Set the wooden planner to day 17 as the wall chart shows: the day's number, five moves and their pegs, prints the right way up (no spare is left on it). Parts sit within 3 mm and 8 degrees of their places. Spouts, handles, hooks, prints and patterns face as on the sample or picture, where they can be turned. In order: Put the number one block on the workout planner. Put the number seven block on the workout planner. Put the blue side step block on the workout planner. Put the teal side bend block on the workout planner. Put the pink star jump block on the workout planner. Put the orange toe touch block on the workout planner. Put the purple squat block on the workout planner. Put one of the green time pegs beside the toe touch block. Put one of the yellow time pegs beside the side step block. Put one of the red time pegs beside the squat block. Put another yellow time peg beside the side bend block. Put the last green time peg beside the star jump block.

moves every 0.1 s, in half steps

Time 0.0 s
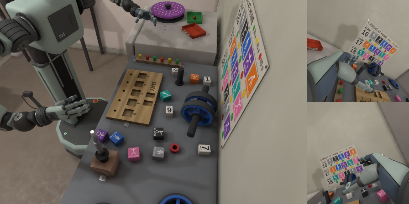C550 R435631364571506570566459437080t513490603i518589604m503590605r489590602e342596355 L491632505505511401400496495080t513510603i518411604m503411605r489410602e408614594

R498498501 L498498501
hold
Li501500500r500509501
Lm501500500r500536496
Li502500500m502500500r502554473
Lr502546457
Lr502523461
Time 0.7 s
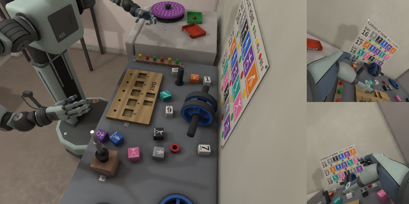C550 R435631364571506570566459437080t513490603i518589604m503590605r489590602e342596355 L491632505505511401400496495080t513510603i519411604m505411605r491462580e408614594

hold
Lr500501493
Lr500500495
R498494501 L498494501
R498480501e500482500 L498482501e500482500
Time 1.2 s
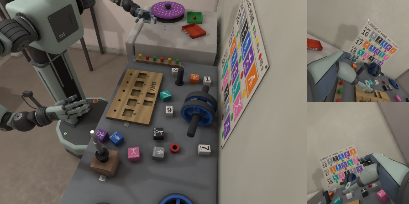C550 R435630364571506570566459437080t513490603i518589604m503590605r489590602e342596355 L491632505505511401400496495080t513511603i520411604m505411605r491467556e408614594

R499464503e500466500 L498464501e500464500
R497450504e500452500 L497452504e498454501
R496448502e503450501 L497450504e498456501
R498456501e503458501 L498458501e500464500
R498466501e500468500 L498466501e500468500
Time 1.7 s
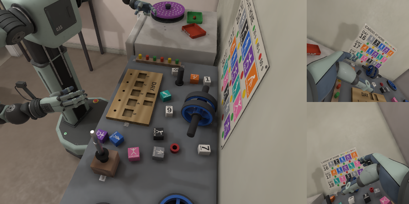C550 R435619364571506570566459437080t513490603i518589604m503590605r489590602e342584355 L491621505505511401400496495080t513511603i520411604m505411605r491467556e408604594

R498468501e500468500 L498466501e500468500
R498474501e499476498 L498472501e500470500
Re495490498 Le502478499
hold
hold
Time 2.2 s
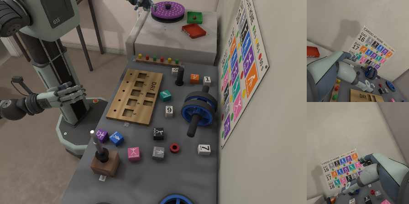C550 R435614364571506570566459437080t513490603i518589604m503590605r489590602e342580355 L491616505505511401400496495080t513511603i520411604m505411605r491467556e408598594

R498498501
hold
B501500500
B506498500
B515494500
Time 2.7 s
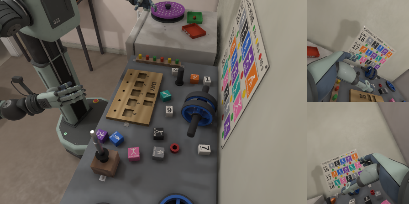C550 R435614364571506570566459437080t513490603i518589604m503590605r489590602e342580355 L491616505505511401400496495080t513511603i520411604m505411605r491467556e409598593

B526491500
B535488500
B543485500
B549482500
B555480500
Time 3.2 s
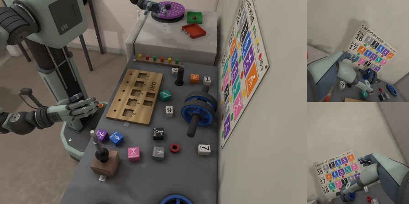C550 R450614348571506570566459437080t513490603i518589604m503590605r489590602e356580339 L505616490505511401400496495080t513511603i520411604m505411605r491467556e423598578

B558479501
B561479501
B562479500
B561479500
B558479500
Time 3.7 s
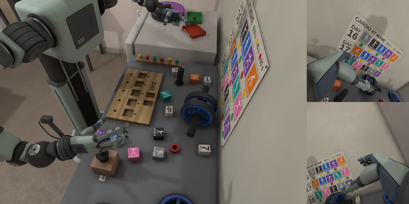C550 R474614323571506570566459437080t513490603i518589604m503590605r489590602e380580314 L529616464505511401400496494080t513511603i520411604m505411605r491467556e446598553

B554480500
B548483500
B541486500
B533488500
B525491500
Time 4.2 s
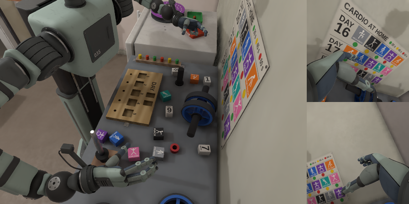C550 R491614303571506570566459437080t513490603i518589604m503590605r489590602e398579295 L547616445505511401400496494080t513511603i520411604m505411605r491467556e463598534

B515495500
hold
hold
L496500506i500501501 B500500500
L504506504t500497501i500506501m500504500
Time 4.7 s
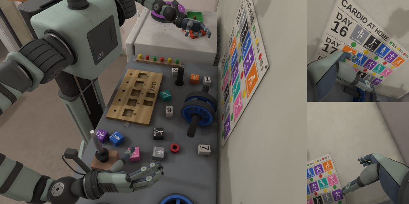C550 R493614302571506570566459437080t513490603i518589604m503590605r489590602e400579292 L548616443505511401400496494080t513511603i520411604m505411605r491467556e466598531

L515514504504500500500t500493501i500510501m500507500
L526524512509502500500t500490501i500511500m500510500
L533536521513502498500t500489500m500511500
L544548534519502497500t500489500i500506499m500511500
L553556538526504498500t500490500m500510500
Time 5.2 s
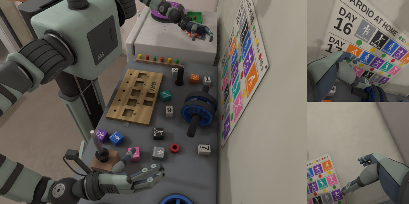C550 R494614301571506570566459437080t513490603i518589604m503590605r489590602e400580292 L557624447504520402400498496061t513498604i520425605m505424605r491467556e473597531

L556564537530506498500t500495500i500505500m500505500
L555568533535506498500t500496500i500502500m500501500
L551570530535506498500t501485499i500508500m500506499r500499498
L546570529535506498500t500499500i500501500m500501500r500499500
L538578521535506498500t500488499i500507500m500507499r500500499
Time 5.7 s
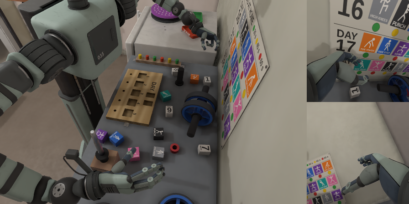C550 R494614301571506570566459437080t513490603i518589604m503590605r489590602e400580292 L571644456499549413400500501040t513485604i520432605m505432605r491466555e488594529

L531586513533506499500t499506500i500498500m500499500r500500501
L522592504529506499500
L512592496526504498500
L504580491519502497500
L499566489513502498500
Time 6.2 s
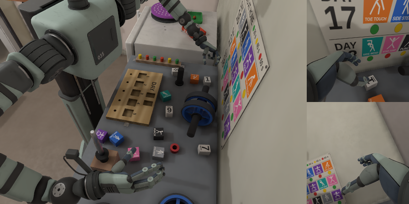C550 R494614301571506570566459437080t513490603i518589604m503590605r489590602e400580292 L577668457495569427400500506047t512490604i520431605m505431605r491466555e504594522

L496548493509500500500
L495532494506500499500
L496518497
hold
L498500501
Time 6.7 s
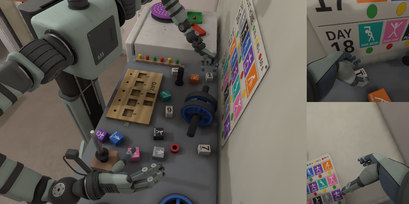C550 R494614301571506570566459437080t513490603i518589604m503590605r489590602e401580292 L576676456495572431400500507047t512491604i520430605m505431605r491466555e510595518

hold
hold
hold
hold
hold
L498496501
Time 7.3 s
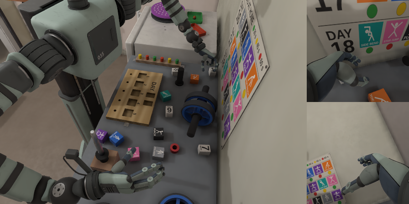C550 R494614301571506570566459437080t513490603i518589604m503590605r489590602e400580292 L576676456495572431400500507047t512491604i520430605m505431605r491466555e510595518

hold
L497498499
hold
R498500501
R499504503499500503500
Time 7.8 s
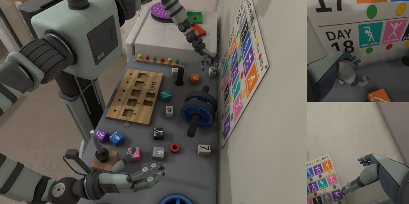C550 R494614301571506570566459437080t513490603i518589604m503590605r489590602e400580292 L576676456496572431400500507047t512491604i520430605m505431605r491466555e510595518

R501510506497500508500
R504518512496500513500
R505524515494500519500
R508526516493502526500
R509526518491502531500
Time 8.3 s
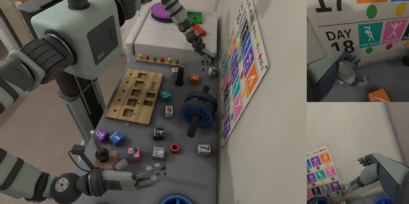C550 R496620304570519569571467438080t513490603i518589604m503590605r489590602e405573292 L576676455496572431400500507047t512491604i520430605m505431605r491466555e510595518

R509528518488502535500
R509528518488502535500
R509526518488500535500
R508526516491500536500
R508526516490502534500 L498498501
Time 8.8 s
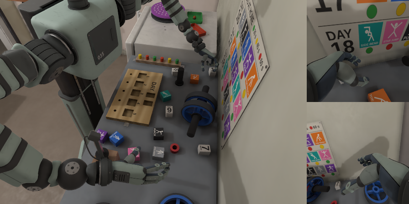C550 R498629308559547565578486439080t513490603i518589604m503590605r489590602e417556296 L576676456495572431400500507047t512491604i520430605m505431605r491466555e510595518

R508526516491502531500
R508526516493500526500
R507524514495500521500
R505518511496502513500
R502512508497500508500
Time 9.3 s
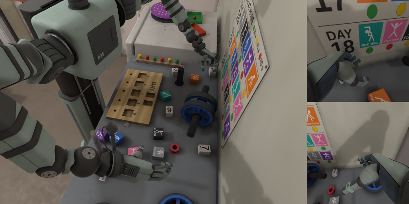C550 R501636312548563561579499439080t513490603i518589604m503590605r489590602e427549301 L576676456495572431400500507047t512491604i520430605m505431605r491466555e510595519

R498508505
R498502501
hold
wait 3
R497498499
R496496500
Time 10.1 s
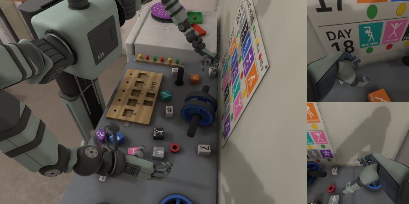C550 R501637312546564561579500439080t513490603i518589604m503590605r489590602e429549302 L576676456495572431400500507047t512491604i520430605m505431605r491466555e510595519

hold
hold
hold
B499496504
B494485516
B489471532
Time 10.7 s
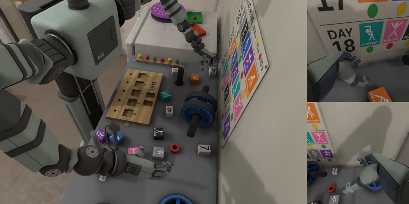C550 R502637313545565562580500441080t513490603i518589604m503590605r489590602e428548300 L574677457496572430400500505047t512491604i520430605m505431605r491466555e506595518

B485458546
B483450554
L494494496 B482448555
B484454550
B488465538
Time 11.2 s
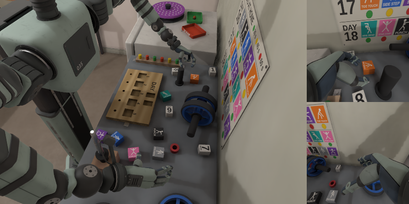C550 R500637308533564569590500457080t513490603i518589604m503590605r489590602e432548283 L545675463510572431401501486047t512491604i520430605m505431605r491466555e468595512

B493480523
hold
hold
hold
hold
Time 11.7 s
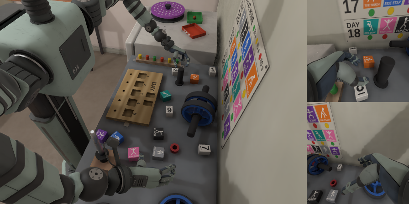C550 R502637309530564570592500460080t513490603i518589604m503590605r489590602e434548280 L540677466512572432402500482047t512491604i520430605m505431605r491466555e460595510

hold
hold
hold
hold
hold
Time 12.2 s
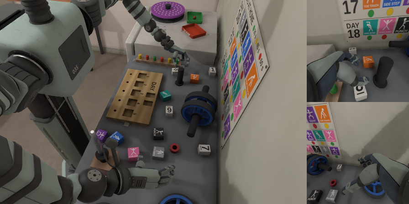C550 R501637308530564570592500460080t513490603i518589604m503590605r489590602e434548280 L540676465512572432402500482047t512491604i520430605m505431605r491466555e460595510

hold
L506498501500498500500t500503500i500497500m500497500
L517496502502494500500t500506500i500494500m500493500
L531496503502486500500t500507500i500494500
L542496505504480499500
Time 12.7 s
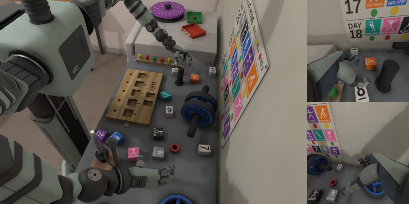C550 R501637308530564570592500460080t513490603i518589604m503590605r489590602e434548280 L544676466516572433403500477057t512495604i520426605m505426605r491466555e462595509

L548494506504474501500
L553494507507468503500
L553494507507464503500
L548492504507464503500
L544492503507464503500
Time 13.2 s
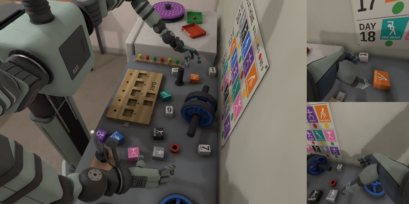C550 R501637308530564570592500460080t513490603i518589604m503590605r489590602e434548280 L558675468532576444413500450061t512498604i520424605m505424605r491466555e471594505

L542492503507464503500
L540494503505462503500
L539494501505462505500
L539492499505464505500
L537490500505464505500
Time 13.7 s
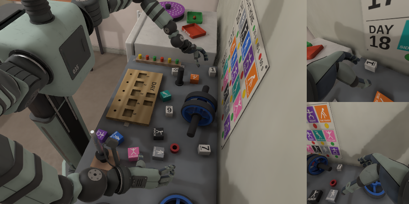C550 R501637308530564570592500460080t513490603i518589604m503590605r489590602e434548280 L570674469545580461435500424061t512498604i520424605m505424605r491466555e483593497

L537490500503464505500
L537490500503464505500
L533488499503462505500
L528486496504462507500
L512484491502464508500
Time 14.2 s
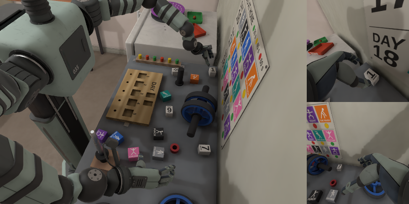C550 R501637308530564570592500460080t513490603i518589604m503590605r489590602e433548280 L580671470551584480464500407061t512498604i520424605m505424605r491466555e496594482

L495484487501464506500
L485496487501468506500
L485510487501474506500
L494520491501482504500e517526457
L501522496500488502500
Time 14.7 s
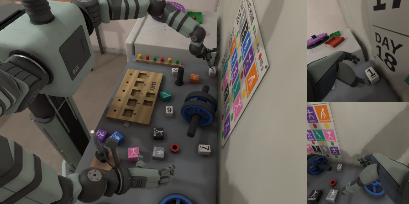C550 R501637308530564571592500460080t513490603i518589604m503590605r489590602e433548280 L579672467550586494489500401061t512498604i520424605m505424605r491466555e503597469

L502516500500494502500
hold
L498500500
hold
hold
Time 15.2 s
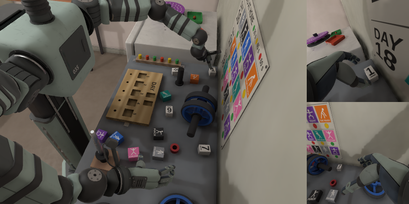C550 R501637308530564570592500460080t513490603i518589604m503590605r489590602e433548280 L579674467550587496492500400061t512498604i520424605m505424605r491466555e504599467

hold
L505512503t501495500i500503500m500504500
L510526506500502500500t501494500i500505500m500505500
L515538505500504500500
L519544504t500495500i500505500m500505500
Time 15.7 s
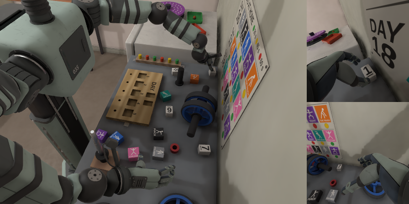C550 R501637308530564570592500460080t513490603i518589604m503590605r489590602e433548280 L582681467549587495490500401051t513493604i520429605m505429605r491466555e504602464

L517542502t500495500i500505500m500505500
L512534499t500495500i500505500
L508522498t500495500i500505500m500504500
L504512499t500496500i500505500m500504500
Lt500499500i500501500m500500501
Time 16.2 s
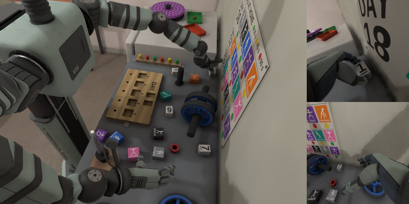C550 R501637308530564570592500460080t513490603i518589604m503590605r489590602e433548280 L586688467549587495490500401042t513489604i520434605m505434605r491466555e505609456

L498500500t500493500i500503500m500502500r500500499
Lt501486498i500506499m500505499r500500497
Lt501482497i499508499m500508498
hold
Lt501482497i499510499m500510498r500500498
Lr500500498
Lr500500498
L497498503r500500498
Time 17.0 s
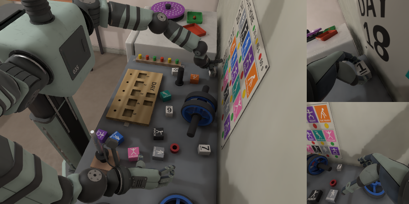C550 R501637308530564571592500460080t513490603i518589604m503590605r489590602e433548280 L586688467549587495490500401040t513487605i520435606m506434605r491466551e505609456

hold
Lr500499498
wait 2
L496490501r500499498
L496480501500502500500
L498462500500506500500
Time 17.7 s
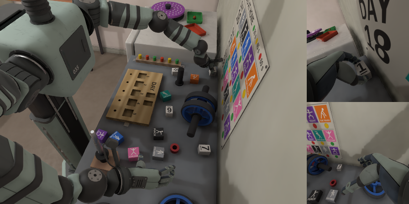C550 R501637308530564571592500460080t513490603i518589604m503590605r489590602e433548280 L586686467549587495489500401040t513487605i520435606m506435605r491464547e505607458

L496446499500510498500
L492426490500516498500
L485414481500524498500
L478418466499530496500
L471434451497534495500e473464561
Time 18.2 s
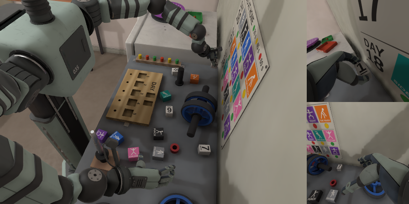C550 R501637308530564571592500460080t513490603i518589604m503590605r489590602e433548280 L583668463550586486472500404040t513487605i520435606m506435605r491464547e502593473

L465456442497536495500e473478551
L460474439499538494500
L455486438501538494500
L452492441499536494500
L449498446499536494500
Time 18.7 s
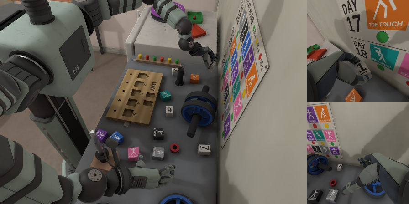C550 R501637308530564571592500460080t513490603i518589604m503590605r489590602e433548280 L572661446546583468441502419040t513487605i520435606m506435605r491464547e495588484

L447500448501536494500
L444500451501536496500
L440502454502536498500
L439504458502538498500
L436506461503538497500
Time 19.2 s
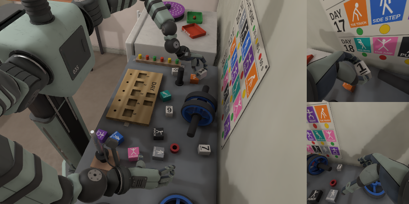C550 R501637308530564571592500460080t513490603i518589604m503590605r489590602e433548280 L557661433536582455418505443040t513487605i520435606m506435605r491464547e488588493

L429506467504536499500
L426508470504536499500
L423510474504538501500
L417514478505538503500
L412514483503536503500
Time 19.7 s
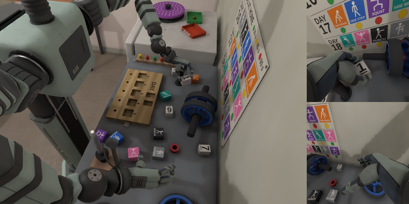C550 R501637308530564571592500460080t513490603i518589604m503590605r489590602e433548280 L536664425519584449404506474040t513487605i520435606m506435605r491464547e479590501

L407518488503536505500
L404522493505536505500
L400524494505536505500
L401528498503534505500
L406532501503530505500
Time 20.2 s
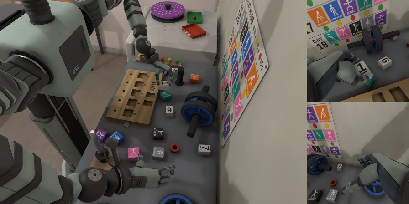C550 R501637308530564571592500460080t513490603i518589604m503590605r489590602e434548280 L510670423499586449400502506040t513487605i520435606m506435605r491464547e466594508

L422536501503524503500
L441540501500518502500
L464538502500512502500
L482530502500508500500
L492518500
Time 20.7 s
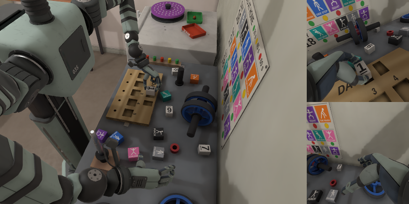C550 R501637308530564570592500460080t513490603i518589604m503590605r489590602e434548280 L497680423489586451402500522040t513487605i520435606m506435605r491464547e466597508

L496508501
hold
Lt502482496
hold
hold
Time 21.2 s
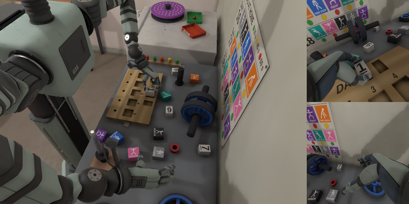C550 R501637308530564570592500460080t513490603i518589604m503590605r489590602e434548280 L496681423489586451402500522040t513487604i520435606m506435605r491464547e467597507

hold
Le494504501
L500500498
hold
hold
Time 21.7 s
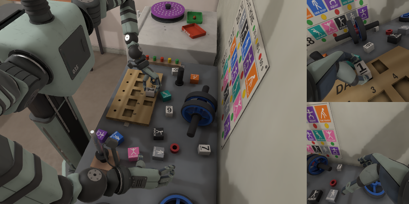C550 R501637308530564570592500460080t513490603i518589604m503590605r489590602e434548280 L496681423489586451402500522040t514487604i520435606m506435605r491464547e466598507

hold
L498502498498500500500
L498504498496500501500
L498508498
L498510500
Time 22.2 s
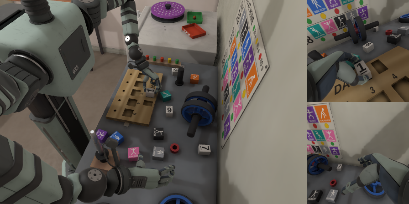C550 R501637308530564570592500460080t513490603i518589604m503590605r489590602e434548280 L496682422489586449402500522040t514487604i520435606m506435605r491464547e467598507

L498512500
L498514500
L498512500
L500510500
L500506500
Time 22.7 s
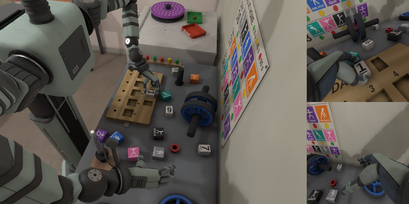C550 R501637308530564570592500460080t513490603i518589604m503590605r489590602e434548280 L497686422489586449402500522040t514487604i520435606m506435605r491464547e470600505

L498504500
L498502500
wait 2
Lt501491499i500504499m499504499
L498500500t500499500i500499500m500500501
L498498500t500501500m500499500
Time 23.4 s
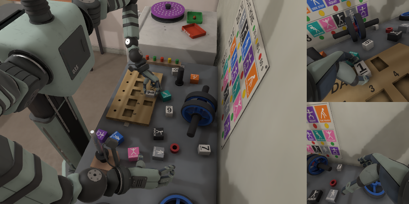C550 R501637308530564570592500460080t513490603i518589604m503590605r489590602e434548280 L497686422489586449402500522041t514488604i520434605m506435605r491464547e471600505

L498496500i500499500
L498492500t500501500i500499500m500499500
L498482500i500499500m500499500
L498472498500502498500t500504500i500495500m500495500
L499462496502504498500t500507500i500492500m500492500r500501504
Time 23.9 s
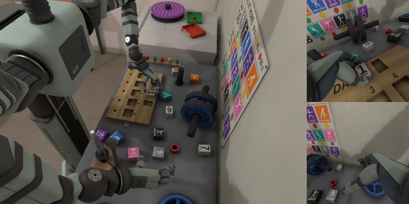C550 R501637308530564570592500460080t513490603i518589604m503590605r489590602e434548280 L497683422489586450403501522046t513491604i520432606m506432605r491464547e468598507

L507446486505510497500t499507500i500492500m500492500
L517434474507516494500r500500505
L531436454510524492500r500501505
L541446435514530491500
L545462426514532489500r500501503
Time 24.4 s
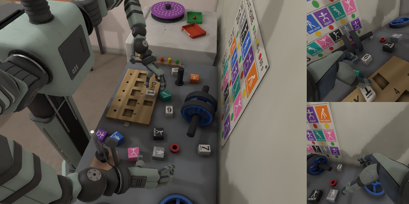C550 R501636308530564570592500460080t513490603i518589604m503590605r489590602e434548280 L503668413486590459408504539060t513497604i520424606m506424605r491466554e472592505

L545476426513532487500
L541482429513532487500
L538486432511532487500
L537488436511530487500
L537490438511530487500e553482427
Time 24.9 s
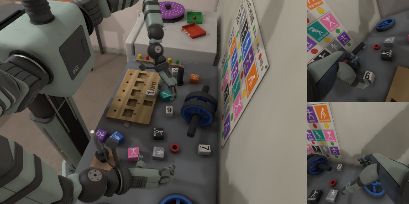C550 R501637308530564570592500460080t513490603i518589604m503590605r489590602e434548280 L514664395487596474424508565061t512498604i520424606m506424605r491466555e494584485

L537492438511532485500e545486428
L535494439511532485500e540490430
L535494439511532485500e535484427
L534496441511532485500e530488426
L534494441511532483500
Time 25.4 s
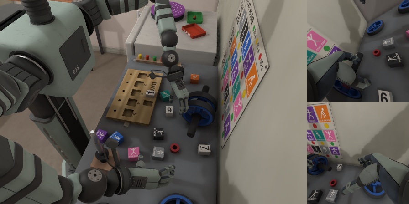C550 R501637308530564570592500460080t513490603i518589604m503590605r489590602e433548280 L525662379494599487448508585061t512498604i520424606m506424605r491466555e504580466

L535496439509530484500
L537496436509530484500
L537498436509532486500
L541500435509532484500
L542502433509532484500
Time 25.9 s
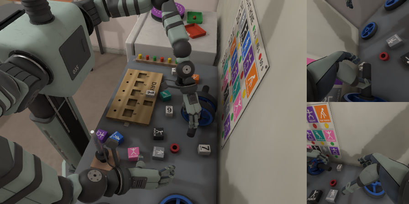C550 R501637308530564571592500460080t513490603i518589604m503590605r489590602e433548280 L536662361506600496477505597061t512498604i520424606m506424605r491466555e508579445

L543508429507530484500
L543516429507528484500
L540530442505524487500
L532538460504520489500
L520536479502514491500
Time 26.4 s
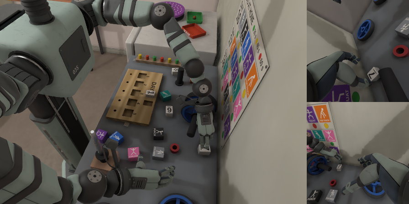C550 R501637307530564571592500460080t513490603i518589604m503590605r489590602e433548280 L547669345518598499502501600061t512498604i520424606m506424605r491466555e507586422

L510528492501508494500
L504518499
L500508502500500498500
L498500502
hold
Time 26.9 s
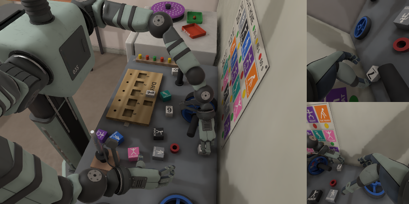C550 R501637308530564571592500460080t513490603i518589604m503590605r489590602e433548280 L549673343521598499506500600061t512498604i520424606m506424605r491466555e506591418

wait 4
L497496505
hold
L497498505
hold
hold
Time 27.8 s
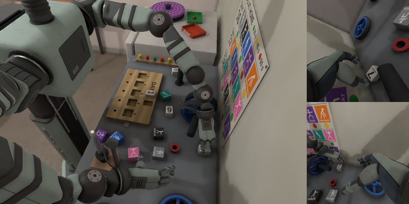C550 R501637308530564571592500460080t513490603i518589604m503590605r489590602e433548280 L549673343521598499505500600061t512498604i520424606m506424605r491466555e506590418

L503512503t500498500i500501500m499502500
L507528505t500494500i500504500m499505500
L510542506
L510548506t500495500i500504500m500505500
L507546505t500495500i500504500m500505500
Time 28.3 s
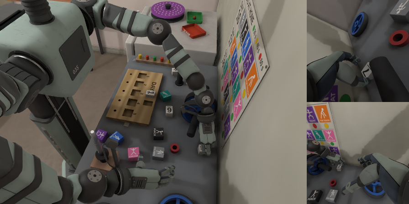C550 R501637308530564571592500460080t513490603i518589604m503590605r489590602e433548280 L551682344520598499505500600051t513492604i520428606m505429606r491466555e504598416

L505538503t500495500i500504500m500505500
L503524503i500504500m500505500
L500512502t500496500i500504500m500505500
Lt500496500i500505500m500505500
L498500502t500496500i500505500m500505500
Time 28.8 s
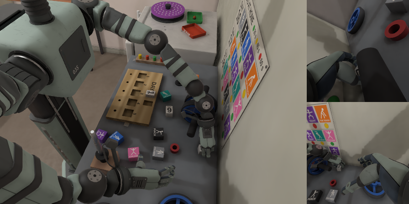C550 R501637308530564571592500460080t513490603i518589604m503590605r489590602e433548280 L553688344521598499506500600038t513486604i520434606m505437606r491466555e502605412

Lt500496500i500506500m500506500
Lt500496500i500506500m500506500
Lt500496500i500506500m500506500
Lt500501500i500506500m500500499
Lt500499500i500502500m500502499
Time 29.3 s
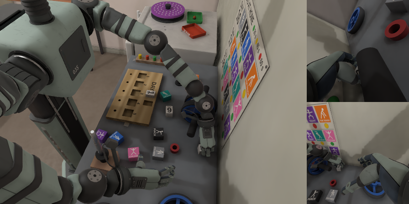C550 R501637308530564571592500460080t513490603i518589604m503590605r489590602e433548280 L553688344521598499505500600029t513484605i520442606m505442606r491466555e502605412

L497498505t500492499i499503499m500504498
Lt501484497i499505498m500508498r500500498
Lt502480495i499508497m500509497
Li499508498r500500498
Li499509498m500510497r500500498
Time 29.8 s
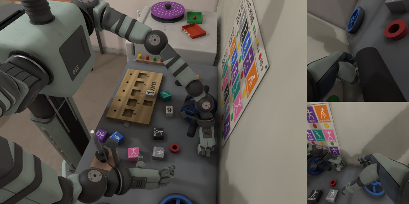C550 R501637308530564571592500460080t513490603i518589604m503590605r489590602e433548280 L553688344521598499505500600027t513482604i520442605m505443605r491466553e502605412

Lr500500498
L497492503t501483496r500500498
L497484503
L497470503r500500498
L498454502
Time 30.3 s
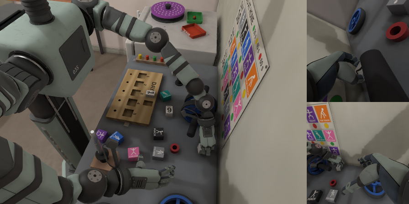C550 R501637308530564571592500460080t513490603i518589604m503590605r489590602e433548280 L552685344521598499505500600027t513482604i520443605m506443606r491466551e503602414

L498438500
L498426498r500499498e511454514
L498424498
L498426498500502502500
L500438500
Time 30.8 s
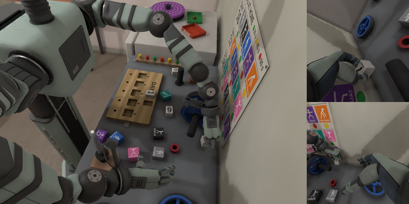C550 R501637308530564571592500460080t513490603i518589604m503590605r489590602e433548280 L553667343520598499506500600027t513482604i520443605m506443606r491465548e506589418

L498450500i499508498r500499499
L496466501
L498478500
hold
hold
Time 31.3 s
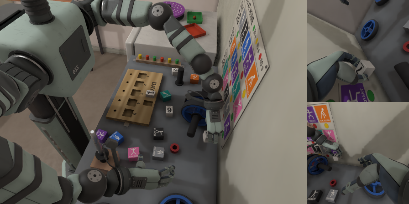C550 R501637308530564571592500460080t513490603i518589604m503590605r489590602e433548280 L553659342520598499506500600027t513482604i520443605m506443606r491464547e506583418

hold
hold
B499500499
B494503492
B485509480
L493494506500500498500 B473516465
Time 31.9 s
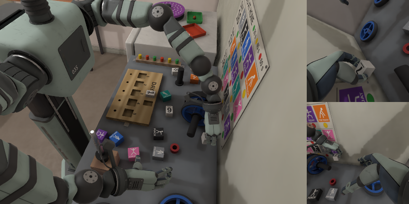C550 R498637307532564570591501458080t513490603i518589604m503590605r489590602e428548282 L550660340519598499509500600027t513482604i520443605m506443606r491464547e504583418

B463523452
B455528442
B450532435
B447534430
B447534428
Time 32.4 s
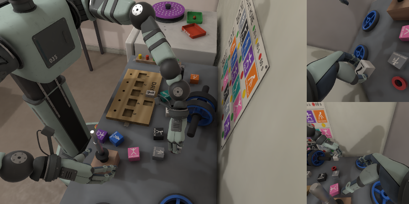C550 R457636311547564561579500439080t513490603i518589604m503590605r489590602e385548301 L515659333520598494530500595027t513482604i520443605m506443606r491464547e489583418

B449533430
L501500502 B452530436
B458526445
B466521456
B476515468
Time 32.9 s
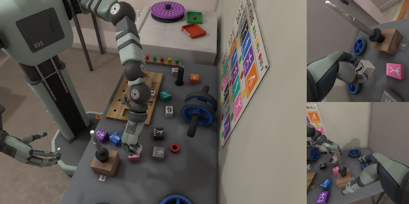C550 R418636324559564549564500423080t513490603i518589604m503590605r489590602e346548329 L480659332518598490551500586027t513482604i520443605m506443606r491464547e473583420

B487508483
hold
hold
hold
hold
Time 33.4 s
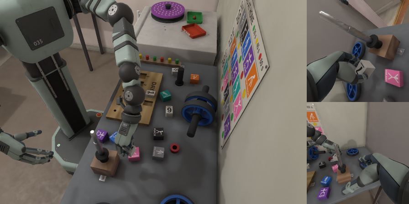C550 R415637324560564548561501421080t513490603i518589604m503590605r489590602e342548333 L477660331517598490553500585027t513482604i520443605m506443606r491464547e471583420

hold
hold
Lm499510495
hold
hold
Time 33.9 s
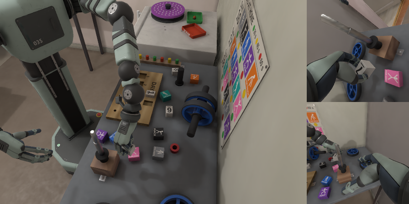C550 R414637325560564547561500421080t513490603i518589604m503590605r489590602e341548334 L476659331517598489553500585027t513483604i520443605m505444605r491464547e471583420

hold
L501498513
L503500524
L509504543
L513508560
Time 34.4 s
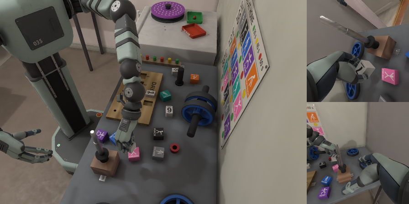C550 R414637325561564547561500421080t513490603i518589604m503590605r489590602e341548334 L477660336518598489553500585027t513483604i520443605m505444605r491464547e474581424

L519510579
L521512593
L520512602t500482495m500510497
L522510603e541490583
L523510605500496500500
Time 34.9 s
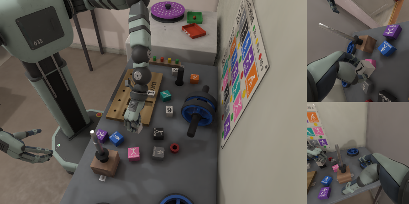C550 R414637325560564547562500421080t513490603i518589604m503590605r489590602e341548334 L482663360518598489553500585027t513483604i520443605m505443605r491464547e487576444

L523510605500490500500
L521510606501484502500
L523510605500480500500
L523512605500478500500
L522514603500478500500e508510597
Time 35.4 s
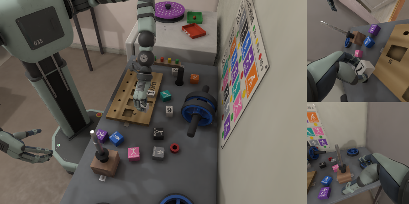C550 R414637325560564547562500421080t513490603i518589604m503590605r489590602e341548334 L489666388519598491540500592027t513482604i520443605m505443605r491464547e492574469

L520520599500480500500e503518591
L520532592501482502500e498520576
L515544569501484502500e498528549
L509550543502488499500
L503546521502494499500
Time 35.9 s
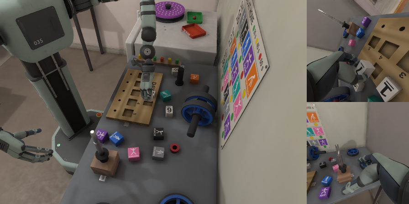C550 R414637326560564547561500421080t513490603i518589604m503590605r489590602e341548334 L493676408520598495525500597027t513482604i520443605m505443605r491464547e492581486

L499534508500496500500
L500520503500498500500
L498508501
hold
hold
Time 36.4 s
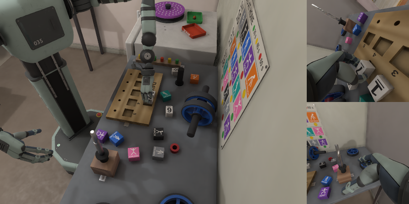C550 R414637326560564547561500421080t513490603i518589604m503590605r489590602e341548334 L493681409520598496523500597027t513482604i520443605m505443605r491464547e493584485

hold
hold
hold
L499498498
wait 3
L497500500500502500500
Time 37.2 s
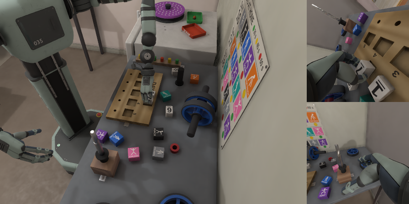C550 R414637326560564547561500421080t513490603i518589604m503590605r489590602e341548334 L493681409520598495523500597027t513482604i520443605m505443605r491464547e493584485

L497502497497504500500
L499502496
L497502497500502500500
L497506500
L498510501
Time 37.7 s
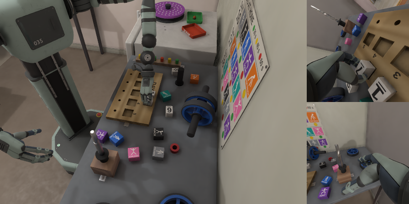C550 R414637326560564547561500421080t513490603i518589604m503590605r489590602e341548334 L493683408520598494525500597027t513482604i520443605m505443605r491464547e493584483

L498512501
L498512501
L498512501
L498512501
L498508501
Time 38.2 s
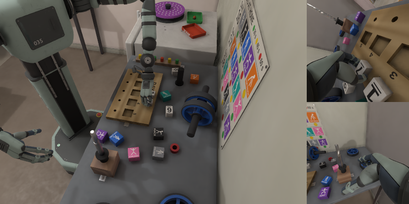C550 R414637326560564547561500421080t513490603i518589604m503590605r489590602e341548334 L493686408520598495525500597027t513482604i520443605m505443605r491464547e494586482

hold
L498500501
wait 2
L498498501t501487497i500505499m500508497
Lt500495499i500502499m500503499
L498496501t500501500i500499500m500499500
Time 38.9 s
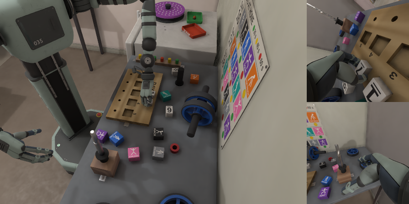C550 R414637326560564547561500421080t513490603i518589604m503590605r489590602e341548334 L493686407520598494525500597028t513484604i520442605m505443605r491464547e494587482

L498494501
L498488501i500499500m500499500
L500482503t500501500i500499500m500499500
L498474501498498501500t500503500i500497500m500497500
L496466501498496504500t500506500i500493500m500492500r500501502
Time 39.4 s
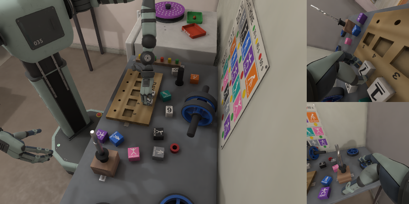C550 R414637326560564547561500421080t513490603i518589604m503590605r489590602e341548334 L493682407519598494524501597033t512486604i520440605m505440605r491464547e493585483

L486456502496492511500t500508500i500490500m500489500r500501504
L474454504496486517500t500510500i500488500m500488500r500501504
L463462503493480522500t500511500i500488500m500488500r500501505
L455476500493478525500t500510500i500489500m500489500r500501504e496508525
L452486494494476527500t500506500r500501504e498516515
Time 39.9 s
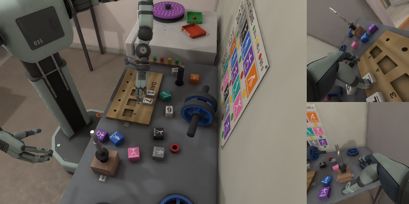C550 R414637326560564547561500421080t513490603i518589604m503590605r489590602e341548334 L484673407502600491508509599065t512500604i520423606m505423606r491466554e492582491

L455494489494476527500t500502500e501514504
L461498483491476526500
L465500478491476526500
L471500473491476526500
L477498467491478526500
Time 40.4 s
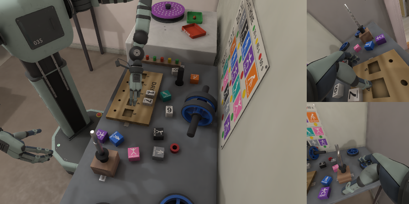C550 R414637326560564547561500421080t513490603i518589604m503590605r489590602e342548333 L474672401480596482482515597068t512501604i520421605m505420606r491466555e492586489

L482500465493478525500
L485500462493476525500
L490500458491476526500
L493500458491476526500
L496500456491476526500
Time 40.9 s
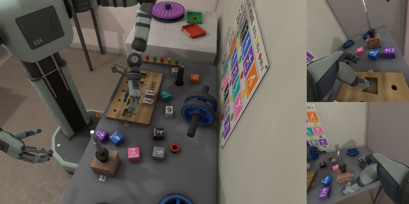C550 R414637325560564547561500421080t513490603i518589604m503590605r489590602e342548333 L470672389463588469458514590068t512501604i520421605m505420606r491466555e494591482

L497502454493476525500
L499502450493478525500
L499502450491478526500
L499504448491476526500
L498508446493476525500
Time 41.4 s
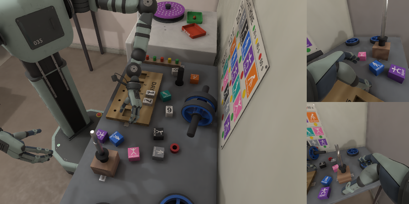C550 R414637325560564547561500421080t513490603i518589604m503590605r489590602e342548333 L470673375451574454437506577068t512501604i520421605m505420606r491466555e494598473

L493512450494480521500
L490516458495484518500
L486518469495488512500
L485518483497492508500
L489510494498496504500
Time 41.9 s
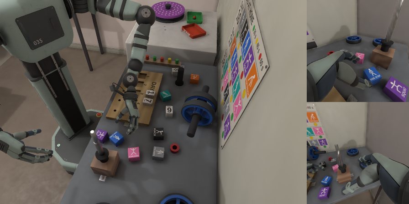C550 R414637325560564547561500421080t513490603i518589604m503590605r489590602e341548333 L467678365448566446428500569068t512501604i520421605m505420606r491466555e492605464

L494504500
L498500501500498500500
hold
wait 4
L498500504
Le500506506
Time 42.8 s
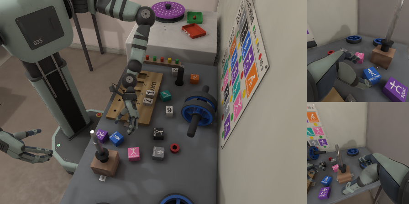C550 R414637325560564547561500421080t513490603i518589604m503590605r489590602e341548333 L467678365448566445427500569068t512501604i520421605m505420606r491466555e491606463

hold
L500498503
hold
L498500501t500498500i500501500m500501500
L492508497t500495500i500504500m500504500
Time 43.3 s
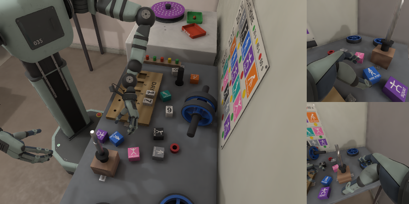C550 R414637325560564547561500421080t513490603i518589604m503590605r489590602e341548334 L466678365448566445427500569066t512500604i520421605m505421606r491466555e491607464

L484520490
L478530484t500495500i500504500m500505500
L474534480t500495500i500504500m500505500
L477532480t500495500i500504500m500505500
L483528483500498500500t500495500i500504500m500505500
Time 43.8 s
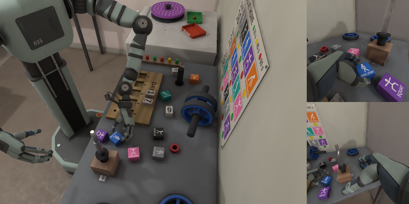C550 R414637325560564547561500421080t513490603i518589604m503590605r489590602e341548334 L461686360448566445427500569052t512493604i520428605m505428606r491466555e488613457

L488518489t500496500i500505500m500505500
L492508494t500496500i500505500m500505500
Lt500496500i500505500m500505500
Lt500496500i500505500m500505500
Lt500501500i500505500m500501500
Lt500499500i500501500m500501500
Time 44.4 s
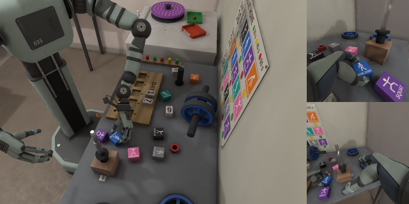C550 R414637325560564547561500421080t513490603i518589604m503590605r489590602e341548334 L460688359449566445427500568042t512489605i520434606m505434606r491466555e487615455

Lt501492499i499502499m500504498r500500499
Lt501484498i499505499m500507498r500500497
Lt501481497i499508499m500508498
Lm500508498
Lt501482497i499509499m500510498r500500498
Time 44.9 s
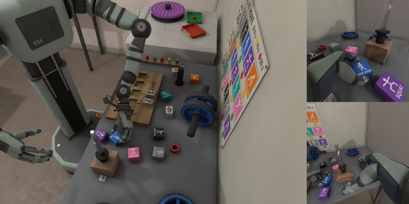C550 R414637325560564547561500421080t513490603i518589604m503590605r489590602e341548334 L460688359449566445427500568040t513487604i520435605m505435605r491466553e487615455

Lr500500498
Lr500500498
L500492503r500500498
L498482504
L502466511r500499498
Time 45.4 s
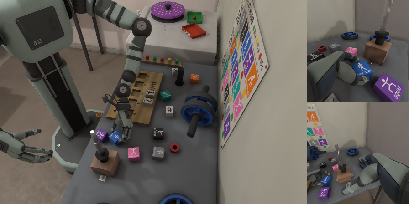C550 R414637325560564547561500421080t513490603i518589604m503590605r489590602e341548334 L459686359448566445427500568040t512488604i520435605m505435605r491466550e487614455

L507454523
L514454552
L519460579r500499498e522468579
L523472596e515478596
L524484604
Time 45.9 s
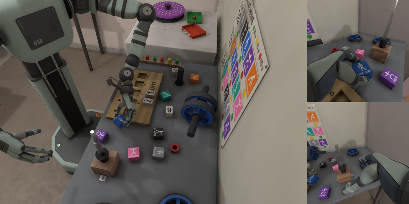C550 R414637325560564547562500421080t513490603i518589604m503590605r489590602e341548334 L464676377449566445427500568040t512488604i520435605m505435605r491465547e492606471

L526490605500498500500
L524492604500494500500
L523494605500488500500
L524496606500482500500
L523496608500476500500
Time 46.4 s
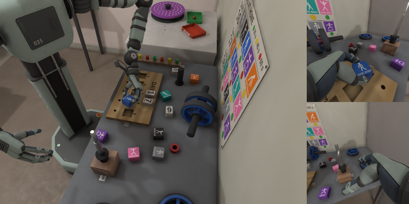C550 R414637326560564547562500421080t513490603i518589604m503590605r489590602e341548334 L471675405455566440420500559040t512488604i520435605m505435605r491465547e489601499

L521494606500472500500
L521494606500470500500
L521496606500470500500
L520500602499472498500
L519504598500474500500
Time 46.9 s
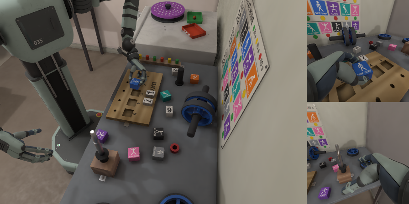C550 R414637326560564547561500421080t513490603i518589604m503590605r489590602e342548334 L478674432473566430407500536040t512488604i520435605m505435605r491465547e475597523

L517516583500478500500
L513526563500482500500
L506532537500490500500
L502530514500494500500
L501518504
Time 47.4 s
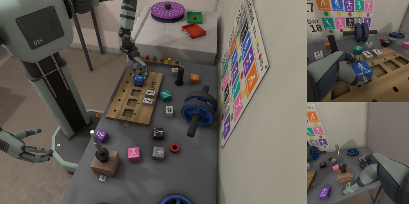C550 R414637326560564547561500421080t513490603i518589604m503590605r489590602e342548333 L481681444482566427403500524040t512488604i520435605m505435605r491465547e473598525

L498508501
hold
hold
hold
hold
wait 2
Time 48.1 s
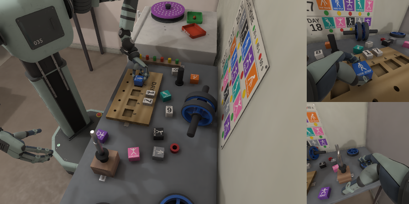C550 R414637326560564547561500421080t513490603i518589604m503590605r489590602e342548334 L481681444482566427403500524040t512488604i520435605m505435605r491465547e474599523

hold
L499498498
hold
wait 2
L496502498498500501500
L496506498497498503500
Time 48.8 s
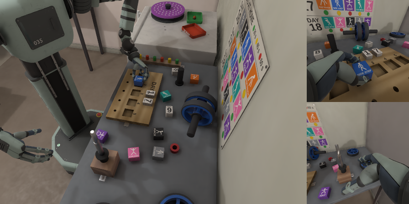C550 R414637326560564547561500421080t513490603i518589604m503590605r489590602e342548334 L481682443482565427403500524040t512488604i520435605m505435605r491465547e475599523

L496508498
L497510500
L497512503
L497512503t500482497i500508499m499509498r500499500
L497514500e506512489
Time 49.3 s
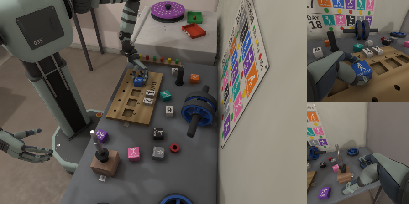C550 R414636326560564547562500421080t513490603i518589604m503590605r489590602e342548334 L481685444482565426403499523040t512488604i520435605m505435605r491464547e477601520

L497514497e506512489
L497510497e502512493
L497506497e503506495
hold
hold
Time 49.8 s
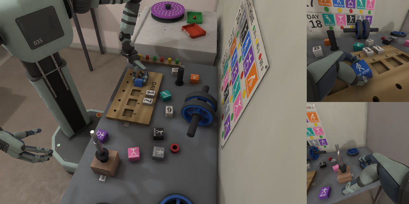C550 R414637326560564547561500421080t513490603i518589604m503590605r489590602e342548333 L481686444482565426403499523040t512488604i520435605m505435605r491464547e477603519

hold
L497498497
L496490495
L496484495
L496482498t502482497
L498482501
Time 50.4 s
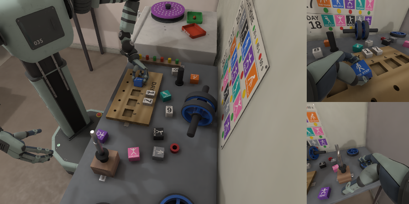C550 R414637326560564547561500421080t513490603i518589604m503590605r489590602e342548334 L481684443482565426403499523040t511488604i520435605m505435605r491464547e476601521

L500484503
L498488501
L498492501
hold
hold
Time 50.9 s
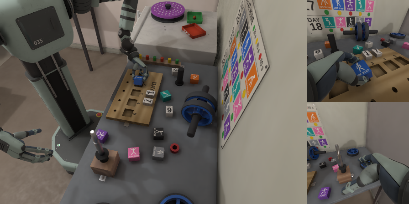C550 R414637326560564547561500421080t513490603i518589604m503590605r489590602e342548334 L481681443482565426403499523040t512488604i520435605m505435605r491464547e474599523

hold
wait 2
L499498498510500496500
L497494497522500494500
L496492495527500495500t503482497
L496492495527500495500
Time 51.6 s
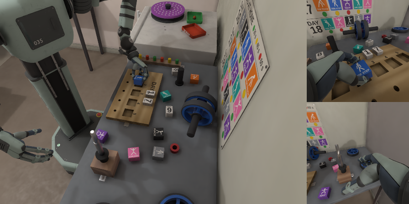C550 R414637326560564547561500421080t513490603i518589604m503590605r489590602e342548334 L481681443484574435403499523040t512488604i520435605m505435605r491464547e472597526

L499494496527500495500
L497496497524500495500
L497500497516500497500
L497504500
L498504501
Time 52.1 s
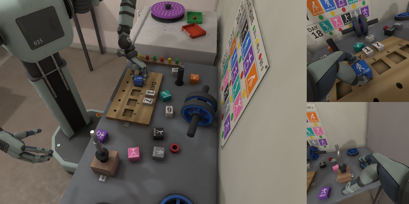C550 R414637326560564547561500421080t513490603i518589604m503590605r489590602e342548334 L481681442486585449403498523040t513488605i520435605m505435605r491464547e472596526

L498504501
hold
hold
hold
L498504501500502497500
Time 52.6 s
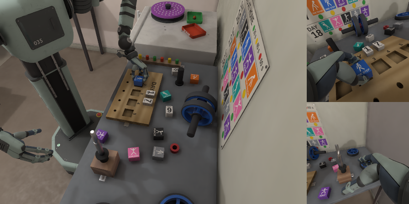C550 R414637326560564547561500421080t513490603i518589604m503590605r489590602e342548334 L481681442487585449403498523040t513488605i520435605m505435605r491464547e473597525

L498510504500504497500
L498512504
L498510501
L498508501t500482497
L498506501
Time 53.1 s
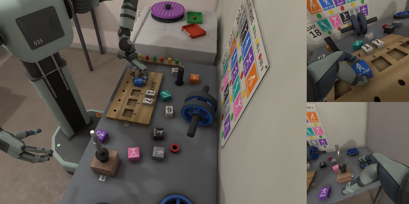C550 R414637326560564547561500421080t513490603i518589604m503590605r489590602e342548334 L481684443486585449403499525040t513488605i520435605m505435605r491464547e475598523

hold
hold
hold
L498504501
L498508501
L497510500
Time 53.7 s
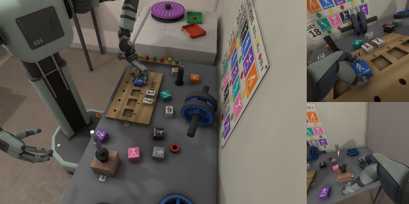C550 R414637326560564547561500421080t513490603i518589604m503590605r489590602e342548334 L481686443487585449403499525040t512488604i520435605m505435605r491464547e476599522

L497508500
L498508501
L498510501
Lm500507500
L497508503501502502500
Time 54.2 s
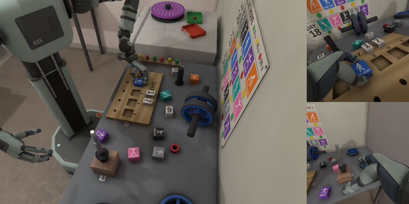C550 R414637326560564547561500421080t513490603i518589604m503590605r489590602e342548333 L481686443487585449403500524040t512488605i520436605m505436605r491464547e476599521

hold
hold
L497508500t501486498i499506499m499505500
L497506500t500495500i500502500m500502500
Lt500501500i500499500m500499500
L497504500
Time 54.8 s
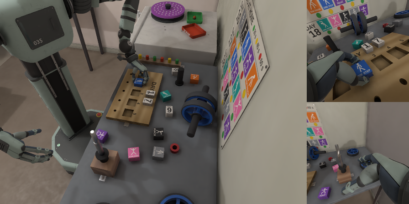C550 R414637326560564547561500421080t513490603i518589604m503590605r489590602e342548333 L481686443487585449403500525042t512491605i520435605m506436604r491464547e476599521

L496496501i500499500m500498501
L496488501t500499500i500498500m500498501
L498476501t500502500i500496500m500496501
L502464499497496500500t500506500i500493500m500493500r500501502
L517454495494488500500t500508500i500491500m500490500r500501504
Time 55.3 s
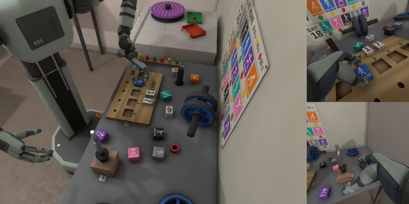C550 R414637326560564547561500421080t513490603i518589604m503590605r489590602e342548334 L481681442488585448403500523051t512494605i520429606m506430605r491464548e473597525

L535452488493482501500t500510500i500489500m500489500r500501504
L554462479490476501500t500506500r500501505
L568476475487472501500r500501504
L571486475484468500500r500501504
L567494476486468499500
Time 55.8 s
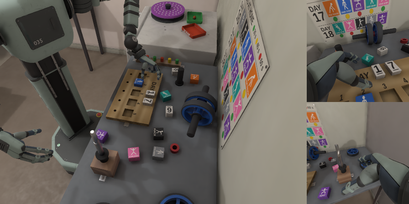C550 R414637326560564547561500421080t513490603i518589604m503590605r489590602e342548334 L498673436501578438400500498068t512501605i520420606m506421605r491466554e474596524

L562496477486468499500
L561498478486468499500
L558496487486468496500
L549496492488470495500
L521504497489474496500
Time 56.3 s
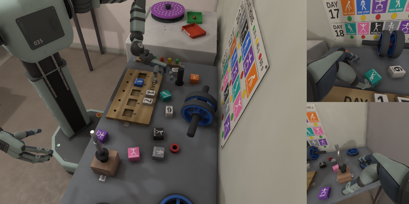C550 R414637326560564547561500421080t513490603i518589604m503590605r489590602e342548334 L513673432520571432404500472068t512501605i520420606m506421605r491466555e482598513

L493514501492478497500e518530460
L483522496495484497500
L488522489496492498500
L494514490
L496506495500498500500
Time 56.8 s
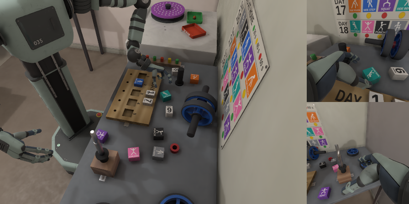C550 R414637325560564547561500421080t513490603i518589604m503590605r489590602e342548334 L512677430529567432408500461068t512501605i520420606m506421605r491466555e486604504

hold
L498498501
hold
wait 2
L502508493t500498500i500503500m500503500
L504520483t500496500i500504500m500505500
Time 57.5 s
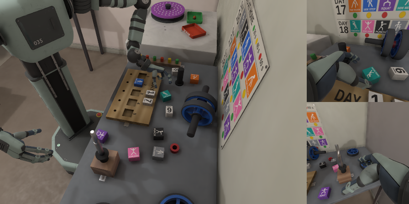C550 R414637326560564547561500421080t513490603i518589604m503590605r489590602e342548334 L512678429529567432408500460068t512501605i520421606m506421605r491466555e487605503

L509530476i500504500
L510536472t500497500i500504500m500505500
L509534474t500497500i500504500m500505500
L507528478500498500500t500497500i500504500m500505500
L504518486t500497500i500504500m500505500
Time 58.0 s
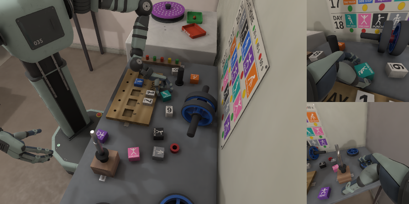C550 R414637325560564547561500421080t513490603i518589604m503590605r489590602e342548334 L515687422530567432408500460055t513496605i520427605m506429605r491466555e488609494

L502510493t500497500i500505500m500505500
Lt500496500i500505500m500505500
Li500505500m500505500
Lt500496500i500505500m500505500
Lt500496500i500505500m500505500
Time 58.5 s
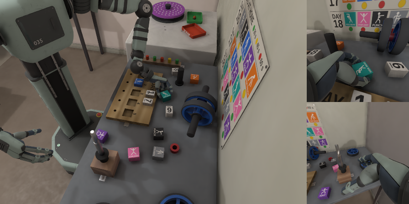C550 R414637326560564547561500421080t513490603i518589604m503590605r489590602e342548334 L516688421530567432409500460044t513492605i520434606m506436605r491466555e489610493

Lt500501500i500505500m500501500
Li500506500
Lt500496500i499502500m500503499
Lt501488499i499503499m499506498r500500499
Lt501480498i499506499m499508498r500500497
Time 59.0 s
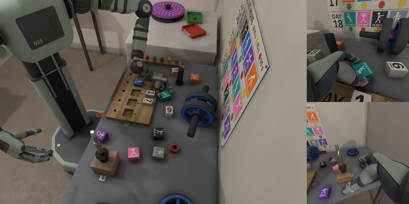C550 R414637326560564547561500421080t513490603i518589604m503590605r489590602e342548334 L516688421530567432408500460041t513491605i520437605m505438605r491466555e488610493

Lt501481497i499507498m499508498
L498498501t501481497i499509498m500510498
L498490501i499510498r500500498
L498480501500502500500m500510497r500500498
L500466500500510500500r500500498
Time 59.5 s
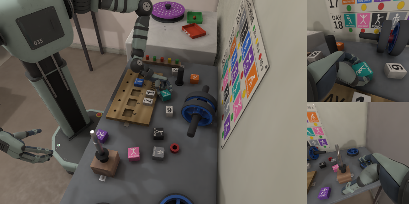C550 R414637326560564547561500421080t513490603i518589604m503590605r489590602e342548334 L516685421529567432408500461040t513490605i520438605m505438605r491466551e489609494

L500456497500520500500
L501452492500528500500r500499498
L502452485500534500500
L501458477500538500500
L499464474498538501500t500481497i500508498r500499498
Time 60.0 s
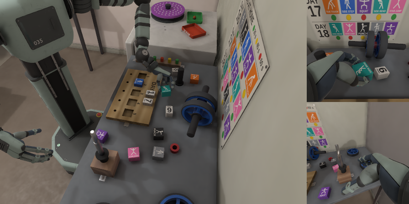C550 R414637326560564547561500421080t513490603i518589604m503590605r489590602e341548334 L516674417508567426401500489040t513491604i520438605m505438605r491465549e487600504

L496474471498538501500
L495480470500538500500
L493486471500538500500
L489488472500538500500e503494495
L483490475500538500500e502500496
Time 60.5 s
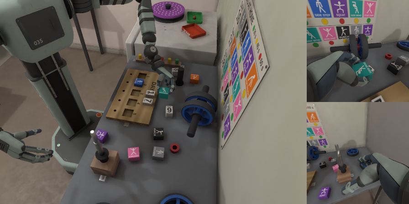C550 R414637326560564547561500421080t513490603i518589604m503590605r489590602e342548334 L513670409482567428403500524040t512491604i520438605m505438605r491464547e487596505

L480490477499538498500e505496490
L477492483499538498500e505496490
L474494486500538500500
L472496490500538500500
L471494491500538500500
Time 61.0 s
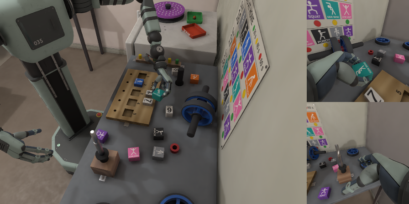C550 R414637326560564547561500421080t513490603i518589604m503590605r489590602e341548334 L506668405458567439418500557040t512491604i520438605m505438605r491464547e488595503

L471496494500538500500
L469496495500538500500
L468496496500538500500
L466498498500538500500
L465498499500538500500
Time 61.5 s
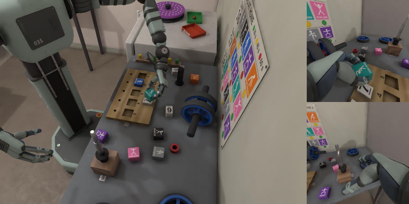C550 R414637326560564547561500421080t513490603i518589604m503590605r489590602e341548334 L497668404439567457443500582040t512491604i520438605m505438605r491464547e490594498

L463498500500538500500t502481497i499508499
L463500503500538500500
L463500503500538500500
L462500502500538500500
L460504503500538500500
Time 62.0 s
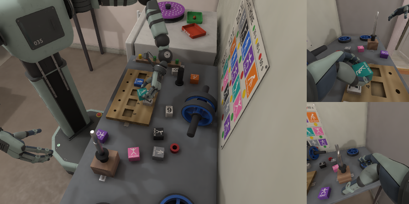C550 R414637326560564547561500421080t513490603i518589604m503590605r489590602e341548334 L487668406428567481475500597040t512491604i520438605m505438605r491464547e492592490

L457508506500538500500
L457510506500538500500
L456516507500538500500
L458522507500536500500
L464530505500532500500
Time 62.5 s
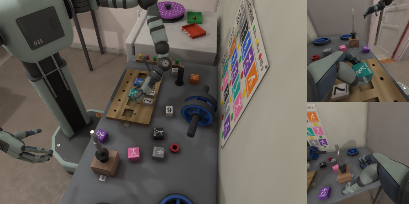C550 R414637326560564547561500421080t513490603i518589604m503590605r489590602e341548334 L476673408426566506509500600040t512491604i520438605m505438605r491464547e494592478

L474536504500528500500
L484536503502520499500
L491528502500512497500
L497518503499506498500
hold
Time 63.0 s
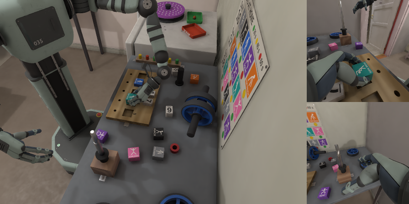C550 R414637325560564547561500421080t513490603i518589604m503590605r489590602e341548334 L473681409428567517522500597040t512491604i520438605m505438605r491464547e494597469

L498502501
hold
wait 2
L500502503
L500506506
L498510504
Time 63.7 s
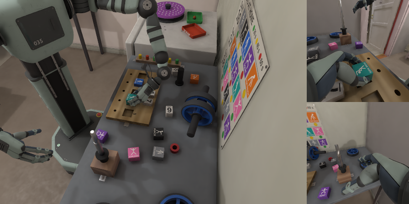C550 R414637325560564547561500421080t513490603i518589604m503590605r489590602e341548334 L473682409428567516522500597040t512491604i520438605m505438605r491464547e493598469

L498510501
L498512501
L498512501
L498512501
L498510501
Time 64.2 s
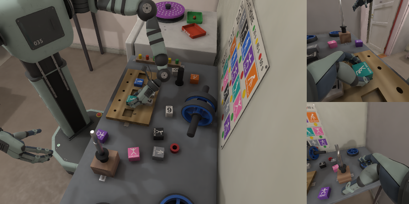C550 R414637325560564547561500421080t513490603i518589604m503590605r489590602e341548334 L473685409428567516522500597040t512491604i520438605m505438605r491464547e493601468

L498508501
hold
hold
Lt501486499i499506499m500507499
Lt500495500i500502500m500502500
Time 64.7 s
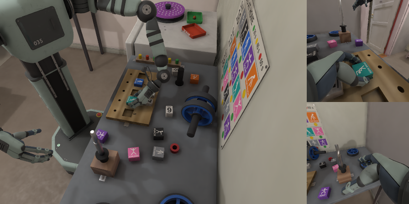C550 R414637326560564547561500421080t513490603i518589604m503590605r489590602e341548334 L473686409428567516522501597040t512491604i520438605m506438605r491464547e493601467

L498498504t500501500i500499500m500499500
L498496504
L498490501i500499500m500499500
L498482501t500501500i500499500m500499500
L498470501t500503500i500497500m500497500
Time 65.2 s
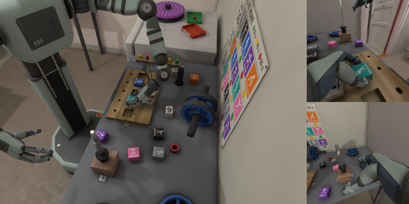C550 R414637325560564547561500421080t513490603i518589604m503590605r489590602e341548334 L473684409428567516522500597044t512493604i520436605m506436605r491464547e493600468

L498456501500496500500t500506500i500491500m500491500r500501502
L500436500500488500500t500508500i500488500m500488500r500501504e504462544
L500418500500478500500t500509500i500487500m500487500r500502505e504454563
L500406494499470498500t501505500r500501505e497450575
L501402489499466498500t501501500r500501504e491452572
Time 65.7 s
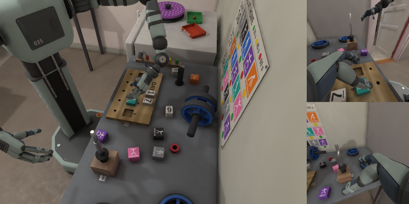C550 R414637326560564547562500421080t513490603i518589604m503590605r489590602e341548334 L473664407426568503504501600069t512503605i520421606m506422605r491466553e494588481

L503410482500464500500r500500503e489462566
L502420475500462500500t500498500e487478554
L502432469500462500500e489484545
L504442465499462498500
L503452460500462497500
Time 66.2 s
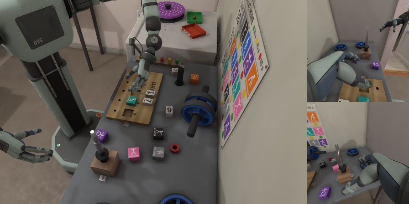C550 R414637326560564547561500421080t513490603i518589604m503590605r489590602e342548333 L475645398431568477469501595067t513501605i520421606m506421605r491466555e490582496

L503462458502462499500
L503468455500462500500
L503476452500462500500
L503482452500462497500
L503486452500462497500
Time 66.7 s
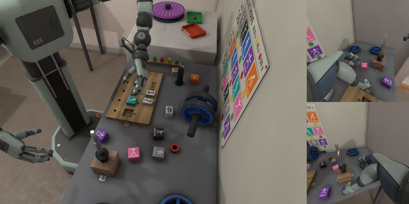C550 R414637326560564547561500421080t513490603i518589604m503590605r489590602e342548333 L476639385444570455438500579067t513501605i520421606m506421605r491466555e491579492

L502492453500462500500
L500500452500462500500
L502508451502462499500
L503514449502462499500
L503520449502462499500
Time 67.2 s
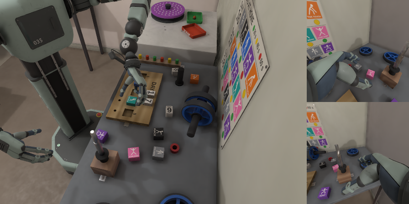C550 R414637326560564547561500421080t513490603i518589604m503590605r489590602e342548333 L478640371462570440415499553067t513501605i520421606m506421605r491466555e493576476

L502526451502462499500
L502532453500462497500
L500542455502462499500
L500552457500460500500
L497564460500460500500
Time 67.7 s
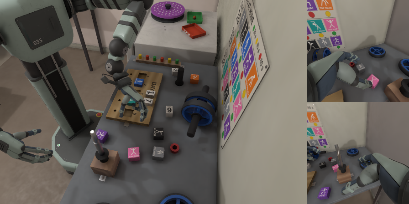C550 R414637325560564547561500421080t513490603i518589604m503590605r489590602e341548333 L479652357486571431402500520067t513501605i520421606m506421605r491466555e489580449

L495576464500462500500e464582407
L494582468500464500500
L493582477500468500500
L494572484502476499500
L496556493502484499500
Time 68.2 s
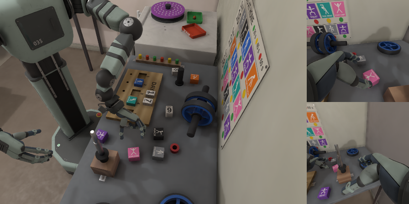C550 R414637325560564547561500421080t513490603i518589604m503590605r489590602e341548334 L478673350506572431400500492067t513501605i520421606m506421605r491466555e478601429

L497538497500490500500
L497520500
L498508501500498500500
hold
hold
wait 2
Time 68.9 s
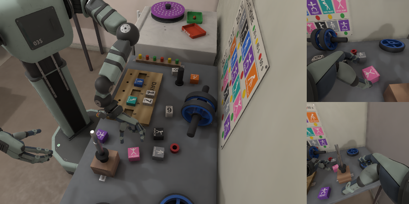C550 R414637325560564547561500421080t513490603i518589604m503590605r489590602e341548334 L478677349508572431401500489067t513501605i520421606m506421605r491466555e475605427

hold
L501498504
hold
L501498504
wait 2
L500508494t500499500i500501500m499502500
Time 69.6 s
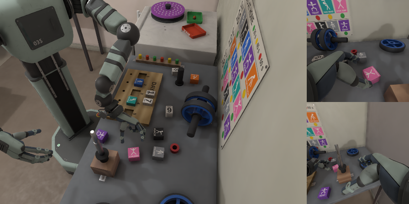C550 R414637325560564547561500421080t513490603i518589604m503590605r489590602e341548334 L478677349508572431401500489067t513501605i520421606m506421605r491466555e475605427

L502518487t500495500i500504500m499505500
L503530479
L503536473t500495500i500504500m500505500
L503534476t500495500i500504500m500505500
L501526480t500495500i500504500m500505500
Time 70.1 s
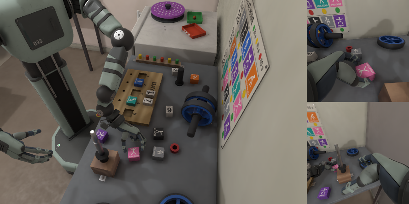C550 R414637325560564547561500421080t513490603i518589604m503590605r489590602e341548334 L479686343508572431401500489054t513494605i520426606m505428605r491466555e470608422

L501518489t500496500i500504500m500505500
L500510494t500496500i500504500m500505500
Lt500496500i500504500m500505500
Lt500496500i500505500m500505500
Lt500496500i500505500m500505500
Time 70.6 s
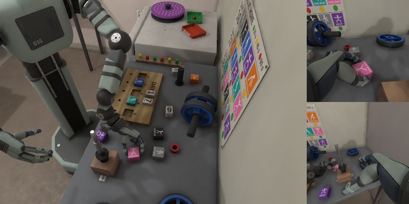C550 R414637325560564547561500421080t513490603i518589604m503590605r489590602e341548334 L479688341508572431401500489043t513490605i520433606m505434606r491466555e467610421

Lt500501500i500505500m501500500
Li500505500m500499500
Lt500499500i500501500m500501500
Lt500491499i499503499m500505499
Lt501483498i499505499m500508498r500500498
Lt501480497i499508499m500509498
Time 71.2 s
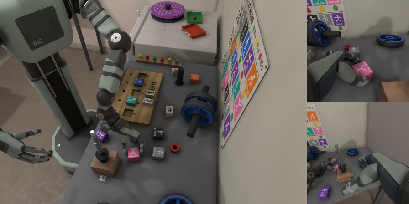C550 R414637325560564547561500421080t513490603i518589604m503590605r489590602e341548334 L479688341508572431401500489040t513489604i520436605m505436605r491466554e467610421

Lr500500497
Li499510498m500510497
L500490503r500500498
L500478503500502500500r500500498
L501460504500508500500
L501442507500518500500i500508499r500500498
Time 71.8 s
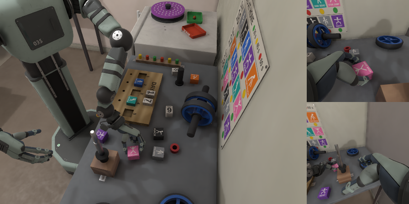C550 R414637325560564547561500421080t513490603i518589604m503590605r489590602e341548334 L479684341506572431400500491040t513489605i520436605m506436605r491466551e469607422

L501430513500528500500
L500428518498534501500m499509498r500499498
L498434525498536501500
L496444532500538500500
L496454538500538500500r500499499
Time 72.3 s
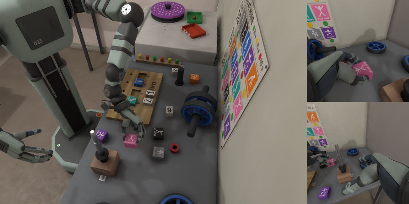C550 R414637325560564547562500421080t513490603i518589604m503590605r489590602e341548334 L478667346485572432402500521040t513489605i520436605m505436605r491465548e481586431

L496462541500538500500
L496470541500538500500e526460557
L494476542500540500500
L496482544498540501500
L494484542498538501500
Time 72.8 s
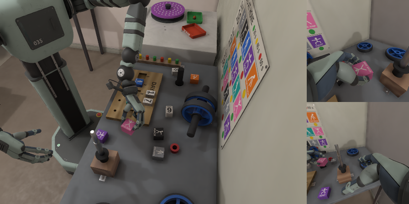C550 R414637325560564547562500421080t513490603i518589604m503590605r489590602e341548334 L476660357462572442416500554040t513489605i520436605m505436605r491464548e487575446

L494488542500538500500
L494490542500538500500
L494494542500540500500
L494496542500540500500
L494498542500538500500
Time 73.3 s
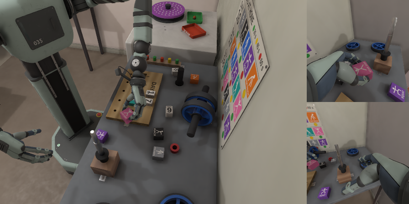C550 R414637325560564547561500421080t513490603i518589604m503590605r489590602e341548334 L474657369444572459441500580040t513489605i520436605m505436605r491464548e490572456

L492500542500538500500
L492502542500538500500
L493506543500538500500
L493510543500538500500
L490514543500538500500
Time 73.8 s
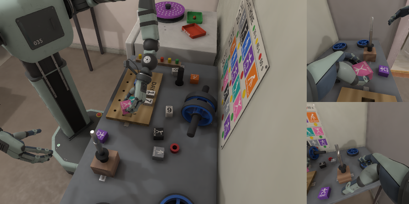C550 R414637325560564547561500421080t513490603i518589604m503590605r489590602e341548334 L472659380433572480472500596040t513489605i520436605m505436605r491464548e491573460

L490520543500538500500
L490528540500538500500
L492542536500538500500
L492554531501538502500
L494562521501534502500
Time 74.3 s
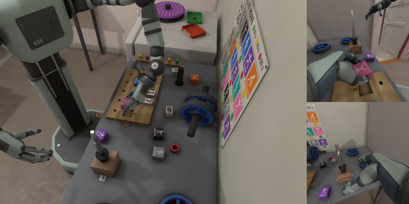C550 R414637326560564547561500421080t513490603i518589604m503590605r489590602e341548334 L470669391431572505507500600040t513489605i520436605m505436605r491464548e491582455

L495562512500526500500
L495550507499518498500
L498536504500512500500
L500520503
L498508501
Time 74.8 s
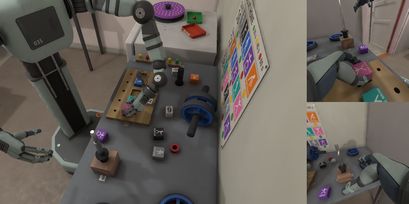C550 R414637325560564547561500421080t513490603i518589604m503590605r489590602e341548334 L470681393432571516523500597040t513489605i520436605m505436605r491464548e490594450

hold
hold
hold
L500504503
L500508503498500501500
L500508503
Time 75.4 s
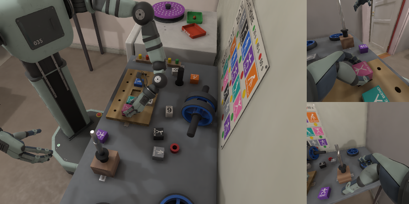C550 R414637325560564547561500421080t513490603i518589604m503590605r489590602e341548334 L470682393432571516523500597040t513489605i520436605m505436605r491464548e490596450

L500510503
L500512500
L498512501
L500512503
L498510501
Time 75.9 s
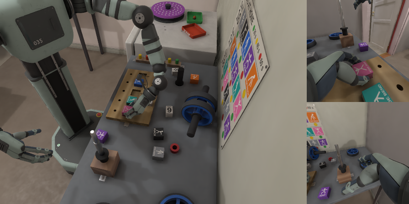C550 R414637325560564547561500421080t513490603i518589604m503590605r489590602e341548334 L470685393431571516523501597040t513489605i520436605m505436605r491464548e489599449

L498508501
hold
L500502503
hold
hold
Lt501490499i499504499m500504499
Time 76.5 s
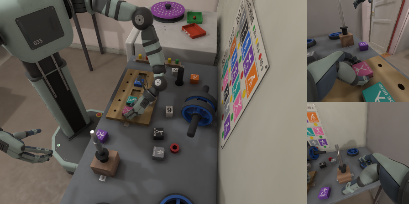C550 R414637326560564547561500421080t513490603i518589604m503590605r489590602e341548334 L470686393431571515523501597040t513489605i520436605m505436605r491464548e489601449

L500500503t500499500i500500501m500501500
L500498503t500501500i500499500m500499500
L498496504
L498490501t500501500i500499500m500499500
L498480501i500498500m500499500
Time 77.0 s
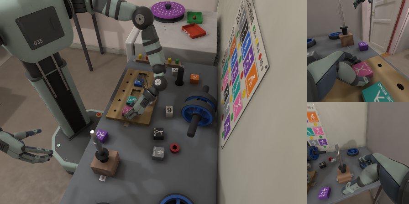C550 R414637325560564547561500421080t513490603i518589604m503590605r489590602e341548334 L470686393431571515523501597044t513491605i520435606m505435605r491464548e489600449

L500470503500498500500t500504500i500494500m500494500
L501460504500496500500t500507500i500491500m500491500r500501504
L511442506500492500500i500491500m500490500
L526428512500486500500t499504500r500501505
L548424522500478500500r500501504
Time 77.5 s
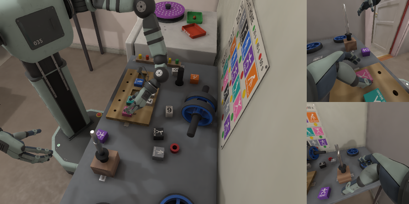C550 R414637325560564547561500421080t513490603i518589604m503590605r489590602e341548334 L473673393431571511516501599060t513498605i520425606m505425605r491466552e491587454

L569430533500474500500r500501504
L585442537500470500500t500499500
L592456541500468500500
L595468544500466500500
L595476544500464500500
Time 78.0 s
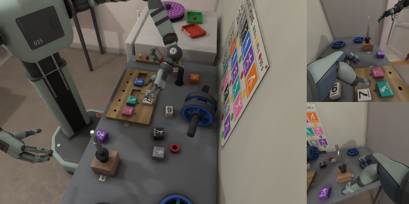C550 R414637326560564547561500421080t513490603i518589604m503590605r489590602e341548334 L495659402431571491488501599061t513498605i520424606m505424605r491467555e493579471

L592482547500464500500
L588486548500464500500
L583488549500462500500
L580490549500462500500
L577492552500462500500
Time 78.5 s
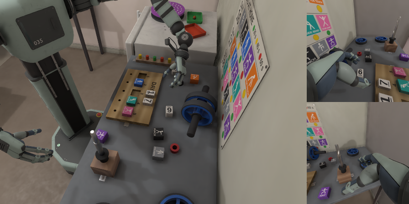C550 R414637326560564547561500421080t513490603i518589604m503590605r489590602e341548334 L519655414437571468455500589061t513497605i520424606m505424605r491467555e493581485

L573494556502464499500
L570496558502462499500
L566498560500462500500
L564500564499462498500
L561502569499464498500
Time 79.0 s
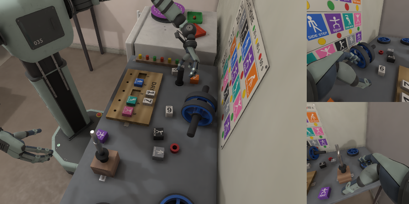C550 R414637326560564547561500421080t513490603i518589604m503590605r489590602e341548334 L539655429452571449427500568061t513497605i520424606m505424605r491467555e491583495

L560504575500464500500
L557508580500462500500
L553514584502462499500
L550522587502464499500
L543536585500466500500
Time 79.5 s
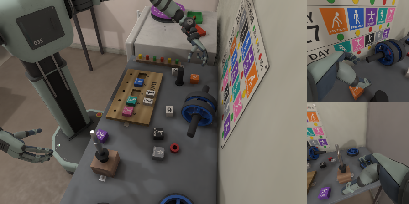C550 R414637326560564547561500421080t513490603i518589604m503590605r489590602e341548333 L556659450472572436408500540061t513497605i520424606m505424605r491467555e488588504

L533550577500470500500
L518560554500476500500
L505562527500482500500
L497552508500488500500
L493536501502492499500
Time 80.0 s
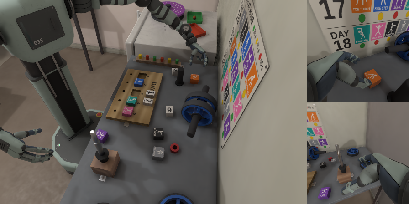C550 R414637326560564547561500421080t513490603i518589604m503590605r489590602e342548333 L561674463485572432402499520061t513497605i520424606m505424605r491467555e487601504

L493520498
L495506497
hold
L497498500
hold
L497498500
hold
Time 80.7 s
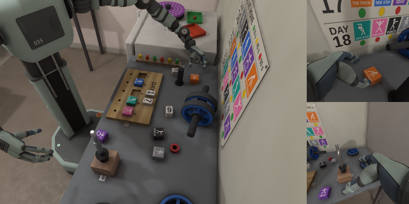C550 R414637326560564547561500421080t513490603i518589604m503590605r489590602e342548333 L561677462487572432402500519061t513497605i520424606m505424605r491467555e487603503

hold
hold
hold
L495498497
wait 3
L495508491499498498500t500497500i499502500m500504500
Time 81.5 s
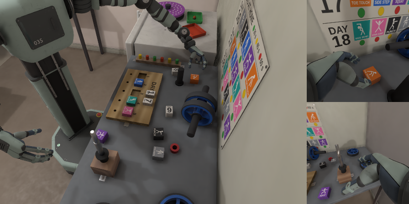C550 R414637326560564547561500421080t513490603i518589604m503590605r489590602e342548333 L560677462487572432402500519061t513497605i520424606m505424605r491467555e487602503

L490520482t500496500i499504500m500505500
L486532472t500496500m500505500
L488536468t500496500i500503500m500505500
L491534471t500496500i500504500m500505500
L492528475t500496500m500505500
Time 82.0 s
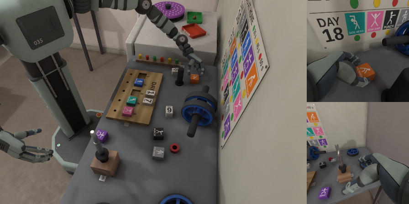C550 R414637326560564547561500421080t513490603i518589604m503590605r489590602e342548333 L558685455487572432402500518050t513492605i520429606m505431605r491467555e487608498

L494518484t500496500i500504500m500505500
L495510491t500496500i500504500m500505500
Lt500496500i500505500m500505500
Lt500501500i500505500m500499500
Li500505500m500499500
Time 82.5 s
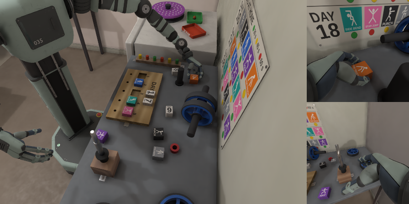C550 R414637326560564547561500421080t513490603i518589604m503590605r489590602e341548334 L558688453488572432402500518042t513490605i520435606m505435606r491467555e487611496

Lt500496499i500502499m500503499
Lt500488499i500504499m500507499r500499498
Lt501481498i500506499m500509498r500500497
L497498500t501481497i499508499m500508498
Lt501481497i499509499m499510498r500500498
L497496500r500500498
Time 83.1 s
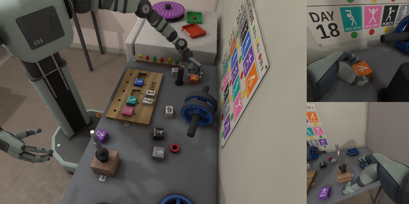C550 R414637326560564547561500421080t513490603i518589604m503590605r489590602e341548333 L558688453488572432402500518040t513488605i520436605m506436605r491466553e487611496

L497490500r500500498
L498480501500498500500m500510497r500500498
L498460501500492500500
L497442500500486500500r500499498
L496428498500478500500e489422555
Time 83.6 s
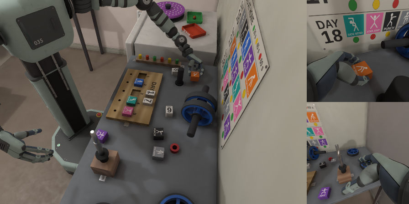C550 R414637326560564547561500421080t513490603i518589604m503590605r489590602e341548333 L558681453492572431401500512040t513488605i520436605m505436605r491466550e488600501

L495420497500470500500
L492418491500466500500r500499498
L490424485500464500500
L489432475498464501500
L487438467500464503500
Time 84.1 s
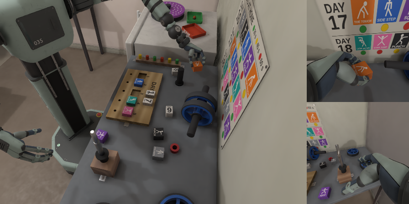C550 R414636326560564547562500421080t513490603i518589604m503590605r489590602e341548334 L557662450513572432402500481040t513489605i520436605m505436605r491465547e481589516

L480442453501464502500
L475444442502466499500
L471448430500478497500
L469456426
L472466434500498500500
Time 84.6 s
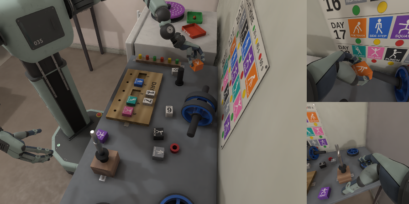C550 R414637326560564547561500421080t513490603i518589604m503590605r489590602e342548334 L551648434529572437409500459040t513489605i520436605m505436605r491464547e485582509

L476476449
L484482466
L490488482
L493494492
hold
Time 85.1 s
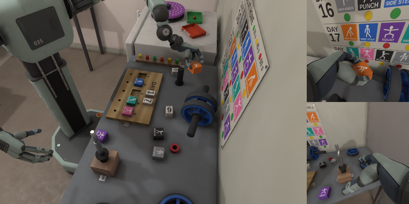C550 R414637326560564547561500421080t513490603i518589604m503590605r489590602e341548334 L548644425529572437409500459040t513489605i520436605m505436605r491464547e487577502

hold
L498498501
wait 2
B498497503
B494490514
B488479529
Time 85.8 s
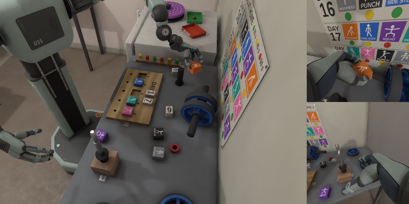C550 R415637326559564548563500422080t513490603i518589604m503590605r489590602e341548333 L547645427529572437410500457040t513489605i520436605m505436605r491464547e485577503

B481467543
B476457555
B473450564
B471446570
B470444573
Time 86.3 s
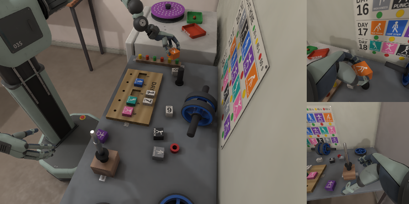C550 R413636328549564560578500437080t513490603i518589604m503590605r489590602e341548319 L521644455542572445420500440040t513489605i520436605m505436605r491464547e446577516

B470445573
B472448568
B475453561
B479461551
B484471538
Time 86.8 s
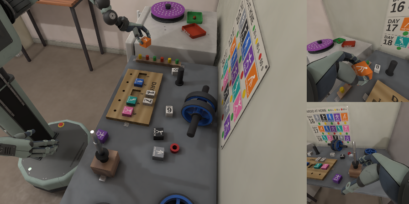C550 R413637329533564570590500457080t513490603i518589604m503590605r489590602e345548304 L487644478554572457437500422040t513489605i520436605m505436605r491464547e399577520

B490483523
B496493509
hold
hold
hold
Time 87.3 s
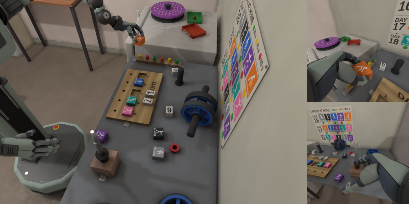C550 R414637330530564571592500461080t513490603i518589604m503590605r489590602e346548302 L482645482555572459440500420040t513489605i520436605m505436605r491464547e392577519

hold
hold
hold
hold
hold
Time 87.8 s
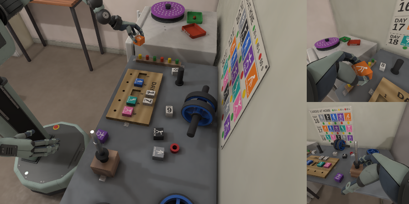C550 R413637330530564571592500461080t513490603i518589604m503590605r489590602e346548301 L481644482556572459440500420040t513489605i520436605m505436605r491464547e391577520

hold
L498500492
L498504482
L501514467
L504522452
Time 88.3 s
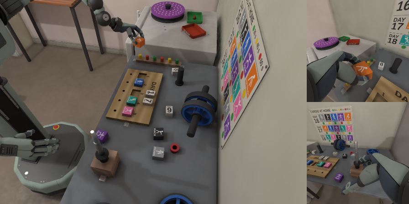C550 R413636330530564571592500461080t513490603i518589604m503590605r489590602e346548301 L482646478556572459440500420040t513489605i520436605m505436605r491464547e394577517

L505538438500494500500
L504552432500486500500
L503564438500478500500
L503570446500470500500
L500574461500466498500
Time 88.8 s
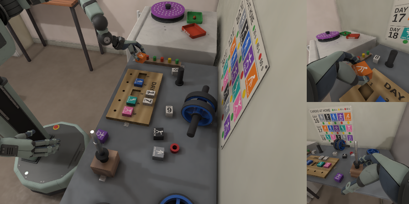C550 R413637330530564571592500461080t513490603i518589604m503590605r489590602e346548301 L484661463561573468453500412040t513489605i520436605m505436605r491464547e412583495

L496576474500468498500
L495572487500472500500
L497562495500478500500
L498546498500486498500
L498532500500492498500
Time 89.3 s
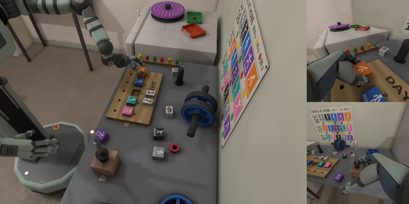C550 R413637330530564571592500461080t513490603i518589604m503590605r489590602e346548301 L484679459567572483474501403040t513489605i520436605m505436605r491464547e418599477

L498516500
L498506500
hold
hold
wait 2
L497498503
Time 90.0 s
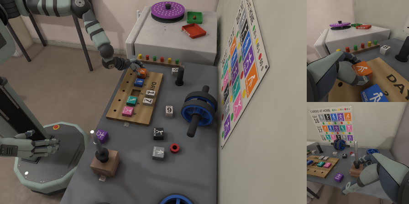C550 R413637330530564571592500461080t513490603i518589604m503590605r489590602e346548301 L484681459568572483476501403040t513489605i520436605m505436605r491464547e418601476

L497498505
hold
hold
hold
L499500504
L499502506502500502500
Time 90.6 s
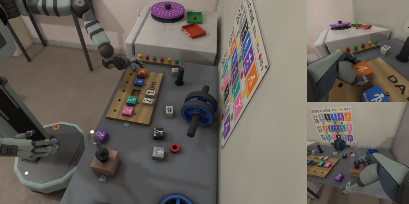C550 R413637330530564571592500461080t513490603i518589604m503590605r489590602e346548301 L484682460568572484476501403040t513489605i520436605m505436605r491464547e418601476

L499504506
L499504504
L499506504
L497508503
L496512501
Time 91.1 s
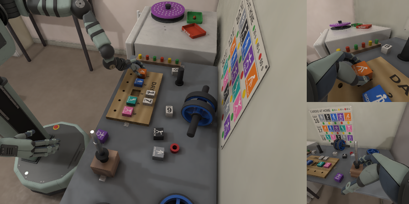C550 R413637330530564571592500461080t513490603i518589604m503590605r489590602e346548301 L484684460567572484476501403040t513489605i520436605m505436605r491464547e418602476

L498512500
L498514502
L498510502
L498506500
L498504500
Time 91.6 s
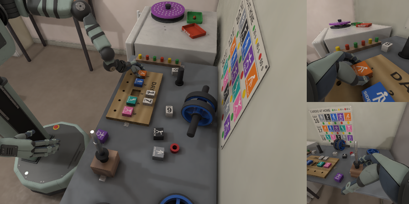C550 R413637330530564571592500461080t513490603i518589604m503590605r489590602e346548301 L484686460567572484476501403040t513489605i520436605m506436605r491464547e418603475

hold
hold
hold
L498500502t501491499i500504499m500505499
Lt500499500i500500501m500500501
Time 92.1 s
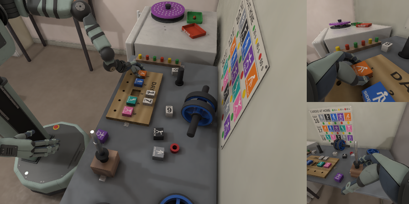C550 R413637330530564571592500461080t513490603i518589604m503590605r489590602e346548301 L484687460567572484476502403040t513489605i520436605m506436605r491464547e418604474

L498498502t500501500i500499500m500499500
L498496502
L498490502t500501500i500499500m500499500
L498482500i500498500m500499500
L498470498500502500500t500504500i500495500m500495500
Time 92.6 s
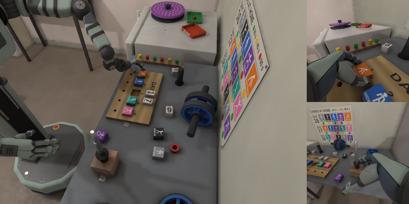C550 R413637330530564571592500461080t513490603i518589604m503590605r489590602e346548301 L484684460567573484475501403045t513492605i520434606m506434606r491464547e418602475

L495462497500506500500t500507500i500491500m500491500r500501504e500478518
L490454482500514500500i500491500m499490500r500502505e497474525
L482450463500522500500t500504500r500502506e500464520
L474458444500530502500t500501500r500501505e500462510
L469472431500534502500
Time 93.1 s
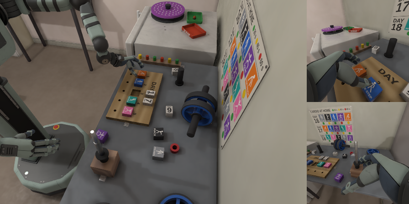C550 R413637330530564571592500461080t513490603i518589604m503590605r489590602e346548301 L479673450562573472458501409061t513498605i520424606m505424606r491467554e418594480

L468484429500536502500
L469492431500536502500
L472494436500536502500
L473496440500538502500
L473496442500538502500
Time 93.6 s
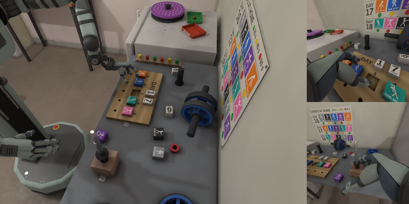C550 R413637330530564571592500461080t513490603i518589604m503590605r489590602e346548301 L472672432548575454430501429061t513498605i520424606m505424606r491467555e418587480

L473496442500536502500
L476496444500536502500
L478496445502536502500
L476498444502538502500
L476498444500538500500
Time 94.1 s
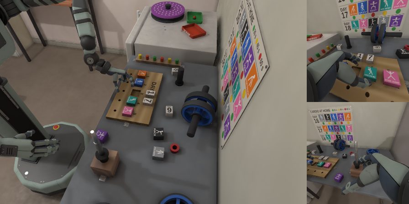C550 R413637330530564571592500461080t513490603i518589604m503590605r489590602e346548301 L465671416529576442410501456061t513498605i520424606m505424606r491467555e419580475

L476496446500536500500
L476496446500536502500e502496481
L478496443502536502500
L475496442502536500500
L475496440500536500500
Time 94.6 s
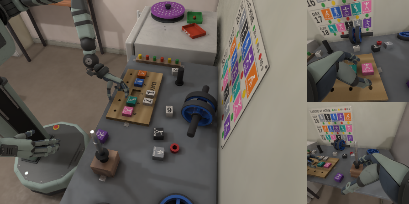C550 R413637330530564571592500461080t513490603i518589604m503590605r489590602e346548301 L458671400508577437401501489061t513498605i520424606m505424606r491467555e419577469

L474498438502536502500
L474498436502536502500
L471498433502536500500
L470500429502536500500
L470504427500536500500
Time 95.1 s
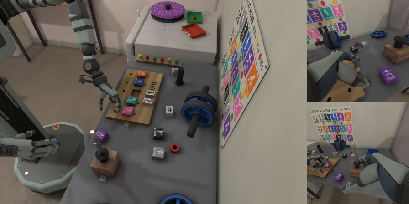C550 R413637330530564571592500461080t513490603i518589604m503590605r489590602e346548301 L450671381486578440403500522061t513498605i520424606m505424606r491467555e419578458

L471510433500530500500
L473516442502524500500
L481520459502516500500
L488518474500510500500
L494510489498506500500
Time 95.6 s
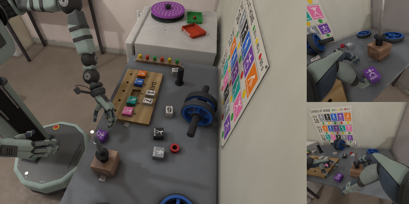C550 R413637329530564571592500461080t513490603i518589604m503590605r489590602e346548301 L445675369476579444408500539061t513498605i520424606m505424606r491467555e419583449

L497504497
hold
hold
hold
L495510497t500498500i500501500m500503500
L492522491t500496500i500503500m500505500
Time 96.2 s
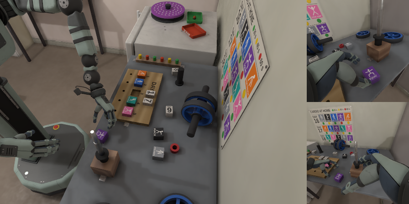C550 R413637329530564571592500461080t513490603i518589604m503590605r489590602e346548301 L444677368475579443408500539061t513498605i520424606m505424606r491467555e419585448

L490534484
L489540480500498500500t500496500i500503500m500505500
L488540480t500496500i500503500m500505500
L490532484m500505500
L494520489t500496500i500503500m500505500
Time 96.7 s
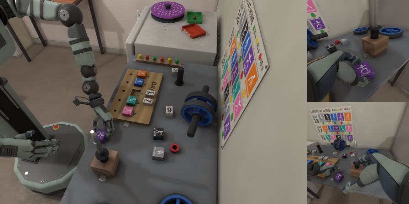C550 R413637329530564571592500461080t513490603i518589604m503590605r489590602e346548301 L442687363476579443408500539049t513492605i520429606m505432606r491467555e417595442

L495510495t500496500i500503500m500506500
Lt500496500i500503500m500506500
L498500502t500501500i500504500m500501500
Li500504500
Li500505499
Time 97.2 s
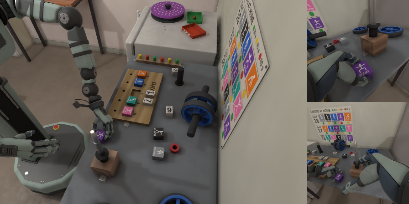C550 R413637330530564571592500461080t513490603i518589604m503590605r489590602e346548301 L442688362476579443408500539044t513491605i520434606m505435606r491467555e417596441

Li500506500
Li500506500
Lt500496500i500501500m500503499
Lt500488499i499503499m500506498r500499499
L498496502t501481497i499506498m500509497r500500497
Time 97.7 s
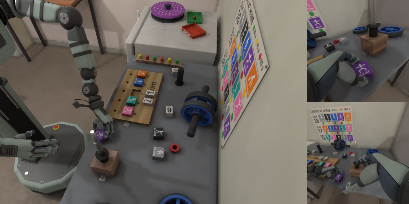C550 R413637329530564571592500461080t513490603i518589604m503590605r489590602e346548301 L442688362476579443408500539041t513490605i520436605m505437605r491466555e417596441

L498490502i499508498m500508498
L498478502t501481497i499510498m500510498r500500498
L499460504500498500500r500500498
L496446511500496500500r500500498
L493440534500492500500r500500498
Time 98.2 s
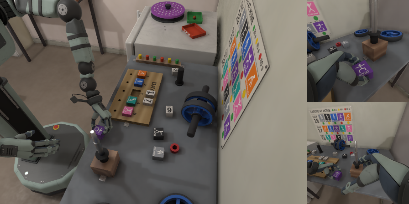C550 R413637329530564571592500461080t513490603i518589604m503590605r489590602e346548301 L441679364477579443407500537040t513490604i519437605m505437605r491466551e418589443

L491444561500488500500
L487460581500488500500r500499498
L485480591500488500500e506474564
L487488581500490500500e503482563
L489490564500492500500r500499498
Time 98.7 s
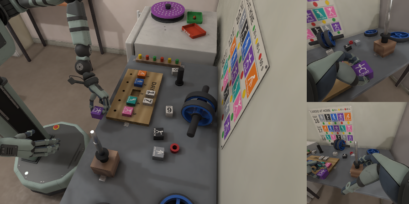C550 R413637330530564571592500461080t513490603i518589604m503590605r489590602e346548301 L439672384484579441403500526040t513490604i519437605m505437605r491465549e419578458

L492490541
L493492524500498500500
L497494513
hold
hold
hold
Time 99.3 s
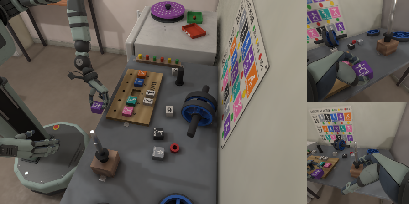C550 R413637329530564571592500461080t513490603i518589604m503590605r489590602e346548301 L438670389485579441403500525040t513490604i519437605m505437605r491465547e419575463

B502503500
B507511500
B515522499
B524533499
B530541500
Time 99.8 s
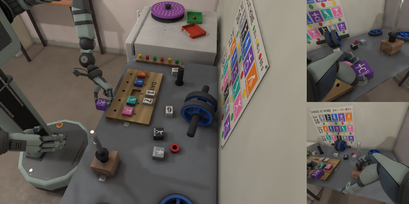C550 R420637335530564571592500461080t513490603i518589604m503590605r489590602e353548308 L445670394485579441403500525040t513490604i519437605m505437605r491465547e427576470

B534547500
B535550499
B535550499
B533547499
B529541499
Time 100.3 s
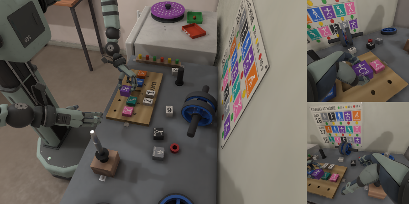C550 R445637357530564571592500461080t513490603i518589604m503590605r489590602e377548329 L470671416484579441403500525040t513490604i519437605m505437605r491465547e451575491

B523533499
B516523500
B508511500
hold
hold
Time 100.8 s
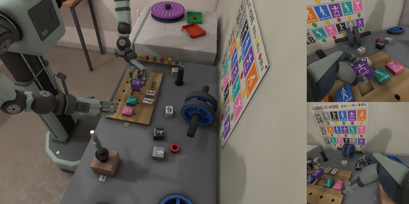C550 R454637366530564570592500460080t513490603i518589604m503590605r489590602e386548338 L479671425484579440403500525040t513490604i519437605m505437605r491465547e460575499

hold
hold
hold
hold
hold
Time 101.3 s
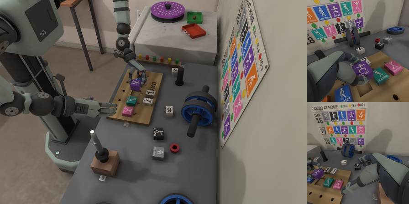C550 R454637365530564571592500461080t513490603i518589604m503590605r489590602e386548338 L479671424484579441403500525040t513490604i519437605m505437605r491465547e460576499

hold
hold
L497504507
L497514513
L494530518
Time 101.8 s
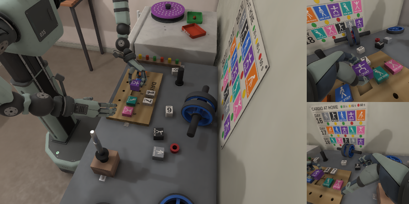C550 R454637365530564571592500460080t513490603i518589604m503590605r489590602e386548337 L479672425484579441403500525040t513490604i519437605m505437605r491465547e460577499

L489540517
L490538510500502502500
L493530504
L496518501
L498508502
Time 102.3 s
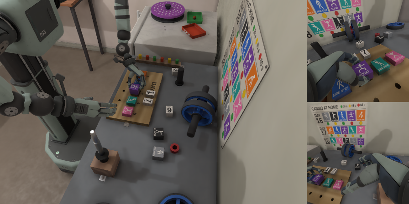C550 R454637365530564571592500460080t513490603i518589604m503590605r489590602e386548338 L477681427483579441403499526040t513490604i519437605m505437605r491465547e461584499

hold
hold
hold
L498504502502498500500
L501510504503496497500
L500512502
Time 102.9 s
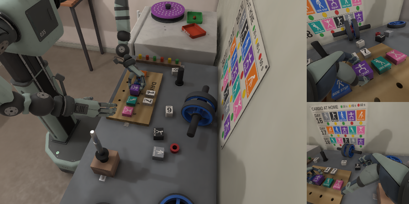C550 R454637365530564571592500460080t513490603i518589604m503590605r489590602e386548337 L477682427484580442403499525040t513490604i519437605m505437605r491465547e461585498

L500510502
L498512502
L498514502i500509499r500499500
L498512502
L498510502
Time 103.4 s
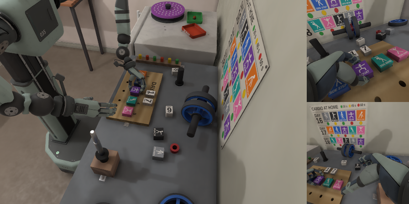C550 R454637365530564571592500460080t513490603i518589604m503590605r489590602e386548337 L477686427485580442403499524040t513490604i520437605m505437605r491464547e462588497

L498506502
L497504503
hold
L498504502500500502500
hold
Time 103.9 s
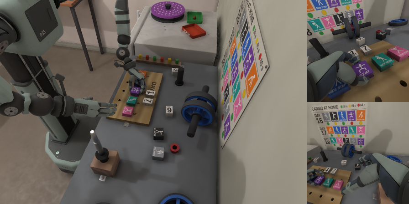C550 R454637365530564571592500460080t513490603i518589604m503590605r489590602e386548337 L477686427485580442403500524040t513490605i520437606m506438605r491464547e462589497

L497504503
Lt501486498i499506499m499507498
Lt500495500i500502500m500503500
L497502503t500501500i500499500m500499500
L497500503
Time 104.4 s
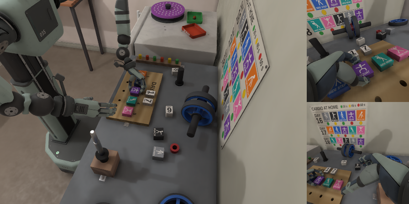C550 R454637365530564571592500460080t513490603i518589604m503590605r489590602e386548337 L477686427485580442403500524042t513492605i520437606m506437605r491464547e462589497

L497498503i500499500m500499500
L498492502t500500499i500499500m500498500
L498484502t500502500i500497500m500496500
L498470502500498500500t500506500i500491500m500491500r500501502
L499460506502496500500t500508500i500489500m500489500r500501504
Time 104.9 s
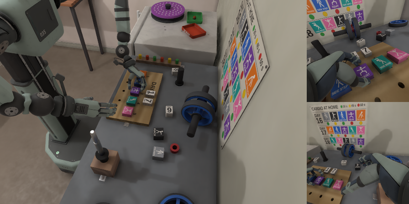C550 R454637365530564571592500460080t513490603i518589604m503590605r489590602e386548338 L477682427485580442403499523052t513495604i520431606m506431605r491464548e461586498

L504448518505492497500t500505500m499491500r500501504
L508440535509486496500t500501500r500501505
L515446558515478495500r500501504
L521460577520472496500r500501504
L525474585520470498500
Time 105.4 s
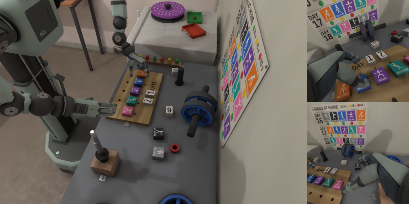C550 R454637365530564571592500460080t513490603i518589604m503590605r489590602e386548337 L482670441498587451400501505061t513498604i520424606m505424605r491466555e459570503

L527484584520470500500
L527490584521470502500
L527490586521470502500
L527490592521470503500
L530488598519474504500
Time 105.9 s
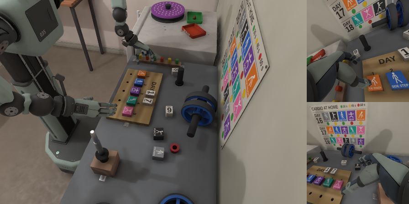C550 R454637365530564571592500460080t513490603i518589604m503590605r489590602e386548337 L490667465507595469402500478061t513498604i520424606m505424605r491466555e456561506

L533488601513482503500e485486552
L531490604507490503500
L531492604
L532494597
L528504582500500500500
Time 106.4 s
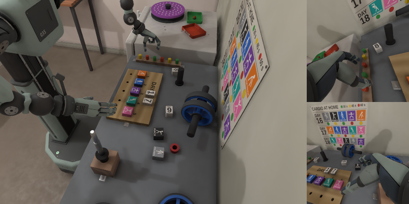C550 R454636366530564571592500461080t513490603i518589604m503590605r489590602e386548338 L499665492508596474404500472061t513498604i520424606m505424605r491466555e450559524

L523514565
L515524540
L508526517
L503516503
L500506500
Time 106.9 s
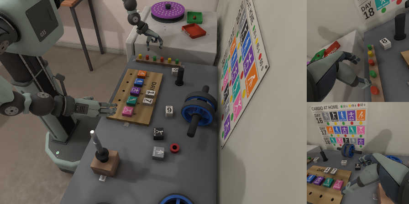C550 R454637365530564571592500460080t513490603i518589604m503590605r489590602e386548338 L502671499507596474404500472061t513498604i520424606m505424605r491466555e449563530

hold
hold
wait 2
Lt500496500i499502500m500504500
Lt500494500i499504500m500505500
Lm500505500
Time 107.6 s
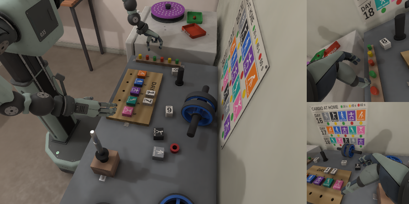C550 R454637365530564571592500460080t513490603i518589604m503590605r489590602e386548338 L502671499508596474404500472054t513494604i520427606m505427605r491466555e449564529

Lt500495500i500504500m500505500
Lt500495500i500504500m500505500
Li500504500
Lt500498500i500500499m500501500
Lt500493500i500502500m500503500r500500499
Lt499500500i500501500m500501500r501500500
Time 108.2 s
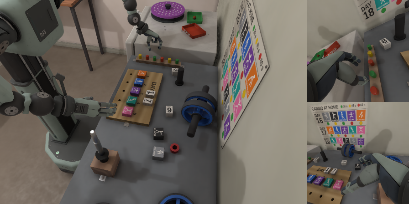C550 R454637365530564571592500460080t513490603i518589604m503590605r489590602e386548338 L502671499508596474404500472044t513488604i520431605m505433605r491466555e449564529

Lt500493500i500505500m500504500r500500499
Lt500503500i500501500m500499500r500500501
Lt500502500
hold
L498506500t500496500i500504500m500504500
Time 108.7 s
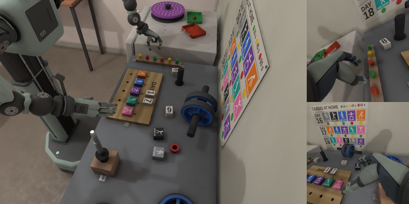C550 R454637365530564571592500460080t513490603i518589604m503590605r489590602e386548338 L502671499508596474404500472042t513488604i520433605m505433605r492466556e449564529

L497520497i500505500
L496534493
L500544490t500496500i500505500m500505500
L500546492t500496500i500505500
L500542492t500496500i500505500m500505500
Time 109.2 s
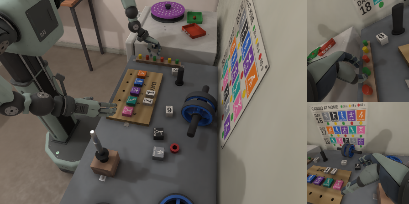C550 R454637365530564571592500460080t513490603i518589604m503590605r489590602e386548338 L502681496507596474404500472028t513481605i520441605m505441605r492466556e453571526

L501530494t500496500i500505500m500505500
L499518496t500496500i500505500
L498508498t500496500i500505500m500505500
Lt500496500i500505500m500505500
Lt499495500i500505500
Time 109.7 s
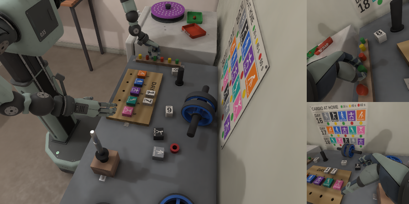C550 R454637365530564571592500460080t513490603i518589604m503590605r489590602e386548338 L502685495508596474404500472016t513476605i520447606m505448605r492466556e455575524

Lt499500500i500501500m500505500
Lm500505500
Lm500503500
Lt501492498i500505499m500500499r500500499
Lt501489498i500506499m500500499r500500497
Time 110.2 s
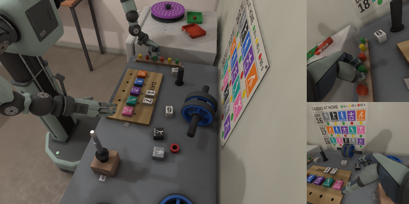C550 R454637365530564571592500460080t513490603i518589604m503590605r489590602e386548338 L502685496508596474404500472014t512476605i520448606m505450605r492466555e455575524

Lt501491498i500505499m500500499
L498494500t501492498m500501499
L498488500i498506498m500502499r500500498
L498478500r500500498
L498470500r500500498
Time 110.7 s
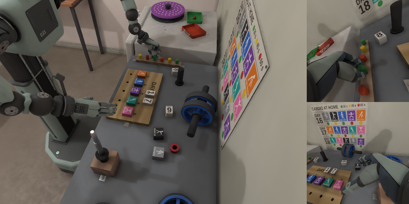C550 R454637365530564571592500460080t513490603i518589604m503590605r489590602e386548338 L502682495508596474404500472013t512475604i520448606m505450605r492466552e455573525

L491462496500504500500
L480452486502510500500r500499498
L462454465502518500500t502493498
L440468444500526500500e490474502
L427482430500530502500t502492498r500499499
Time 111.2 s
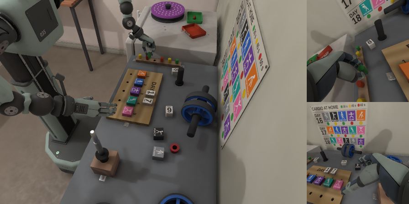C550 R454637365530564571592500460080t513490603i518589604m503590605r489590602e386548338 L492672486504596474401500487013t512475604i520448606m505450605r492465549e451564526

L422492427500534502500
L422496427500536502500i499507498
L420498428500536502500r500500499
L428506434500532502500
L441522447498524500500
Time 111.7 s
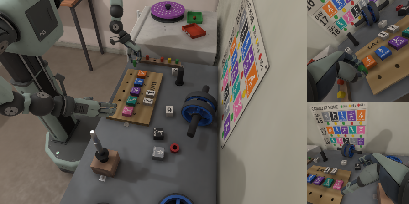C550 R454637365530564571592500460080t513490603i518589604m503590605r489590602e386548337 L473673468494597475402498517013t512475604i520448606m505450605r492464548e453563519

L462534465498516500500
L480536484
L493528497500504500500
L498514500
hold
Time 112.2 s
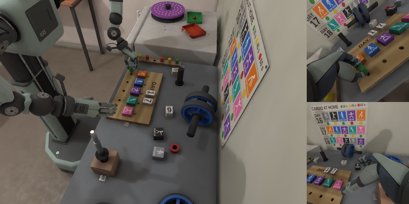C550 R454637365530564571592500460080t513490603i518589604m503590605r489590602e386548338 L469679464493597475403498523013t512475604i520448606m505450605r492464548e457571516

hold
hold
L498500502
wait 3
L494504501499500496500
L493508504498500492500
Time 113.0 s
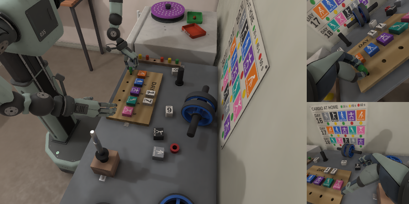C550 R454637365530564571592500460080t513490603i518589604m503590605r489590602e386548337 L468680464494597475403500523013t512475604i520448606m505450605r492464548e457572516

L495510503
L497512503
L498512500
L498514500
L498512500
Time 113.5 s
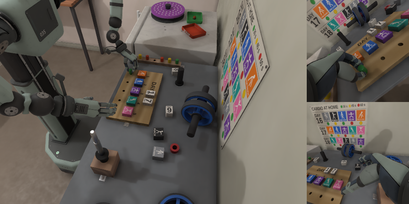C550 R454637365530564571592500460080t513490603i518589604m503590605r489590602e386548337 L468684464496597474403502523013t512475604i520448606m505450605r492464548e458577516

L498510502
L498508502
hold
hold
Lt502493499i499506498m500501500
Lt501498500i500502500
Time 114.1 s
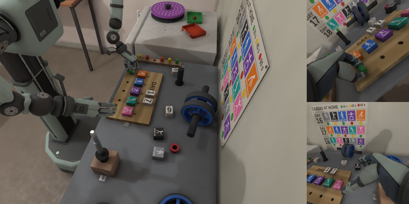C550 R454637365530564571592500460080t513490603i518589604m503590605r489590602e386548337 L468685464496597474403502523013t512475605i520448606m505450605r492464548e458578516

L498498502t500501500i500499500m500499500
L498496502
L498490500t500501500i500499500m500498500
L498482500t500501500i500499500
L498474500t500503500i500497500m500497500
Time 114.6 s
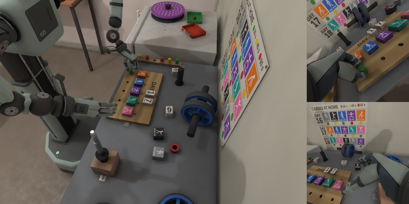C550 R454637365530564571592500460080t513490603i518589604m503590605r489590602e386548337 L468682464496597474403502523017t512477605i521446606m505448605r492464548e458576517

L501466504500498500500t500506499i499492499m500492500r500501502e490470512
L512452510500494500500t500509500i499490499m500489500r500501504
L528444516500488500500t500511500i499489499m500487500r500501505
L550448530502482500500t500508500i500492500r500501505
L569462544502478500500t500504500i500496500
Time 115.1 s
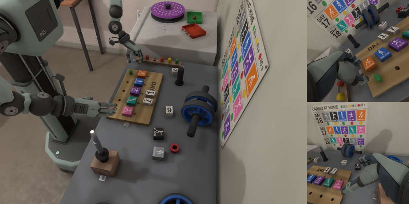C550 R454637365530564571592500460080t513490603i518589604m503590605r489590602e386548337 L476670469499597475401502513042t512488604i520433605m505434605r492466554e454564519

L575474559500474500500
L567484573500472502500r500500501
L544486587502470502500r500500501
L515484593502468500500
L482488592502472500500
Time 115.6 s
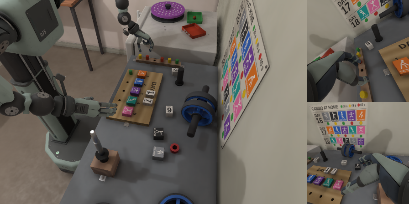C550 R454637365530564571592500461080t513490603i518589604m503590605r489590602e386548337 L488666490504597476401501486043t512489604i520433605m505433605r492466555e448558528

L459494585500476502500
L454504570500480502500
L460516550500486500500
L473526526502492500500
L486526511502494500500
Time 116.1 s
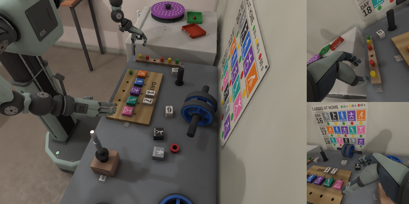C550 R454637366530564571592500460080t513490603i518589604m503590605r489590602e386548337 L479669504507597477404500472043t512489604i520433605m505433605r492466555e441560539

L497518503
L498508500
hold
hold
hold
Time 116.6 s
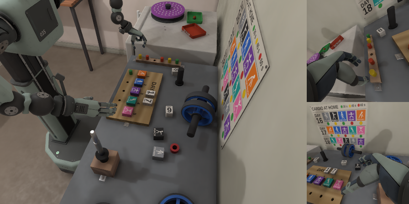C550 R454637365530564571592500460080t513490603i518589604m503590605r489590602e386548337 L479671504507597478404500471043t512489604i520433605m505433605r492466555e443562539

hold
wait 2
L499510496t500496500i500503500m500503500
L501524494t500495500i500505500m500504500
L502538491t500495500m500504500
L502546489t500495500i500505500m500504500
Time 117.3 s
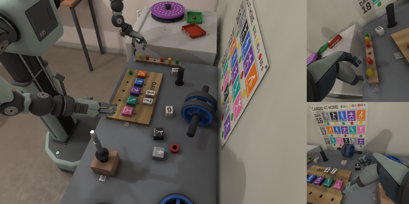C550 R454637365530564571592500460080t513490603i518589604m503590605r489590602e386548337 L479675503507597478404500471037t512486605i520436605m505436605r492466555e446566537

L502546489t500496500i500505500m500504500
L501538494t500496500i500505500m500504500e517538492
L499524496t500496500i500505500m500504500
L500512498t500496500i500505500m500504500
L500504500t500495500i500505500m500504500
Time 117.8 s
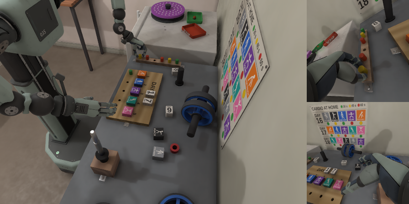C550 R454637365530564571592500460080t513490603i518589604m503590605r489590602e386548338 L480685501507597478404500471024t512480605i520444605m505442605r492466555e450574535

Lt500495500i500505500m500504500
Lt500495500i500505500m500504501
Lt500498500m500504501
Lt500501499i500500499m500505500
Li500500499m500506499
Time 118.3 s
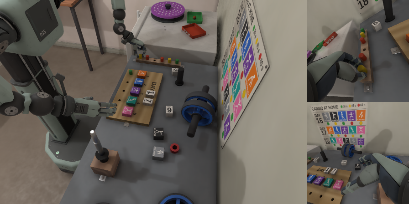C550 R454637365530564571592500460080t513490603i518589604m503590605r489590602e386548337 L480685501507597478404500471016t512477605i520448606m505448606r492466555e450575535

L498500500m500506500
Lt501499500m500501500
Lt501494499i499502500m500500499r500500499
Lr500500498
Lm500501499
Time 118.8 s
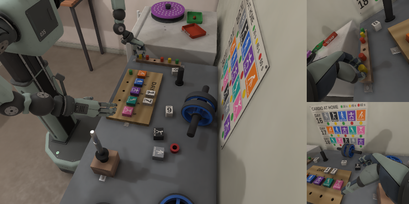C550 R454637365530564571592500460080t513490603i518589604m503590605r489590602e386548337 L480685501507597478404500471014t513476604i520447605m505452605r492466555e450575535

Lt500497500i500503499r500500497
L498494500t500497500i500504499
L498488500t500496500r500500498
L498480500t500494499r500499498
L498474500t500493499i499504499m500502500
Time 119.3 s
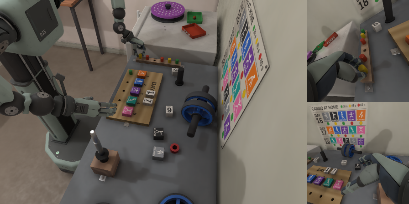C550 R454637365530564571592500460080t513490603i518589604m503590605r489590602e386548337 L480683500507597478404500471013t512476605i520448605m505452605r492466551e450573535

L503466493500502500500t501493498m500503499r500499498
L508458482500506500500i499505498
L520458459500510500500
L530466432500514500500r500499499
L534478413502520500500t501493498
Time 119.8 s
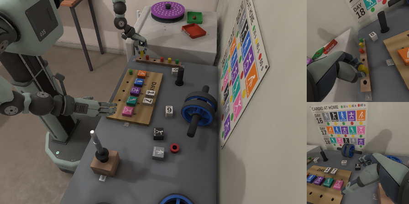C550 R454636366530564571592500460080t513490603i518589604m503590605r489590602e386548337 L484673492506597477402500478012t512475604i520448605m505453605r492465549e450564529

L527488402502524500500t501492498
L510494397502524498500i499505499r500500499
L490496400502526498500
L469496405502528498500i499506499
L448496413500526498500
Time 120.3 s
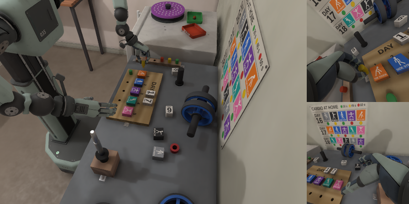C550 R454637365530564571592500460080t513490603i518589604m503590605r489590602e386548338 L485672465502598478400502502012t512475604i520448605m505453605r492464548e456563510

L430500425500524498500t501492498r500500499
L420504436500522498500e509512447
L425512449500520500500e507518449
L438524462500514500500t501491498e508528455
L458532477500510500500e509534467
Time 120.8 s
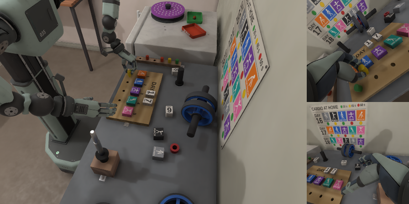C550 R454637365530564571592500460080t513490603i518589604m503590605r489590602e386548338 L467675449498598479402503520012t512475604i520448606m505453605r492464547e458567495

L477532489e508532482
L492524500500502500500e507526492
L497514503
hold
hold
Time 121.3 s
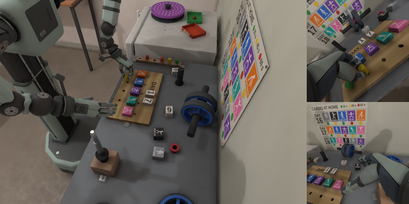C550 R454637365530564571592500460080t513490603i518589604m503590605r489590602e386548337 L464680448498598479403503523012t512475604i520448606m505453605r492464547e459573493

hold
hold
L501502506497500505500
L504506507492500508500
L504508507
L499508504
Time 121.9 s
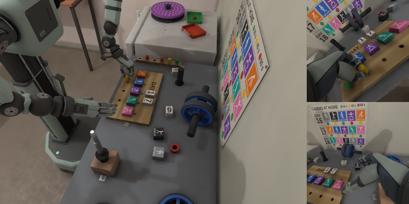C550 R454637365530564571592500460080t513490603i518589604m503590605r489590602e386548337 L465681448494597475403500523012t512475604i520448606m505453605r492464547e460573497

L498508500
L498506500
hold
hold
hold
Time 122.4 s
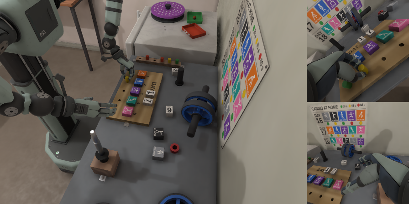C550 R454637365530564571592500460080t513490603i518589604m503590605r489590602e386548337 L465683448494597475403500523012t512475604i520448606m505453605r492464547e460575496

L498504502
L498508500
L498510500
L498508502
L498506502
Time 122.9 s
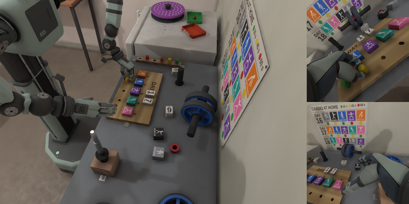C550 R454637365530564571592500460080t513490603i518589604m503590605r489590602e386548337 L465685448494597475403500523012t512475604i520448606m505453605r492464547e460577496

L498504502
Lt501492498i499507498m500502500r500499500
hold
hold
Lt500496499i499504499m500501500
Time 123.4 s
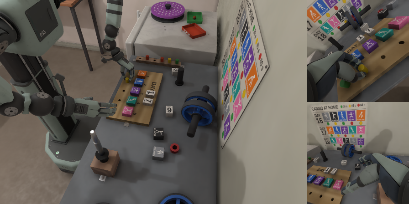C550 R454637365530564571592500460080t513490603i518589604m503590605r489590602e386548337 L465685448494597475403500523012t512475604i520448606m505453605r492463547e460577496

L498498502t500499500i499500500m500500499r500501500
Lt500501500i500499500m500499500
L498496500i500499500
L498490500t500501500i500499500m500498500
L498482500t500501500i500499500m500498500
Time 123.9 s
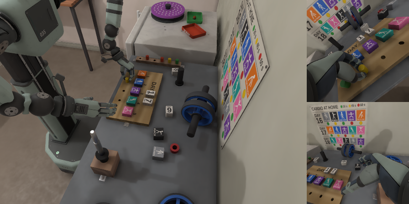C550 R454637365530564571592500460080t513490603i518589604m503590605r489590602e386548337 L465684448494597475403500523015t512477605i520446606m505452605r492464547e460576496

L498472502t500505500i500495500m500494500
L503462505500496500500t501508500i500492499m500488500r500501504
L517450513500490500500t501510500i500490499m500486500r500502505
L533444521500484500500t501510500i500490499m500486500r500502506
L557450535500476500500t500506500r500501505
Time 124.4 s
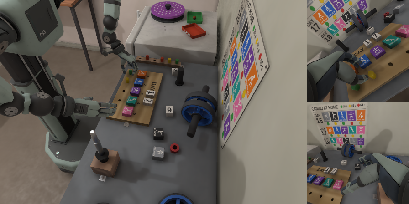C550 R454637365530564571592500460080t513490603i518589604m503590605r489590602e386548337 L469673450496597475401500516037t513486605i520436605m505437605r492466552e458566499

L574464549500468500500t500502500
L580476558500464500500
L578484565500464500500
L568488575500464500500
L556488586500468500500
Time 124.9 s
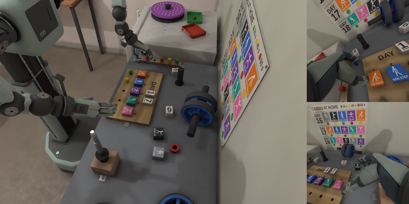C550 R454637365530564571592500460080t513490603i518589604m503590605r489590602e386548337 L489667466503597475401500485043t513488605i520433605m505433605r492467555e455560507

L540486596500476500500e485496563
L521488602502482500500e478496579
L501490604e470496587
L486494602
L478504585
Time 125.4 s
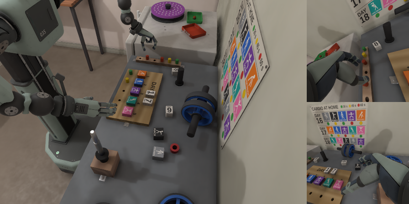C550 R454637365530564571592500461080t513490603i518589604m503590605r489590602e386548337 L494665492507597476404500471043t513488605i520433605m505433605r492467555e448558528

L477516564
L484524538
L493526516
L497518505
hold
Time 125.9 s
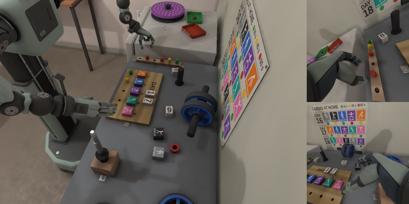C550 R454637365530564571592500460080t513490603i518589604m503590605r489590602e386548337 L491670501507597476404500472043t513488605i520433605m505433605r492467555e445563537

L498500500
hold
hold
hold
hold
hold
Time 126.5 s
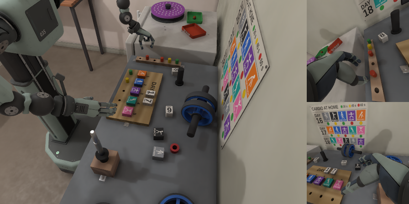C550 R454637365530564571592500460080t513490603i518589604m503590605r489590602e386548337 L491670501507597476404500471043t513488605i520433605m505433605r492467555e445563537

L499514496t500495500i500503500m500503500
L501528494t500494500i500505500m500505500
L500542490t500494500
L501550487t500495500i500505500m500505500
L502548489t500496500i500504500m500505500
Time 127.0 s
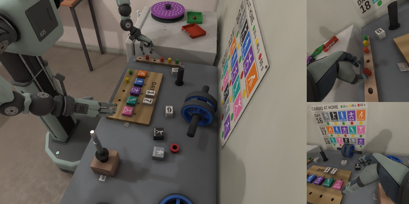C550 R454637365530564571592500460080t513490603i518589604m503590605r489590602e386548337 L491680499507597476404500471031t513482605i520438605m505438605r492467555e450570533

L501538494t500496500i500504500
L499524496t500496500i500504500m500505500
L498514498t500495500i500504500m500505500
Lt500495500i500504500
Lt500495500i500504500m500505500
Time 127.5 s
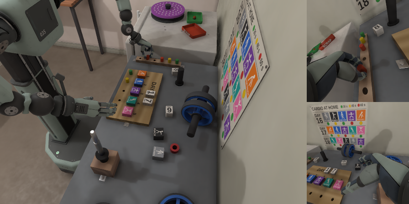C550 R454637365530564571592500460080t513490603i518589604m503590605r489590602e386548337 L491685498507597476404500471018t513475605i520444605m505445605r492467555e453575530

Lt500495500i500504500m500505500
Lt500499500i500504500
Lt500498499i499500500m501500500
Lt500493498i499501500m500501499
Lt501489496i499502499m500502498r500500498
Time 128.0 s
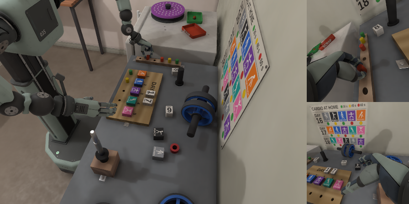C550 R454637365530564571592500460080t513490603i518589604m503590605r489590602e386548337 L491685498507597476404500471015t513474605i520445605m505447605r492467555e452575531

Lt501490497m500504498
L498498500i500505499r500500497
L498492500
L500482500r500500498
L500474500r500500498
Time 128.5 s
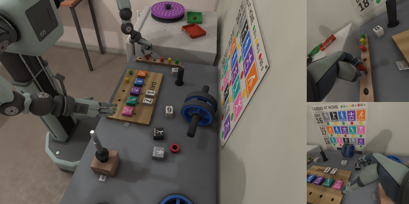C550 R454637365530564571592500460080t513490603i518589604m503590605r489590602e386548337 L492683498507597476404500471013t513473604i520445606m505447605r492466551e452574531

L499468496
L500462482r500500498
L506456462
L512462432500500498500r500499498
L513474409
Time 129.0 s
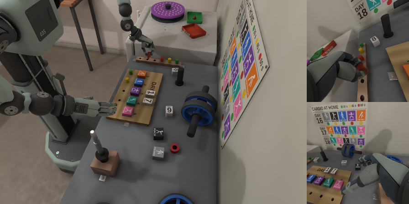C550 R454636366530564571592500460080t513490603i518589604m503590605r489590602e386548337 L493673487508597476404500472013t513473604i520445606m505448605r492466549e452566526

L506486396499500496500
L499492392497502495500
L484494393497510495500i499505498r500499499e519514420
L471494398499518494500
L456496403499526494500
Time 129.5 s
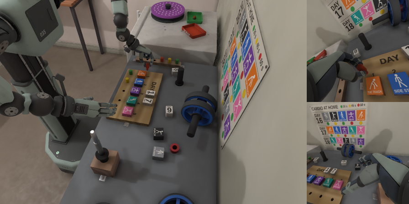C550 R454637365530564571592500460080t513490603i518589604m503590605r489590602e386548337 L490672459510596474402504481013t513473604i520446605m505448605r492465547e458568503

L443496410499530494500
L429498419501532494500
L420498428501534496500
L416502435501532496500
L416506443502530498500
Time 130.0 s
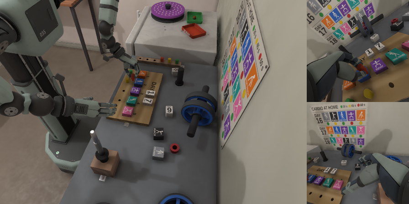C550 R454637365530564571592500460080t513490603i518589604m503590605r489590602e386548337 L471672438506596472401509510013t513473604i520446605m505448605r492465547e458569486

L424516453502524498500
L439526466500518500500
L463532482500512500500
L484530493500506500500
L494520501
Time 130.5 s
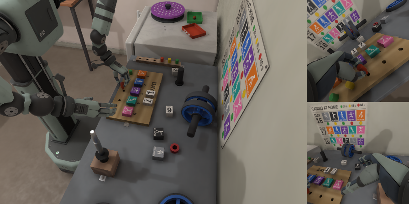C550 R454637365530564571592500460080t513490603i518589604m503590605r489590602e386548338 L460679431503596473403509523013t513473604i520446605m505448605r492465547e457576476

L498508502
hold
hold
hold
L498506500506500499500
L500512498510500498500t501493499r500499499
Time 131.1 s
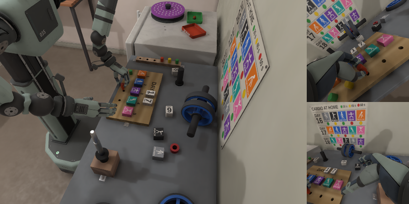C550 R454637365530564571592500460080t513490603i518589604m503590605r489590602e386548337 L460680431503597474403509523013t513473604i520446605m505448605r492465547e457577475

L500512498
L498510500
L497508503
L499506504
Lt502492497
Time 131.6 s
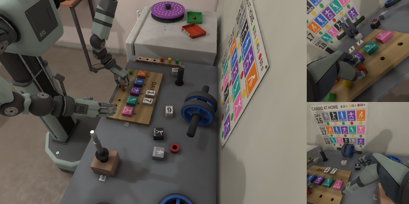C550 R454637365530564571592500460080t513490603i518589604m503590605r489590602e386548338 L460683431504597477403509523013t513473605i520446605m505448605r492464546e456580473

hold
hold
L498504500
L498508500
L497510503
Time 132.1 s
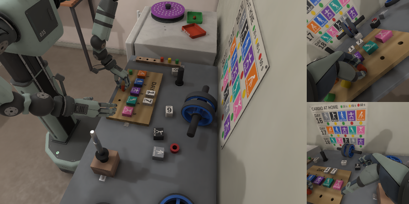C550 R454637365530564571592500460080t513490603i518589604m503590605r489590602e386548338 L460684431504597477403509523013t514473604i520446605m505448605r492464546e457581473

L497508503
L498506502
L498504502
hold
Lt500492498
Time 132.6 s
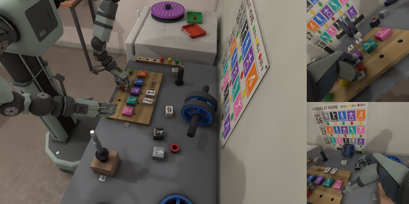C550 R454637365530564571592500460080t513490603i518589604m503590605r489590602e386548338 L460686431504597477403509523013t514473604i520446605m505448604r492464546e457582472

hold
hold
L498498500t500496499i500502500m500501500
Lt501500500i500500501m500501500
L498496500t500501500i500499500m500499500
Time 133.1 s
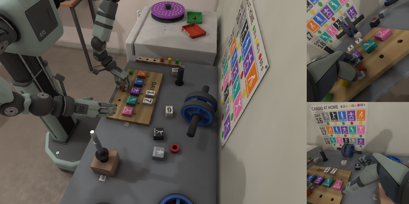C550 R454637365530564571592500460080t513490603i518589604m503590605r489590602e386548338 L460686431504597477403509523014t514474604i521445605m505448605r492464546e457582472

L498496502
L498490502t500501500i500499499m500498500e504498507
L498482502t500501500i500498500m500498500
L498472502t500505500i500495500m500494500
L501464506500498500500t500509500i500491500m500491500r500501504
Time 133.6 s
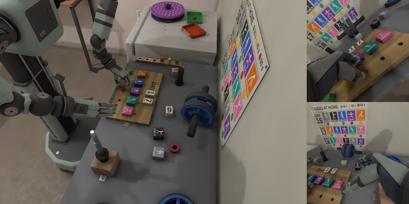C550 R454637365530564571592500460080t513490603i518589604m503590605r489590602e386548338 L460682431504597477403509523019t514476605i521443605m505445605r492464546e457580474

L512452516500492500500t499512500i500489500m500488500
L525444529498488502500r500501504
L543450548497482505500t499506500i499496500r500501505
L559462565497476505500i499500500
L568476575497472505500r500501504
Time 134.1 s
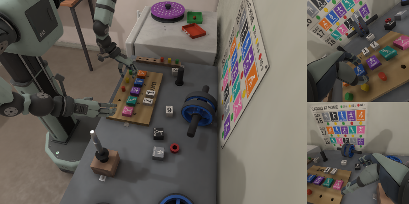C550 R454637365530564571592500460080t513490603i518589604m503590605r489590602e386548338 L469670440504597476401507510042t513488605i520432605m506433605r492465553e457568486

L570486577495472505500
L572490576495472505500
L572492576495472505500e497498579
L570492577495472503500e494502575
L571492579497474503500
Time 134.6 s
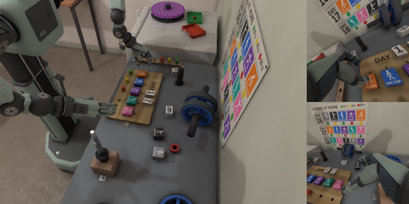C550 R454637365530564571592500460080t513490603i518589604m503590605r489590602e386548337 L489667460506596473401502483042t513488605i520433605m506433605r492466555e457565508

L571492579497480503500
L572492576496486501500
L572492576498492500500
L570492577500496500500
L570494575
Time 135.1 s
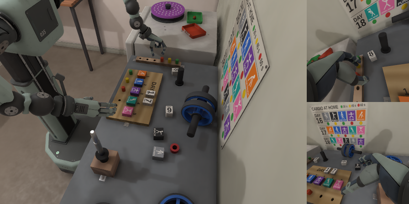C550 R454637365530564571592500460080t513490603i518589604m503590605r489590602e386548338 L509666480508596472404500472042t513488605i520433605m506433605r492466555e453566522

L569498569
L560506556
L546516543
L530522526
L515524511
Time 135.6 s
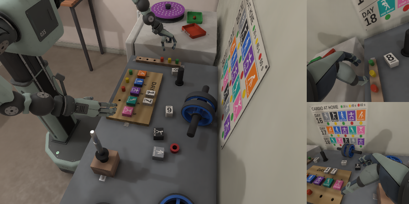C550 R454637365530564571592500460080t513490603i518589604m503590605r489590602e386548338 L523669494508596472404500472042t513488605i520433605m506433605r492466555e454571526

L505516503
L500506500
hold
hold
hold
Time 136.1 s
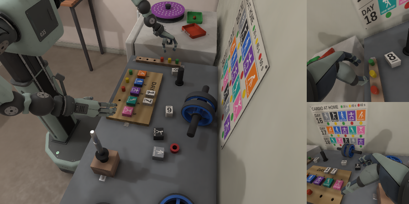C550 R454637365530564571592500460080t513490603i518589604m503590605r489590602e386548338 L524671494508596472404500471042t513488605i520433605m506433605r492466555e454573525

L499512496t500496500i500503500m500503500
L500528490t500495500i500505501m500504501
L501542487t500495500
L501548485t500495500i500505500m500504500
L499544488t500495500i500507500m500505500
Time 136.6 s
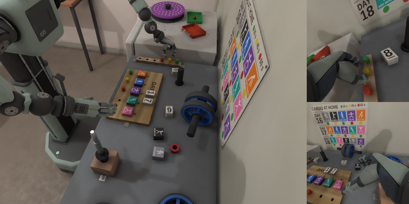C550 R454637365530564571592500460080t513490603i518589604m503590605r489590602e386548338 L525681491508596472404500472032t513483605i520439606m505438605r492466555e457579521

L500536492i500507500m500506500
L501524496t500495500i500506500m500505500
L499514496t500495500i500507500m500505500
Lt500495500i500507500m500506500
Lt500495500i500507500m500505500
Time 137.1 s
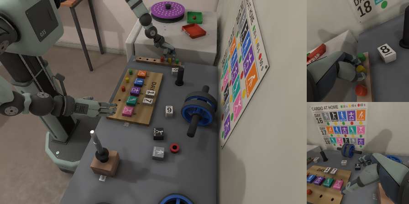C550 R454637365530564571592500460080t513490603i518589604m503590605r489590602e386548338 L525686490508596472404500471016t513477605i520449606m505446606r492466555e459584518

Lt500497500m500506500
Lt500498499i500503499m500501499
Lt500494498i499504498m500502499
Lt501489497i499505498m500503498r500500497
hold
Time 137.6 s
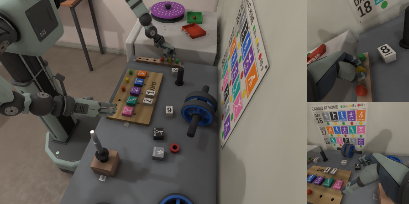C550 R454637365530564571592500460080t513490603i518589604m503590605r489590602e386548338 L525685490508596472404500471014t512476605i520451606m506448605r492466555e459584518

hold
L498492500m499504498r500500498
L498482500i499506498r500500498
L496474501
L496470499m500504499r500500498
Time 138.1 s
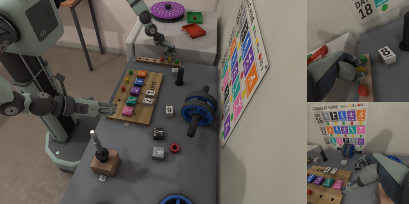C550 R454637365530564571592500460080t513490603i518589604m503590605r489590602e386548338 L525682490508596472404500471013t512475605i520451606m505448605r492466551e458582519

L487462487
L474458473r500500498e493468506
L454462451
L438472434
L430484425502500500500r500499499
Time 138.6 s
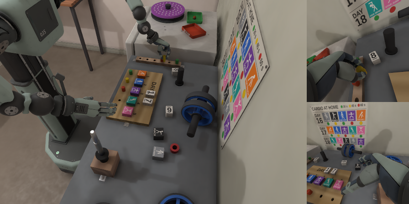C550 R454637365530564571592500460080t513490603i518589604m503590605r489590602e386548337 L514673478509596472404500471013t512475605i520451606m505448605r492466549e457573519

L427492422
L427496420503502497500
L427496420503504497500
L427496420503510497500r500499499
L427496422504516499500
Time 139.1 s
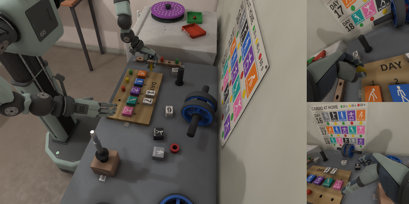C550 R454637365530564571592500460080t513490603i518589604m503590605r489590602e386548337 L495672457509596475403503477013t512475605i520451606m505448605r492464547e459571503

L425498422504520499500
L427498422504524499500e499508433
L427496422504526499500e496508435
L427496422504526499500e492504434
L427498422504528499500
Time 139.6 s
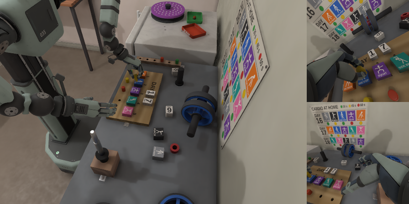C550 R454637365530564571592500460080t513490603i518589604m503590605r489590602e386548338 L476671435505597477400505499013t512475605i520451606m505448605r492464547e458571485

L429498421504528499500
L430502423502524500500
L431508429500522502500
L442518441500518502500
L457526454500514500500
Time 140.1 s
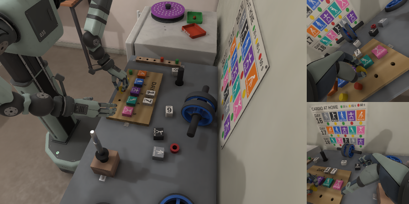C550 R454637365530564571592500460080t513490603i518589604m503590605r489590602e386548338 L459674416500598478402504520013t512475605i520451606m505448605r492464547e453574467

L474530475500510500500
L488528490
L496518499
L497508503
hold
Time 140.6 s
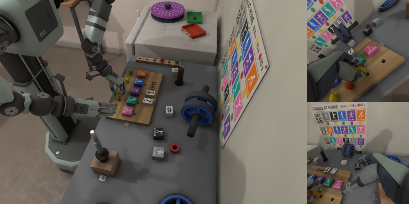C550 R454637365530564571592500460080t513490603i518589604m503590605r489590602e386548338 L456679414499598478403504523013t512475605i520451606m505448605r492464547e452579463

hold
hold
L500506500504500501500
L500512498507500503500t502490497m500504498
L500512498504500501500
L498510500
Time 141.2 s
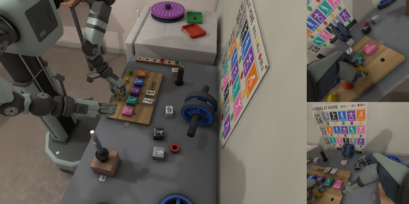C550 R454637365530564571592500460080t513490603i518589604m503590605r489590602e386548338 L457682413498598481403502523013t513475604i520451606m505448605r492464547e451581462

L498508502
L498506502
L498502502
hold
hold
L498502502
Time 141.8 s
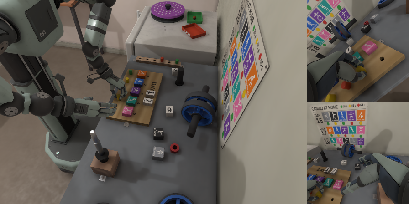C550 R454637365530564571592500460080t513490603i518589604m503590605r489590602e386548338 L457683413498598481403502523013t513475604i520451606m505448605r492464547e451582461

L498508502
L498510502
L498508502
L498506502
L498504502
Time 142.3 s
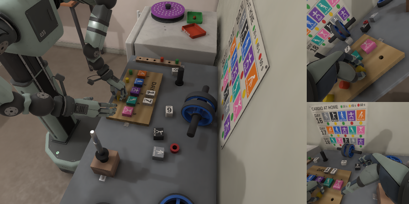C550 R454637365530564571592500460080t513490603i518589604m503590605r489590602e386548338 L457685413498598481403502523013t513475604i520451606m505448605r492464547e451584461

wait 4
L498500502
hold
hold
Lt501495499i499503499m500502499
L498498502t499500500i500501500m500501500
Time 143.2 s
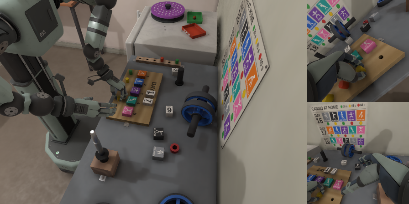C550 R454637365530564571592500460080t513490603i518589604m503590605r489590602e386548338 L457686413498598481403502523013t513475604i520451606m505448605r492464547e451584461

Lt500501500i500499500m500499500
L498496502
L498488502t500501500i500499500m500499500
L498480502i500498500m500498500
L498470502t500505500i500495500m500495500
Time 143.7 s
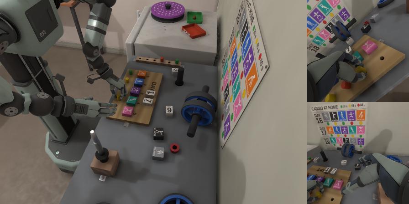C550 R454637365530564571592500460080t513490603i518589604m503590605r489590602e386548338 L457683414498598481403502523017t512477605i520449606m505446605r492464547e451582461

L503460505t500508500i500489500m500492500r500501504e505474515
L519450520500496500500t500510500i500486500m500489500
L536444541498492500500t500509500i500487500m500490500r500500505
L554454560498490500500t500505500r500501505
L567468573498488500500m500497500
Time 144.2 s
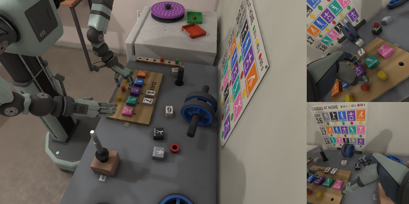C550 R454637365530564571592500460080t513490603i518589604m503590605r489590602e386548338 L466671423499598481402502517042t512488605i520433606m505433605r492465553e454572472

L575480580496486501500r500501503
L575486582496486501500
L575490582498486500500e513494594
L575492582498484500500
L575494582496484501500
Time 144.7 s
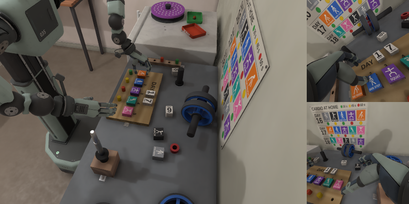C550 R454637365530564571592500460080t513490603i518589604m503590605r489590602e386548338 L487668444501597478400502503043t512489605i520433606m505433605r492466555e458568496

L575494582496484501500
L575494582496482501500
L575492582496482501500
L575492582496484499500
L575494582496484499500
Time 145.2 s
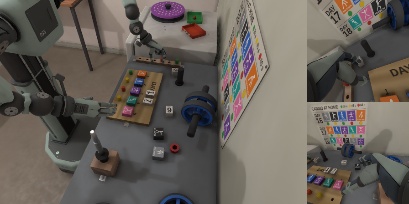C550 R454637365530564571592500460080t513490603i518589604m503590605r489590602e386548337 L508666465504597474401501488043t512489605i520433606m505433605r492466555e457568513

L574494582496484501500
L573494580496484501500
L575496578498486498500
L572500574498488498500
L566506565498490500500
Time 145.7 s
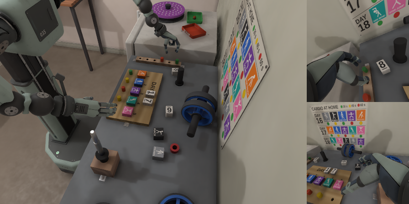C550 R454637365530564571592500460080t513490603i518589604m503590605r489590602e386548337 L528666486507596472403500475043t512489605i520433606m505433605r492466555e456572521

L552514552498492500500
L535522529500494498500
L519524512500496498500
L507516505
hold
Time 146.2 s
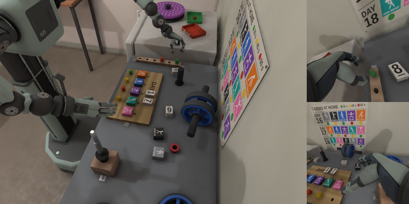C550 R454637365530564571592500460080t513490603i518589604m503590605r489590602e386548337 L535671492508596472404500471043t512489605i520433606m505433605r492466555e458579519

L498500500
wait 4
L498498498
hold
hold
hold
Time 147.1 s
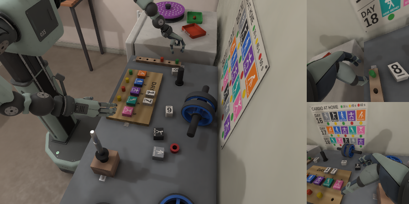C550 R454637365530564571592500460080t513490603i518589604m503590605r489590602e386548337 L535671491508596472404500471043t512489605i520433606m505433605r492466555e458579519

L497510497t500496500i500504500m500503500
L498524492t500495500i500506500m500505500
L499538488t500495500m500505500
L501546487t500495500i500507500m500505500
L501544487t500496500i500507500m500505500
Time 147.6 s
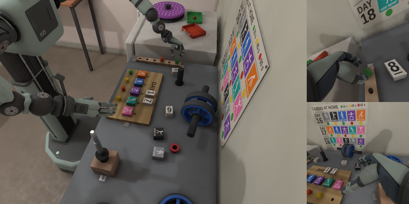C550 R454637365530564571592500460080t513490603i518589604m503590605r489590602e386548337 L536678489508596472404500472034t512484605i520438606m505437605r492466555e459585516

L500536490t500496500i500507500m500505500
L499524494t500496500i499507499m500505500
L500512498t500495500i499507499m500505500
L498504500t500495500i500507500m500505500
Lt500495500m500505500
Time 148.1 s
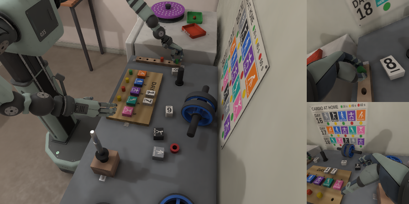C550 R454637365530564571592500460080t513490603i518589604m503590605r489590602e386548337 L536685487508596472404500471017t513478605i520449605m505445605r492466555e460590513

Lt500495500i500505500m500505500
Lt500499500i500507500m500501500
Lt500497499i500503499m500501499
Lt500492498i499503499m500503499r500500499
Lt501488497i499502498m500505498r500500497
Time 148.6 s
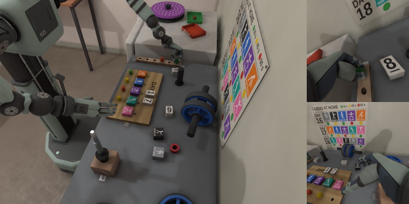C550 R454637365530564571592500460080t513490603i518589604m503590605r489590602e386548337 L536685487508596472404500471012t513476605i520455606m505447605r492466555e460590513

Lt500493498i499500499
Lt500495499i500501500m500504499r500500499
Lt500499500m500501500r500500501
Lt500501500i500500501m500499500r500500502
Lt500501500i500499500
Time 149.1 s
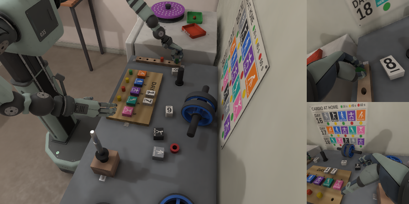C550 R454637365530564571592500460080t513490603i518589604m503590605r489590602e386548337 L536685487508596472404500471012t513475605i520454606m505446606r492466554e460590513

Lt500502500m500499500
Li500498500m500499500
Lt500504500i500496500m500497500
Lt499506500i500491500m500494500
Lt499507500i500487500m500493500r500500501
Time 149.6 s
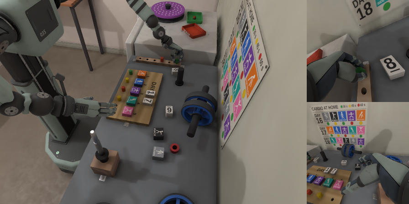C550 R454637365530564571592500460080t513490603i518589604m503590605r489590602e386548337 L536685487508596472404500471020t513479605i520450606m505443606r492466554e460590513

Lt500504500m500496500
Lt500501500
hold
Lm500500499
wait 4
L498498502
L497498505
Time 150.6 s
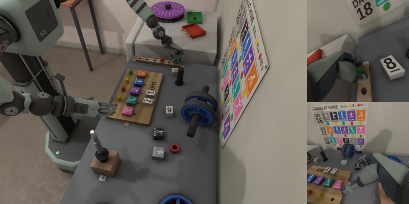C550 R454637365530564571592500460080t513490603i518589604m503590605r489590602e386548337 L536685487508596472404500471030t513482605i520439606m505439605r492466555e460590513

hold
hold
hold
Lt500496499i500506499m500503500
Lt500494499i500507499m500505500
Lt500495500i500507500
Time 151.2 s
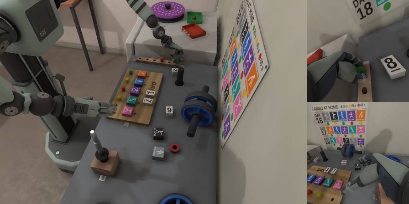C550 R454637365530564571592500460080t513490603i518589604m503590605r489590602e386548337 L536685488508596472404500471022t513479604i520444605m505442605r492466555e460590513

Lt500496500i500505500m500505500
Lt500497500i500505500m500505500
Lt500497500i500506500
Lt500497500i500505500m500505500
Lt500501500i500506500m500499500
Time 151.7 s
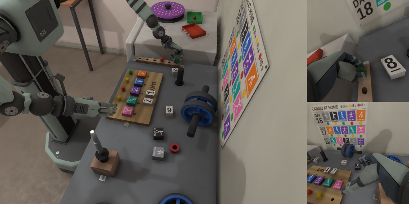C550 R454637365530564571592500460080t513490603i518589604m503590605r489590602e386548337 L536685488508596472404500471014t513476605i520451606m506447606r492466555e460590513

Lt500499500i499502500m500501500
Lt500493499i499502499m500502499r500500499
Lt501490497i499502498m500504498r500500497
Lt500493498m500503499
Lt500493498i499504499m500504499
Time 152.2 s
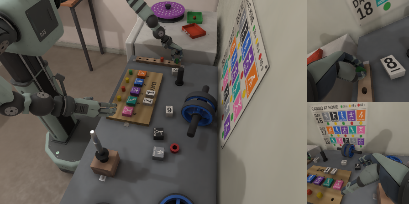C550 R454637365530564571592500460080t513490603i518589604m503590605r489590602e386548337 L536685487508596472404500471012t513475604i520452605m506447605r492466553e460590513

Lt500494499r500500498
Lr500500498
hold
hold
Li500503499r500499498
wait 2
Lt500497499i499501499m500502499r500500501
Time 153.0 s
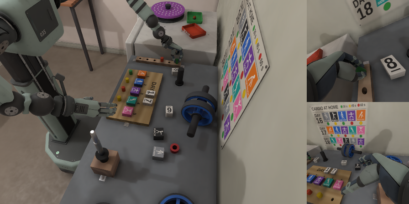C550 R454637365530564571592500460080t513490603i518589604m503590605r489590602e386548337 L536685488508596472404500471012t513475605i520453606m506447606r492465549e460590513

Lt500501500i499500500m500501500r500501501
Li500499500m500499500
Li500499500
Lt500501500i500499500m500498500
Li500498500
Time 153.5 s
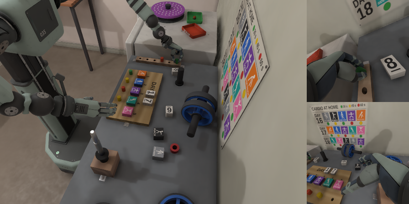C550 R454637365530564571592500460080t513490603i518589604m503590605r489590602e386548337 L536685488508596472404500471015t513477605i520451606m506446606r492466550e460590513

Lt500505500i500494500m500495500
Lt500507500i500487500m500493500r500500503
Lt500505500i500489500r500500504
Lt500502500i500493500m500497500r500500504
Lr500500503
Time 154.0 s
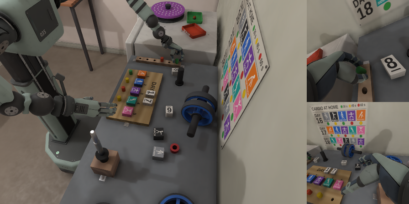C550 R454637365530564571592500460080t513490603i518589604m503590605r489590602e386548337 L536685488508596472404500471030t513482605i520439606m506439606r492466554e460590513

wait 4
L497498503
hold
hold
hold
Lt500495500i500504500m499505500
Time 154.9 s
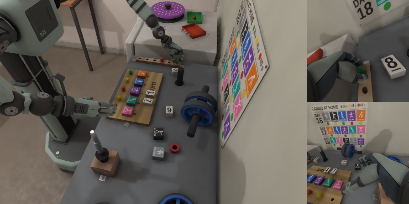C550 R454637365530564571592500460080t513490603i518589604m503590605r489590602e386548337 L536685488508596472404500471030t513482605i520439606m506439606r492466555e460590513

Lt500494500i500506500m499506500
Lt500494500i500506500m500506500
Lt500495500i500506500m500506500
Lt500495500i500506500m500506500
Lt499495500i500506500m500506500
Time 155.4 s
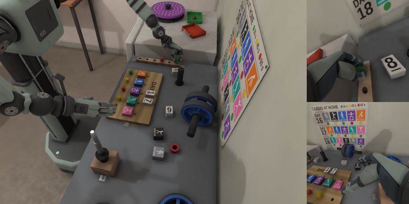C550 R454637365530564571592500460080t513490603i518589604m503590605r489590602e386548337 L536685488508596472404500471015t513475605i520448606m505447606r492466555e460590513

Lt499500500i500506500m500501499
Li500507499
Lt500495498i499502499m500504498
Lt501489497i499502499m500506498r500500499
Lt501488497r500500497
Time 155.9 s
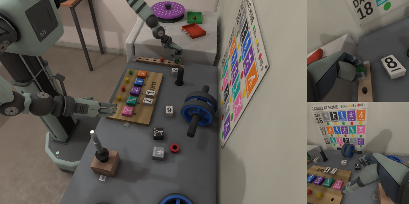C550 R454637365530564571592500460080t513490603i518589604m503590605r489590602e386548337 L536685488508596472404500471013t513475605i520451606m506448606r492466555e460590513

Lt501490498
L498498502i499503499m500506498
Lr500500498
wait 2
Lt500491498m499506498r500499498
hold
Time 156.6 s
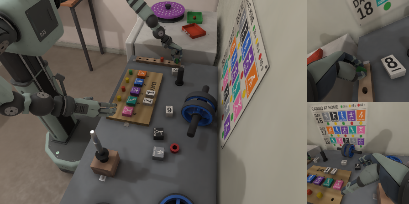C550 R454637365530564571592500460080t513490603i518589604m503590605r489590602e386548337 L536685488508596472404500471012t513475605i520451606m506448606r492465550e460590513

hold
Lt500495499i500501499m500503499
L498496502t500500499i501500500m501500500r500501501
Lt500501500i500499500m501499500
L498492502e500504502
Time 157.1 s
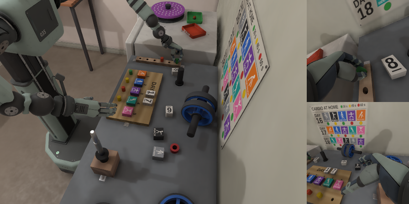C550 R454637365530564571592500460080t513490603i518589604m503590605r489590602e386548337 L536685488508596472404500471015t513476605i520450606m506447606r492466550e460590513

L496476501t500501500i499499500m500499500e500492510
L495458503t500501500i500498500m500499500
L493444508t500505500i500495500m500495500
L495438513t500507500i500490500m499493499r500500502
L493446516t500509500i500488500m499491499r500500504
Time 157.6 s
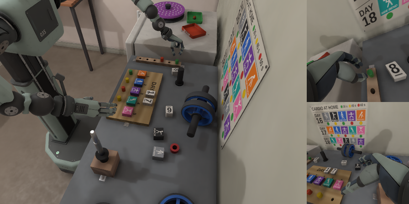C550 R454637365530564571592500460080t513490603i518589604m503590605r489590602e386548338 L535672490509596472404500471027t513482605i520444606m506441606r492466551e458582518

L495462513t500509499i500487500m499490499
L496480509r500500503
Lt500503500
Lt500501500
hold
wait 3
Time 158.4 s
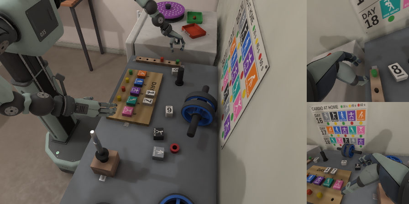C550 R454637365530564571592500460080t513490603i518589604m503590605r489590602e386548338 L535669491508596472404500471043t513489605i520433606m505433605r492466555e457578521

L499504494509500502500
L501510485519500504500
L503520479526500505500
L503528477526500507500
L502534479522500505500
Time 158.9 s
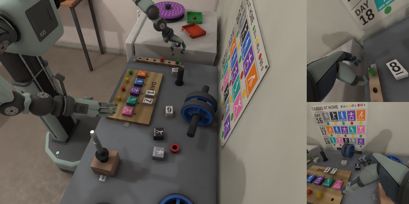C550 R454637365530564571592500460080t513490603i518589604m503590605r489590602e386548338 L536673488505599488404501472043t513489605i520433606m505433605r492466555e460580509

L499532488515500503500
L499522496508500500500
hold
hold
hold
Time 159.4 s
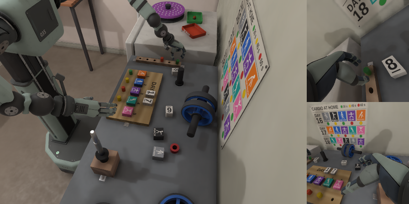C550 R454637365530564571592500460080t513490603i518589604m503590605r489590602e386548338 L536678486503600495404502472043t513489605i520433606m505433605r492466555e461584503

L498512500t500498500i500502500m500502500
L498526500t500495500i500505500m500505500
L498528500i500505500
L500520500t500495500i500506500m500505500
L498510500t500496500i500506500m500505500
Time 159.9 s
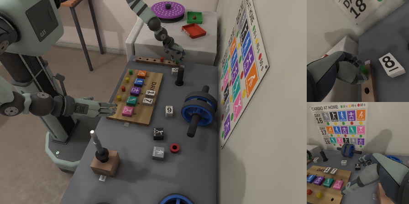C550 R454637365530564571592500460080t513490603i518589604m503590605r489590602e386548338 L536684486503600495404502472034t513484605i520438606m505438605r492466555e461589501

L496506501t500496500i500506500m500505500
Lt500496500i500506500m500505500
Lt500496500i500506500m500505500
Lt499495500i500506500m500505500
Lt499495500i500507500m500505500
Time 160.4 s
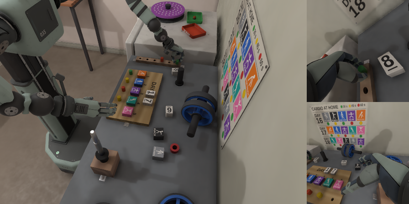C550 R454637365530564571592500460080t513490603i518589604m503590605r489590602e386548338 L536685486503600495404502472020t513479605i520447606m505445605r492466555e461590501

Lt500495500i500507500m500505500
Lt500500499i500502499m500505500
Lm500505500
Lt500497500i499502499m500501500
Lt501492499i499506499m500501499
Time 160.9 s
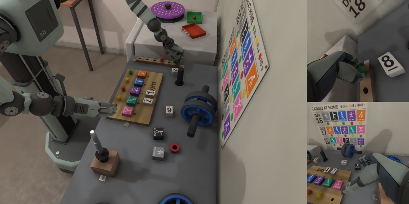C550 R454637365530564571592500460080t513490603i518589604m503590605r489590602e386548338 L536685486503600495404502472015t512478604i520450605m505451606r492466555e461590501

Lt501490498r500500498
Lt501491498m500502499
Li499506498m500502499r500500497
Lm500503499
L498496500r500500498
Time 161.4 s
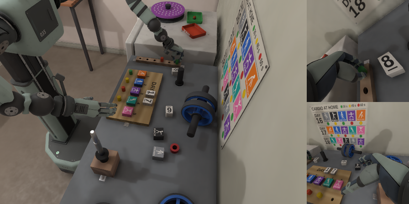C550 R454637365530564571592500460080t513490603i518589604m503590605r489590602e386548338 L536685486503600495404502472013t512476605i521450606m505450605r492466552e461590501

L498492500r500500498
L498488500r500500498
L498486500t502491498r500500498
L496482499r500499498
L496480499i498507498
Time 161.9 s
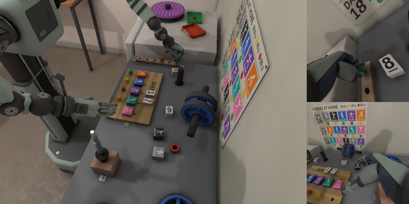C550 R454637365530564571592500460080t513490603i518589604m503590605r489590602e386548338 L536682486503600495404502472013t512476605i521451606m505450605r492466550e461587501

L498480498
L496482499r500499499
L498484498
L498486498
L496492501t502490498
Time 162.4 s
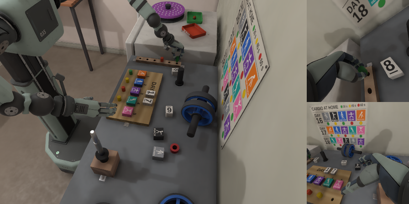C550 R454637365530564571592500460080t513490603i518589604m503590605r489590602e386548338 L536677485503600495404502472013t512476605i520451606m505450605r492464548e461584502

Lm500503498r500500499
L498498502
hold
hold
L493498495500502500500
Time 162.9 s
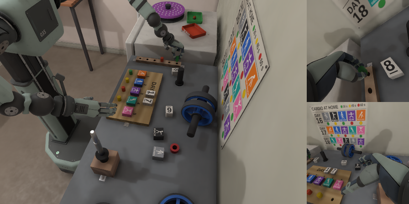C550 R454637365530564571592500460080t513490603i518589604m503590605r489590602e386548338 L536677485503600495404502472013t512476605i521450606m505450605r492464547e461583502

L488496490
L482492485500502500500
L477492479498504500500
L466490469498506500500
L456488457498510498500
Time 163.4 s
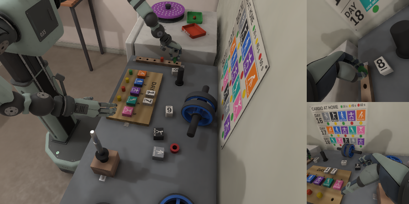C550 R454637365530564571592500460080t513490603i518589604m503590605r489590602e386548338 L531676480503600495403502475013t512476605i521450606m505450605r492464547e461580502

L442484443498516498500
L432482433496518501500
L426482426496522501500e495474495
L426484424496526499500
L426486424494528499500
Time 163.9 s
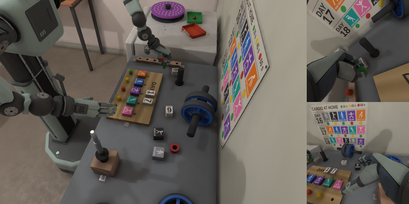C550 R454637365530564571592500460080t513490603i518589604m503590605r489590602e386548337 L513672461503600491400502493013t512476605i521450606m505450605r492464547e459572501

L426488424494528501500
L426488424494530501500
L426488424494530501500
L424490427494532501500
L424492425493532504500
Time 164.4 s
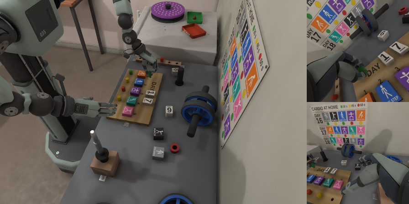C550 R454637365530564571592500460080t513490603i518589604m503590605r489590602e386548337 L493669440498599486402502521013t512476605i521450606m505450605r492464547e458567495

L426492424493532504500
L426494424495532503500e499506469
L426494424495530503500
L426496426495528503500
L426500424495528503500
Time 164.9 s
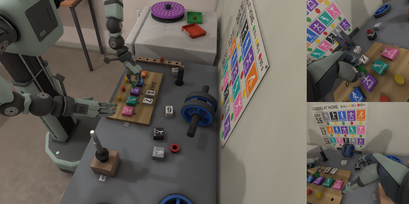C550 R454637365530564571592500460080t513490603i518589604m503590605r489590602e386548337 L474667419491598482412501548013t512476605i521450606m505450605r492464547e457567486

L426504424497526503500
L428510426497524503500
L431520431497522503500
L445534447497518503500t501490497m500502499
L461542464497514503500
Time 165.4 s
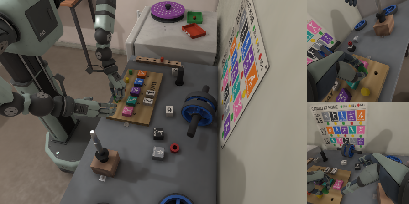C550 R454637365530564571592500460080t513490603i518589604m503590605r489590602e386548338 L456672400484597482424500565013t512476605i521450606m505450605r492464547e455572471

L480540482498508502500
L493534495500504500500
L498520500
L498508502
L498500502
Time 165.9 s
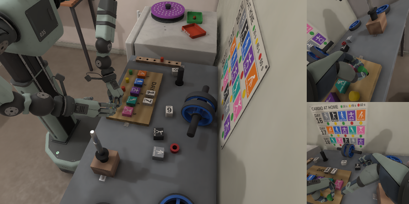C550 R454637365530564571592500460080t513490603i518589604m503590605r489590602e386548338 L453680398483597482427500569013t512476604i521450606m505450605r492464547e454579468

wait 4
L501498504
hold
hold
hold
L500502500500500502500
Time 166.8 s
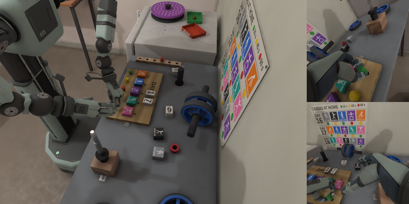C550 R454637365530564571592500460080t513490603i518589604m503590605r489590602e386548338 L453680398483597482427500568013t512476604i521450606m505450605r492464547e454579468

L502504500501500504500
L500508500
L500508502
L498508502
L498506502
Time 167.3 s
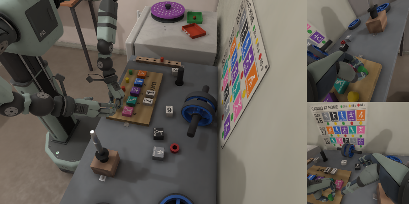C550 R454637365530564571592500460080t513490603i518589604m503590605r489590602e386548338 L454682397481597483427498568013t512476604i521450606m505450605r492464547e455581468

hold
hold
hold
L498494502
L498490502
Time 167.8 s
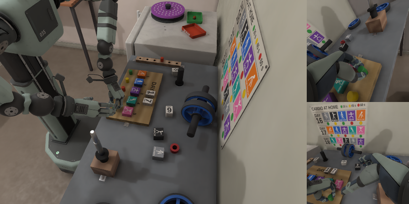C550 R454637365530564571592500460080t513490603i518589604m503590605r489590602e386548338 L453682397481597483427498568013t512476604i521450606m505450605r492464547e455581468

L498486502
L498486502
L498490502
L498492502
hold
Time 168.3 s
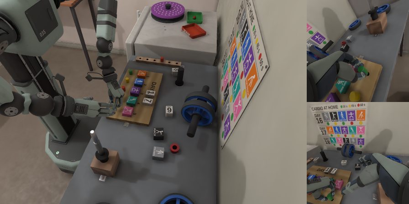C550 R454637365530564571592500460080t513490603i518589604m503590605r489590602e386548338 L454679397481597483427498568013t512476604i521450606m505450605r492464547e454579468

Lt503490498i498508497m500502500
hold
hold
hold
L498504500
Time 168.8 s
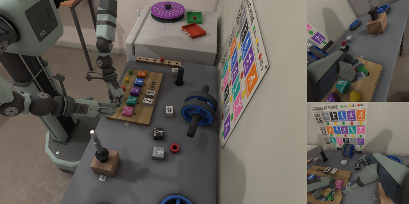C550 R454637365530564571592500460080t513490603i518589604m503590605r489590602e386548338 L454679397481597483427498568013t512476605i520450606m505450605r492464547e454579468

L498510500
L498510500
L498508502
L498508502
L498506502
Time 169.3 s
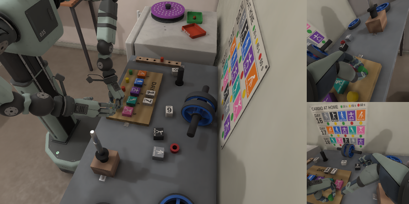C550 R454637365530564571592500460080t513490603i518589604m503590605r489590602e386548338 L453682397481597483427498568013t513476605i520450606m505450605r492464547e454581468

hold
L498500502500500500500
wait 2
L498502500
L498508500
L498510502
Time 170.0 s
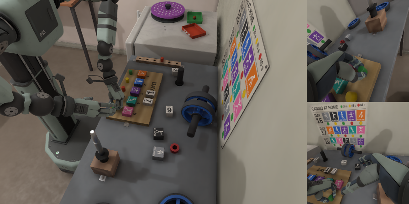C550 R454637365530564571592500460080t513490603i518589604m503590605r489590602e386548338 L453683397481597483427498568013t513476605i520450606m505450605r492464547e454582467

L498508502
L498506502e502514502
hold
hold
L500502502t501490497
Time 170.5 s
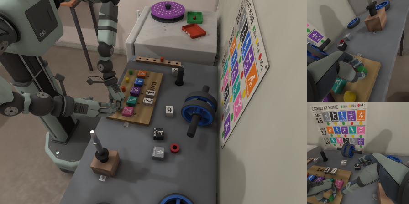C550 R454637365530564571592500460080t513490603i518589604m503590605r489590602e386548338 L453685397481597483427498568013t513476605i520450606m505450605r492464547e455584467

hold
hold
L498500502t501492498i499506498
Lt500497500i500502500m500501500
L498498502t500501500i500499500m500499500
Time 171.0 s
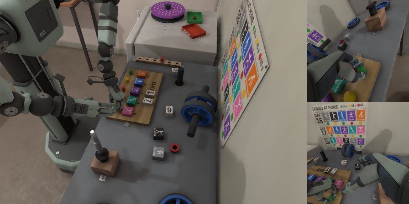C550 R454637365530564571592500460080t513490603i518589604m503590605r489590602e386548338 L453685397481597483427498568014t512477605i521450606m505450605r492464547e455584467

L498496502
L498490502t500501500i499499500m500499500
L498482502i500499500m500498500
L498470502t500503500i500497500m500496500
L498458502t501506500i500492499m500492500r500501502
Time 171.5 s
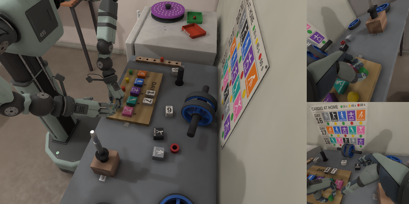C550 R454637365530564571592500460080t513490603i518589604m503590605r489590602e386548338 L454680397481597483427498568019t512479605i520448606m505447605r492464547e455581468

L500438508t501508500i500489499m500490500r500501504
L502422516t500509500i500487499m500489500r500502506
L510424543t500510500i500488500m500488500r500501505
L516434570t500511500i500488500m500488500r500501504
L519452588t500511500i500490500m500489500r500500503
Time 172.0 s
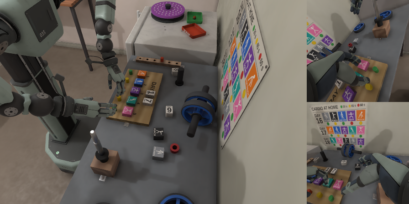C550 R454637365530564571592500461080t513490603i518589604m503590605r489590602e386548338 L456662408481597483427498568051t513493605i520430606m505430605r492466554e455565479

L520464590t500507500e508470590
L517472576t500502500
L511474557
L506480536
L502484520
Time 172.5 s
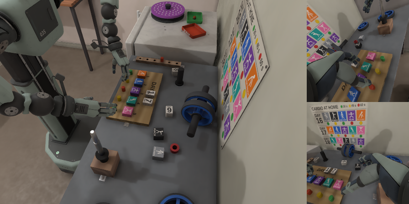C550 R454637365530564571592500460080t513490603i518589604m503590605r489590602e386548337 L460656423481597483427498568060t512497605i520425605m505425605r492466555e455558497

L500492510
hold
hold
hold
hold
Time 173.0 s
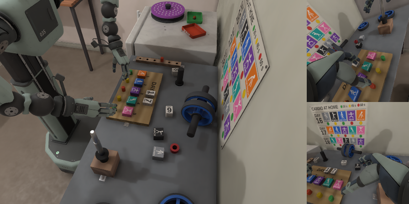C550 R454637365530564571592500460080t513490603i518589604m503590605r489590602e386548337 L460655424481597483427498568059t512497605i520425605m505425605r492466555e454557498

hold
hold
hold
hold
hold
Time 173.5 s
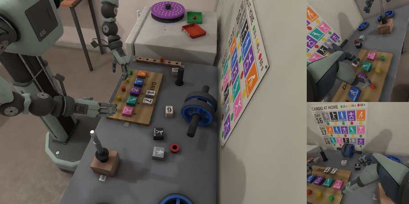C550 R454637365530564571592500460080t513490603i518589604m503590605r489590602e386548337 L460655424481597483427498568059t512497605i520425605m505425605r492466555e454557498

done
